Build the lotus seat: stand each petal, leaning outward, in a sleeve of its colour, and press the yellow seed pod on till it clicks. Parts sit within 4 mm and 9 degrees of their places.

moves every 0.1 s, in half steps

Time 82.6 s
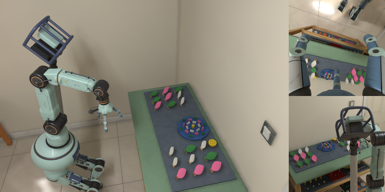C540 R426753501500600501506499600142t500418647i571541647m429541647e341678518

hold
R500496500
R500486500e500488500
R500474500e498472500
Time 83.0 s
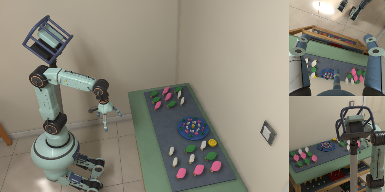C540 R426751501500600501506499600142t500418647i571541647m429541647e341677518

R500462500e498460500
R500454500e498458500
R502446500e498460500
R502452500e500462500
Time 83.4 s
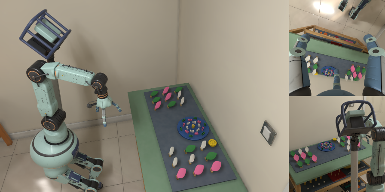C540 R426740501501600501505499600142t500418647i571541647m429541647e341669518

R500460500e500462500
R500458500500500500500e500460500
R502458500e500458500
R502458500e500458500
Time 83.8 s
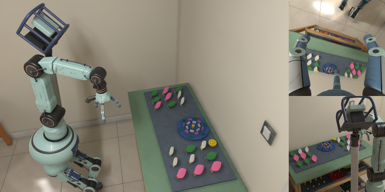C540 R426731501501600501505499600142t500418647i571541647m429541647e341660517

R500458500e500458500
R500458500e498456500
R500460500e500454500
R502460500e500454500
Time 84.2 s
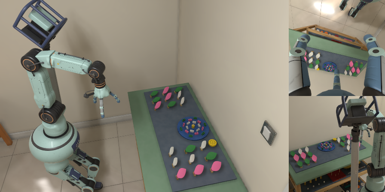C540 R426721501501600501505499600142t500418647i571541647m429541647e341651517

R502460500500500500500e500454500
R500462500e500454500
R500468500e500454500
R500482500e502460500
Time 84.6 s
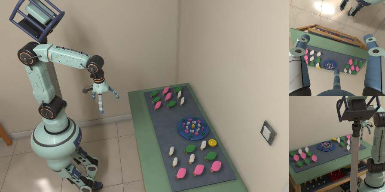C540 R426714501501600501506499600142t500418647i571541647m429541647e341641517

R498496500
R496502501500500502500
hold
hold
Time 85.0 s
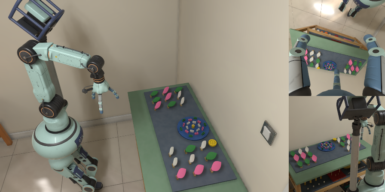C540 R425714501500600501505499600142t500418647i571541647m429541647e341638517

R502496500
hold
B507500504
B519501511
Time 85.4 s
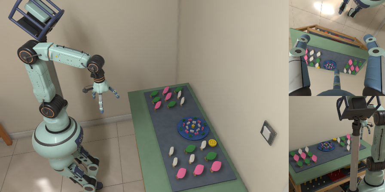C540 R427714501500600501505499600142t500418647i571541647m429541647e342638517

B533501520
B545502527
B554503532
B560503536
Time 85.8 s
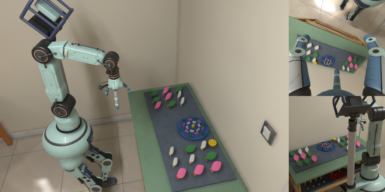C540 R449714509500600501496499600142t500418647i571541647m429541647e360638517

B560503536
B558503535
B551503531
B542502526
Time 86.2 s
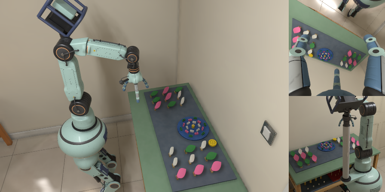C540 R474714520500600501486499599142t500418647i571541647m429541647e385638519

B529501518
B516501510
hold
hold
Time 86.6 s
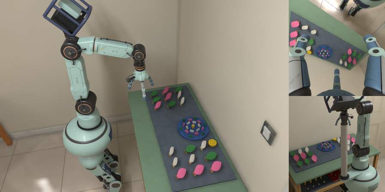C540 R480714524499600501483499599142t500418647i571541647m429541647e394638521

hold
hold
hold
hold
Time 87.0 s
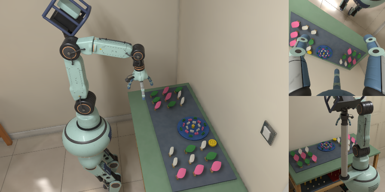C540 R479714523500600501484499599142t500418647i571541647m429541647e393638521

hold
hold
R512502503500502500500t500512500i490494500m510494500
R524506504500506498500
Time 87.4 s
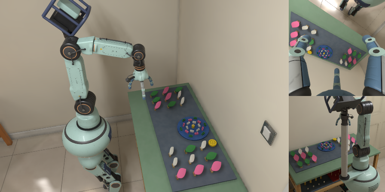C540 R481714524500600501485499599134t500425647i565537647m435537647e394638521

R538512507502510498500t500510499i491495499m509495499
R545518509502514500500t500507499i491495499m509495499
R549528510502516502500t500506500i490495500m510495500
R551534510502514502500t500505500i490494500m510494500
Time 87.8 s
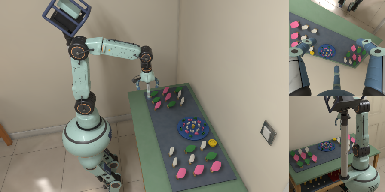C540 R491719526499600502495498600109t500435647i553531647m447531647e404639521

R549536510500514502500t500506500i489494500m511494500
R547540509500516502500t500507500i490494500m510494500
R545544509502516502500t500508500i490494500m510494500
R544544507502514504500t500508500i490494500m510494500
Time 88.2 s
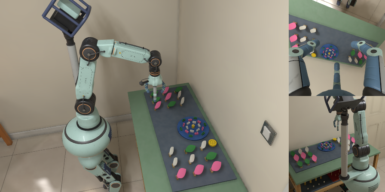C540 R500727527497600502505498600088t500443647i543525647m457525647e417642522

R544546507502514504500t500509500i490494500m510494500
R542548507500514502500t500509500i490494500m510494500
R539550509500514502500t500511500i490494500m510494500
R537550509500514504500t500512500i489494500m511494500
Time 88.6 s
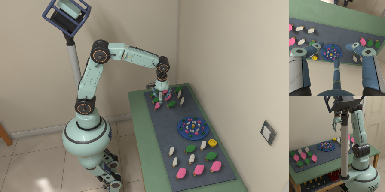C540 R510739529494600503517498598058t500456647i529517647m471517647e430647523

R538550507500514504500t500512500i491495500m509495500
R540552507500514502500t500512500i495497500m505497500
R538550507500512500500t500512500i497498500m503498500
R538550507500512502500t500503499i494497498m506497498
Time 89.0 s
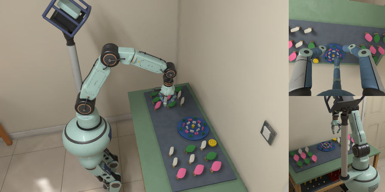C540 R518750531492600504527499596037t500471647i522513647m478513647e441653523

R536550507500514502500t500510496i484491493m516491493
R538552507500514500500t500503499i497498499m503498499
R537552509500514500500t500509498i493496497m507496497
R535552509500514500500t500497502i507504503m493504503
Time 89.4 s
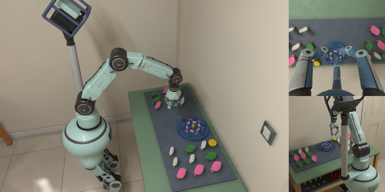C540 R526761533491599504537499593019t500478644i513508643m487508643e452661524

R536552507500514498500t500498502i508504503m492504503
R538550507500514498500
R538550507500514498500
R538550507500512498500
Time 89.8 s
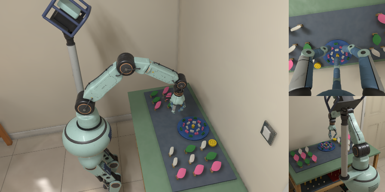C540 R533771534491599505546499589033t500475646i521512646m479512646e461670525

R540550507500514496500
R539548509500514496500
R539550509500514496500
R540550507500514496500
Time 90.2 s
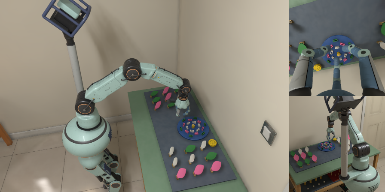C540 R542782536494600506555498584034t500475647i521512646m478512647e468680526

R542546507500516494500
R544544507501516492500
R545542509501516492500
R545540509503516490500
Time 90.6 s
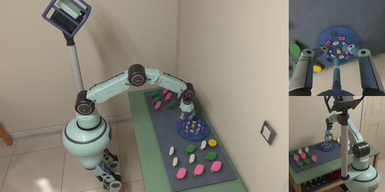C540 R553793538500600507565495576034t500475647i521512646m478512647e474691527

R547540509503516490500
R549536510503516490500
R549536510503516488500
R545534509503514488500
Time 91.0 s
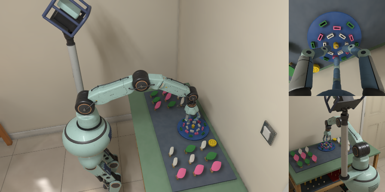C540 R563801540508599509573489567034t500475647i521512646m478512647e479702527

R532534506503510492500
R518532503502506496500
R508518501
R502506500
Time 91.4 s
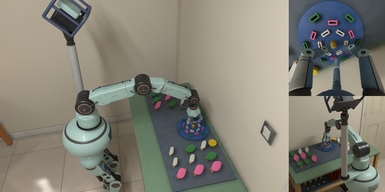C540 R567806541510599510575486564034t500475647i521512646m478512647e481709528

hold
hold
R500514496
R499528492498500500500
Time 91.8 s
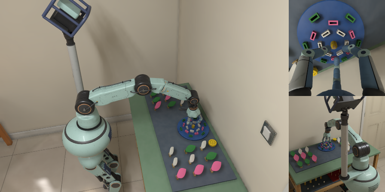C540 R567808541511599509575486564034t500475647i521512646m478512647e481710527

R499526492
R500518496
R500524498
R500534498
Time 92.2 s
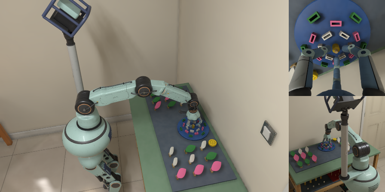C540 R567814539511599509575486564034t500475647i521512646m478512647e482713527

R500532500
R500522500
R500512500
hold
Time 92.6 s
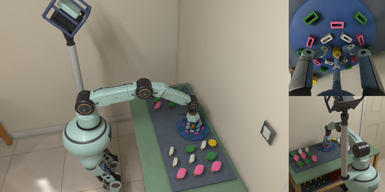C540 R567818539511599509575486564033t500475646i521512646m478512647e483717527

hold
Rt500511500i491495500m509495500
Rt500503499i495498498m505498498
Rt500510496i487493494m513493494
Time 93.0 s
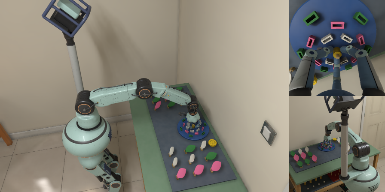C540 R567818539510599509575487564022t500481646i517509646m483509646e483717527

Rt500514493i481489489m519489489
Rt500510496i486492494m513492494
Rt500509497
hold
Rt500510496i487493493m513493493
R498500500500502500500i486493493
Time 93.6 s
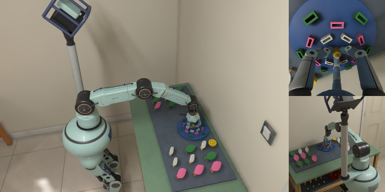C540 R567818539511599509576486564017t500483645i514508645m486508645e483717527

R492500499i486492492
R486502499m514492492
R476502496t500510495i485490491m516490491
R466502496t500511494i483489489m518489489
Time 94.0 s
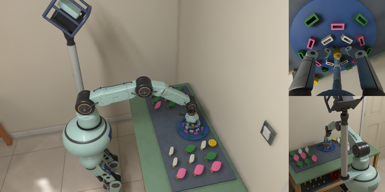C540 R565818539511599509576486564017t500485645i513510645m485510646e482713527

R462502495t500510495i483487489m520487487
R462500495m519487488
R466500496
R474500496
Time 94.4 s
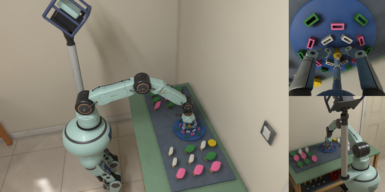C540 R559818538512599509576486564016t500486644i513509645m485510646e480706527

R482500497i483488489
R486500497502500502500
Rm521487487
hold
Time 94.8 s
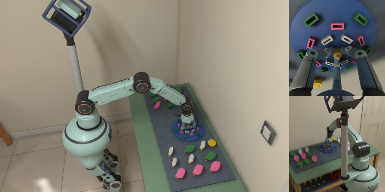C540 R557818538511599509576486563016t500485645i513509645m485510646e480705527

hold
hold
Rt500505498i490494495m511494495
Rt500501500i500501500m500501500
Rt500498500i502501500m498501500
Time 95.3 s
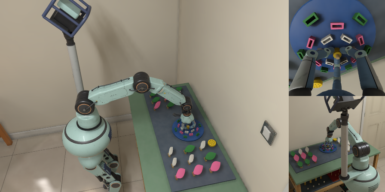C540 R557818538511599509576486563019t500484645i514510646m484510646e480705526

Rt500496500i503502500m497502500
Rt500496500i503502500m497502500
Rt500497500
Rt500497500i503501500m497501500
Rt500497501i503501500
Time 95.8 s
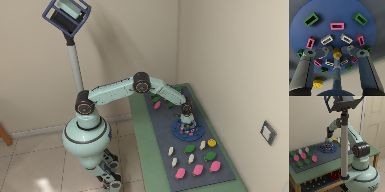C540 R557818538511599509576486563026t500480645i518512646m481512646e480705526

Rt500497501i503501500m498500500
Rt500497501
R500496500t500497501
R500484500t500497501
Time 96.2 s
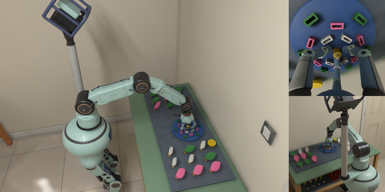C540 R557818538511599509576486563032t500476646i521513646m479512646e480704526

R500468500
R500454500
R500448500
R500450500
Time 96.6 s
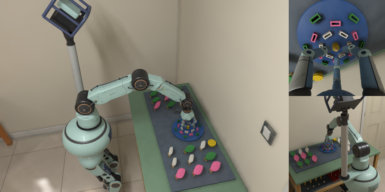C540 R557809538511599509576486563033t500475647i521513646m479512646e478698526

R500462500
R500482500i501500501
hold
hold
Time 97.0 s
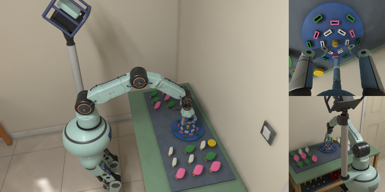C540 R557804538511599509576486563034t500475647i522513647m479512646e477695526

hold
R497500486502500498500t500488500i510505500m489506501
R494500470504500496500t500483500i515508500m485509501
R490500447507500492500
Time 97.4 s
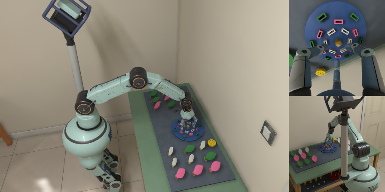C540 R556804533513599512576483563058t500462647i532518647m469518647e476694524

R487500429509500489500
R481500406509500485500
R476502386506500478500
R475502374500500476500
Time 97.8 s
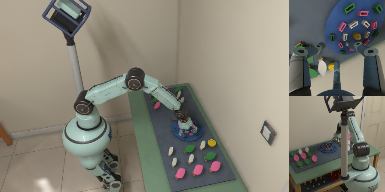C540 R553804515524596517573471562067t500458647i537521647m464521647e472687512

R475504378494502475500
R480508390487504479500
R486514411485504485500
R500524446489502491500
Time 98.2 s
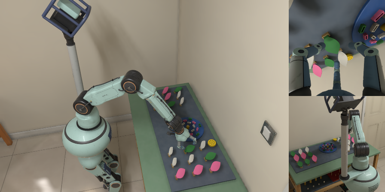C540 R549806489540591508569464563068t500458647i537521647m464521647e469684501

R508530474494500496500
R509522493
hold
hold
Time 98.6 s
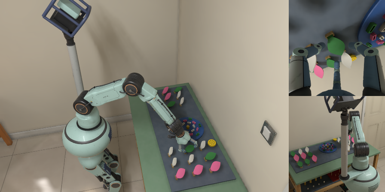C540 R551810488541591507569464563068t500458647i537521647m464521647e470687500

hold
hold
R500512498
R502522496500502500500
R506526498
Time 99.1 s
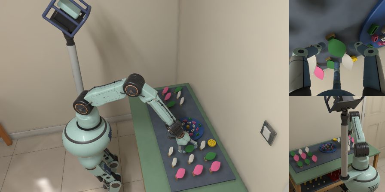C540 R551813487541591507569464563068t500458647i537521647m464521647e471689499

R510520501
R508518501
R506514500
hold
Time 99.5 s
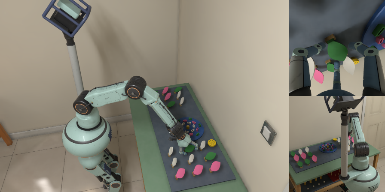C540 R552816487541591507569464563068t500458647i537521647m464521647e473693499

hold
hold
Rt500505500i495497500m505497500
hold
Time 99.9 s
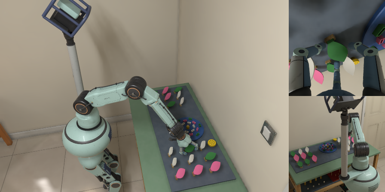C540 R553817487541591507569464563063t500460647i535520647m466520647e473693499

Rt500505500i495497500m505497500
Rt500505500i495497500m504497500
Rt500503500i496498499m504498499
Rm504498499
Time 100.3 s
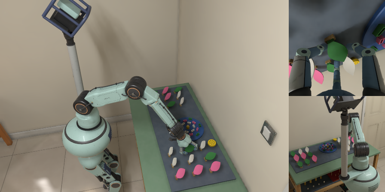C540 R553817487541591507569464563055t500464647i531518647m470517647e473693499

R502494500
R502482500
R506466506
R509454515500498498500m502499499
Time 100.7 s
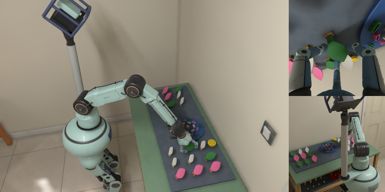C540 R554811488541591507569464563054t500464647i531518647m470517647e472690500

R526454536500498496500
R545466569500496496500t500502499
R558478592
R561484603502498496500
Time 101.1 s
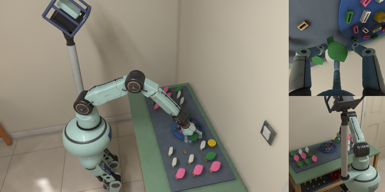C540 R563805504543590508567463564054t500465646i531518647m470517646e473688507

R563486601
R563486601502500494500t500501500
R563486605503500492500
R563486603501502490500
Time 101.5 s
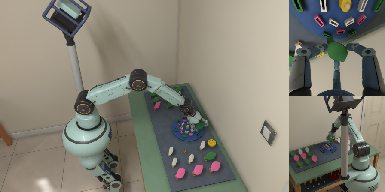C540 R577802526546588509565459564054t500465646i530518647m470517646e476694519

R557494594501502490500
R548504582503502492500
R534516557502502494500
R520528531i498498500
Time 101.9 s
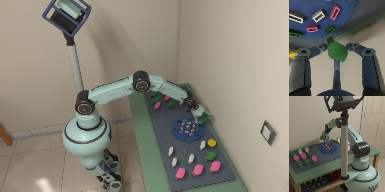C540 R586803542551586509564456562054t500465646i530518647m470517646e479704528

R509526513
hold
R500502500i498499499
hold
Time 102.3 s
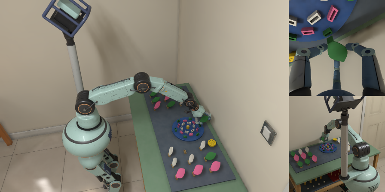C540 R587806543551585509564455562053t500465647i530517647m470517646e480707529

hold
R500508498500500504500
R500514498500502506500
R502514498500502504500
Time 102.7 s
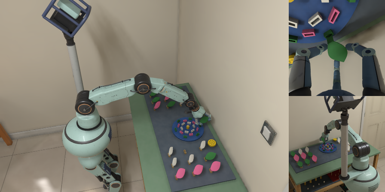C540 R587807542549587509566457562053t500465647i530517646m470517646e481709529

R500512500
R500516500
R500518500
R500518500
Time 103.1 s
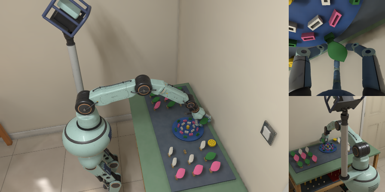C540 R587811542549587508566457562053t500465646i530517646m470517646e482712529

R498514500
Ri499500500
R500502500
hold
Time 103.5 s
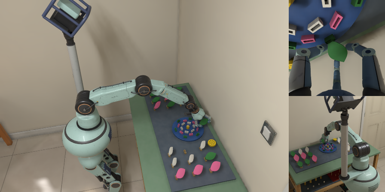C540 R586813542549587508566457562053t500465646i530517646m471517646e482713529

hold
Rm501499500
hold
Rt500499500i501501500m499501500
Rt500496500i503502500m497502500
Rt500494500i505503500m495503500
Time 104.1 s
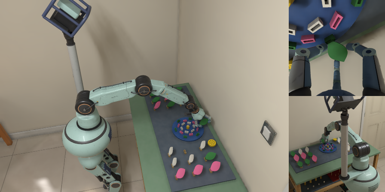C540 R586813542549587508566457562058t500462647i532518646m469518646e482713529

Rt500495500i505503500m495503500
Rm496502500
hold
hold
R496488500
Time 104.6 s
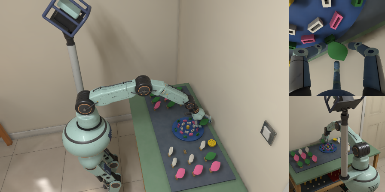C540 R586813542549587508566457562067t500459646i536521646m464520646e482713529

R490474499
R490454497
R492438497
R494418498
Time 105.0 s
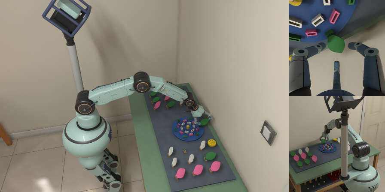C540 R585805542549587508566457562067t500459646i536521646m464520646e480704529

R494414500500500502500
R496424500
R498442500
R500470500
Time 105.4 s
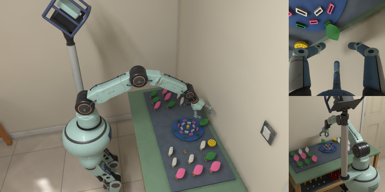C540 R584787542548587508566457562067t500459646i536521646m464520646e476694528

hold
hold
hold
R500500500
B500502500
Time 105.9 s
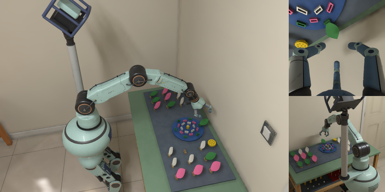C540 R584786542548587508566458562067t500459646i536521646m464520646e475693528

B500506500
B501513500
B502521500
B502526500
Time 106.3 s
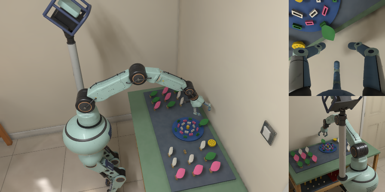C540 R583786548548587509566457562067t500459646i536521646m464520646e475693533

B502531501
B502533501
B503534501
B503532500
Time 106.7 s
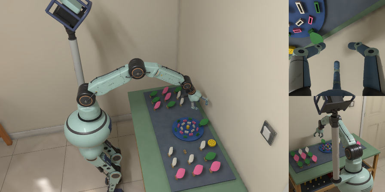C540 R582786563548587509566458562067t500459646i536521646m464520646e474693548

B502530500
B502526500
B502521500
B501514500
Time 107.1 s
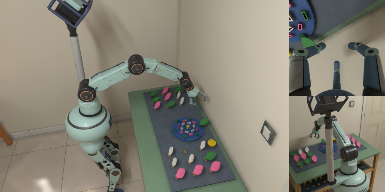C540 R581786574548587508566458562067t500459646i536521646m464520646e473693559

B500507500
hold
hold
hold
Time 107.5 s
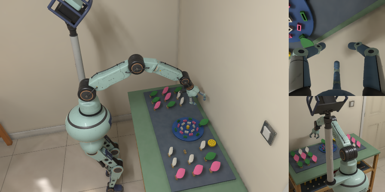C540 R581786574548587509566457562067t500459646i536521646m464520646e473693561

hold
hold
hold
R500500502
R495500512
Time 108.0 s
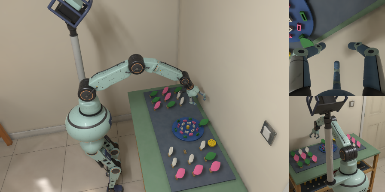C540 R581786575548587509566458562067t500459646i536521646m464520646e473693561

R488500523500500502500
R481502539500500504500
R476504554500500504500
R466506578500500506500
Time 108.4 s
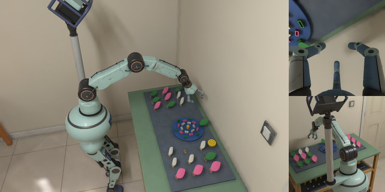C540 R577787583546588508567459562067t500459646i536521646m464520646e471692565

R457510593500500506500
R452514603500500506500
R450518605500500506500
R452522605500500506500
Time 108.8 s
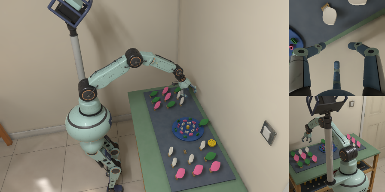C540 R567789604543590508569462562067t500459646i536521646m464520646e468690576

R452524607
R452528603500498502500
R452532605500498502500
R454538601
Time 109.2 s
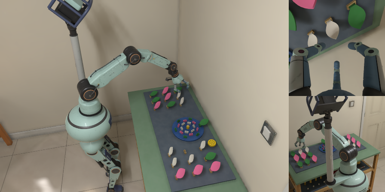C540 R556795627540591507569464563067t500459646i536521646m464520646e465693588

R457544595
R468548582500498500500
R479548563
R493544538
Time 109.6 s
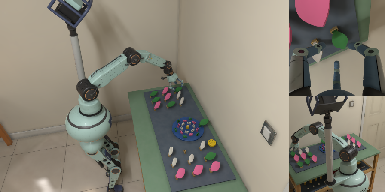C540 R549806645540591507569465563067t500459646i536521646m464520646e463701599

R503534516
R506520504
hold
R500500500
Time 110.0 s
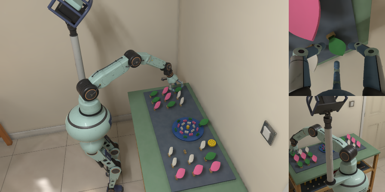C540 R550810647540591507569465563067t500459646i536521646m464520646e464706600

hold
R500502500
R504510500500502500500
R508518501
R510522503
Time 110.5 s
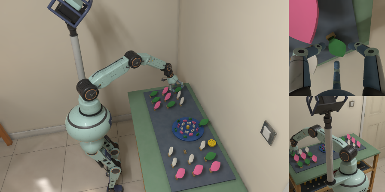C540 R550812647540591507569465563067t500459646i536521646m464520646e464709601

R510522503
R508518501
R506514500
R504508500
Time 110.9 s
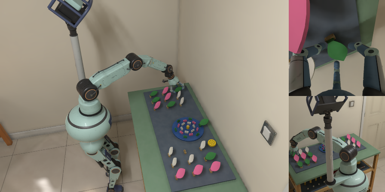C540 R552816647540591507569465563067t500459646i536521646m464520646e465713601

hold
hold
hold
Rt500505500i496498500m504498500
hold
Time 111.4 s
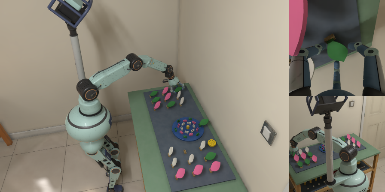C540 R552817647540591507569464563063t500461647i534520646m466520646e466714601

Rt500505500i496498500m504498500
Rt500505500i496498500m504498500
Ri496498500m504498500
Rt500502499i498499499m502499499
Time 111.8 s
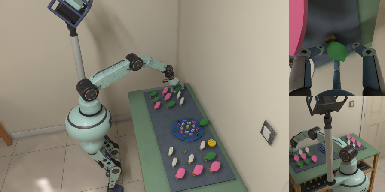C540 R552817647540591507569464563055t500465647i531518647m470517647e466714601

R500492500
R502480500
R502464498t500501500
R503450492498498500500i499498500
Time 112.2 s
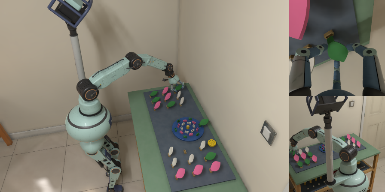C540 R553811647540591507569464563055t500465646i531518646m470517646e465711601

R506434474498494500500i498498500m501499500
R510420451496486504500t500502500
R513420429493478508500
R516434413491474509500
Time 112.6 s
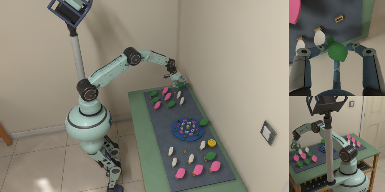C540 R555795635537593509562469572054t500465647i531518646m470517646e464698594

R519452403491468511500m502500500
R519472399495464512500
R520492397499462512500
R519506399501460510500
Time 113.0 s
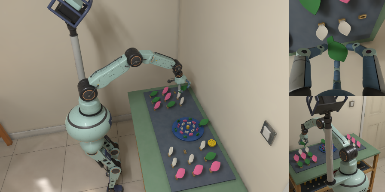C540 R559790614526595515542475587054t500465647i531518646m470518646e468692580

R519516399503460508500
R517522399508460507500
R518526397510458503500
R518528397514458497500m501498500
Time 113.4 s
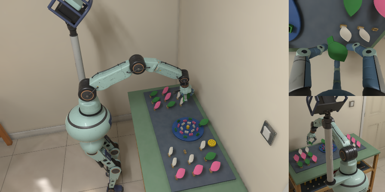C540 R563795592517595528515470594054t500465647i531518646m470518646e473697566

R518528397517460491500
R517524399517464487500
R515524401517466483500m501499500
R514526417515472483500m501500500
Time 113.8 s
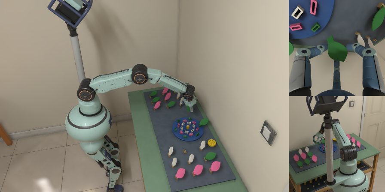C540 R566799573516589542490459591054t500465647i531518646m470517646e477705549

R510528441509482487500
R504532466505490492500
R503526486502496496500
hold
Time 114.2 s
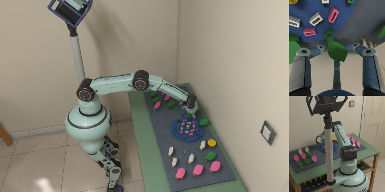C540 R568805565518585549479455587054t500465647i531518646m470517646e479712543

R500502498
hold
Rt500503500i498498500m502498500
R502504502500498500500
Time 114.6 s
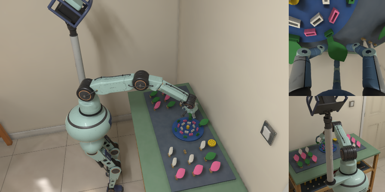C540 R568805565518586549479455587053t500466647i531518646m470517647e479712543

R504510506500496502500
R504514506500496504500t500502499i497498499
R502514502m502499499
R500516500
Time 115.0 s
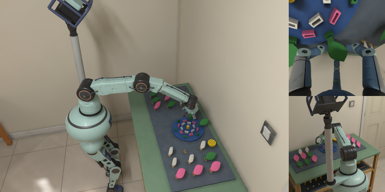C540 R568808565515586549477455586052t500466647i530517646m470517647e480717543

R500516500
R500518500
R500516500
R500510500
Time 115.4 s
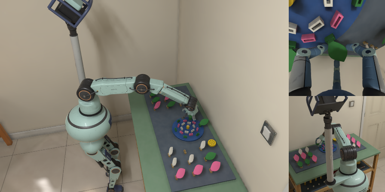C540 R568812565516586549477455586052t500466646i530517646m471517646e480720543

hold
R500502500
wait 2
Rt500501500i499499500m501500500
Rt500499500i500500501m500500501
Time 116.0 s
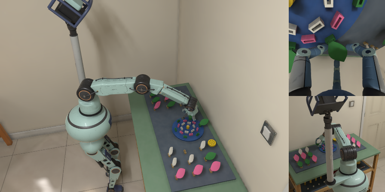C540 R568812565516586549477455586052t500466646i530517646m471517646e480720543

Rt500498500i502501500m498501500
Rt500496500i504502500m496502500
Rt500493500i506503500m494503500
Rm495503500
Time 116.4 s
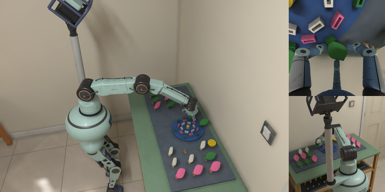C540 R568812565516586549477455586060t500462646i533519646m467519647e480720543

hold
Ri501501500
R500494498
R498482494
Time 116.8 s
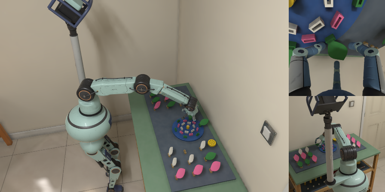C540 R568812565516586549477455586067t500458646i536521647m464521647e480720543

R497464490
R497444490
R497428492
R496414494
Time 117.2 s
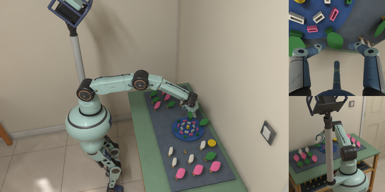C540 R568801563516586549477455586067t500458646i536521647m464521647e479711542

R498416496
R498432500
R500458500
R500482500
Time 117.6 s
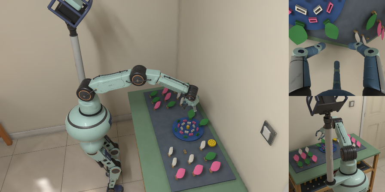C540 R567786563516586549477455586067t500458646i536521647m464521647e476702542

hold
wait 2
B500497500
B500493500
B500489500
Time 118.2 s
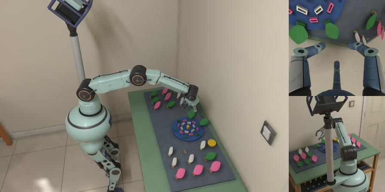C540 R567786562516586549477455586067t500458646i536521647m464521647e476702541

B500485500
B499480500
B499476500
B500473500
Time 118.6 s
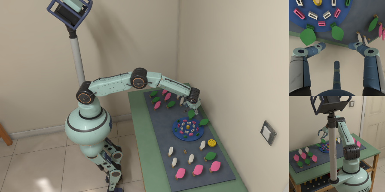C540 R568786555516586549477455586067t500458646i536521647m464521647e477702533

B500470501
B499468501
B499465500
B499464500
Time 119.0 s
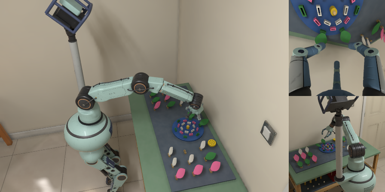C540 R570786542515586549477455586067t500458646i536521647m464521647e479702519

B499462500
B500462500
B500463500
B499463501
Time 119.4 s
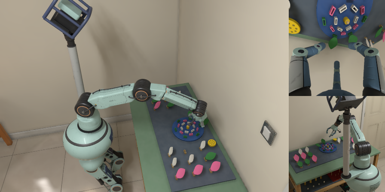C540 R573786525516586549477455586067t500458646i536521647m464521647e482702503

B499465501
B499466500
B500470500
B500473500
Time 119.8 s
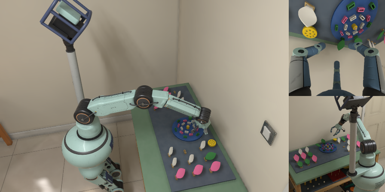C540 R575786509515586549477455586067t500458646i536521647m464521647e484702488

B500476500
B499478500
B499482500
B500487500
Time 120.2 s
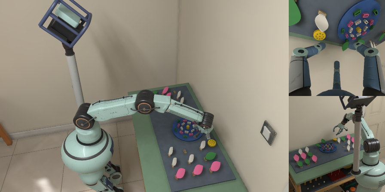C540 R576786501515586549477455586067t500458646i536521647m464521647e485702479

B500492500
hold
hold
hold
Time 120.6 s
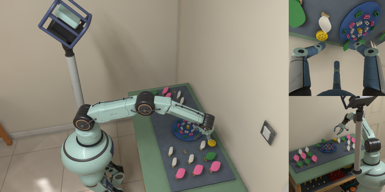C540 R577786498515586549477455586067t500458646i536521647m464521647e485702477

hold
hold
R501504488494502498500
R500508476488506495500
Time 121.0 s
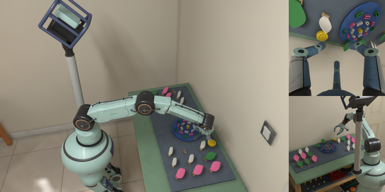C540 R577786497516587547477457587067t500458646i536521647m464521647e485701477

R499520462483508491500
R500536450475510488500
R503558436465510483500
R504574426461510481500
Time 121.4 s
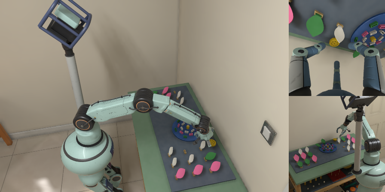C540 R577794486527592530481475595067t500458646i536521647m464521647e483697477

R505570428463508479500
R507560436467504481500
R511546461479502486500
R513540483
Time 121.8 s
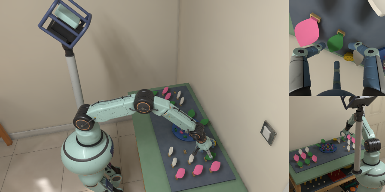C540 R579807472540591509482498598067t500458646i536521647m464521647e484699476

R508524497
R504508498498500500500
hold
hold
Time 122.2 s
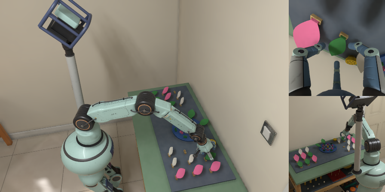C540 R581810471540591507483500598067t500458646i536521647m464521647e485702476

R502510504
R504518504
R506524504
R508522503
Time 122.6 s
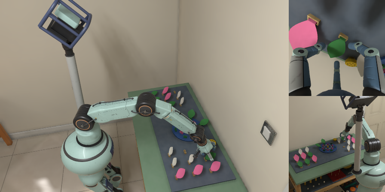C540 R581813472540591507483500598067t500458646i536521647m464521647e486705476

R508520503
R506514500
R504506500
hold
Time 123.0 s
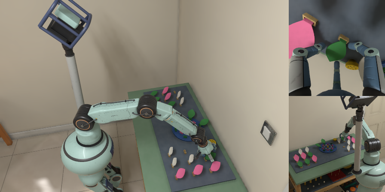C540 R583817472540591507483500598067t500458646i536521647m464521647e487708477

hold
Rt500505500i496497500m504498500
hold
Rt500505500i496497500m504498500
Rt500505500i495498500m504497500
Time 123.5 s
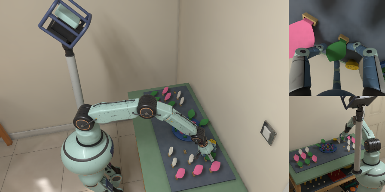C540 R583817472540591507483500598059t500463646i533518647m467519647e487708477

Rt500501500i498499500m502499500
Rt500502499i497499499m503498499
R500498500t500503499i496498499m503498499
R502488500i497498499
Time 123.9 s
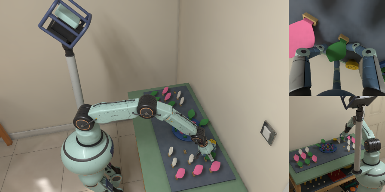C540 R583816472540591507483500598054t500465646i530518646m470517646e487708477

R502472500
R502448506502502498500t500502500
R499432516502506500500
R497420536504520504500i498497500
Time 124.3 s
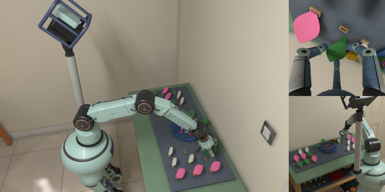C540 R583804475541591507487499599054t500465646i530518646m470517646e485701478

R494420556504532506500
R491434566503540508500
R489456567501544508500
R493474566500548506500
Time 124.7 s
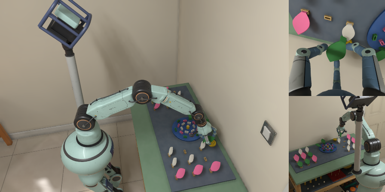C540 R581792489536593496517497598054t500465646i531517647m470517646e482691488

R493486568496550504500
R491500567494550500500
R491506569492552495500
R489518571491552489500
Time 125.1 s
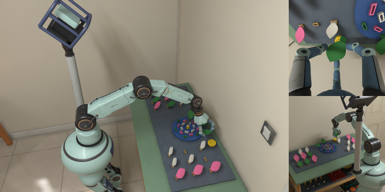C540 R579791501533593481548501588054t500465646i531517647m470517646e482693500

R491530571489550485500
R491544562489542483500i497499499
R492554552491534485500
R495550534495520490500
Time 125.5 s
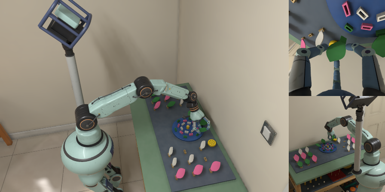C540 R576801515534586463574500567053t500465646i530517647m470517646e483704513

R499542516496508496500
R500524504498502498500
hold
hold
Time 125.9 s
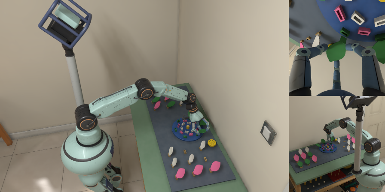C540 R576806516535585461576499565053t500465646i530517646m470517646e483709515

R500508498504504504500
R500516496506508506500
R500518496
R500514500
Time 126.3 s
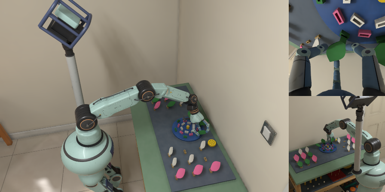C540 R576808515531587462578500563053t500465646i530517646m470517646e484712515

R500514502
R500518500
R500518500
R500514500
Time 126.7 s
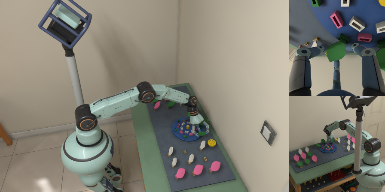C540 R576812515531587462578500563053t500465646i530517646m470517646e485715515

hold
hold
hold
Rt500501500i499499500m501499500
Rt500499500i500500501m500500501
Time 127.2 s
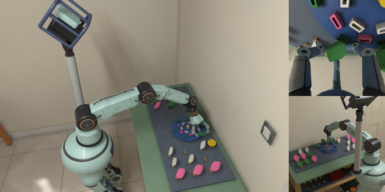C540 R576812516531587462578500563053t500465647i530517647m470517646e485715515

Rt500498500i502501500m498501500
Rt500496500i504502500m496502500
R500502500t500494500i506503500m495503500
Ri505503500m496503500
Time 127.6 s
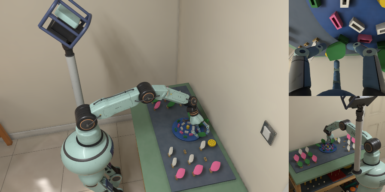C540 R576813516531587462578500563063t500460647i534519647m466519647e485715515

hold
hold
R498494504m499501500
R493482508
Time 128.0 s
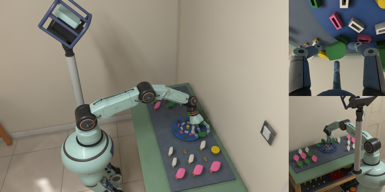C540 R576812516531587462578500563067t500458647i536521647m464521647e485715515

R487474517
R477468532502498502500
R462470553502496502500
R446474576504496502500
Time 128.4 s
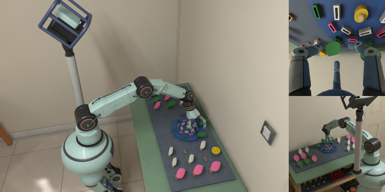C540 R571806523531588463577500564067t500458647i536521647m464521647e482707518

R435482593506496502500
R434486597506496500500
R432486599506496500500
R432486599508496501500
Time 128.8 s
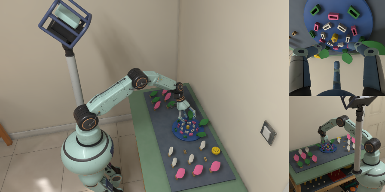C540 R555802546532589468575497567067t500458647i536521647m464521647e474698528

R430484601510496499500
R432484597510496497500
R432484597510496497500
R434484597510498497500
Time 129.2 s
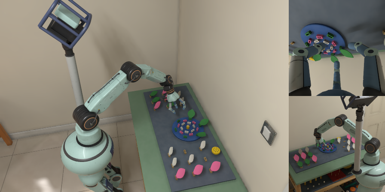C540 R540799568535590476572490568067t500458647i536521647m464521647e465691537

R432484599512498497500
R434486597512498497500
R432488599512496497500
R432490599514496497500
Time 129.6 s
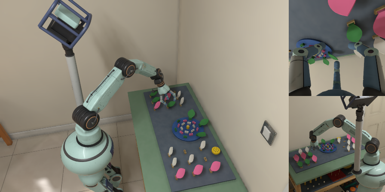C540 R525796590538591485571482568067t500458647i536521647m464521647e456688545

R432494597514498497500
R432498597516498499500
R434506599516498499500
R436512597514498499500
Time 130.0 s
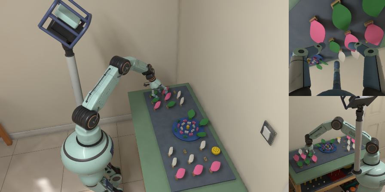C540 R510796612540592495570473567067t500458647i536521647m464521647e448689553

R434522597514498499500
R437532595514498499500
R443540586514498499500
R458544571512500499500
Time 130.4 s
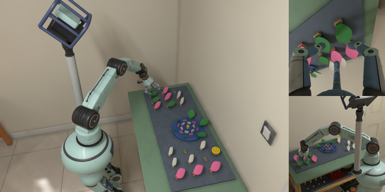C540 R497803632541591504569466564067t500458647i536521647m464521647e441697562

R476542550508500501500
R492540529504500500500
R501528514
R502512504502500500500
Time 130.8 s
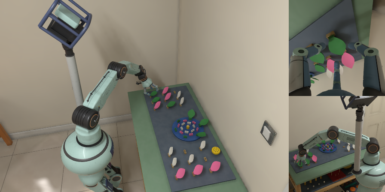C540 R495810638541591506569465563067t500458647i536521647m464521647e440706566

hold
hold
R502510498
R506518500
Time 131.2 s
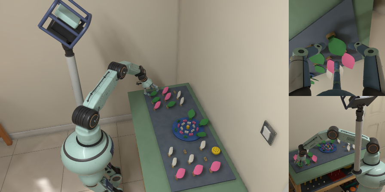C540 R496812637540591507569464563067t500458647i536521647m464521647e440706566

R508524501
R510522501
R508518501
R506514500
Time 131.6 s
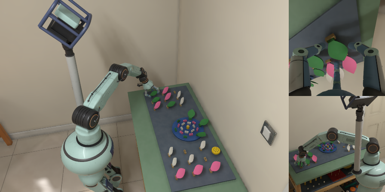C540 R497816638540591507569465563067t500458647i536521647m464521647e441711567

R504506502
hold
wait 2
Rt500505500i495498500m504497500
hold
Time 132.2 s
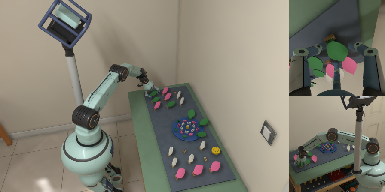C540 R498817638541591507569464563063t500461647i534520647m465520647e441712567

Rt500505500i495497500m504498500
Rt500505500i495497500m505498500
Rt500502499i497498499m503499499
Rt500502499i497498499m502499499
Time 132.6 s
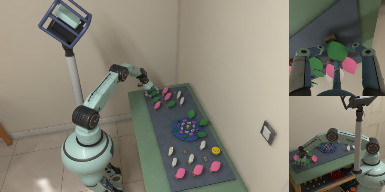C540 R498817638541591507569464563055t500464646i531518647m470518646e441712567

R502494500
R502482500
R504464496500500502500
R507448490498496502500
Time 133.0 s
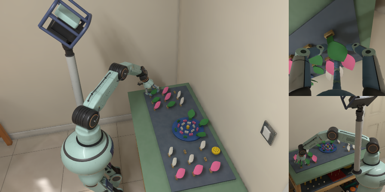C540 R498811637540591507569465563055t500464646i530518646m470518646e441709566

R516440475492486503500
R528438454483472509500
R535446438477462512500
R537458433475456514500
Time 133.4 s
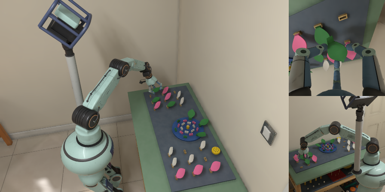C540 R504799627533594503554478581054t500464646i530518646m470518646e445698560

R537470431477454518500
R537480435480454521500t500501500m501499500
R537488437484450521500
R535494434486448523500
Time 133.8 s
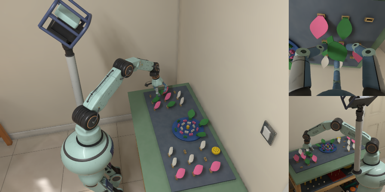C540 R512795613518598500523496597054t500464646i530518646m470517646e452693552

R535500436490450523500i499499500
R535502436496448524500
R535506434500446522500t500502500i498498500m502499500
R535508436504448522500
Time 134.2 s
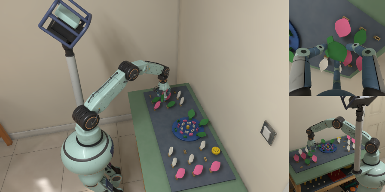C540 R519796599500600502485498599054t500465646i530517647m470517646e461694544

R535510436510448523500
R533510436515448519500
R535510434519448517500
R535510434523448516500
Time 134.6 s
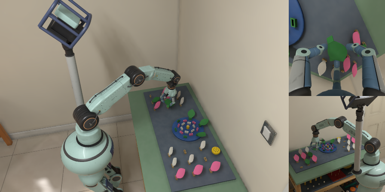C540 R526798585484598511450482585053t500465646i530517647m470517646e470698535

R535512434527450512500
R535510434531452508500
R533512432536452505500
R533512432538454501500
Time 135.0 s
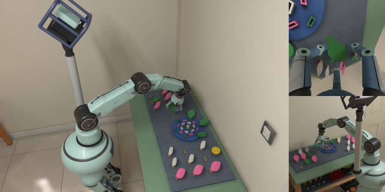C540 R533800571472592526426462555053t500465646i530517647m470517646e478703523

R531514436536460499500
R528518444532466496500
R521524459524476496500
R512530475516486497500
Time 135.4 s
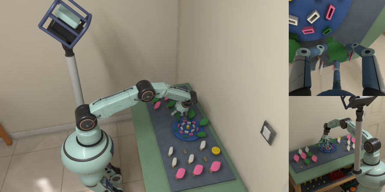C540 R538804561467586539415454528053t500465646i530517647m470517646e484710513

R505524488508492499500
R502510496
hold
hold
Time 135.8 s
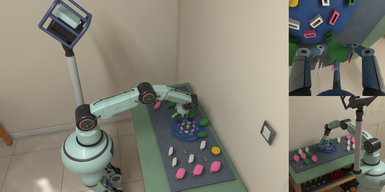C540 R539806560466585540415454524053t500465646i530517647m470517646e486714512

R498502504498498498500
R497504508496496498500
R497504508498496498500
R498504506498498498500
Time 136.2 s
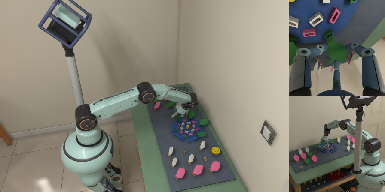C540 R538807561466586538413456523053t500465646i530517647m470517646e485714513

R498506502
R498510500
R500516498
R502518498
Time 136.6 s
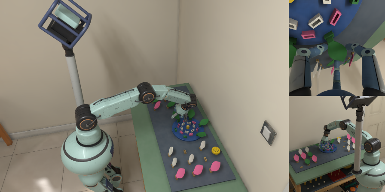C540 R538810561467586538413456523053t500465646i530517647m470517646e485715514

R500516500
R500514500
R500508500
Ri499499499
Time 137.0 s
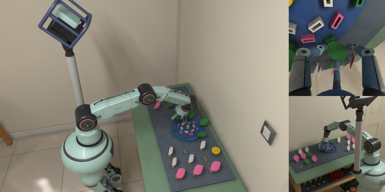C540 R538812561467586538413456523053t500465646i530517647m470517646e486717514

hold
hold
Rt500501500m501500500
Rt500499500i500500501m500499500
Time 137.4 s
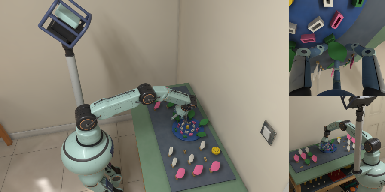C540 R538812561467586538413456523053t500465646i530517646m470517646e486717514

Rt500498500i502501500m498501500
Rt500496500i504502500m496502500
Rt500494500i506504500m494504500
Ri505503500
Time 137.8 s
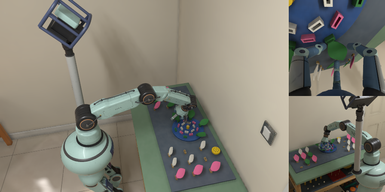C540 R538812561467586538413456523063t500460647i534520647m466519646e486717514

hold
hold
R502494498
R507482492
R508470495496504500500
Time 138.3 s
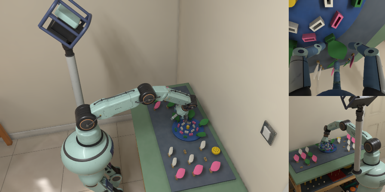C540 R538811561467586538413456523067t500458646i536521646m464521646e486716513

R506462502486510497500
R498466522473520492500
R489472541463532487500
R482476555459540483500
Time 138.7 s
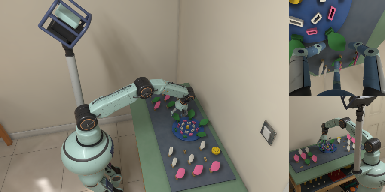C540 R539803564477594526416467544067t500458646i536521646m464521646e481706519

R479478559461542479500
R479478559468542473500
R477478558474542470500
R477476558483544467500
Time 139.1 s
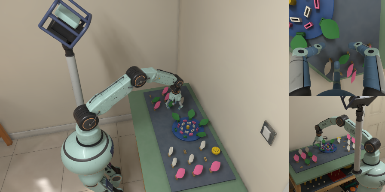C540 R535799576500600505432496573067t500458646i536521646m464521646e471695531

R477478558493544465500
R477482558503542464500
R477486558511540467500
R477496560516538469500
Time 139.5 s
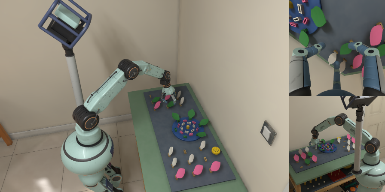C540 R531795587523597501456510589067t500458646i536521646m464521646e461686539

R477514560522534474500
R482538555523528482500
R491562537517520493500
R500568520508512499500
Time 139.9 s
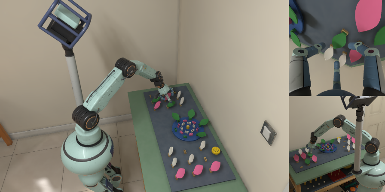C540 R527802600540591507480501598067t500458646i536521646m464521646e457690545

R509554511
R510534503
R506514500
hold
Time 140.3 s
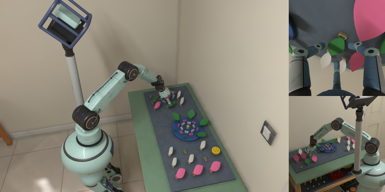C540 R529810601540591508482500598067t500458646i536521646m464521646e459696547

hold
hold
R506510498
R510520499500502500500
R512524501
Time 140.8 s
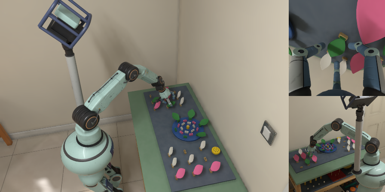C540 R530812601540591507483500598067t500458646i536521646m464521646e460699548

R510522503
R508518503
R506512500
R504506500
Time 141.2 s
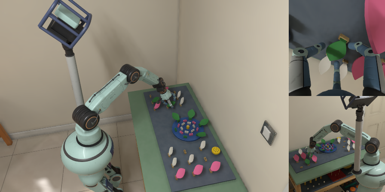C540 R532816602540591507483500599067t500458646i536521646m464521646e462703548

hold
hold
Rt500505500i496498500m504498500
hold
Rt500505500i496498500m504498500
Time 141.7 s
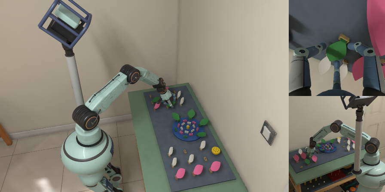C540 R532817602540591507483500599064t500460647i535520647m465520646e462703548

Rt500505500i496498500m504498500
Rt500504500i496497500m504498500
Rt500502500
Ri498498499
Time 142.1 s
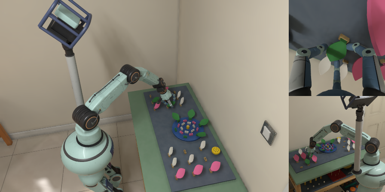C540 R532817602540591507483500599055t500465647i531518647m470518647e462703548

R502488500t500501499
R502474498500502500500m501499499
R503458492502510502500
R501452482504520504500
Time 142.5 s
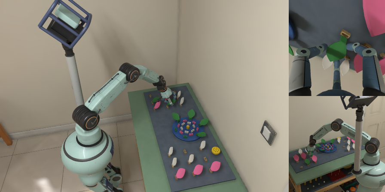C540 R533810601540591506488498599055t500464646i531518646m470517646e461699547

R501462466506540506500
R500474452507558511500
R500482446507566513500
R498486446507568513500
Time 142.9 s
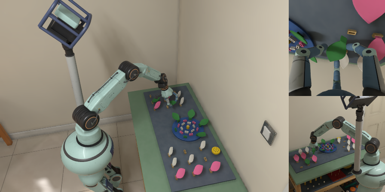C540 R532805592535594497524494597054t500465646i531518646m470517646e461694544

R498488448505568510500
R500486450505568510500
R500486452503568508500
R500486450503568508500
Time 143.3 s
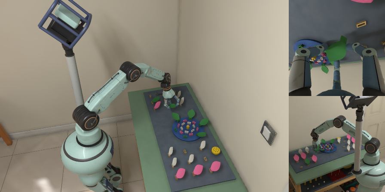C540 R532802580523596486569494572054t500465646i531518646m470517646e463693540

R498486450503570508500
R500486452501568508500
R500486452499570508500
R500486452498568506500
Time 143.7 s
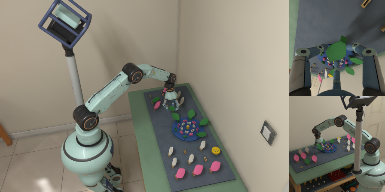C540 R531799569508598480596498528054t500465646i531518646m470517646e467693536

R500486452498568506500t500502500i498499500
R500488450497570508500
R500490450495568508500
R500492450493568510500
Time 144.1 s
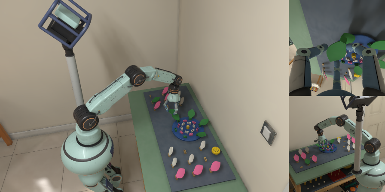C540 R530796559491597478597503477054t500465646i531518646m470517646e471695531

R500494450491568509500
R498498448491568509500
R498500448489568511500
R500504446487566513500
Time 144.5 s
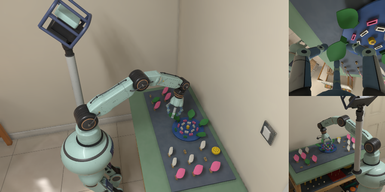C540 R529795546470594481568507427054t500465646i531518646m470517646e476699524

R500514446485564515500
R500520446485564515500
R498528450485558515500
R497534458487546513500
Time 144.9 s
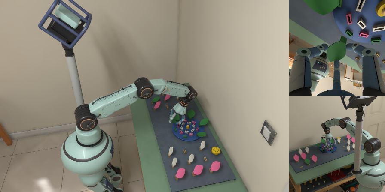C540 R529800535453588488529502404054t500465646i531518646m470517646e483708517

R498538472491530509500
R499534486496516506500
R500522494498506504500
hold
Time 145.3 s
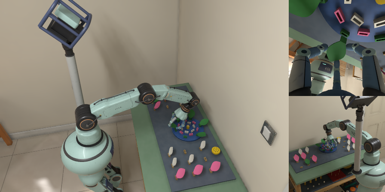C540 R529806532448585491518500402054t500465646i531518646m470517646e486716514

hold
hold
R494504500500502494500
R490510499501504492500i498498499m502499500
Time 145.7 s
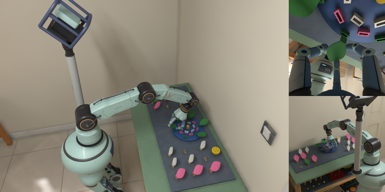C540 R528806532450586491517500401053t500465646i531518646m470517646e485714514

R492512499
R498514500500500498500t500502500
R500518500i498499500
R500518500
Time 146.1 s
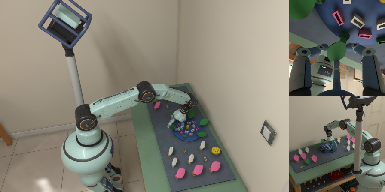C540 R527810532452587492516500401053t500466647i530517646m470517646e485713514

R500516500
R502514500
hold
hold
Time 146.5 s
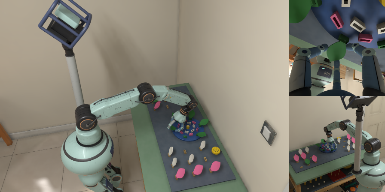C540 R528812532452587492517500401053t500466647i530517646m470517646e485716514

hold
Rt500501500i499499500m501500500
Rt500499500i501500500m500500501
Rt500498500i502501500m498501500
Rt500496500i504502500m496502500
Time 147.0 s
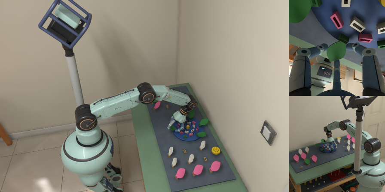C540 R528812532452587492517500401055t500465647i531518647m470518647e485715514

Rt500493500i505503500m494503500
hold
hold
hold
R502494500
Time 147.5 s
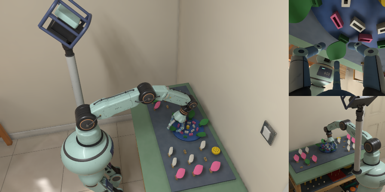C540 R528812532452587492517500401067t500458647i536520647m464520647e485715514

R508484503
R511472511500496498500
R508462525501486492500
R496458548501472486500
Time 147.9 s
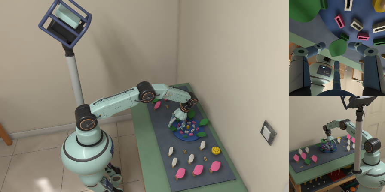C540 R530807535454588490521500402067t500458647i536520647m464520647e484713515

R478462573499456482500
R468472584500444480500
R463478585500438480500
R461482587499436482500
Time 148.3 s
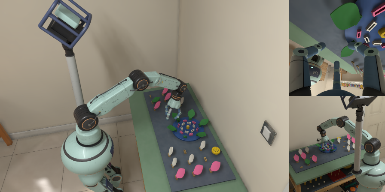C540 R524800551475594476557494418067t500458647i536521647m464520647e474699528

R462488581499438484500
R462490581501436484500
R464490579503436484500
R464492577503436484500
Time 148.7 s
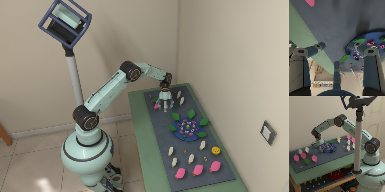C540 R517798567497595470584486447067t500458647i536521647m464520647e462690539

R462494579503434486500
R462498581503434486500
R462500579503434486500
R462504579505436488500
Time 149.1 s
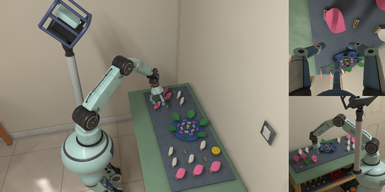C540 R509797586524595478597475499067t500458647i536521647m464520647e452684546

R462508579505436490500
R464514581505436490500
R463522585505436490500
R468530578503444492500
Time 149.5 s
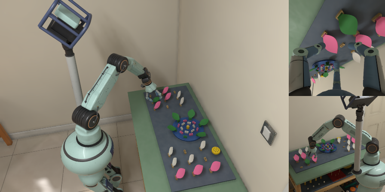C540 R501800604538593496584468543067t500458647i536521647m464520647e445684552

R475538570502452494500
R486540551502468496500
R500538528502484498500
R505528512502494498500
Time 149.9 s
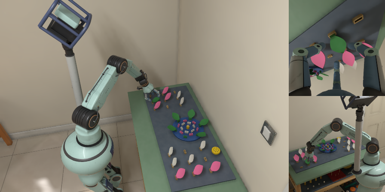C540 R498808616540591506570465562067t500458647i536521647m464520647e443690557

hold
hold
hold
R506510500500500502500
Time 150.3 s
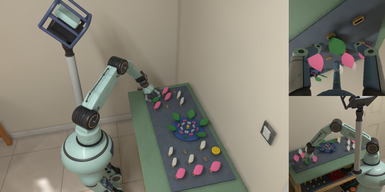C540 R498810617541591507569464563067t500458647i536521647m464520647e444691557

R512522501
R514526501
R510522501
R508518501
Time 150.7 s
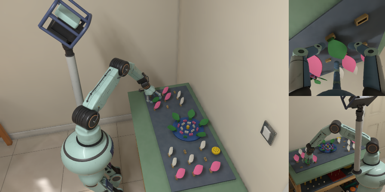C540 R501815617540591507569465563067t500458647i536521647m464520647e446696558

R506514502
R504508500
hold
hold
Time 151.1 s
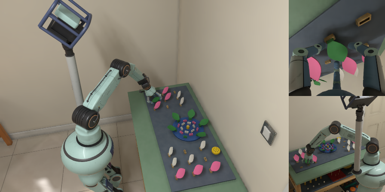C540 R502817617540591507569465563067t500458647i536521647m464520647e446697559

R500500500
Rt500505500i496498500m504498500
hold
Rt500505500i496498500m504498500
Rt500505500i496498500m504498500
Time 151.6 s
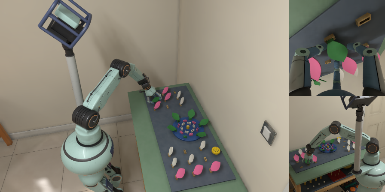C540 R502817617540591507569465563059t500463647i533519647m467519647e446698559

Rt500502500i498499500m502499500
Rt500502499i497498499m503499499
R500498500t500503499i496498499m503498499
R502488500
R502474498500502500500
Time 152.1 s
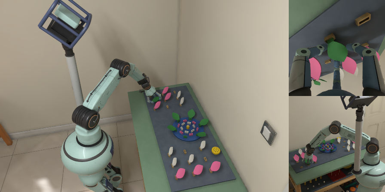C540 R502816617540591507569465563054t500465646i531518646m470517646e446697559

R505456492502504500500i498498500m502499500
R509442485502508500500
R519428461502520500500
R529426434500532500500
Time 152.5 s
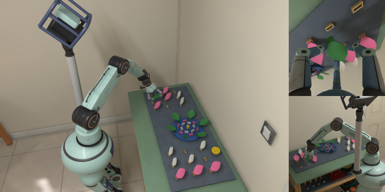C540 R504804613541591505574464557054t500465646i531518647m470517646e446688554

R536432417498542500500
R539444407498548500500
R541460405496552502500
R544474401496556502500
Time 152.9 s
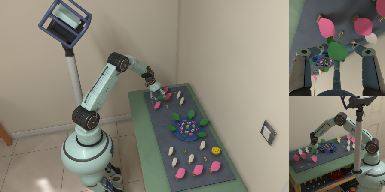C540 R512791593540591491589464529054t500465646i531518647m470517646e448678545

R546488399494560502500
R544498397492560501500
R542508401492560501500
R544514401492562501500
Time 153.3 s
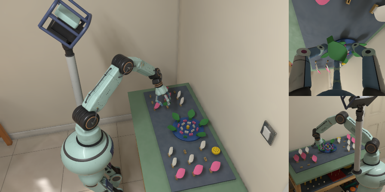C540 R521790571530591471593466489053t500465646i531518647m470517646e455680539

R544518401492560499500
R544520403492558499500
R544520403492560497500
R544522403492560497500
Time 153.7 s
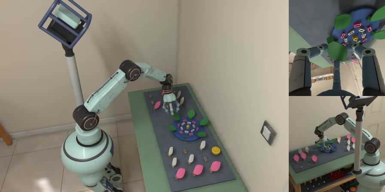C540 R529794552515589458582465455053t500465646i530518647m470517646e466688533

R544522403492558495500
R544520403492558495500
R544518399492558493500
R542520401494556494500
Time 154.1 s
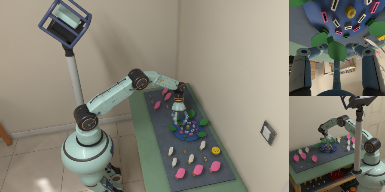C540 R539799528495587450550459423053t500465646i530518647m470517646e476699524

R537520411494548494500
R530522428496538494500
R519526455496526496500
R510528475498514498500
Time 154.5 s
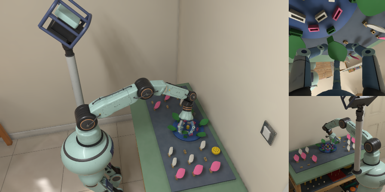C540 R546803512483586451524456414053t500465646i530518647m470517646e483710516

R505520490
R502506498
hold
hold
Ri498498499m502499499
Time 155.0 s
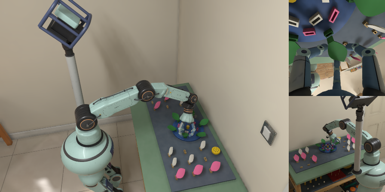C540 R546806511482586452522455413053t500465646i530517647m471517646e484712515

hold
R498506498500498498500
R496512496500496494500
R496514498
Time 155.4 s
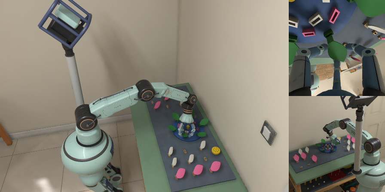C540 R546807510485586451522455413052t500465646i530517646m471517646e484711515

R498512500
R500516500
R500518500
R500518500
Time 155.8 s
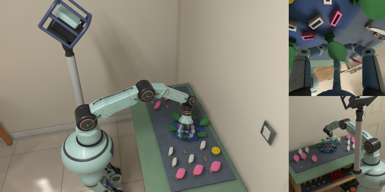C540 R546811510485586451522455413052t500465646i530517646m471517646e484712516

R500514500
R500508500
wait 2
Rt500501500i499499500m501499500
hold
Rt500499500i501501500m499501500
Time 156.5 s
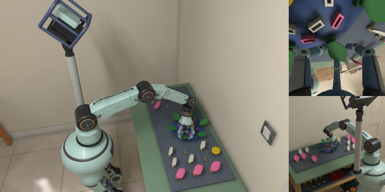C540 R546813510485586451522455413052t500465646i530517646m471517646e484714516

Rt500497500i503502500m497502500
Rt500494500i505503500m495503500
Rt500494500i505503500m495503500
Rm496502500
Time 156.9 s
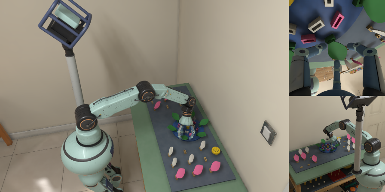C540 R546813510485586451522455413063t500460646i534520646m467520646e484714516

hold
R500498500
R502492504
R503482508
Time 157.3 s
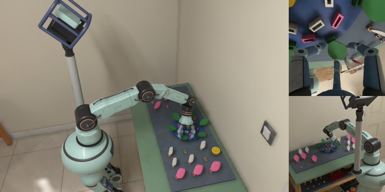C540 R546812511485586451522455413066t500458646i536520646m465520646e484713516

R503470510
R503460510
R504458506
R502460504
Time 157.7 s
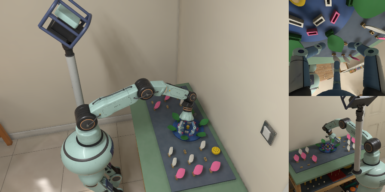C540 R547804513486586452522455413066t500458646i536520646m465520646e483709516

R500478502
hold
R500500500
hold
R500498498t500506500i495497500m504497500
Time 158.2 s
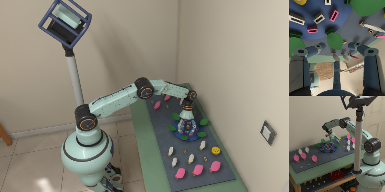C540 R547801513485586452522455413066t500458646i536520646m465520646e483708516

R501496488502498504500t500512500i490494500m510494500
R500492474504496506500t500512500i490494500
R499490456507496511500t500512500i490494500m510495500
R498486442509494515500t500511500i490494500m510495500
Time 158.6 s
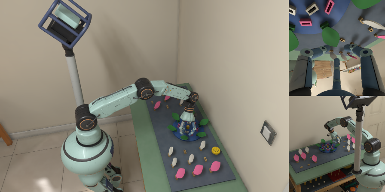C540 R546799506481587454527460413039t500474646i524514647m476514646e483706513

R498484418514490521500t500501500i498499500m501500500
R498484398520486524500t500502499i497498499m503498499
R497490381526484524500t500503500i496498500m503498500
R495494381528482524500i496498500m503498500
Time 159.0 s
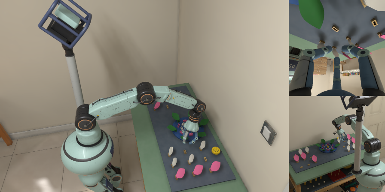C540 R546797484471589466542480411029t500478646i519511646m480512646e486703498

R495496381531482520500m503498501
R495498381531480516500i498499499m502499499
R495498379531480510500t500502499i497499499m502499499
R495500381532482506500i498499499m502499499
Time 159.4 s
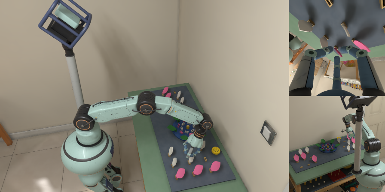C540 R545796458465592483555506417023t500480646i516510646m483510645e487705480

R490506401526486504500
R486514421520488504500m501499500
R484522451512492503500
R482524473506498504500
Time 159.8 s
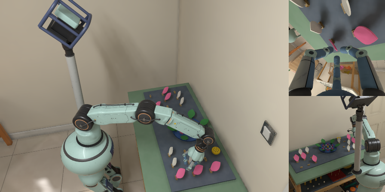C540 R542799444464593493561518423021t500481646i516509645m483510645e486709467

R489516491
hold
hold
hold
R500500500
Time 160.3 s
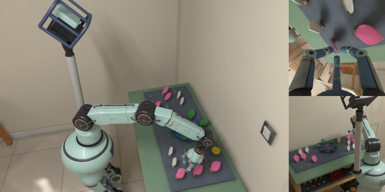C540 R541801443462592493561519423021t500481646i516509645m484509645e486710466

R496504500
R486512497
R480520494502500500500
R478526496
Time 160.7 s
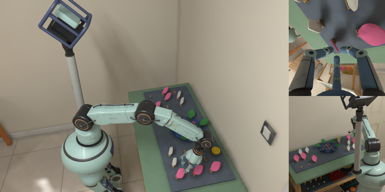C540 R538803442462592494561519423021t500481646i516509645m484509645e485708466

R480528496
R482524497
R484520497
R488516499
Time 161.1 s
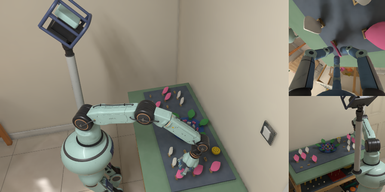C540 R534809442462592494561520423021t500481646i516509645m484509645e485707465

R492512499
hold
hold
hold
Rt500503501i498499501m502499501
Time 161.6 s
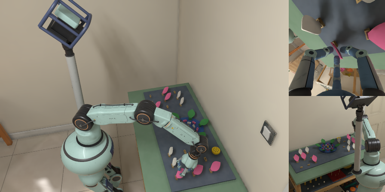C540 R533810441462592494561520423021t500481646i516509645m484509645e485707465

hold
Rt500503501m503499501
Rt500504500i497498500m504498500
Rt500505500i496498500m504498500
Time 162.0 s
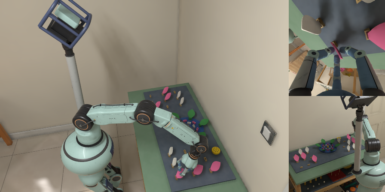C540 R533810441462592494561520423015t500485647i514508646m486508647e485707465

Rt500505500i496498500m504497500
Rt500505500i496498500m504497500
Rt500505500i501500500m504497500
Rt500505500i501500500m505498500
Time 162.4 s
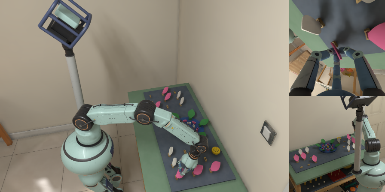C540 R533810441462592494561520423007t500490647i511507647m490505647e485707465

Rt500505500m505498500
Rt500502499i498499499m502499499
Rt500502498i496497498m503498498
R498494500t500502498
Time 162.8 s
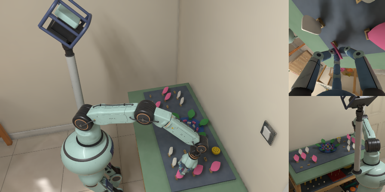C540 R533810441462592494561520423004t500493647i512507647m493504647e485707465

R494482500t500504498i495497498m504498498
R490462497
R484444499500500498500
R485426511498492496500
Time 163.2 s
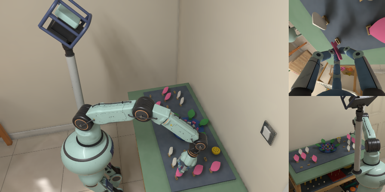C540 R531803441463593494561519423003t500493647i511507647m493504647e482699465

R491408533498478494500
R497410560501462492500
R500428582501448492500
R501450594500438496500
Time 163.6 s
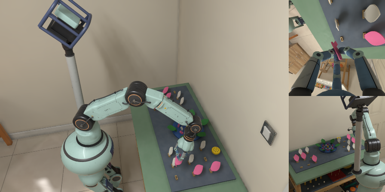C540 R530785452472595485580514442003t500493647i511507647m493504647e474680475

R501472596500436498500
R501488594500434498500
R503498592500432500500
R501506588502432500500
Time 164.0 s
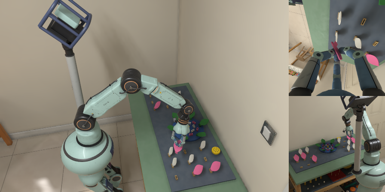C540 R531781470483595474597512481003t500493647i511507647m493504647e469672489

R501512588502432502500
R501514588500432502500
R501518588500432502500
R501518588500432502500
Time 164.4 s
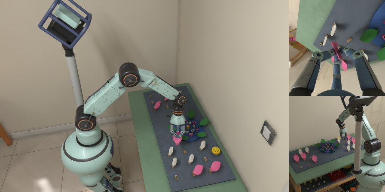C540 R531784492498595468592514537003t500493647i511507647m493504647e466670499

R501520588500432500500
R501520590500432500500
R501520590500434502500
R501520590500434500500
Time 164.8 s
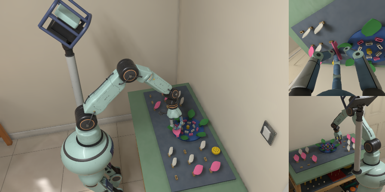C540 R532788512514595471561515578003t500493647i511507647m493504647e464670508

R501520588498434498500
R501518592498434498500
R501518596498434498500
R501518590498438498500
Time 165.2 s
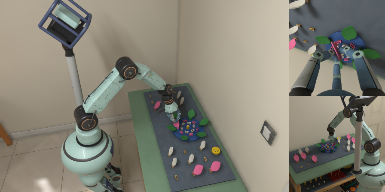C540 R533792530526594478522516596003t500493647i511507647m493504647e462671517

R500520578500448498500
R501524560500460498500
R501530536498476500500
R501526518500488500500
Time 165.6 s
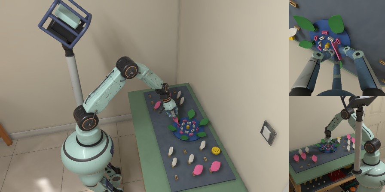C540 R533797545533593487488518598003t500493647i511507647m493504647e462675522

R502512506
R500502500500500500500
hold
hold
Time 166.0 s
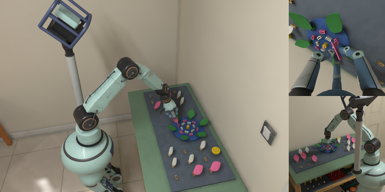C540 R533799546534593488485518597003t500493647i511507647m493504647e463676523

R506502496502500502500
R510504495504500504500
R510506495504500502500
R508506497504500502500
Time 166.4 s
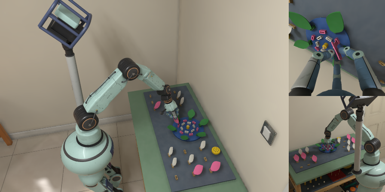C540 R534800546532594489485516598002t500493647i511507647m493504647e464677522

R504508498
R500510500
R500516500
R500518500
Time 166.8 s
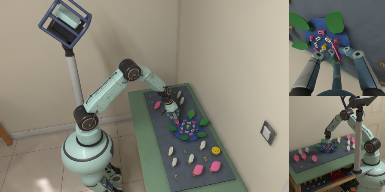C540 R535803546531595490485515598002t500493647i511507647m493504647e465678522

R500516500
R500514500
hold
hold
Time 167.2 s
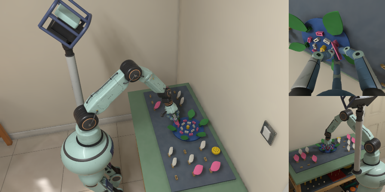C540 R535805546531595490485515598002t500493647i511507647m493504647e466680523

R498500500
hold
Rt500503499
Rt500499499i499499499m500500499
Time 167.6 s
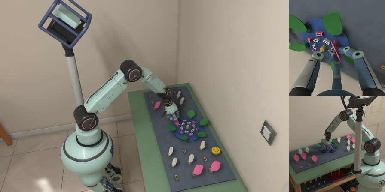C540 R535805546531594491485515598002t500493647i511507647m493504647e466680523

Rt500492500i503501500m494503500
Rt500488500i506503500m490505500
Rt500489500i506503500m491506500
Rm494504500
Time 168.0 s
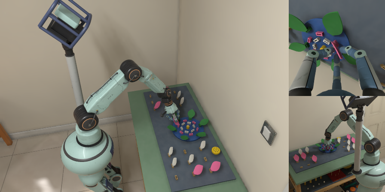C540 R535805546531594491485515598016t500484647i514508646m487507647e466680523

Ri502501500
hold
R500498500
R494490502
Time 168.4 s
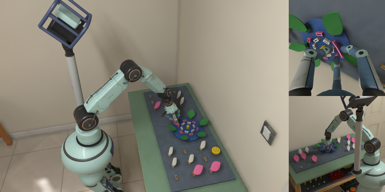C540 R535805546531594491485515598024t500480646i517510646m483510647e466680523

R486476505
R479458508
R477442510
R479442506
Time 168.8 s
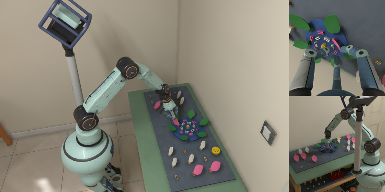C540 R531797547532594491484515598024t500480646i517510646m483510647e461673522

R488450503
R496470502
R500490502
hold
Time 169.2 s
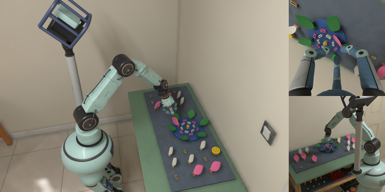C540 R529790548531595491485515598024t500480646i517510646m483510647e458669520

R500500500
R500500498t500494500i505503500m495503500
R507500488500502500500t500482500i516509500m484509500
R514500477502506500500t500473500i523514500m477513500
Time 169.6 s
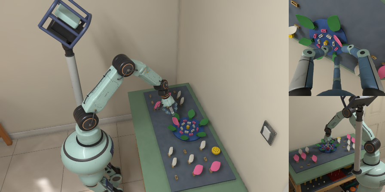C540 R529790547531595491485515598030t500476646i520511646m480512647e458669520

R521502461502508502500t500479500i519511500m481511500
R530502444504510504500
R542504423506516504500
R551506406510520505500
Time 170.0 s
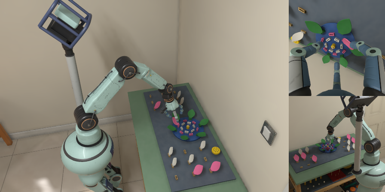C540 R536790535528596491493512599078t500452647i541523647m459524647e462670514

R556508396512520503500
R558510394512520503500
R556510394512518501500
R556510396512518499500
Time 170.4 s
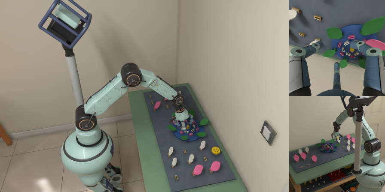C540 R549792512524597496507502600079t500452647i541524647m459524647e469674501

R556510392512518495500
R556512394513516493500
R556512394513514493500
R556514392511514491500
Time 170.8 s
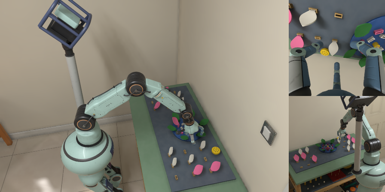C540 R560794492527596502518493598079t500452647i541524647m459524647e475680488

R556512392511512487500
R556510394509512485500
R556510394507512485500
R556512398507510483500
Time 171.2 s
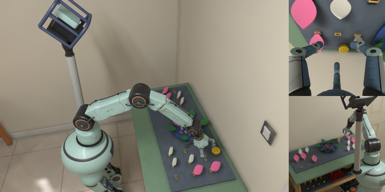C540 R572797469536593507526483595079t500452647i541524647m459524647e480690474

R551514414505506482500
R543518433503504486500
R535522459501504490500
R523524482500502494500
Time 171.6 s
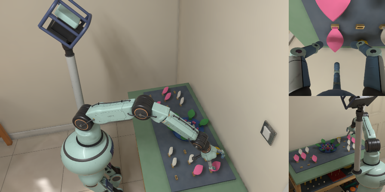C540 R584801451546588508528476593079t500452647i541524647m459524647e483700466

R512516495
hold
hold
hold
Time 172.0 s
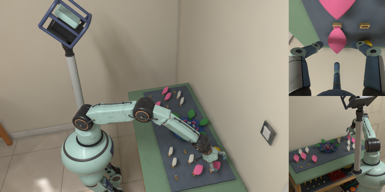C540 R585803451547588508528476593079t500452647i541524647m459524647e484703465

hold
hold
R510514503500500498500
R518528503
R518532503
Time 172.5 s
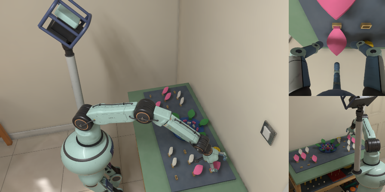C540 R587806451548587508528476593079t500452647i541524647m459524647e485706465

R516528503
R512520503
R508514503
hold
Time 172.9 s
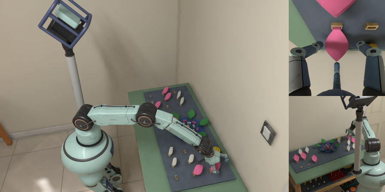C540 R590810452548587508528476593079t500452647i541524647m459524647e486713465

hold
hold
Rt500512500i490494500m510494500
hold
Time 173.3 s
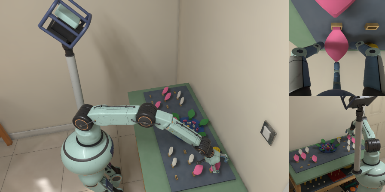C540 R590811452548587508528476593069t500458647i537521647m463521647e486713465

Rt500504500i497498500m503498500
Rt500500499i498498499m502499499
R500494500
R502482500t500504499i496497499m503498499
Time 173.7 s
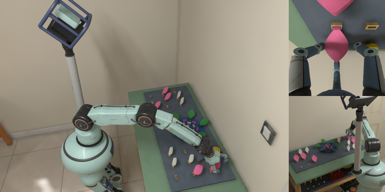C540 R590810452548587508528476593063t500459646i534520646m467519646e486712465

R502464504i497498500
R501448512500502500500t500504500m502499500
R497436538500506502500i498497500
R493436570500512506500
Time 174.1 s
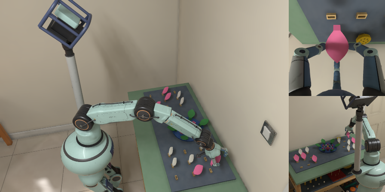C540 R590798457548588507531476592060t500461646i534520647m469518646e485704468

R491440594497518508500t500502500
R488448603498522506500
R488458605498522504500
R488464607496524502500
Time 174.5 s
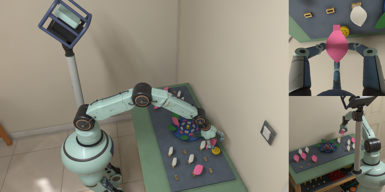C540 R587788477545589499544479587060t500461647i534520647m469518646e482692482

R488474605496524498500
R488478607496524494500
R486488607499524492500
R486498607501522490500t500503499i497497499m501499500
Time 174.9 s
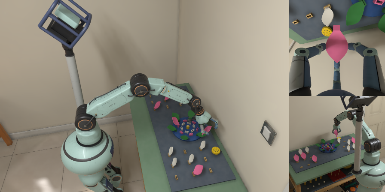C540 R584784500547587488559479578059t500462647i534519647m469518646e479687497

R486514609501520488500
R488532607501518486500
R489548593503514488500
R490556575503510492500
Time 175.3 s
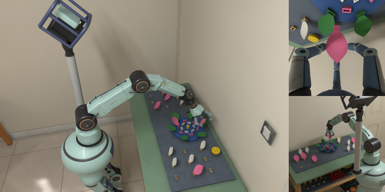C540 R581791524553583482567473569057t500463646i533519646m470517646e478691511

R494556550502508496500
R498548526
R497532510
R500512502
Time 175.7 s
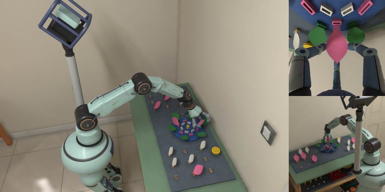C540 R581800529553582481568471567057t500463646i533519646m470517646e480698516

hold
R500500500
hold
R502504498
R508512495502500500500
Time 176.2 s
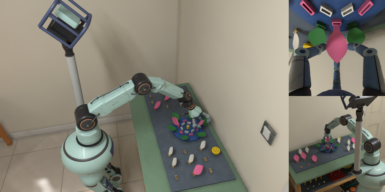C540 R581801529553582481568471567057t500463646i532519646m470517646e480699516

R508516495504500502500
R504514496
R500514498
R500516500
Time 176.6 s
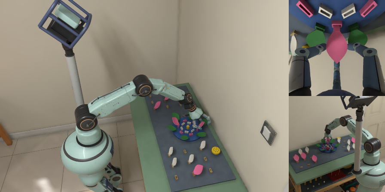C540 R582804528553583482568471567057t500463646i532519646m470517646e481702515

R500518500
R500516500
R500512500
hold
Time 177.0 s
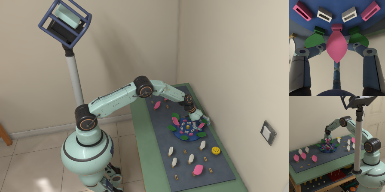C540 R582807528553583482568471567057t500463646i532519646m470517646e482704515

hold
hold
Rt500501500i499499500
Rt500499500i500501500
Rt500498500i502501500m498501500
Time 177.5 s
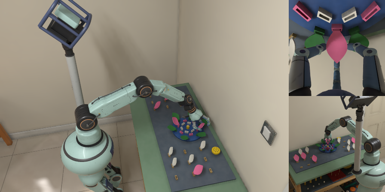C540 R582807528553583482568471567057t500463646i532519646m470517646e482704515

Rt500496500i504502500m496502500
Rt500491500i509504500m490506500
hold
Rm493504501
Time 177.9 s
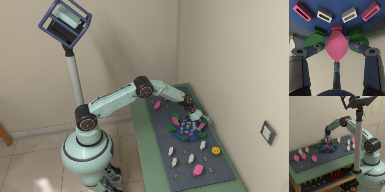C540 R582807528553583482568471567073t500455646i539522646m462522646e482704515

Rt500497501
hold
Rm499501500
R496494502i500501501
R490484503
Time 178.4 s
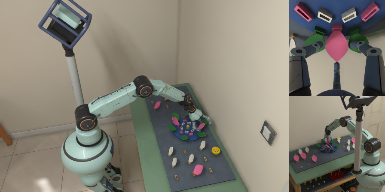C540 R581806528553583482568471567080t500452647i542524647m459524647e482704515

R482474499498500502500
R477464486496498506500
R473466460493494512500
R476472424489490519500
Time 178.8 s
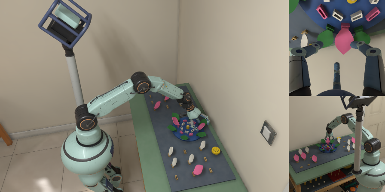C540 R576799522548585480568478570080t500452647i541524647m458524647e479695513

R480480400486488525500
R480482390486488527500
R482484390490486527500
R482482390494484528500
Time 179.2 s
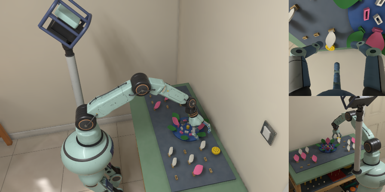C540 R572796502535591477563495577080t500452647i541524647m458524647e479690502

R482484388498482528500
R482484388502482526500
R481488386506482523500
R481494386510480521500
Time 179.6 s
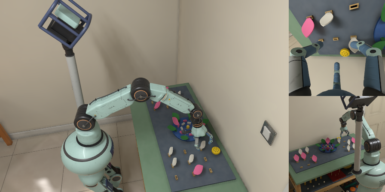C540 R568793478520596482552505585080t500452647i541524647m458524647e480688488

R483504386515478517500
R482516390515478513500
R484528398515482511500
R486540421514486507500
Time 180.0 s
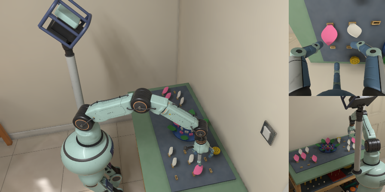C540 R564796455511599496539499592080t500452647i541524647m458524647e481693472

R492544445510490505500
R498540470506494502500
R501526490502498502500
R500512498
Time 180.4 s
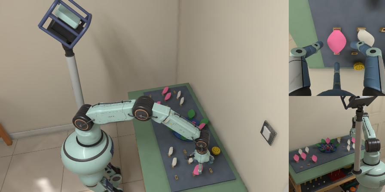C540 R563804447509600502534495594080t500452647i541524647m458524647e483701465

hold
hold
hold
R502514500
R504530500500500498500
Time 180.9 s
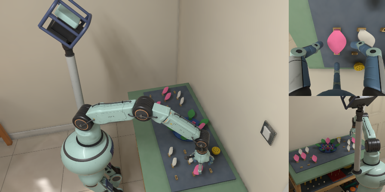C540 R563805447508600502534496594080t500452647i541524647m458524647e483702465

R504534500
R504530500
R502522500
R502514500
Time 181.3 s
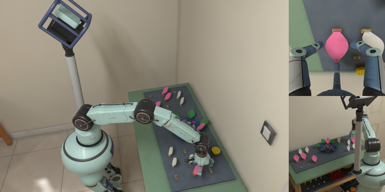C540 R564812447509600502534495594080t500452647i541524647m458524647e485706465

R502508500
hold
hold
hold
Rt500512500i490494500m510494500
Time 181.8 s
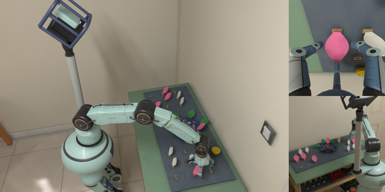C540 R564813447509600502534495594080t500452647i541524647m458524647e485707465

hold
Rt500508500i494496500m506496500
Rt500501499i498498499m502499499
R500492500
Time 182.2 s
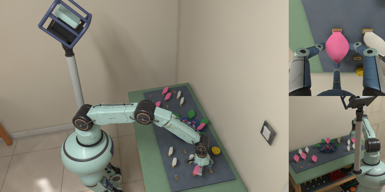C540 R564813447509600502534495594063t500460647i535521647m467519647e485707465

R500480500t500504499i495496499m503499500
R500462504500502500500i496497499
R501442510500506498500
R502420526500516498500
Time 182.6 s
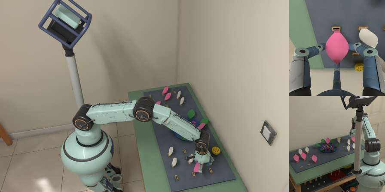C540 R564805448510599502536495593060t500461647i533521647m469518646e483701466

R498408548500532498500
R499412568500546498500
R498432580500554500500
R498458582500558502500
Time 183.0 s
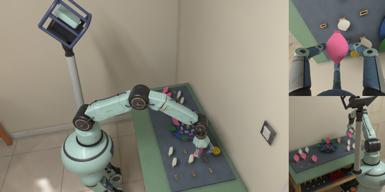C540 R564788459512599499558494581059t500462647i533521646m470518647e479687475

R498478584500562502500
R498496582500564502500
R500508582498564500500i498496500
R498518584498564500500
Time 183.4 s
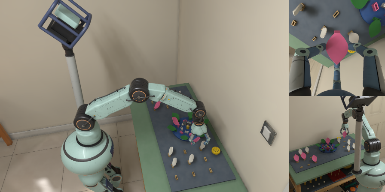C540 R563785479508599492591496540058t500462647i533520646m470518647e479686486

R498524582498562500500
R498528584496562498500
R497532586496562494500
R498534582495558492500
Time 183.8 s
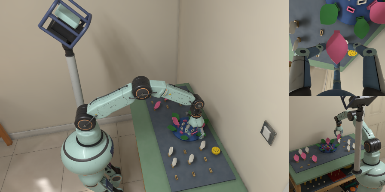C540 R562791498505599487600494495058t500462647i533519647m470518647e481691496

R498538572494550494500
R500542556496536496500
R500540530498520498500
R499530514500510500500
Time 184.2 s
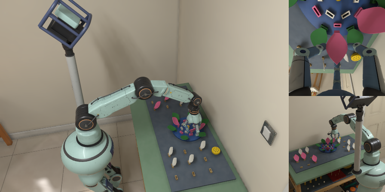C540 R562799509504598482594491468058t500462647i533519647m470518647e483699504

R500514504
hold
Rt500503499i497497499m501499499
hold
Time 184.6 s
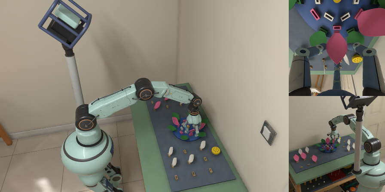C540 R562801510503598482594491467057t500463646i533519647m470518646e484700505

R500506500502500500500
R500514502504500500500
R500518502506500500500
R500516502
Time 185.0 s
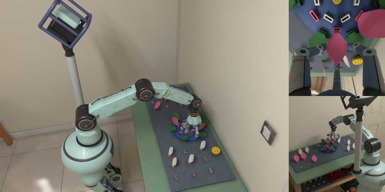C540 R562803510503599484594492466056t500463646i532518646m471517646e484701504

R500516502
R500516502
R500516500
R500516500
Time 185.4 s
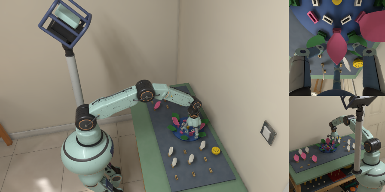C540 R562807511503599485594492466055t500463646i532518646m471517646e485704504

R500512500
R500506500
hold
hold
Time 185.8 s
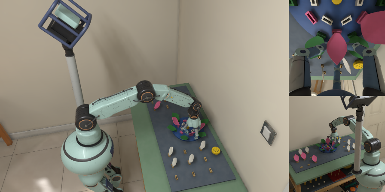C540 R562809511503599485594492466055t500463646i532518646m471517646e485705504

Rt500501500i499499500
Rt500499500i501500500
Rt500498500i502501500m498501500
Rt500496500i504502500m496502500
Rt500490500i509505500m490506500
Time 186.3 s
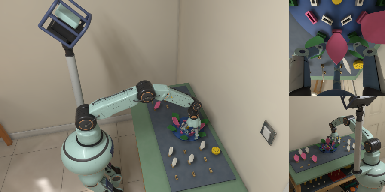C540 R562809511503599485594492466059t500461646i534519646m469518646e485705504

Rm490506500
Rm492504501
Rm496502501
hold
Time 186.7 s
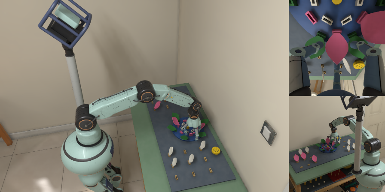C540 R562809511503599485594492466079t500452646i541524646m459524647e485705504

hold
R500494502
R500486502
R500474502
R500462504
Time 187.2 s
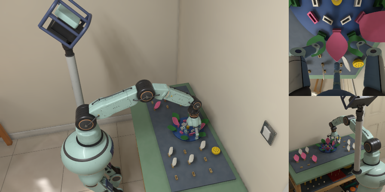C540 R562806511503599485594492466079t500452646i541524646m459524647e484703504

R500448504
R500438502
R500440502
R500450502
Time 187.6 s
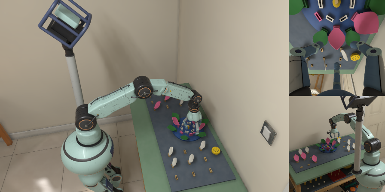C540 R562793512503599485594492466079t500452646i541524646m459524647e482696504

R500466500
R500484500
hold
hold
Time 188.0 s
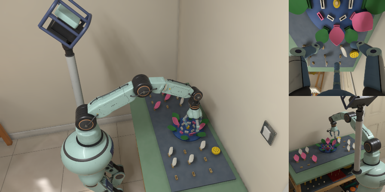C540 R562789512503599485594492466079t500452646i541524646m459524647e481694504

hold
B500503500
B500508500
B500514500
B501519500
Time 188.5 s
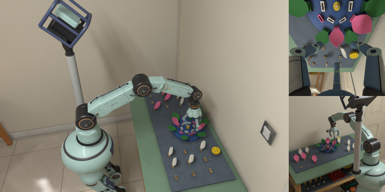C540 R561789514503599485594492466079t500452646i541524646m459524647e480694507

B501523500
B501527499
B501531499
B501533500
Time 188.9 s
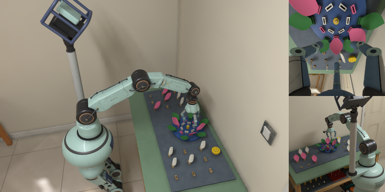C540 R560789526503599485594492466079t500452646i541524646m459524647e479694518

B500536500
B500536499
B501537499
B501535500
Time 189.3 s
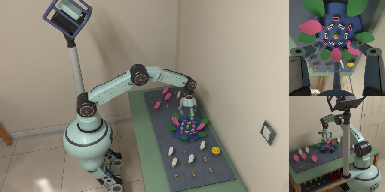C540 R558789539503599485594492466079t500452646i541524646m459524647e477694534

B501533500
B501531499
B501528499
B501524500
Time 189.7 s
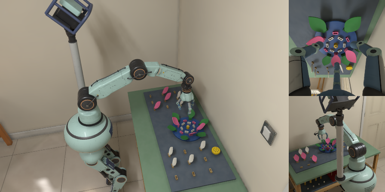C540 R556789555503599485594492466079t500452646i541524646m459524647e475694547

B500519500
B500514500
B500509500
hold
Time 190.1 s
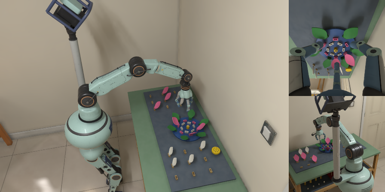C540 R555789561503599485594492466079t500452646i541524646m459524647e474694554

hold
hold
hold
hold
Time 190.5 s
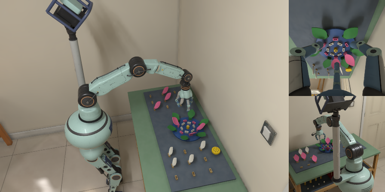C540 R555789561503599485594492466079t500452646i541524646m459524647e474694554

R491500509500504502500t500506500i495497500m505497500
R483502517502508504500t500512500i490494500m510494500
R474502526503510508500t500512500i490494500m510494500
R465504536503514512500t500511500i490494500m511494500
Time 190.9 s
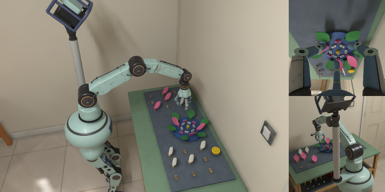C540 R551789564499599486592496461060t500463646i534519647m466519647e474693555

R455508547503522516500t500511500i490494500m511494500
R446514554503526518500t500511500i490494500m511494500
R442516558501528520500t500511500i490494500m510494500
R442516558500528522500t500501500i497498499m504498499
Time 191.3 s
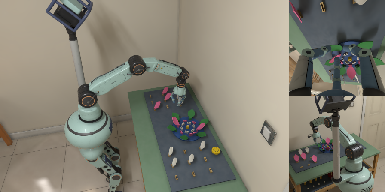C540 R541791574486598489585506448036t500474646i524513647m477513647e473695560

R442516560498528524500t500502500i497498499m504498499
R444516558496526524500
R444514558496524522500t500503499i497499499m503498499
R442516558496522522500i498499500
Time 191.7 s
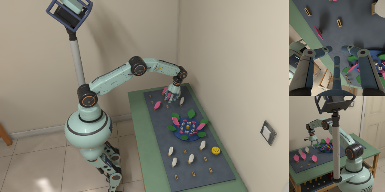C540 R526795589466594492569519430027t500478646i519511646m482510646e473700566

R444518550494518522500t500500501i500501500m500499500
R449522538493514520500t500501500i499500500m501499500
R462522521495508514500
R473522508497502510500t500501500i500499500
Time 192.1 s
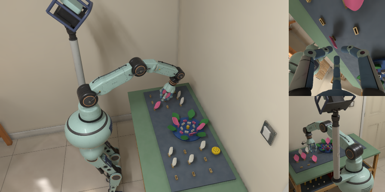C540 R515799597453588492558524422024t500479646i518511646m484509646e473705571

R486516501t500501500i499499500
Rt500501501i499499501m499501501
Rt500501500i499500500m501500500
Ri500500501m499501501
hold
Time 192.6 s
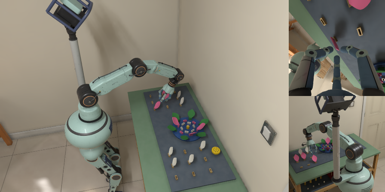C540 R513801597451587491558525422023t500481646i518510646m484510646e474706572

R494506502
R486514501502500500500
R480522501
R480526499
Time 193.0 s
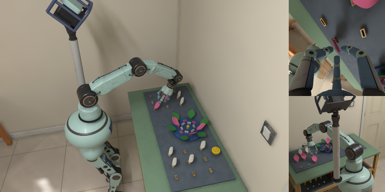C540 R511804598451587492558526422024t500481646i518510647m483510647e473705572

R480526497
R482524497
R486518497
R488514499
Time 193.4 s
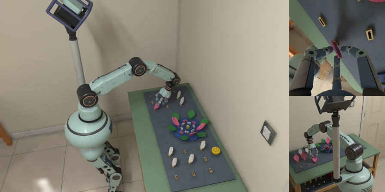C540 R507809597451587492558526422024t500481646i518510647m483510647e473705572

hold
R498502500
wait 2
Rt500504501i495497500m504497500
hold
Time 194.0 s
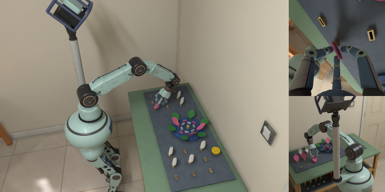C540 R506810597451587492558526422023t500481646i518510647m483510647e473705572

Rt500504500i495497500m505497500
Rt500506500i495497500m505498500
Ri495497500m505498500
Rt500505500i495497500m505497500
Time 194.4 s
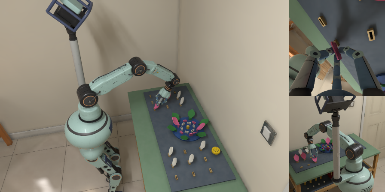C540 R506810597451587492558526422009t500488647i511506647m489506647e473705572

Rt500506499i499499499m505497499
Rt500506499m506497499
Rt500506499m506497499
Rt500502499i494496498m503499498
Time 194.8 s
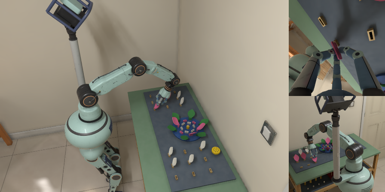C540 R506810597451587492558526422004t500492647i512507647m493504647e473705572

R500494500
R502482500
R506466498502496498500m503499498
R511454493502492496500
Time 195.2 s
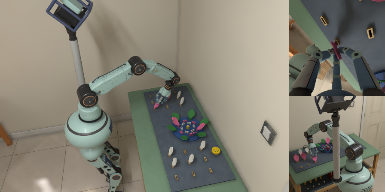C540 R507807597451587492558526423003t500492647i511506648m492504647e472702572

R523452482507480490500
R544458467511462485500
R557464456511448483500
R560466452509442483500
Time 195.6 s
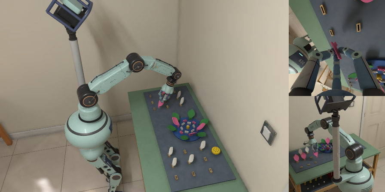C540 R516797590463592487579524443003t500492647i511506648m492503646e470694569

R557466454507440484500
R557464456505436484500
R555464456501436486500
R555466454497436490500
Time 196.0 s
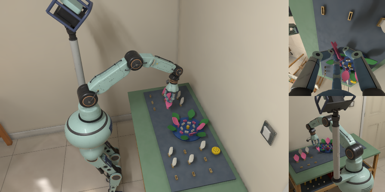C540 R529789580482596478598515485003t500492647i511506648m492503646e468689565

R557474456495436492500
R559482456492436493500
R557498456490436497500
R557518454488438501500
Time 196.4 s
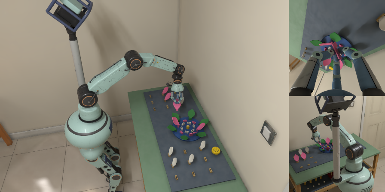C540 R542786570499595469594512532003t500492647i510506648m492503646e469688563

R553538458488446503500
R542550469490458505500
R530554480492474503500
R515548487494486504500
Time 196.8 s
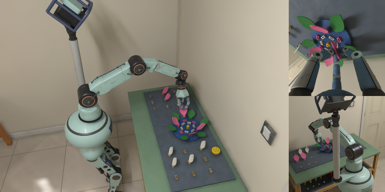C540 R552795562506593463579518559003t500492647i510506648m492503646e474697562

R506530496498494502500
hold
R500502500
hold
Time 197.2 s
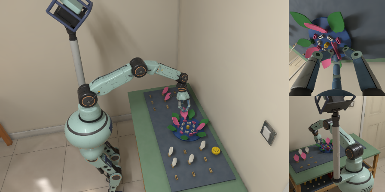C540 R552799562507592462577519561003t500492647i510506648m492503646e475701562

hold
R502504496506500502500
R504506494512500507500
R504506494512500507500
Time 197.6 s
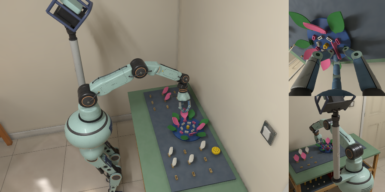C540 R553800561504594467576519562003t500492647i510506648m492503646e476701561

R504506496510500505500
R502508498
R500512500
R500514502
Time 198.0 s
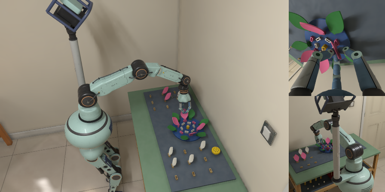C540 R553802561503595470576518562003t500492647i510505648m492503646e476703559

R500518502
R500516500
R500514500
R500508500
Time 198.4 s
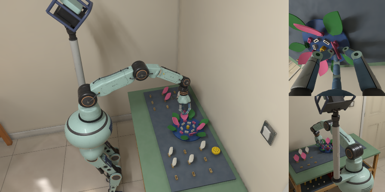C540 R553805561503595470576518562003t500492647i510505648m492503646e477705559

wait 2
Rt500501499
Rt500498499i498499498m500501499
Rt500493500i503502499m494504500
Rt500489500i507504499m491506500
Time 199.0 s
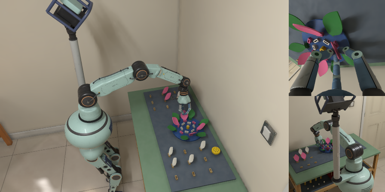C540 R553806561503595470576518562006t500489646i511506647m491504646e477705559

Rt500490501i507505500m491507501
Ri505503500m494504501
Rt500498500
Rm499500500
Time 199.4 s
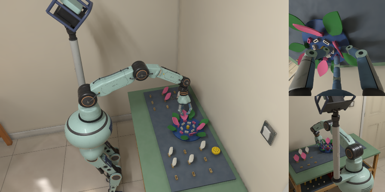C540 R553806561503595470576518562024t500480647i517510647m483510647e477705559

R500498500
R500488506
R497476514
R496458522
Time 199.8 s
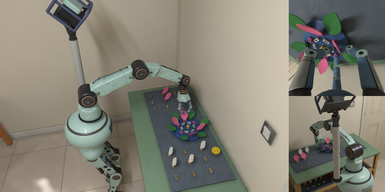C540 R553802563503595470576518562024t500480647i518510647m483510647e476704560

R496446526
R497442520
R497450512
R500468506
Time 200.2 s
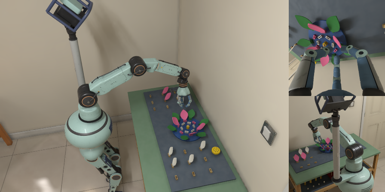C540 R552790567503595470576517562024t500480647i518510647m483510647e474697562

R500490502
hold
hold
R495500512500498500500t500488500i510506500m490506500
R490500523502496500500t500476500i520512500m479512500
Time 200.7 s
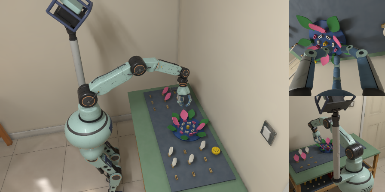C540 R552790568503595470576518563029t500477647i519511647m481511647e473697562

R485500539502492498500t500475500i522513500m478513500
R480504555504488498500
R472506576506482496500
R465508592506478494500
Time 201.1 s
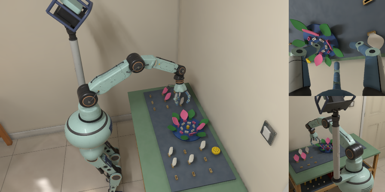C540 R548791580507596473570514570077t500453647i540523647m460523647e470693567

R460510603508476495500
R460514607510476495500
R460514607513476493500
R460516607513478493500
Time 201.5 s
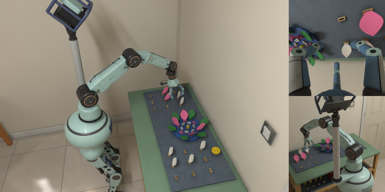C540 R539793603516597482557506582079t500452647i541524647m459524647e464689576

R458516607513478491500
R460516605515478491500
R462512604515478491500
R462512604515478493500
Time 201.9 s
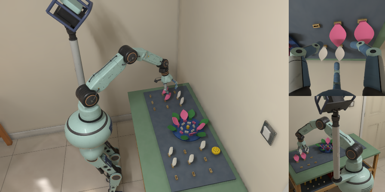C540 R531797626524597494543494590079t500452647i541524647m459524647e458688585

R469516590513482493500
R479522569510488495500
R491526543508492497500
R500528522
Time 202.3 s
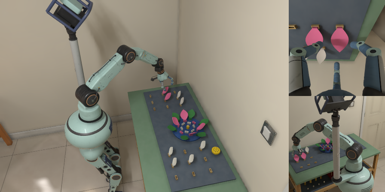C540 R526801642528596504533486593079t500452647i541524647m459524647e455691591

R503518508
hold
hold
hold
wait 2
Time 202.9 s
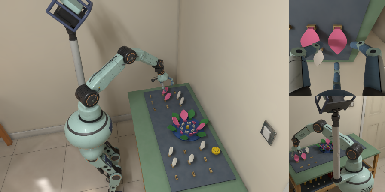C540 R526803643529596505533485593079t500452647i541524647m459524647e456693591

R504514502
R508530505
R510534505
R510530503
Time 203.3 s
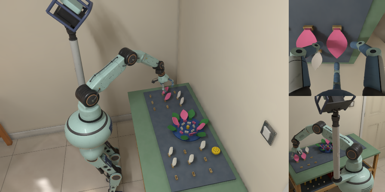C540 R528808644528596505533486593079t500452647i541524647m459524647e457698593

R508522501
R506514500
R502508500
hold
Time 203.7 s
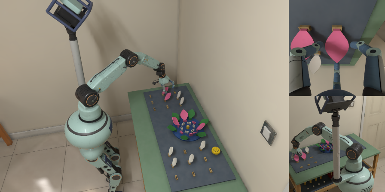C540 R529812644528596505533486593079t500452647i541524647m459524647e459701593

hold
hold
Rt500512500i490494500m510494500
hold
Rt500501500i498499500m502499500
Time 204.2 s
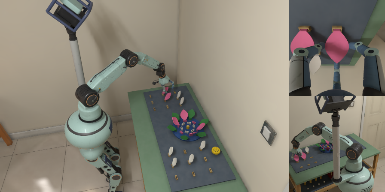C540 R529812644529596505533485593064t500460647i535521647m465520647e459701593

Rt500500499i498498499m501499499
R502492500t500504499i496497499m503499499
R502480500i495497499
R502466498
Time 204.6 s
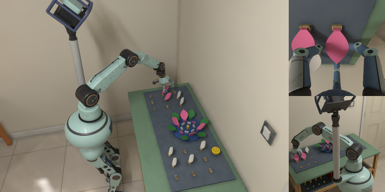C540 R529811644529596505533485593062t500460647i535521646m467519646e458700593

R505452492502498498500t500502500m501499500
R514434477502496498500
R525422454502494500500i497496500
R537420434500492500500
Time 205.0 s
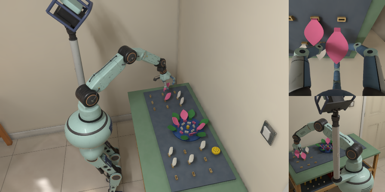C540 R532796639529595507530484594060t500460647i533520646m469518646e457690587

R542428421500490500500
R546438413500488500500
R551448405500486500500
R553464402500484502500
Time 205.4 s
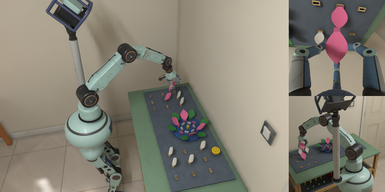C540 R541784623529595510522483596059t500460647i533520647m469518646e459680574

R555476400500484502500
R558486396500482500500
R555496398500480498500
R553504398500480498500
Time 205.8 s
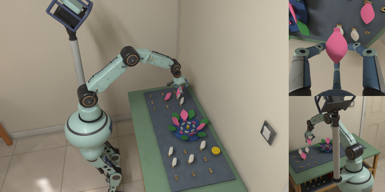C540 R553779601527595514509483598059t500461647i532519647m469518646e464680562

R553512398500482496500
R555520398500482494500t500504499i498497499m501499500
R555530398502480494500
R553540400502482494500
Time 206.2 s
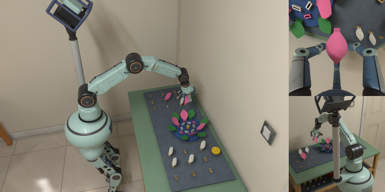C540 R566783576527594520493481598058t500462646i532519647m470517646e471687550

R551550403503484492500
R544554417501486492500
R535556436500488494500
R523552458500492496500
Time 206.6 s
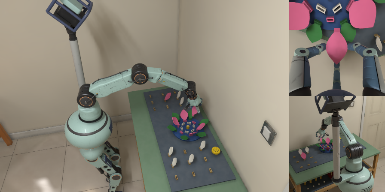C540 R576794558529593524481481596057t500462646i532519646m470517646e478700540

R514544477
R507530490
hold
hold
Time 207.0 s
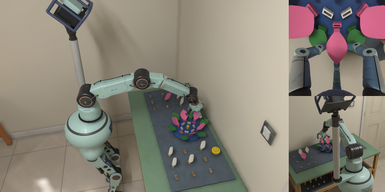C540 R578801555530592525480481596057t500463646i532519646m470517646e480706538

hold
R500500500
R500504500500498502500
R498512500498498504500
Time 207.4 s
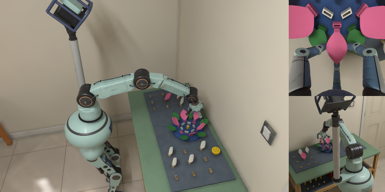C540 R578801555529593525479481596056t500463646i532518646m470517646e480707538

R498516500498498504500
R500514500
R502514500
R500518500
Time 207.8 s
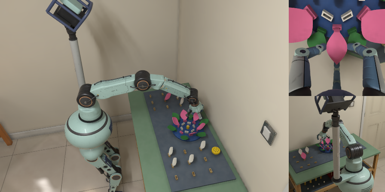C540 R578805555527593524479481596056t500463646i532518646m470517646e481710539

R500518500
R500516500
R500510500
R500504500
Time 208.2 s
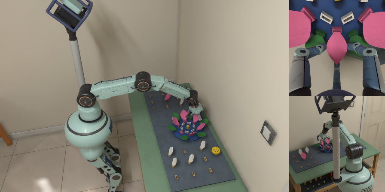C540 R578808555527593524479481596056t500463646i532518646m470517646e482712539

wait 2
Rt500501500i499499500
Rt500499500i500501500
Rt500498500i502501500m498501500
Rt500496500i504502500m496502500
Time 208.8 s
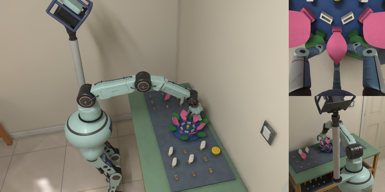C540 R578808555527593524479481596057t500462646i532519646m470517646e482712539

Rt500490500i509505500m490506500
Rm490506500
hold
hold
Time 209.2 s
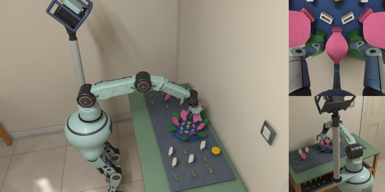C540 R578808555527593524479481596077t500453646i540523646m460523646e482712539

hold
hold
R498494498
R494482496
R486464499500502502500
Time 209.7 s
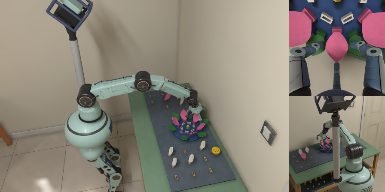C540 R577806555527593524479481596079t500452646i541524646m459524646e481710538

R475448512498504504500
R459444537498512506500
R445452570495518510500
R435466594493522512500
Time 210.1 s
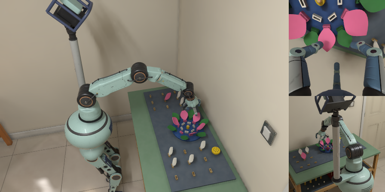C540 R569795562525595520488482598079t500452646i541524646m459524646e476695544

R430480605493526510500
R430496605493528508500
R430506607494526506500
R428510605496524504500
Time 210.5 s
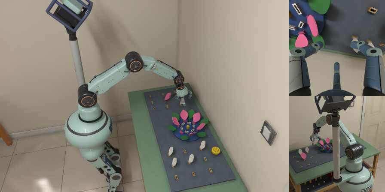C540 R554794585523597510508487599079t500452646i541524646m459524646e469685558

R430514603498524500500
R428516605498524498500
R428516607500522496500
R437516598504518496500
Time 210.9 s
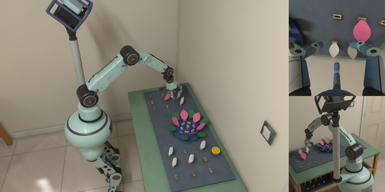C540 R540796605526597505523489597079t500452646i541524646m459524646e461682572

R446520586504514496500
R463524564504508498500
R483530537502506500500
R497526518502504500500
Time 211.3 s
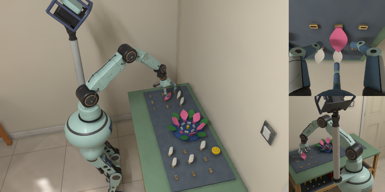C540 R530802622528596504532486594079t500452646i541524646m459524646e458685580

R502514504
hold
hold
hold
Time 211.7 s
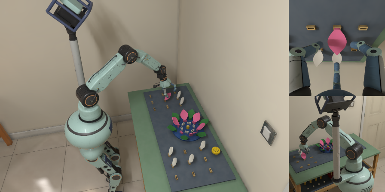C540 R530804622528596505532486593079t500452646i541524646m459524646e459686581

R506512502
R510526503500498498500
R512532503
R510528503
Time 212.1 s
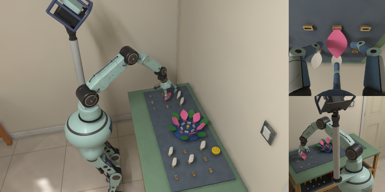C540 R532808623529596505531485594079t500452646i541524646m459524646e461690582

R506522500
R504516500
hold
hold
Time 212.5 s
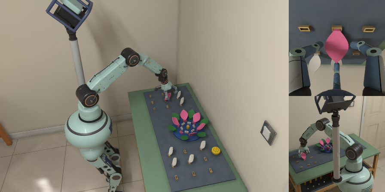C540 R533812623529596505531485594079t500452646i541524646m459524646e462693583

hold
Rt500506500i495497500m505497500
Rt500512500i490494500m510494500
Rt500512500i490494500m510494500
Rt500502500i497498500m503498500
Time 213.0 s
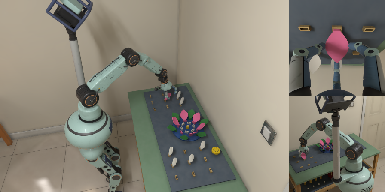C540 R532812623529596505531485594065t500460646i536521646m465520646e462692583

R500498500
R502486500
R502472498500502500500t500503499i496497499m502499500
R503458484502510502500
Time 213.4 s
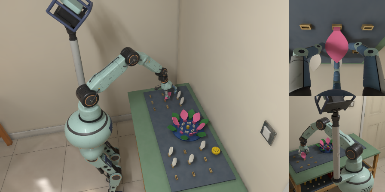C540 R533809623529595505532485594064t500459646i535521647m466519646e461691582

R504452466502522502500
R504460438502540506500t500503500i498497500
R504470416501556510500
R505476404499566512500
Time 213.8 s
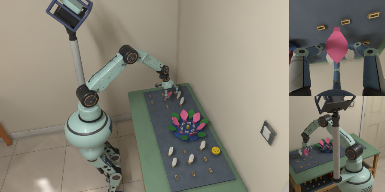C540 R533801613527596500552485584061t500460646i534521647m468518646e460684576

R503480404499568512500
R505478408499568508500
R504476410498568506500
R504476410496568506500
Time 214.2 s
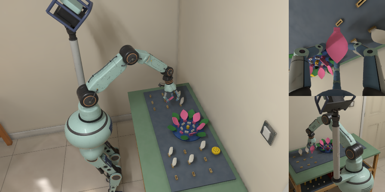C540 R534795590516598488591491541060t500461646i534520647m468518646e462680568

R504476410496568504500
R504476410496570502500
R502478410496570502500t500503500i497497499m501500500
R502480412494570502500
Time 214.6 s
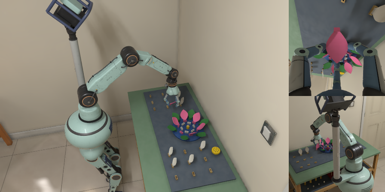C540 R535790572506598481600493497060t500461646i534520647m469518646e464679559

R504482414492568501500
R504486414492568501500
R504490410490570499500
R504500410490568499500
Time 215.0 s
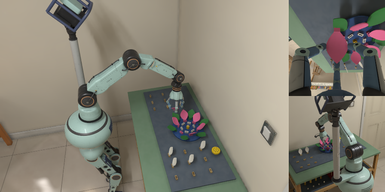C540 R535787550492597476581492442059t500462647i533519646m469518646e467680551

R504508410488566499500
R505518408486568501500
R504530410486566501500
R504542420488556501500
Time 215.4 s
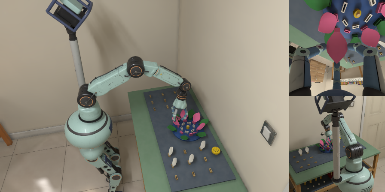C540 R536789533480595474549487414058t500462647i533519646m469518646e473689542

R503548434490546503500
R503546458494528504500t500503500i497497500m501499500
R502540478496516502500
R501522492
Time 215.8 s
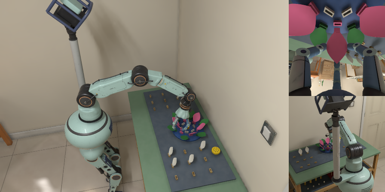C540 R536799521471593476522482404057t500463647i533519646m470518646e478700536

hold
hold
hold
R502506504500498498500
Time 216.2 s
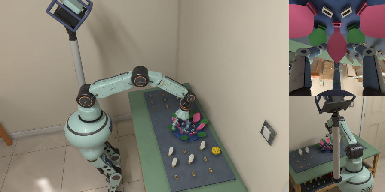C540 R536801520471592476520481404056t500463647i532519647m470517646e478700536

R504512504
R502514504
R502514502
R500516500
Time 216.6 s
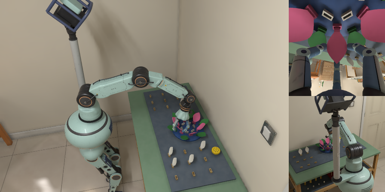C540 R537804521471593475521481404056t500463647i532519647m470517646e479702537

R500518500
R500516500
R502514500
R502508500
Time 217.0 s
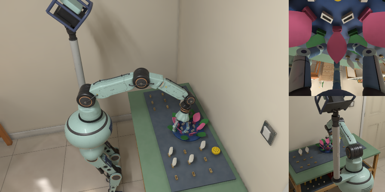C540 R537807521471593475521481404056t500463647i532519647m470517646e480704537

R500504500t500504499i497496499m502499500
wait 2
Rt500502500i498498500
Rt500501500i499499500m499500500
Rt500499500i501501500m498501500
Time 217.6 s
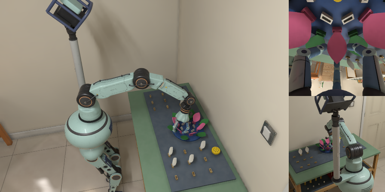C540 R537807521472593475521481404054t500464647i531519647m472516646e480705537

Rt500496500i503502500m496502500
Rt500494500i505502500m495503500
Rt500488500i510505500m489507501
Rt500491500i508504500
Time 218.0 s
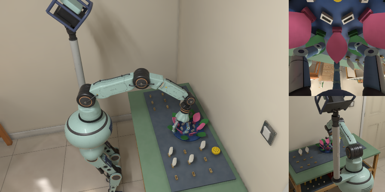C540 R537807521472593475521481404071t500455647i538522647m464521647e480705537

Rm493504500
hold
Rm498501500
R500498500
R502490502
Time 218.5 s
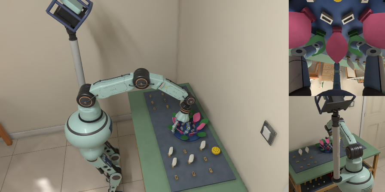C540 R537807521472593475521481404080t500452647i541524647m459524647e480704537

R506480504
R508466507
R506458506
R504456504
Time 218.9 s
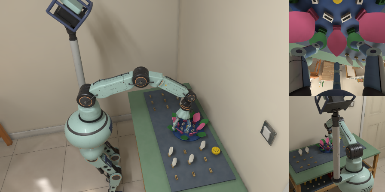C540 R538801522472593475521481404080t500452647i541524647m458524647e479701537

R504460502
R502476500
hold
R500500500
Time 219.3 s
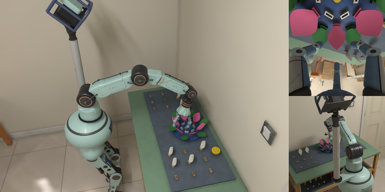C540 R539795522472593475521481404080t500452647i541524647m458524647e478699537

hold
R500500502502498500500t500505500i496497500m504498500
R501498510502492500500
R503494520504486500500t500505500i496497500m504498500
R503492536506478500500t500505500i496498500m504497500
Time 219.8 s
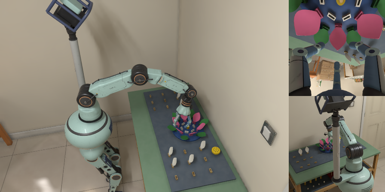C540 R539794524473593476526483405071t500457647i538522647m462522647e477698538

R505492548508468501500t500503499m503498499
R507490565512454501500t500502500m503498500
R510490581514442501500t500503499i497498499m503498499
R510492587514438501500t500501500i499500500m501500500
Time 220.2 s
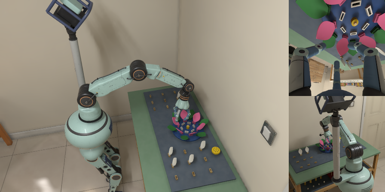C540 R540793536479595475551489415065t500460647i535520647m465520646e475694546

R510492589514436501500
R510494587514434501500t500499500
R510496587512434501500
R510498585510434499500
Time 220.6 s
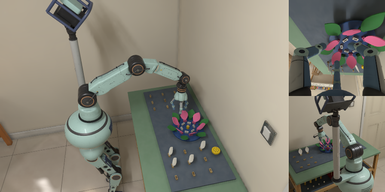C540 R543791555490597477586497449063t500461646i535520647m466520646e472691554

R510500585510434499500
R508502585510436499500
R510502587508434497500
R510502585506434496500
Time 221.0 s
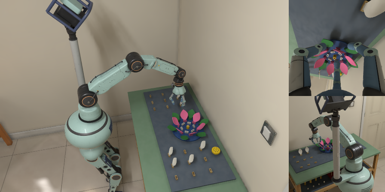C540 R545792576503598483600497502064t500460646i535520647m466520646e470690562

R510504587506434496500
R510508587504434494500
R510508587505434492500
R510508589503436492500
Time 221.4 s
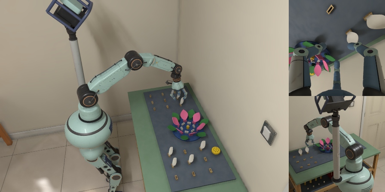C540 R547793595514599490587492549064t500460646i535520647m466520646e468691570

R511510591503434490500
R511514593501436490500
R511518591499438488500
R514524583499446488500
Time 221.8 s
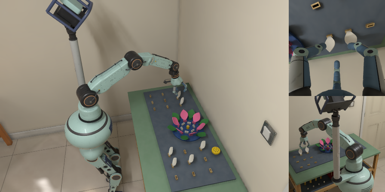C540 R550795613523597498558488580064t500460646i535520647m466520646e467697577

R513528567501458490500
R511532543501472492500
R511530521500486496500
R507520511
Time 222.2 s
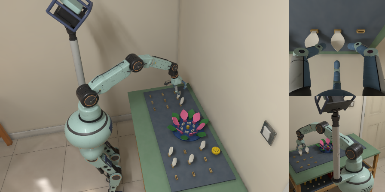C540 R552801626529596505533485593064t500460646i535520647m466520646e468704582

hold
hold
hold
hold
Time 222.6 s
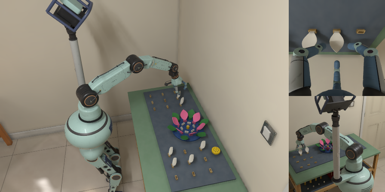C540 R553803627529596505532485594064t500460646i535520647m466520646e468706582

R502514500500500498500
R506528500
R508534501
R510528501
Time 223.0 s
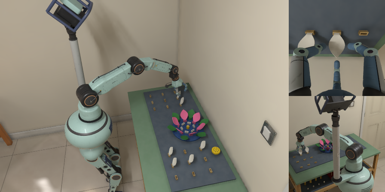C540 R554808627529595505532485594064t500460646i535520647m466520646e469710582

R508522501
R506514500
R502508500
hold
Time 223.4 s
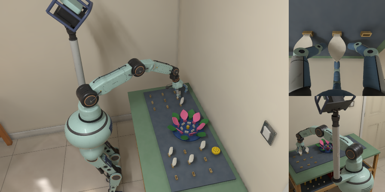C540 R555811627529595505532485594064t500460646i535520647m466520646e470713583

R500500500
hold
Rt500505500i495497500m505497500
Rt500511500i490494500m510494500
Rt500511500i490494500m510494500
Rt500502500i497498499m503498500
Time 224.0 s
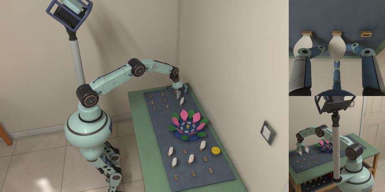C540 R555811627529595505532485594048t500468647i528517647m474516646e470713583

R500498500
R500486500i499498498
R502472498t500504499i496497499m502499499
R505452492502500498500i497497500
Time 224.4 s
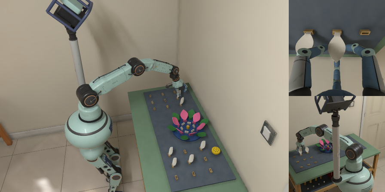C540 R555808627530595505532485594048t500467646i528517646m474515646e470711582

R505436480
R509418455502500498500
R513416429502500498500i497496499
R519422407504498496500
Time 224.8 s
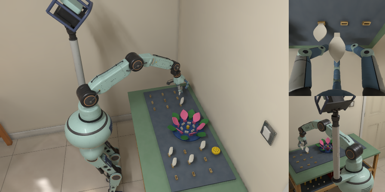C540 R557794620531595507532483593045t500468646i527517647m476514646e468696576

R520442393504498496500
R522464383
R523486377500498498500
R523504377500498498500
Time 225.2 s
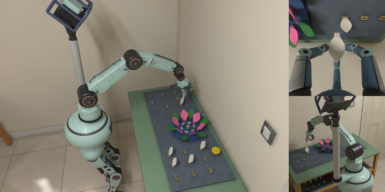C540 R562783593534594510530479593045t500468646i527516646m476514646e468686562

R525514373500500496500
R525524375498502496500
R523530379498502496500
R523534379498500494500
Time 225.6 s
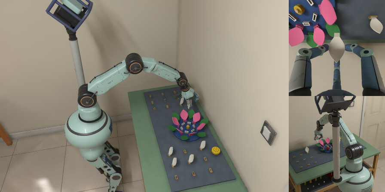C540 R568788566536593510529478593044t500469646i526515646m476514646e471686549

R522536383496502494500
R519538397496502494500
R516542419496502496500
R510538449
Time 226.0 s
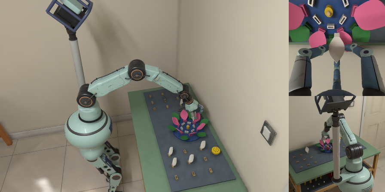C540 R573796544540591508529479593044t500469646i526515646m476514646e474691538

R504534474
R503520492
R500508498
hold
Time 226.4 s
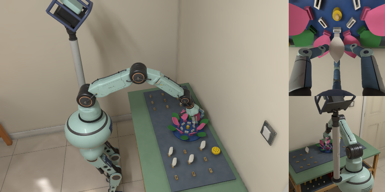C540 R573801541541591507529479593044t500469646i526515646m476514646e476694537

hold
R504504502500502504500
R508510505497504508500
R506514502
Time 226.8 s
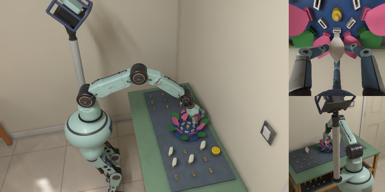C540 R574802541538592506531481593043t500469646i526515646m476514646e477697537

R502514500
R498516500
R498518500
R500518502
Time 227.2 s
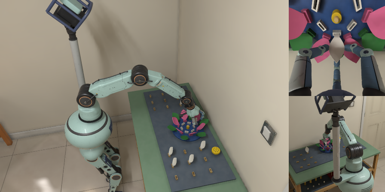C540 R574806541537593506532482593043t500469646i526515646m476514646e478699537

R502514500
R500508500
hold
hold
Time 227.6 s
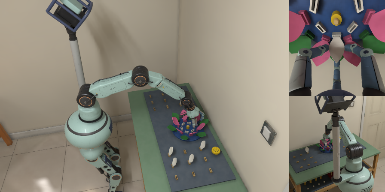C540 R574808541538593506532482593043t500469646i526515646m476514646e478700537

hold
Ri500499500
Rt500501500
Rt500499500i501501500m499501500
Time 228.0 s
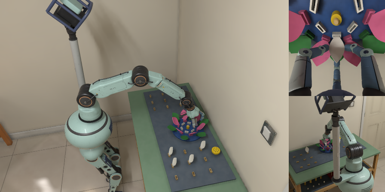C540 R574807541538593506532482593044t500469646i526515646m476514646e478700537

Rt500496500i503502500m497502500
Rt500494500i504503500m495503500
Rt500492500i507504500m492504501
Rt500495500m493504501
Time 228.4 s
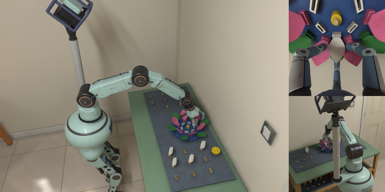C540 R574807541538593506532482593057t500462646i532518646m470518646e478700537

hold
R500498500
R496488500m498501500
R490474495
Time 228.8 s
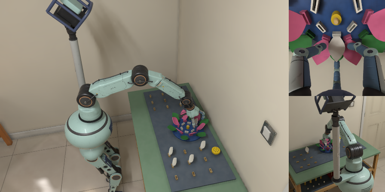C540 R573806541538593506532482593063t500461646i534520646m466520646e478699537

R485460481
R485454461502500500500
R491452427502500496500
R497458400502500494500
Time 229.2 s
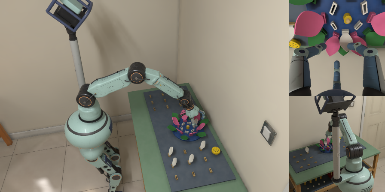C540 R571797532539592506531480593063t500461646i534520646m465520646e474691533

R500456382503500492500
R501462380503500490500
R501484380501500490500
R500512384501500492500
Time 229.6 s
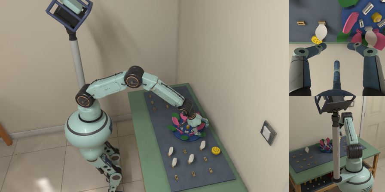C540 R572790503546589508529476593063t500461646i534520646m465520646e471688519

R506544412500498494500
R510562441
R512558469
R513540489
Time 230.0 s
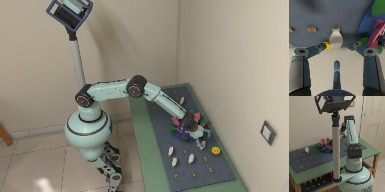C540 R574802492547588509528475593063t500461646i534520646m465520646e474699511

R508522499
R504508500
hold
hold
R506512502500500498500
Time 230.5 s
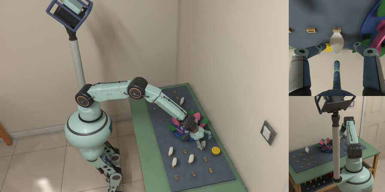C540 R575803492547588509528476593063t500461646i534520646m465520646e475702510

R514522503
R516528503
R514526503
R510520503
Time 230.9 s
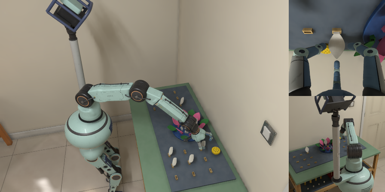C540 R577808492548587509528475593063t500461646i534520646m465520646e477708510

R508512501
R504508500
R502502500
hold
hold
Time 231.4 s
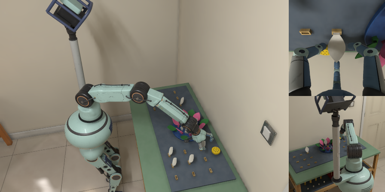C540 R579811493548587509528475593063t500461646i534520646m465520646e477711510

Rt500505500i495497500m505497500
Rt500511500i490494500m510494500
Rt500511500i490494500m510494500
Rt500502500i497498500m503498500
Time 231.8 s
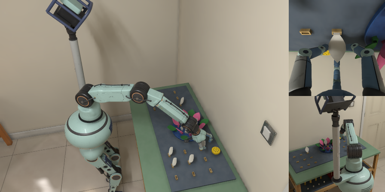C540 R579810493548587509528475593047t500468647i528517647m474515647e477711510

R500498500m499500499
R502488500
R502472500t500504499i496497498m502499499
R500452502502502500500i496497499
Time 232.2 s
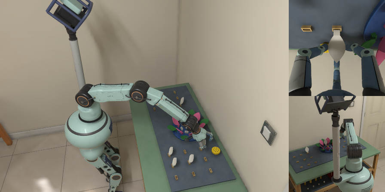C540 R579806493548587509528475593047t500467646i527517646m474515646e477709510

R495438508504508502500i497497499
R487424515509520509500
R480414525517534515500
R476426530521544520500i498496499
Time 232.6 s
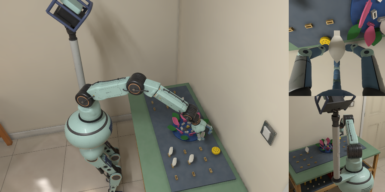C540 R576790497543590508547470583045t500468646i527517646m475514645e474697513

R476448532518548523500
R476470532514552527500
R478484528510552527500
R480496529506554525500
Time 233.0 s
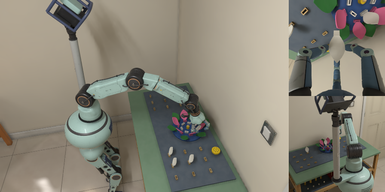C540 R570784503528596504579475556045t500469646i527515646m475514645e473692519

R478504528500556524500
R478510530496558524500
R480514529492558522500
R480518529487560517500
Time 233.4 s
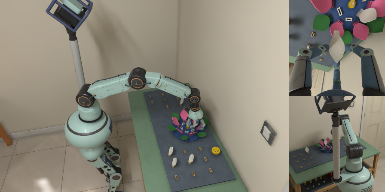C540 R565786508513599493597489523044t500469646i527515646m475514645e476695525

R480522531483560515500
R480520531479560511500
R480522529475560508500
R478520528472558504500
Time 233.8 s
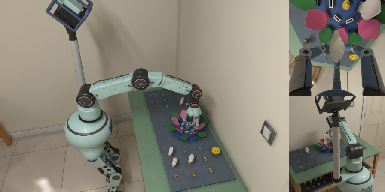C540 R559791515495596474596498474044t500469646i527515646m475514645e479703533

R478520528468556500500
R478520530464554495500
R480520531465550491500
R482520527467544490500
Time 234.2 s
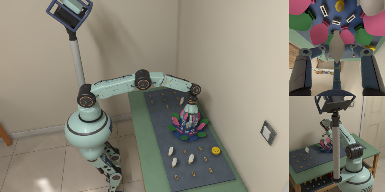C540 R555794520486589456581485444044t500469646i527515646m475514645e481711542

R484522521471534490500
R489528515478522492500
R491530509486514497500
R498518502
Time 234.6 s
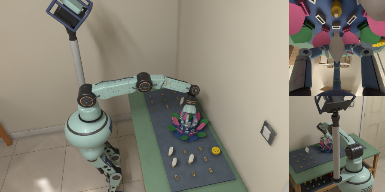C540 R552800523480581444568471433044t500469646i527515646m475514645e483720548

R500508500
hold
hold
R496506498504502496500
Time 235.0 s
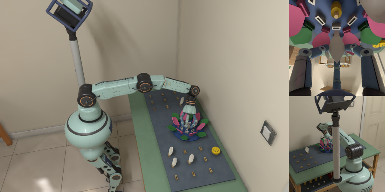C540 R552800523480581444568471433044t500469646i527515646m475514645e483721548

R494512496506506494500i498499500
R494512496
R498512498502502498500
R500514500
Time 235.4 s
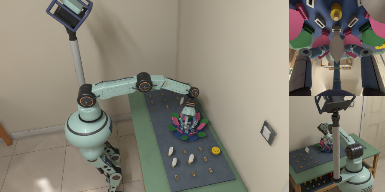C540 R551803523481583448565471430043t500469646i526515646m475514645e483719547

R500518500
R500518500
R500514500
R500508502
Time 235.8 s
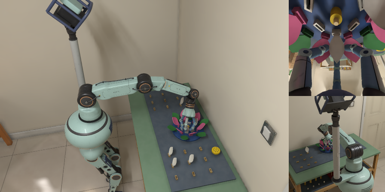C540 R551807523481583448565471430043t500469646i526515646m475514645e483721546

hold
R500500500
hold
hold
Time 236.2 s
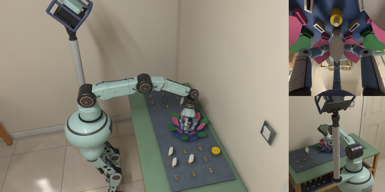C540 R551807523481583448565471430043t500469646i526515646m475514645e483722547

hold
Rt500501500i500499500
Rt500499500i499500500
Rt500498500i502501500m498501500
Rt500496500i504502500m496502500
Rt500492500i508504500m492504501
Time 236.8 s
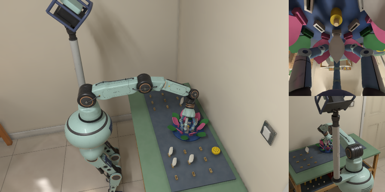C540 R551807523481583448565471430046t500468646i527516647m474515645e483722547

Ri507504500m493504501
Rm494503501
Rm497502500
R502496502
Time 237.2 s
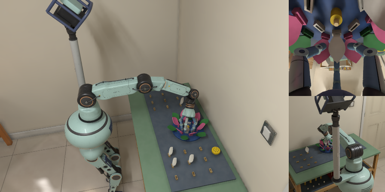C540 R551807523481583448565471430062t500460646i534520647m466519646e483722547

R504488506m499501500
R503476512
R505464514
R505458510
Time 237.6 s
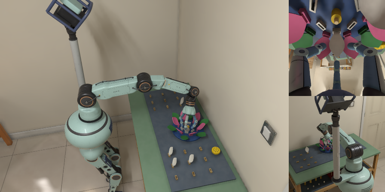C540 R552802525481583448565471430063t500460646i534520647m466520646e483720548

R504456506
R502466504
R500484502
hold
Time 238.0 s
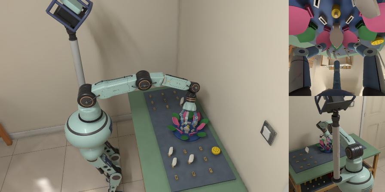C540 R552795526481583448565471430063t500460646i534520647m466520646e482716548

hold
R501494492t500505500i495497500m505497500
R499486480500498498500t500511500i490494500m510494500
R501478464t500511500i490494500m510494500
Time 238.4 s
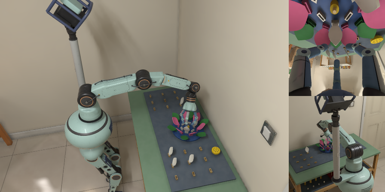C540 R552793523482583448566470431049t500468646i528516647m472516646e482714547

R500476448502498496500t500511500i489494500m510494500
R501482426502496494500t500506500i495497500m505497500
R501492404502494494500t500502500i497498499m503498499
R500508392502492494500t500504500i496498500m504498500
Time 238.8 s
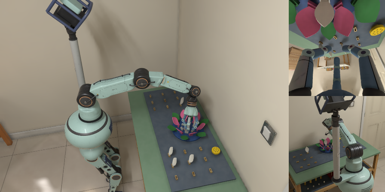C540 R553791505487585449567469432033t500475646i521512646m479512646e480706539

R500520388503490492500t500504500i496498500
R502524392501492490500t500504500
R502526394501492490500i497498499m503499499
R500528410500494494500t500502500i497498499m503498499
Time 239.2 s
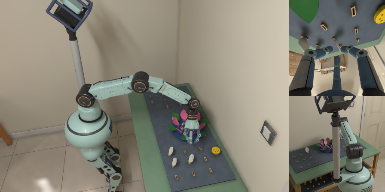C540 R554795484495586449568466436025t500479646i518510646m482511646e479704526

R497526428500498496500
R498526450
R498522470498500498500t500499500i501501501m499500501
R499514488t500499500i502501501m499501501
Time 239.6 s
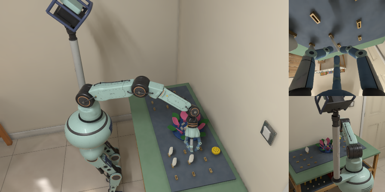C540 R553801472497586449568464436022t500480646i516509646m483509646e479707520

hold
R500500500
hold
R498502500
R496506496500502500500
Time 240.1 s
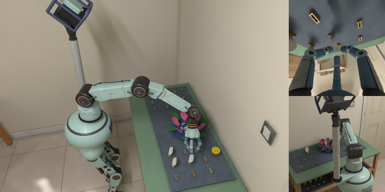C540 R553802472497586448568464436024t500480646i517510647m483510646e479708520

R495512488
R493520483
R495524484
R495526486500500498500
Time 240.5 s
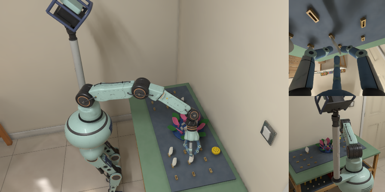C540 R552805469497586449568464436024t500480646i517510647m483510646e479710518

R497522488
R497516490
R499512492
hold
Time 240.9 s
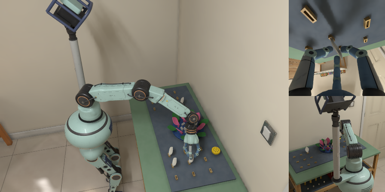C540 R551809467497586449567463436024t500480646i517510647m483510646e479712517

R500502498
hold
hold
Rt500504500i496497500m504497500
hold
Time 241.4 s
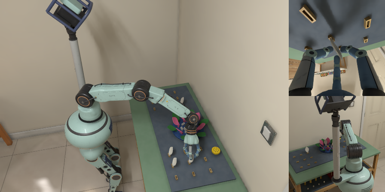C540 R551810467497586449567463436020t500482646i516509647m485509647e480712517

Rt500504500i495497500m504497500
Rt500505500i495498500m504498500
Ri495498500m504498500
Rt500505500i495497500m505498500
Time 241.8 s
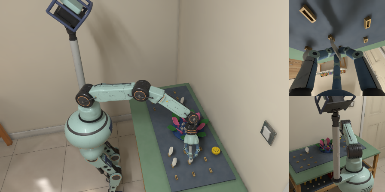C540 R551809467497586449567463436009t500487646i511506647m489506647e480712517

Rt500505500i495497500m505497500
Rt500505500i500499499m505497500
Rt500505500m506497499
Rt500506500
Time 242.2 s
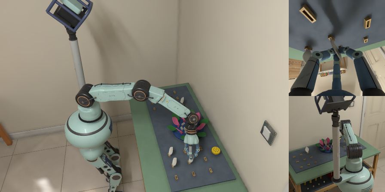C540 R551809467497586449567463436004t500492647i512507647m493504648e480712517

Rt500502498i493496497m504498497
hold
R500498500
R500488500
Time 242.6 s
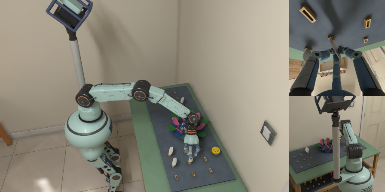C540 R551809467497586449567463436002t500491646i510505647m493503646e480712517

R502474502
R503458514500496500500
R506446530502490500500
R509448567502476500500
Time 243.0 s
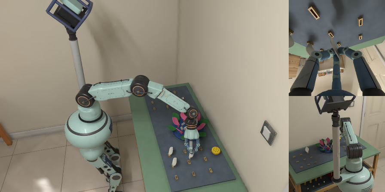C540 R552800471501586449571464439002t500491646i510505647m493503646e478705519

R511458597502466500500
R510458613502460498500
R510454617502458496500
R510450613502458494500
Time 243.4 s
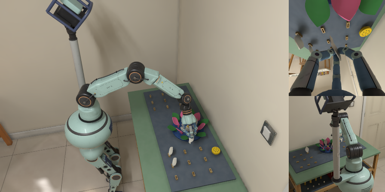C540 R555790496518586452585462463002t500491646i510505647m493503646e473689530

R508452609502458494500
R510454613505456492500
R510460615505456492500
R510476615505456492500
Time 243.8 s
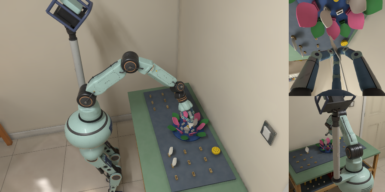C540 R558781521537585463590457491002t500491646i510505647m493503646e465676540

R512494617505456492500
R512524613506460496500
R511550601506466500500
R508566579504472502500
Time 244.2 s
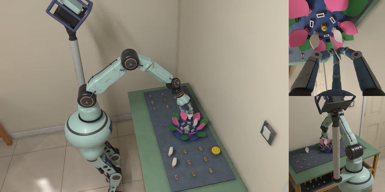C540 R560787545547586478588456515002t500491646i510505647m493503646e465676547

R506568555502480502500
R504558532502488504500
R501542516
R500522504
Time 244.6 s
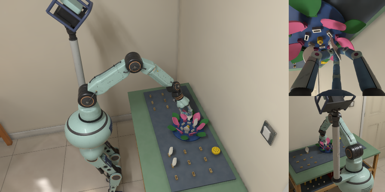C540 R561798551546587482588457522002t500491646i510505647m493503646e469684551

R500508500
hold
hold
R502506496496496500500
R502510494494492500500
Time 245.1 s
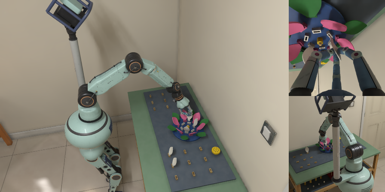C540 R561799551547586481588457523002t500491646i510505647m493503646e470685551

R502510494496492500500
R502508496496496500500
R500508498
R500512500
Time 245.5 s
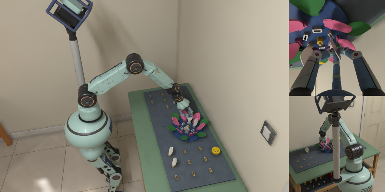C540 R562801550548586481587458527002t500491646i510505647m493503646e471686551

R500516500
R500518500
R500516500
R500514500
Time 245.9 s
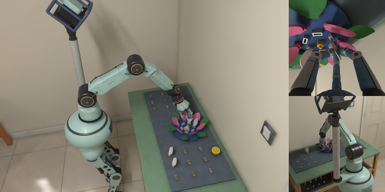C540 R562805550548586480587458527002t500491646i510505647m493503646e472688551

hold
R500502500
hold
hold
Ri495498498
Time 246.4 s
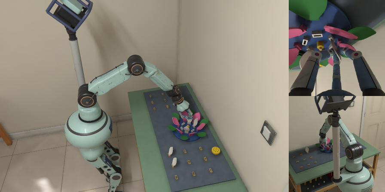C540 R562806550548586480587458527002t500491646i509505647m493503646e472689551

Rt500499500i498499499m500501499
Rt500493500i504503499m495505500
Rt500490500i507505499m491507500
Rt500490501i508505500m491507501
Ri505503501
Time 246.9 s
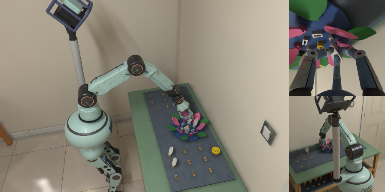C540 R562806550548586480587458527019t500482646i515509646m486508646e472689551

Rt500498500
Rm499500500
R500498500
R496488504
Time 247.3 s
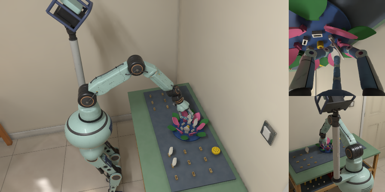C540 R562806550548586480587458527024t500480646i517510647m483510647e472689551

R489474511
R480458521
R475446534504506500500
R485444563510526499500
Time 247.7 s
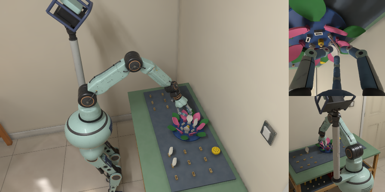C540 R558797554548586481587457525024t500480646i517510647m483510647e468682553

R498454590518546499500
R505470601524556504500
R509482601528562506500
R509492597531562508500
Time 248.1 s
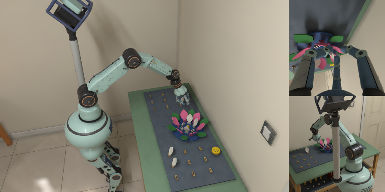C540 R558790572540589478590457489024t500480646i517510647m483510647e467684563

R509498593533560510500
R509502591535558515500
R510510589537554519500
R508524583535544519500
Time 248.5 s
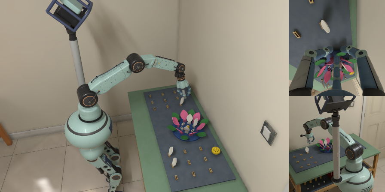C540 R559791595519598490575479437024t500480646i517510647m483510647e471699570

R505534567529532516500
R499540542517520511500
R495538520508510507500
R496524506
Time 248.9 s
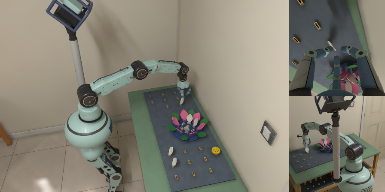C540 R558798606510600501564495424024t500480646i517510647m483510647e475713572

R500508500502500500500
hold
hold
hold
hold
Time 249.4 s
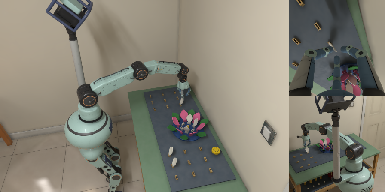C540 R558799606509600502564495423024t500480646i517510647m483510647e475713572

R494508498
R490516497498500500500
R490522497
R490528499
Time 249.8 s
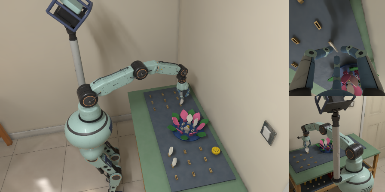C540 R556802606509600501564495424024t500480646i517510647m483510647e475712572

R492530499
R494528500
R494522500
R496516500
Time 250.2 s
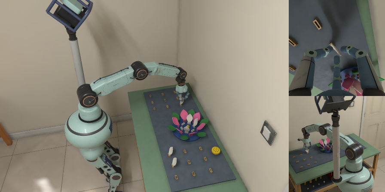C540 R555808605509600501564495423024t500480646i517510647m483510647e475713572

R498508500
hold
hold
Rt500505500i495497500m505498500
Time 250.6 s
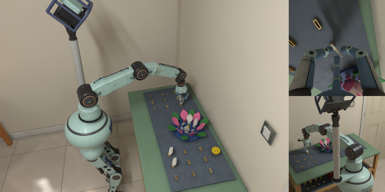C540 R555809605509600501564495423024t500480646i517510647m483510647e475714572

hold
Rt500505500i495497499m505497500
Rt500505500i494497499m505497499
Rt500505500i495497500m505497500
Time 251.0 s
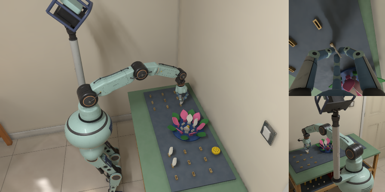C540 R555809605509600501564495423011t500486646i512507647m488507647e475713572

Rt500505500i496497500m505497500
Rt500505500i500500499m505497500
Rt500505500m506497499
Rt500506500i500500499m506498499
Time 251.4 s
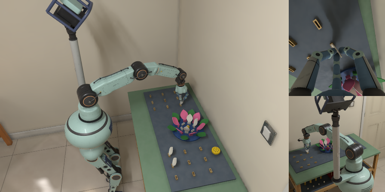C540 R555809605509600501564495423005t500491647i512507647m492504647e475713572

Rt500502499i494497498m504498498
R500498500t500501498i494496498
R496488500
R492472497500498500500
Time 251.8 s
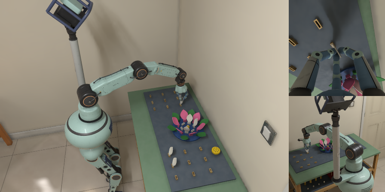C540 R554807605510600501564495424003t500491647i511506647m493503647e475712572

R485454489500490500500
R481442479498480500500
R483442463496460500500
R487448451494442502500
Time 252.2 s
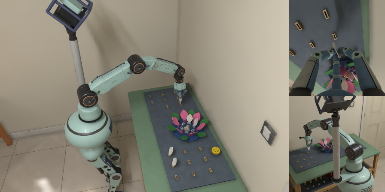C540 R551797601510599501576493436003t500491647i510506647m493503647e472699569

R492456445494434502500
R492464445492432501500
R494468447492432501500
R494470447494430502500
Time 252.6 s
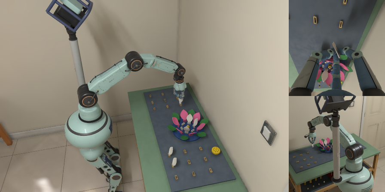C540 R549788588509600501599491487003t500491647i510506647m493503647e469689563

R494472447494430500500
R494474449494432500500
R493474451492432499500
R496476450492430499500
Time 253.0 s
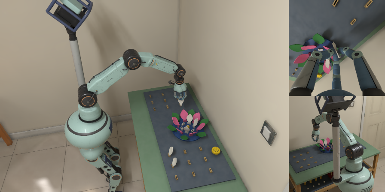C540 R548783578510600502594490532003t500491647i510506647m493503647e467682556

R496480450492428499500
R493482451492430499500
R493484451492430497500
R494486449494432498500
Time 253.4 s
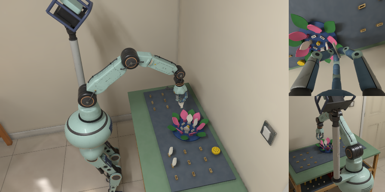C540 R547778566511599502560492580003t500491647i510506647m493503647e464677551

R496490450492432499500
R496494450492432501500
R494500449492430501500
R494506449492430501500
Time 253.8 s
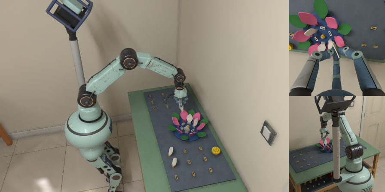C540 R546778555510599502513497599003t500491647i510506647m493503647e463674546

R496514448492430501500
R496526446492432501500
R494540445492432503500
R494550447494434506500
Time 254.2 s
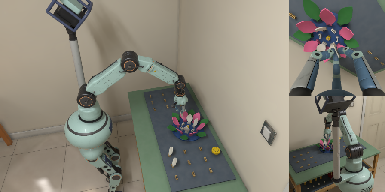C540 R545783544508600501468502595003t500491647i510506647m493503647e465676541

R495560454495442508500
R497564460497452508500
R498558474500470506500
R501544488500484504500
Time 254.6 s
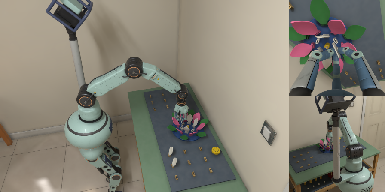C540 R544797536502600501437500578003t500491647i510506647m493503647e470684536

R500524496
hold
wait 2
R500500500
R500502500500498502500
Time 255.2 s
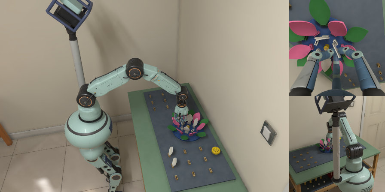C540 R544799535502600501436501577003t500491647i510506647m493503647e472686536

R502506502502496506500
R504508502503496508500
R504508500503496508500
R502506500
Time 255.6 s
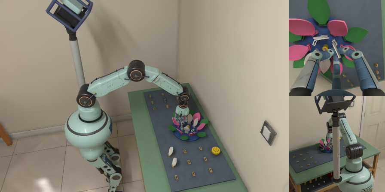C540 R544800536497600503434496575003t500491647i510506647m493503647e474690536

R500508500
R500514500
R500518500
R500518500
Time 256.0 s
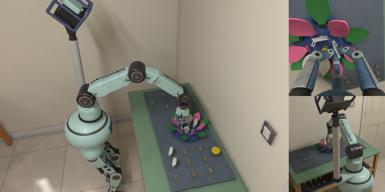C540 R544803536496600503433495575003t500491647i510506647m493503647e475692536

R500516500
R500512500
hold
hold
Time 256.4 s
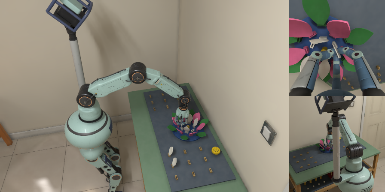C540 R545806536496600503433495574003t500491647i510506647m493503647e475693536

hold
R500490500
R500480500
R500476500
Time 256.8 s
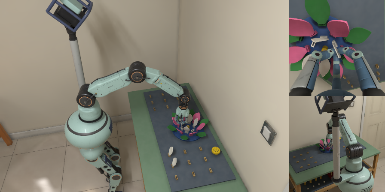C540 R545803536496600503433496574003t500491647i510506647m493503647e475692536

R500478500
R500484500
hold
hold
hold
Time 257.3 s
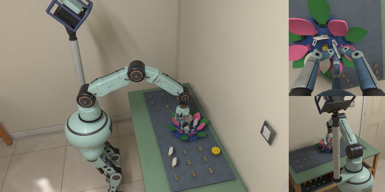C540 R545800536496600503433496574003t500491647i510506647m493503647e474690536

R500502502502500500500
R500504502
R500508502
R500512500
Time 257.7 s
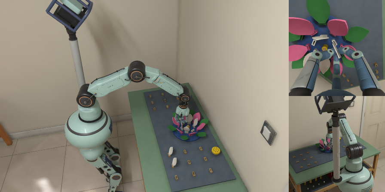C540 R544801536496600504433495574003t500491647i510506647m493503647e474690535

R500516500
R500518500
R500516500
R500514500
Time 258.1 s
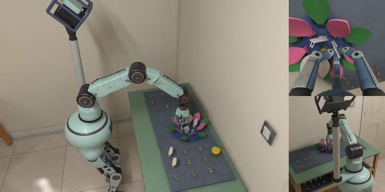C540 R544805536496600504433495574003t500491647i510506647m493503647e475692535

R500508500
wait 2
Rt500501499i497499498m502500498
Rt500496500i501501499m497503499
Rt500491500i506504500m492506500
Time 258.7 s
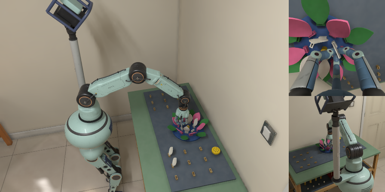C540 R544806536496600504433495574006t500489646i511506646m491504646e475693535

Rt500490500i507504500m491507500
hold
hold
hold
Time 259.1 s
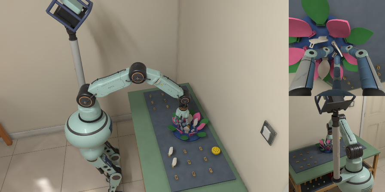C540 R544806536496600504433495574023t500481646i517510646m484510646e475693535

hold
R500494500
R498482500
R494466500
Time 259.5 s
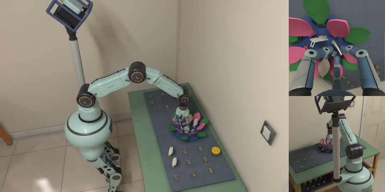C540 R544803536496600504433495574023t500480646i517510646m483510646e475692535

R490452497
R484448475500502504500
R476456438501502508500
R473474408505504512500
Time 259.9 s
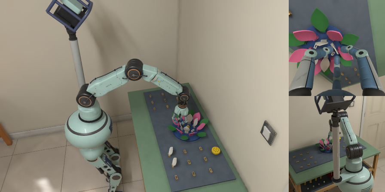C540 R540793527493600504434492575023t500480646i517510646m483510646e471685532

R474492392507504517500
R472504386509504519500
R472508384509504519500
R472508384511504517500
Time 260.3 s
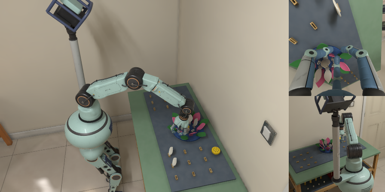C540 R534794502480597512439478576023t500480646i517510646m483510646e472690518

R474506388511504513500
R473510398509504509500
R474516414509502509500
R478522442508502507500
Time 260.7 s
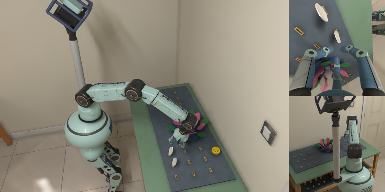C540 R528796482474594520443468575023t500480646i517510646m483510646e472700504

R484528473504502506500
R490524493502500504500
hold
hold
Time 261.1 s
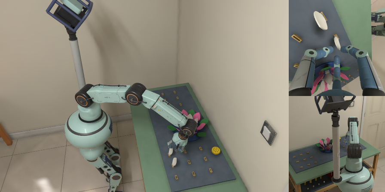C540 R526800480472593522443466575023t500480646i517510646m483510646e472705500

hold
hold
R498510506
R495520510500498498500
R493526510
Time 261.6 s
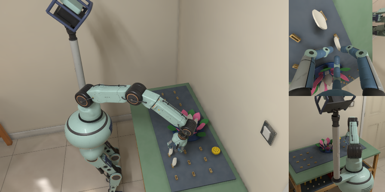C540 R526802481472594521443466575023t500480646i517510646m483510646e472705501

R493528508
R491528507
R492526505
R494520506
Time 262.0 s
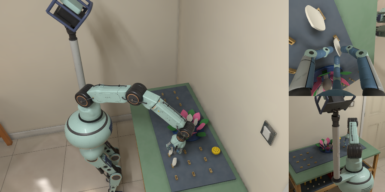C540 R524808483472594521443466575023t500480646i517510646m483510646e473706501

R496514504
R498508502
hold
hold
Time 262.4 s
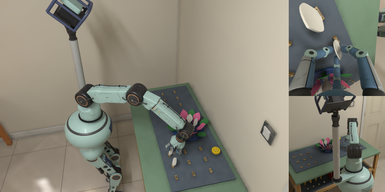C540 R523810483472594521443466575023t500480646i517510646m483510646e473706501

hold
Rt500504500i496498500m504498500
hold
Rt500504500i496498500m504498500
Rt500504500i496497500m504498500
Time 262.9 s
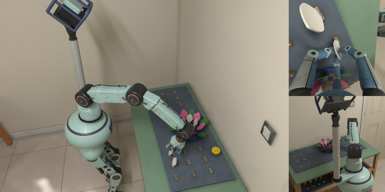C540 R523810483472594521443466575015t500485646i513508647m487508646e473706501

Rt500504500i496497500m504498500
Rt500504500i496497500m504497500
Rt500504500i495498500m504497500
Rt500504500i499500500m504497500
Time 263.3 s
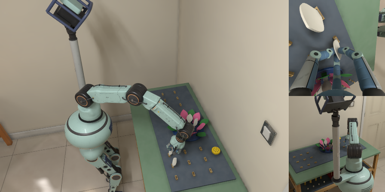C540 R523810483472594521443466575005t500489647i510506647m491505647e473706501

Rt500501500m504498500
Ri497498498m502499499
Rt500502499i494496497m502499498
Ri495497498m502499498
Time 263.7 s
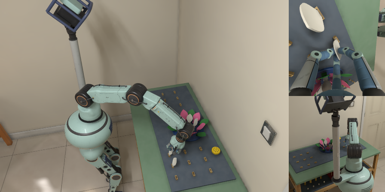C540 R523810483472594521443466575004t500490647i510506647m492504647e473706501

R500492500
R502480500
R506464504500502498500
R511448511498506496500m503500499
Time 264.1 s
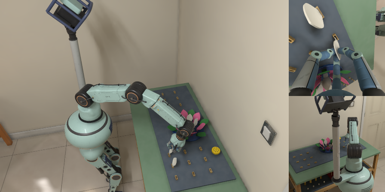C540 R524805484474594521443467575003t500490646i509505647m492503646e472704502

R530436528494516494500
R552436552491532491500
R567440569489544489500
R571444575491552487500
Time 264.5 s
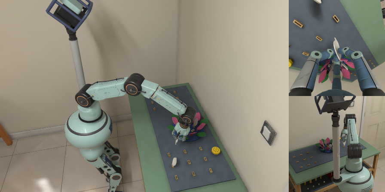C540 R534793493484597520458475587003t500491646i509505647m492504646e471694509

R573446575495556486500
R573448573499558486500
R573456573503558488500
R575464576507558488500
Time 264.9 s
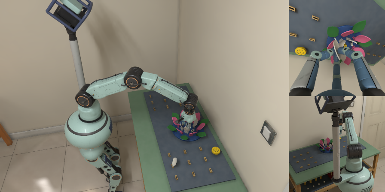C540 R550782510501598521496479598003t500491646i509505647m492504646e471689517

R575488576509556491500
R569526569510550495500
R552562552510536499500
R532582530508520503500
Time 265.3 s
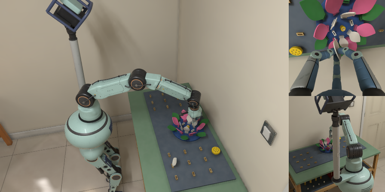C540 R566788526513596525531472591003t500491646i509505647m492504646e476696523

R513578509504508504500
R504558500
R500536500
R498516500500500500500
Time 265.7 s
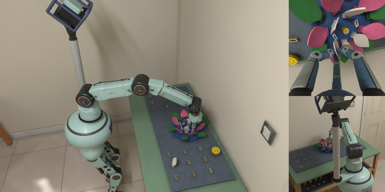C540 R567799526512596526534471590003t500491646i509505647m492504646e479706523

hold
hold
R502508500502496502500
R504514502502492502500
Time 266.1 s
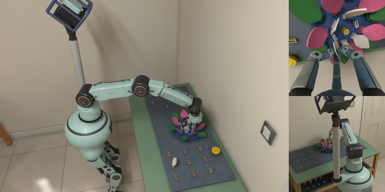C540 R567800526510596527532471590003t500491646i509505647m492504646e480708523

R504516502
R502514502
R500516500500498500500
R500518500
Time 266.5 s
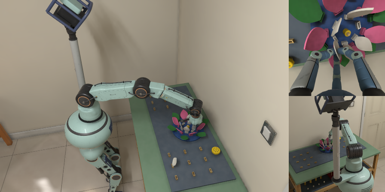C540 R567803527509596527530471591003t500491646i509505647m492504646e481712523

R500518500
R500514500
R500508500
hold
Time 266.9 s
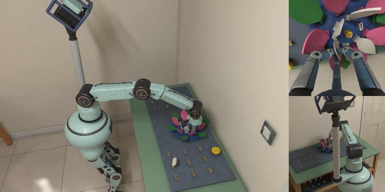C540 R567806527509596527530471591003t500491646i509505647m492504646e481714522

hold
Rt500501499i497499498m502500499
Rt500501500i499500500m501500500
Rt500499500i501500500m499501500
Rt500497500i503501500m497502500
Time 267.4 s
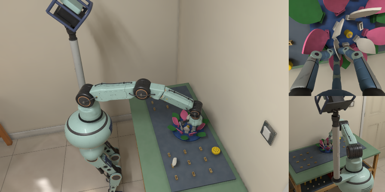C540 R567806527509596527530471591005t500490647i510506647m492504646e481714522

Rt500494500i505502500m495503500
Rt500490500i508505499m491505500
Rt500493500i506504499m493505500
Rt500496500i504502500
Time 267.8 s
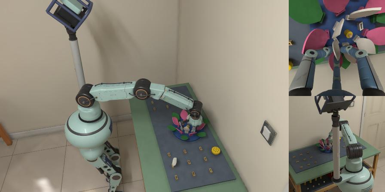C540 R567806527509596527530471591022t500481646i517510646m484509646e481714522

hold
hold
R500498498
R498488496i499500500
R497474492
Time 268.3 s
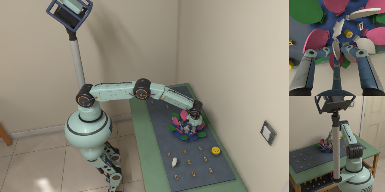C540 R567805526509596527530471591024t500480646i518510647m483510646e481713522

R495456484500502500500
R490444473498506502500
R476444448495518508500
R457452425493532516500
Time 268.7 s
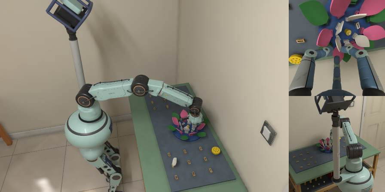C540 R565796522510596526534472590023t500480646i517510647m483510646e478704520

R446470410488540521500
R443486406484546525500
R445502406484548525500
R445506406482550525500
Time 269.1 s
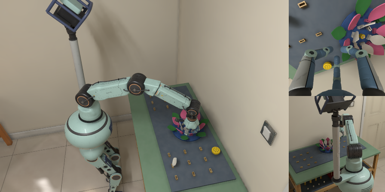C540 R552790499500599514567490573023t500480646i517510647m483510646e474698513

R445510406480550525500
R445510404478550523500
R443512404478550521500
R446512410479546517500
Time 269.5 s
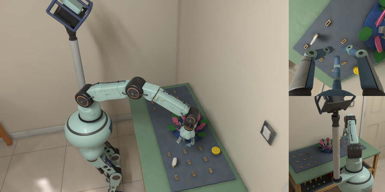C540 R540793478486599503590511543023t500480646i517510647m483510646e473700506

R450516418479542515500
R458520437485532513500
R471526460491520509500
R481530479496510506500
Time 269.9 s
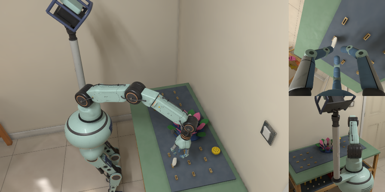C540 R530797463477597496596523518023t500480646i517510647m483510646e472704500

R492520493
hold
hold
R500508500
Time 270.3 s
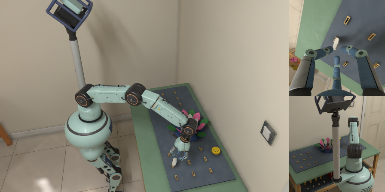C540 R529800463476597496596525516023t500480646i517510647m483510646e472705500

R500518498
R496526498
R494530498
R492530499
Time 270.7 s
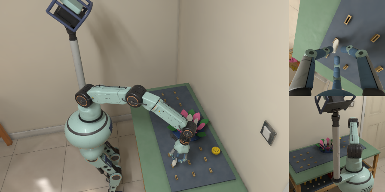C540 R529805462476597496596525516023t500480646i517510647m483510646e472708499

R492526499
R494522500
R496516500
R498510500
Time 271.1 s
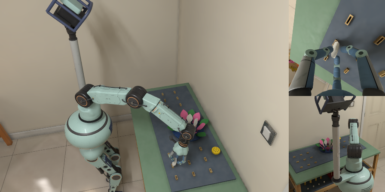C540 R527810462476597496596525516023t500480646i517510647m483510646e473709499

hold
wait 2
Rt500505500i496497500m504498500
hold
Rt500505500i495497500m504498500
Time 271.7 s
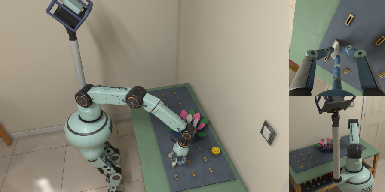C540 R527810462476597496596525516019t500483647i515509647m484509646e473709499

Rt500505500i495497500m504497500
Rt500505500i495497500m504497500
Rt500505500i495497500m504497500
Rt500500499i495497500m504498500
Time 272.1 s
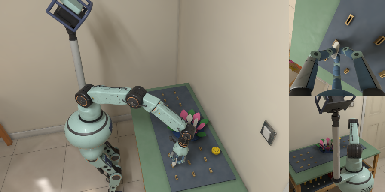C540 R527810462476597496596525516007t500489647i509505647m490506647e473709499

Rt500499499i499499499m504498500
Rm505497500
Rm505497500
Rt500502499i496498498m502499498
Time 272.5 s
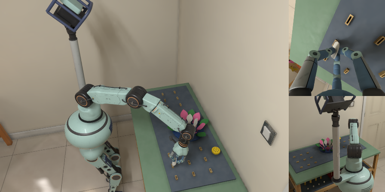C540 R527810462476597496596525516004t500487646i508505647m493504647e473709499

Rt500503499m501499498
R500492500i495498499
R502480500m502499498
R504464506500494498500
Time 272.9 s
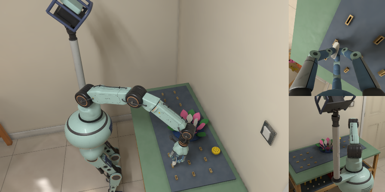C540 R527808462476597496596525516003t500488646i507504647m493504647e472708499

R507452521502486498500
R511450545504472498500i497498498
R517462575506454498500
R521470592508440499500
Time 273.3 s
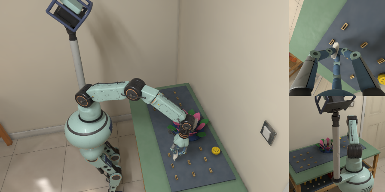C540 R530798471479597494590522537002t500488646i506504647m493504646e472698505

R523470598508434499500
R519470596508434497500
R519468594508434497500
R519464594506434494500
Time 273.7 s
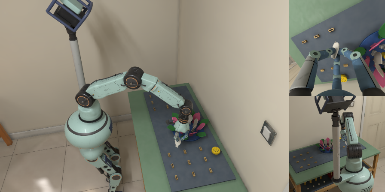C540 R534792492485598490561517577002t500488646i506504647m493504646e470687518

R519464592504434494500
R520464590504434494500
R520466590505434492500
R519466592503434492500
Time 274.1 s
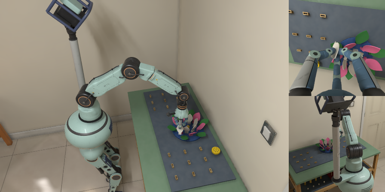C540 R538785510494599488523513596002t500488646i506504647m493504646e466678529

R517468591501434492500
R519476592501434492500
R519484594499434492500
R521504594498434494500
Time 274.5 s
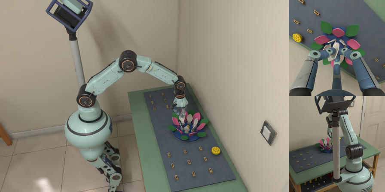C540 R543779533508599488469514594002t500488646i506504647m493504646e463673539

R521532594498438498500
R518560578498452502500
R513576545500472506500
R507574519500486506500
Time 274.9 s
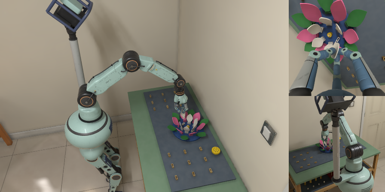C540 R547790549511599490438514577002t500488646i506504647m493504646e468680546

R502560506500496504500
R500534502500500502500
R498514500
hold
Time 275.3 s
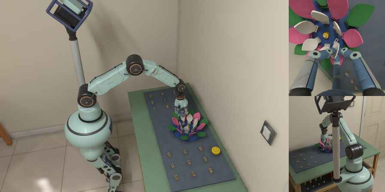C540 R547798549509599490435513575002t500488646i506504647m493504646e471686547

hold
hold
R502510500498502506500
R504520500495504512500
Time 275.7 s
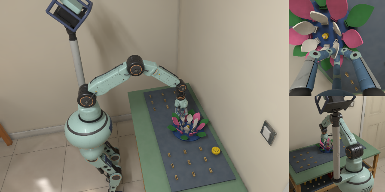C540 R547800549506599489436512576002t500488646i506504647m493504646e472687547

R504520502
R502516502
R500516500
R500518500
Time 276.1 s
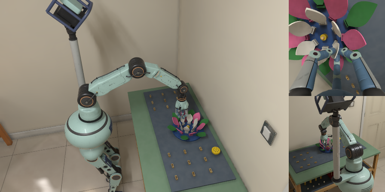C540 R548804549504599488436512576002t500488646i506504647m493504646e474692548

R500516500
R500514500
hold
hold
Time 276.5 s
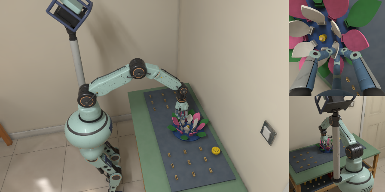C540 R548806549504599488436512576002t500488646i506504647m493504646e475693548

R500500500
hold
Rt500501500i498499499
Ri499500500m501500500
Rt500499500i501501500m499501500
Rt500497500i503502500m497502500
Rt500494500i505502500m495502500
Rt500492500i510505500m492505500
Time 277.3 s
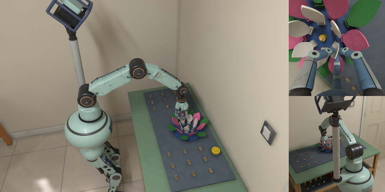C540 R548806550504599488436512576007t500486646i508505647m491505646e475693548

Rt500495500m493504500
hold
hold
hold
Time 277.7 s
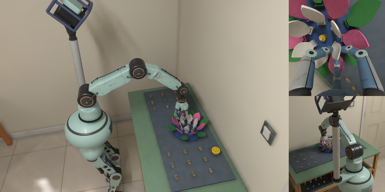C540 R548806549504599488436512576023t500480647i517510647m484510646e475693548

R500498500
R498486502
R496472504
R496454506
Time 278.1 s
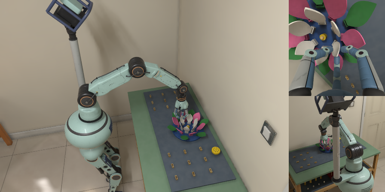C540 R547802550504599488436512576023t500480647i517510647m483510646e474691548

R496440506
R496440504
R498448504
R500468502
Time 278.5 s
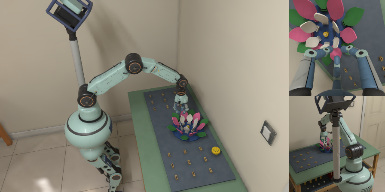C540 R546791551504599488436512576023t500480647i517510647m483510646e470684548

R500490500
hold
hold
R507500490498500498500t500494500i505503500m494503501
R515498481496498494500t500482500i516509500m484509501
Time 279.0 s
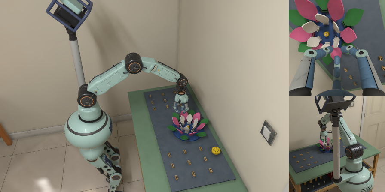C540 R547789550504599487436512576026t500479647i518511647m482510646e470683548

R526496470493496489500t500475500i522512500m478513500
R537494459489494485500
R550490439485490481500
R561486426482488475500
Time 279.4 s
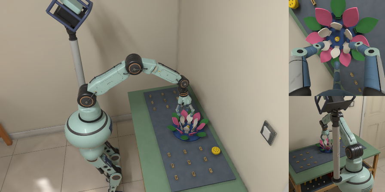C540 R555788541515597481435525572073t500454647i539522647m462522647e470684545

R568480419480486470500i501501500
R570478417478484470500
R572482415478482472500
R572490415480480474500
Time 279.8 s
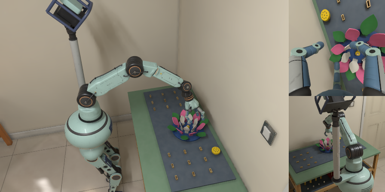C540 R571784522537588470435548559076t500454647i540523647m460523646e472686539

R572508415482480475500
R566530421483484479500
R550566441487488489500
R535592462
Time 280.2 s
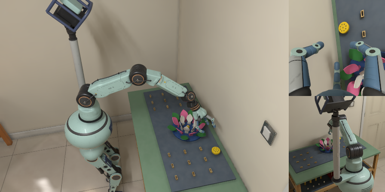C540 R584787507551579465436562546076t500454647i540523647m460523646e477697532

R524592480496498498500
R517578487
R515558489
R513538489
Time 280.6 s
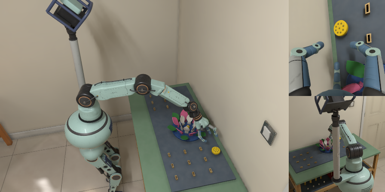C540 R589807502552577464436563543076t500454647i540523647m460523646e482713530

R509520493500500498500
hold
hold
hold
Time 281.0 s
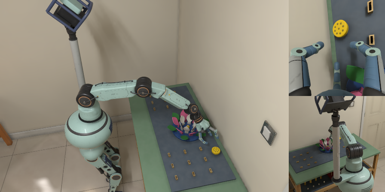C540 R590809501553577464436564543076t500454647i540523647m460523646e482716530

R500498496498500498500
R499494488496500496500
R497486480494502494500
R496480474493502491500
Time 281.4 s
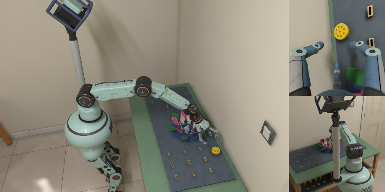C540 R590808499555574462438567542076t500454647i540523647m460523646e482714529

R494472466491500489500
R493472457489498487500
R495498460493498487500
R500526466497498492500
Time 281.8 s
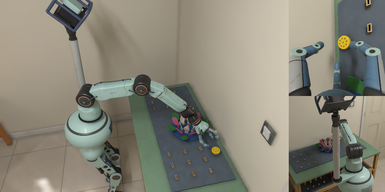C540 R589803490562566458445575537076t500454647i540523647m460523646e481710526

R508538474498500496500
R513530483498500496500
R509516491
hold
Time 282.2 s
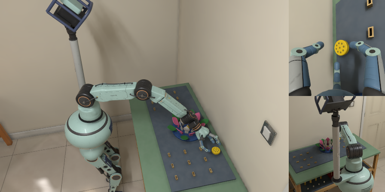C540 R591810486564564457446577536076t500454647i540523647m460523646e482717524

hold
hold
R511510491
R521520483
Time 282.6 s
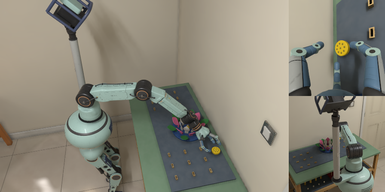C540 R592810486564564457447577535076t500454647i540523647m460523646e482719523

R523526482
R521522485500502498500
R517516489
R513510493
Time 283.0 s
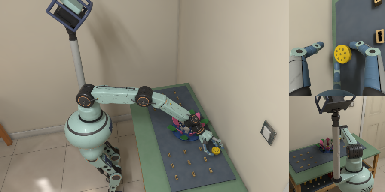C540 R596815482563564457447577536076t500454647i540523647m460523646e483729522

R508506495
hold
hold
hold
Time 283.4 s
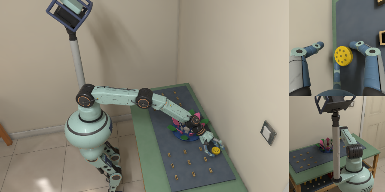C540 R597816482564564457447577536076t500454647i540523647m460523646e483732521

Rt500512500i490495500m510494500
Rt500504499i494497499m505497499
Rt500503500i497498500m503498500
Rt500505500i496497500m504497500
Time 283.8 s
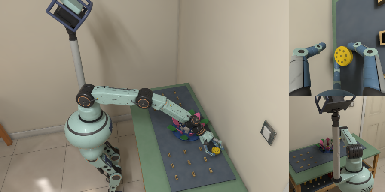C540 R597816482564564457447577536063t500459646i534520647m466520646e483732521

Rt500504500
Rt500505500
Rt500504499i493497498m506497498
Rt500509497i485492495m514493495
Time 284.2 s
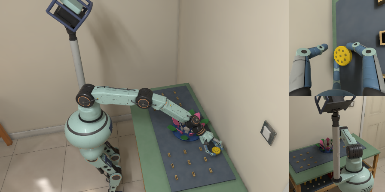C540 R597816482564564457447577536055t500466646i532517647m468517646e483732521

Rt500512496i481490493m519490494
Rt500508497i483493494m516493495
R500492500t500493503i499504501m501503501
R500480500i500505502m501504502
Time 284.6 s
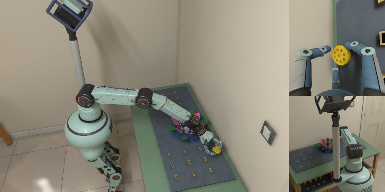C540 R597815482564564457447577536047t500474644i531512646m468513646e483731521

R494466502500500502500i499505501m501505501
R484456505500502504500i497504500m504504501
R467444512498504506500i496503500m504503500
R447438518495508508500m504502500
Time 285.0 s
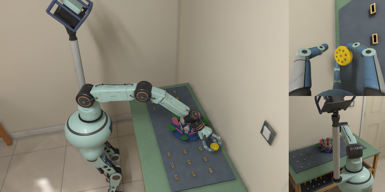C540 R592804483561565455446576536057t500466647i532519648m468520648e482719523

R430436523493510508500i495501499m505500499
R420444526492508505500i495500499m505499499
R414452528492508503500i494499499m505498499
R410458530490508501500i494498498m506497498
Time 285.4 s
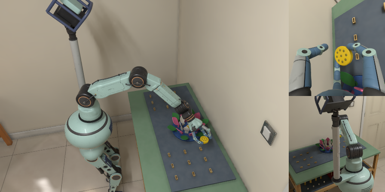C540 R575792489557564447446577535057t500466647i532520648m468520648e476696528

R408466529490506499500
R406474529490502497500i493497498m507497498
R406480527492500495500
R404486527494498494500
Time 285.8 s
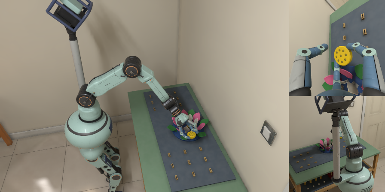C540 R557787494558559443449580530056t500466647i532519647m468518647e468680533

R404492529499494492500i492498498m508498498
R404502529503492490500i492497498
R406516527509492493500i491497498
R406532527512492495500m508498498
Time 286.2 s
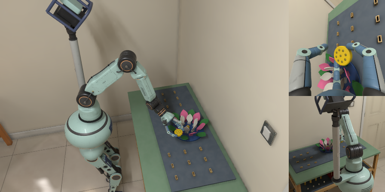C540 R534788501566556449453583530055t500466647i532517647m469518647e462672535

R416548524514494499500m509498498
R432566519514494503500i490498498
R451578515512496507500
R471576508507498509500
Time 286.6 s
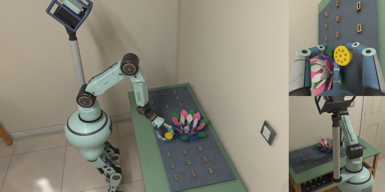C540 R521802505566561457450579535055t500466647i532517647m468517647e465676534

R486566503503500508500i489498498m510498498
R496550500502500506500
R500530500500500504500
R500514500i488499498m511498498
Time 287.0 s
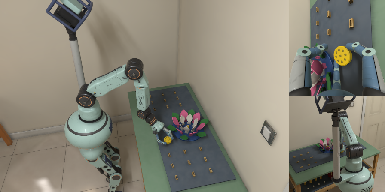C540 R520812505564564457447577536055t500466647i531517647m468517647e471685534

hold
hold
Ri488498497m512498498
R500502500
R500508500i487498497m513498498
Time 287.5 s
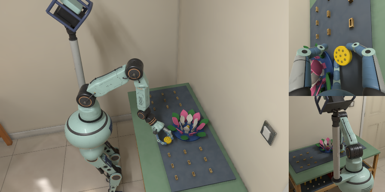C540 R520812505564564457447577536055t500466647i531517647m468517647e471685534

R500512500m513498497
R500516500
R500514500m514498497
R498510500
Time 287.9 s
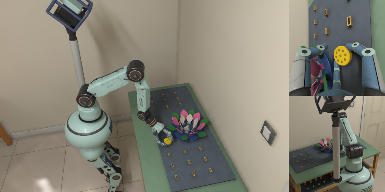C540 R520815505564564457447577536055t500466647i531517647m468517647e473688534

R500506500i486498496m514498496
R500502500
Rm514498496
Ri485499496
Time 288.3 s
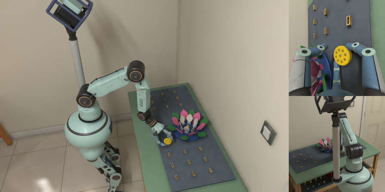C540 R520816505564564457447577536054t500466647i531517647m469517647e473689534

Rm515498496
Rt500488500i496505498m504505498
Ri497506498m502506498
Rt500491500i498507498m501506498
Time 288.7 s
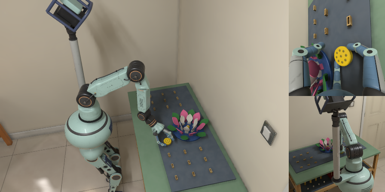C540 R520816505564564457447577536063t500457647i532519646m468519646e473689533

Ri500506499m500505499
Ri501504499m499505500
Ri502503500m498504501
Ri502503500m497503501
Ri505500501m495500501
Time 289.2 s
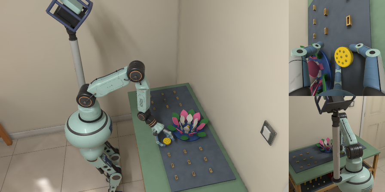C540 R520816505564564457447577536071t500454647i534525645m466525646e473689534

R498498502i505498502m495498501
R492492505i505497502
R485486509i502498501m498498500
R479480515m499499500
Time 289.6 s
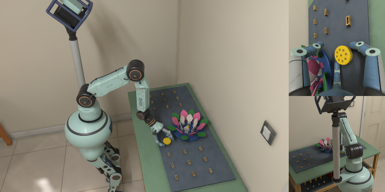C540 R518814506564564457447577536076t500454647i540524647m461523647e472687534

R477476516
R477474516
R481482513
R492492505
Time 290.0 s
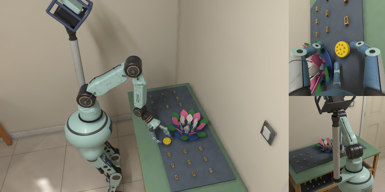C540 R514810509564564457447577536076t500454647i540524647m461523647e469682537

hold
hold
R500500500
R500498500t500501500m501500500
R502490500496500502500t500505499i494496499m506496499
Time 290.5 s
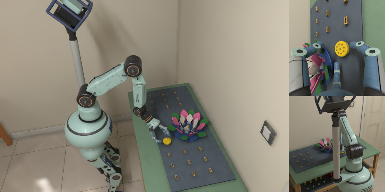C540 R513809510564564457447577536076t500454647i540524647m461523647e469682537

R502482500490502503500t500503500i498498500m502499500
R504472500483506507500t500507499i492495499m508495499
R506466498479510511500t500499500i501500500m499501500
R506466498479516519500t500499500
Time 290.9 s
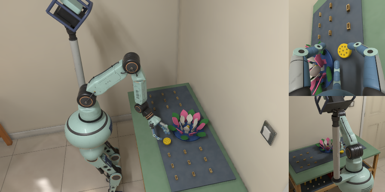C540 R514804509558562448444578529063t500460646i534520646m466520646e467678542

R508470499480522523500
R510480499488528527500
R510490497498532530500t500499500
R508502497510534529500
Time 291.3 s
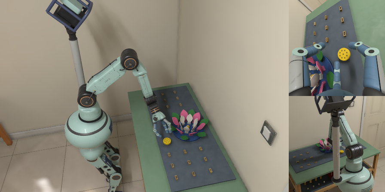C540 R515799509534566433436568535069t500458646i537521647m463522646e464675546

R508510497520534528500
R508512495530532524500
R507514492539530519500
R507516492545528515500
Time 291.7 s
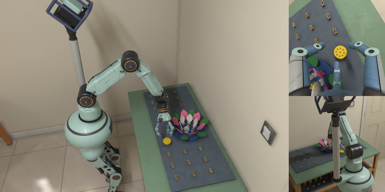C540 R516802508506583444437546562070t500457646i537521647m463522646e465676541

R507518492549526510500
R505516492550522504500
R503514492550520500500
R503512492546518495500
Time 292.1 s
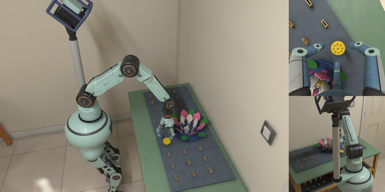C540 R517806508495596473446520582070t500457646i537521647m463522646e466677529

R502510494537514491500
R502510496525510492500
R500510498516506495500
R500508500
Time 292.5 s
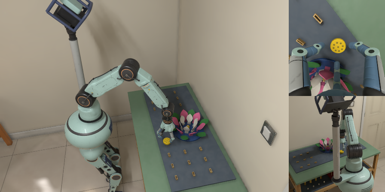C540 R518808507499600499455501589070t500457646i537521647m463522646e465678521

hold
R498500500502502500500
hold
R500500500500500500500
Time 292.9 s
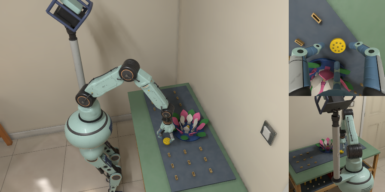C540 R518809507500600500456499590070t500457646i537521647m463522646e465678521

R500502500
R498518504
R496532506
R496538504
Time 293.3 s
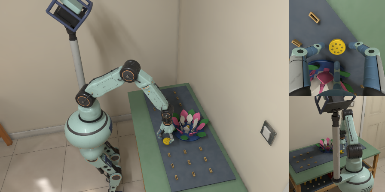C540 R517812508500600500456500590070t500457646i537521647m463522646e466680521

R498534500498500498500
R500526500
R500518500
R500510500
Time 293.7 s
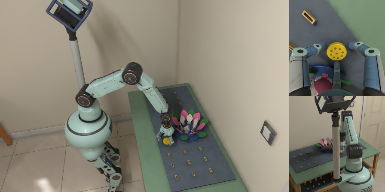C540 R517818508500600499456501590070t500457646i537521647m463522646e469684520

hold
hold
hold
Rt500511500i490494500m510494500
hold
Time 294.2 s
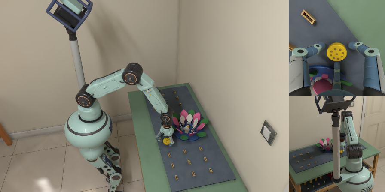C540 R517819508500600499456501590065t500459646i535520647m465521646e469684520

Rt500501500i498499500m501499500
Rt500508498i489494497m510494497
Rt500517495i478488491m521488492
Rt500527490i469482484m531482485
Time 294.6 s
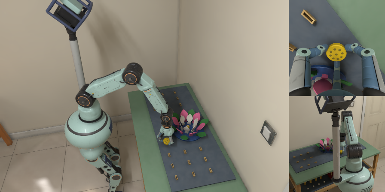C540 R517819508500600499456501590049t500467646i528516646m472516645e469684520

Rm529483485
Rt500522492i474485487m525485488
R500492500t500519493i477487489m522487490
R500480500t500517494i479488491m519488492
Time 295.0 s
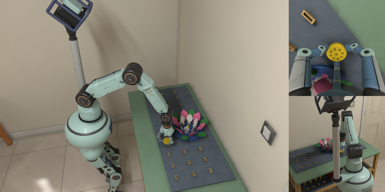C540 R517818508500600499456501590046t500468646i527515646m474516645e469683521

R500462500500500498500t500515495i481489492m518489493
R502442502500500494500t500514495i482489492m517490493
R511422509499500492500i483490493m516490493
R525404520499504490500t500513496i484490494m516490494
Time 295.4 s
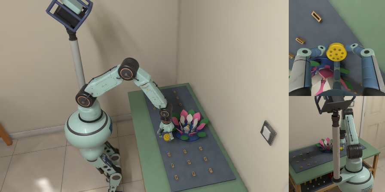C540 R518806508504600499456503590047t500468646i527516646m473516646e463675522

R546404533499508492500m515491494
R567418549500512494500
R584448562504514500500
R597478569506518504500t500512496i485490494
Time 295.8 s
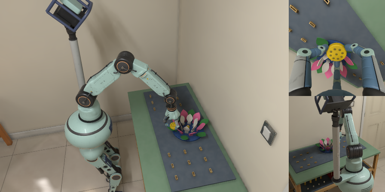C540 R531788518508600499464504593047t500468646i527516646m473516646e460670529

R603504574503522508500m514491495
R597526571501522508500i485491494
R584544560502518506500
R565556547502514504500
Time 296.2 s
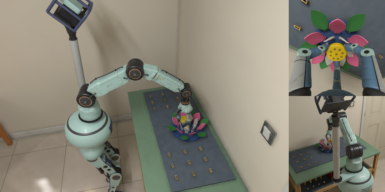C540 R551793534501600500478501598047t500468646i527516646m473516646e474689536

R542556529502508502500
R521548514
R508534505500500500500
hold
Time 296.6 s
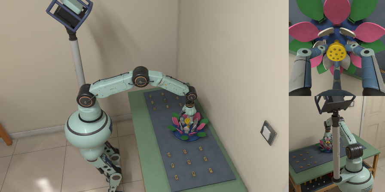C540 R557803538499600500482500598047t500468646i527516646m473516646e479702537

R502502500
hold
R500500500
R500504500
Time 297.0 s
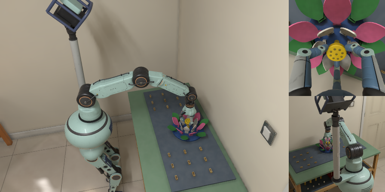C540 R557804538500600500482500598047t500468646i527516646m473516646e479703538

R498512502500500498500
R498520502
R500520500
R500518500
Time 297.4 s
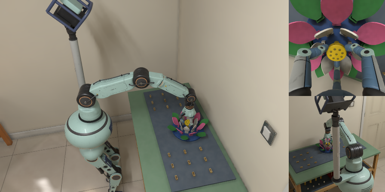C540 R557807538500600500482500598047t500468646i527516646m473516646e480704538

R500518500
R500516500
R500514500
R500516500
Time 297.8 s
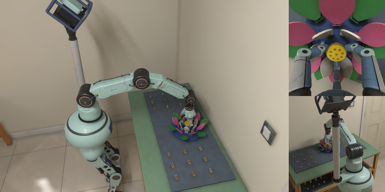C540 R557810538501600500482500598047t500468646i527515646m473516646e480706538

R500518500
R500518502t500513496i485490494m515491494
Rt500514496i484489494m516491494
Rt500515495i483489493
Rt500516495i482489493m517490493
R500516500i481490493
R500512500m518490493
R500506500
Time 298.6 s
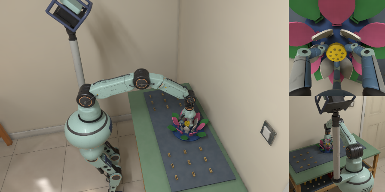C540 R557810538501600500482500598046t500468646i527515645m474515645e480706538

R500500500
R500498500
R500496500
hold
Rt500514495i482489492m517490493
Ri483490493
Rt500514496m516490494
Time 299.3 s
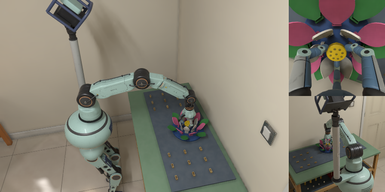C540 R557810538500600500482500598047t500468646i527515646m474515645e480705538

Rt500507498i491495497m508495497
Rt500501500i499500500m501500500
Rt500498500i502501500m498501500
Rt500496500i503502500m497502500
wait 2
Ri502501500m498501500
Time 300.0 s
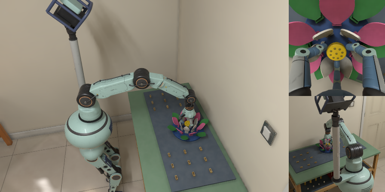C540 R557809538501600500482500598055t500463646i530517646m471517646e480705538

Rm497501500
R500494500i502501500
R500482500t500499500
R500468500
R500454500m499501500
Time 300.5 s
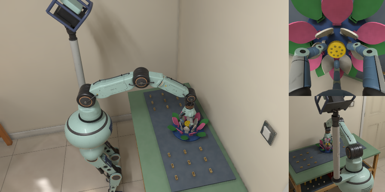C540 R557805538501600500482500598059t500462646i533519646m468519646e479703538

R500438500
R500422500
R500420500
R500430500
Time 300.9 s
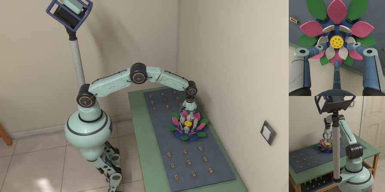C540 R557790538501600500482500598060t500462646i533519646m467519646e476694538

R500446500
R500462500
R500478500
R500490500
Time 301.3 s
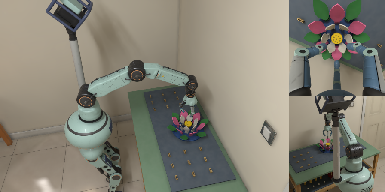C540 R557781538501600500482500598060t500462646i533519646m467519646e474690538

hold
hold
hold
hold
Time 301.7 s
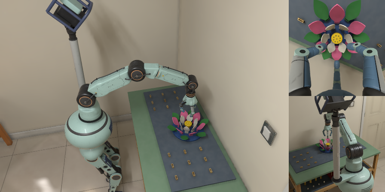C540 R557780538500600500482500598060t500462646i533519646m467519646e474690538

hold
hold
hold
hold
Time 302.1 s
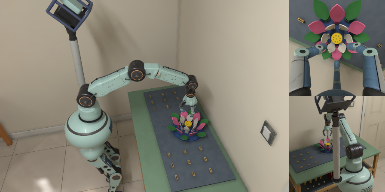C540 R557780538500600500482500598060t500462646i533519646m467519646e474690538

done
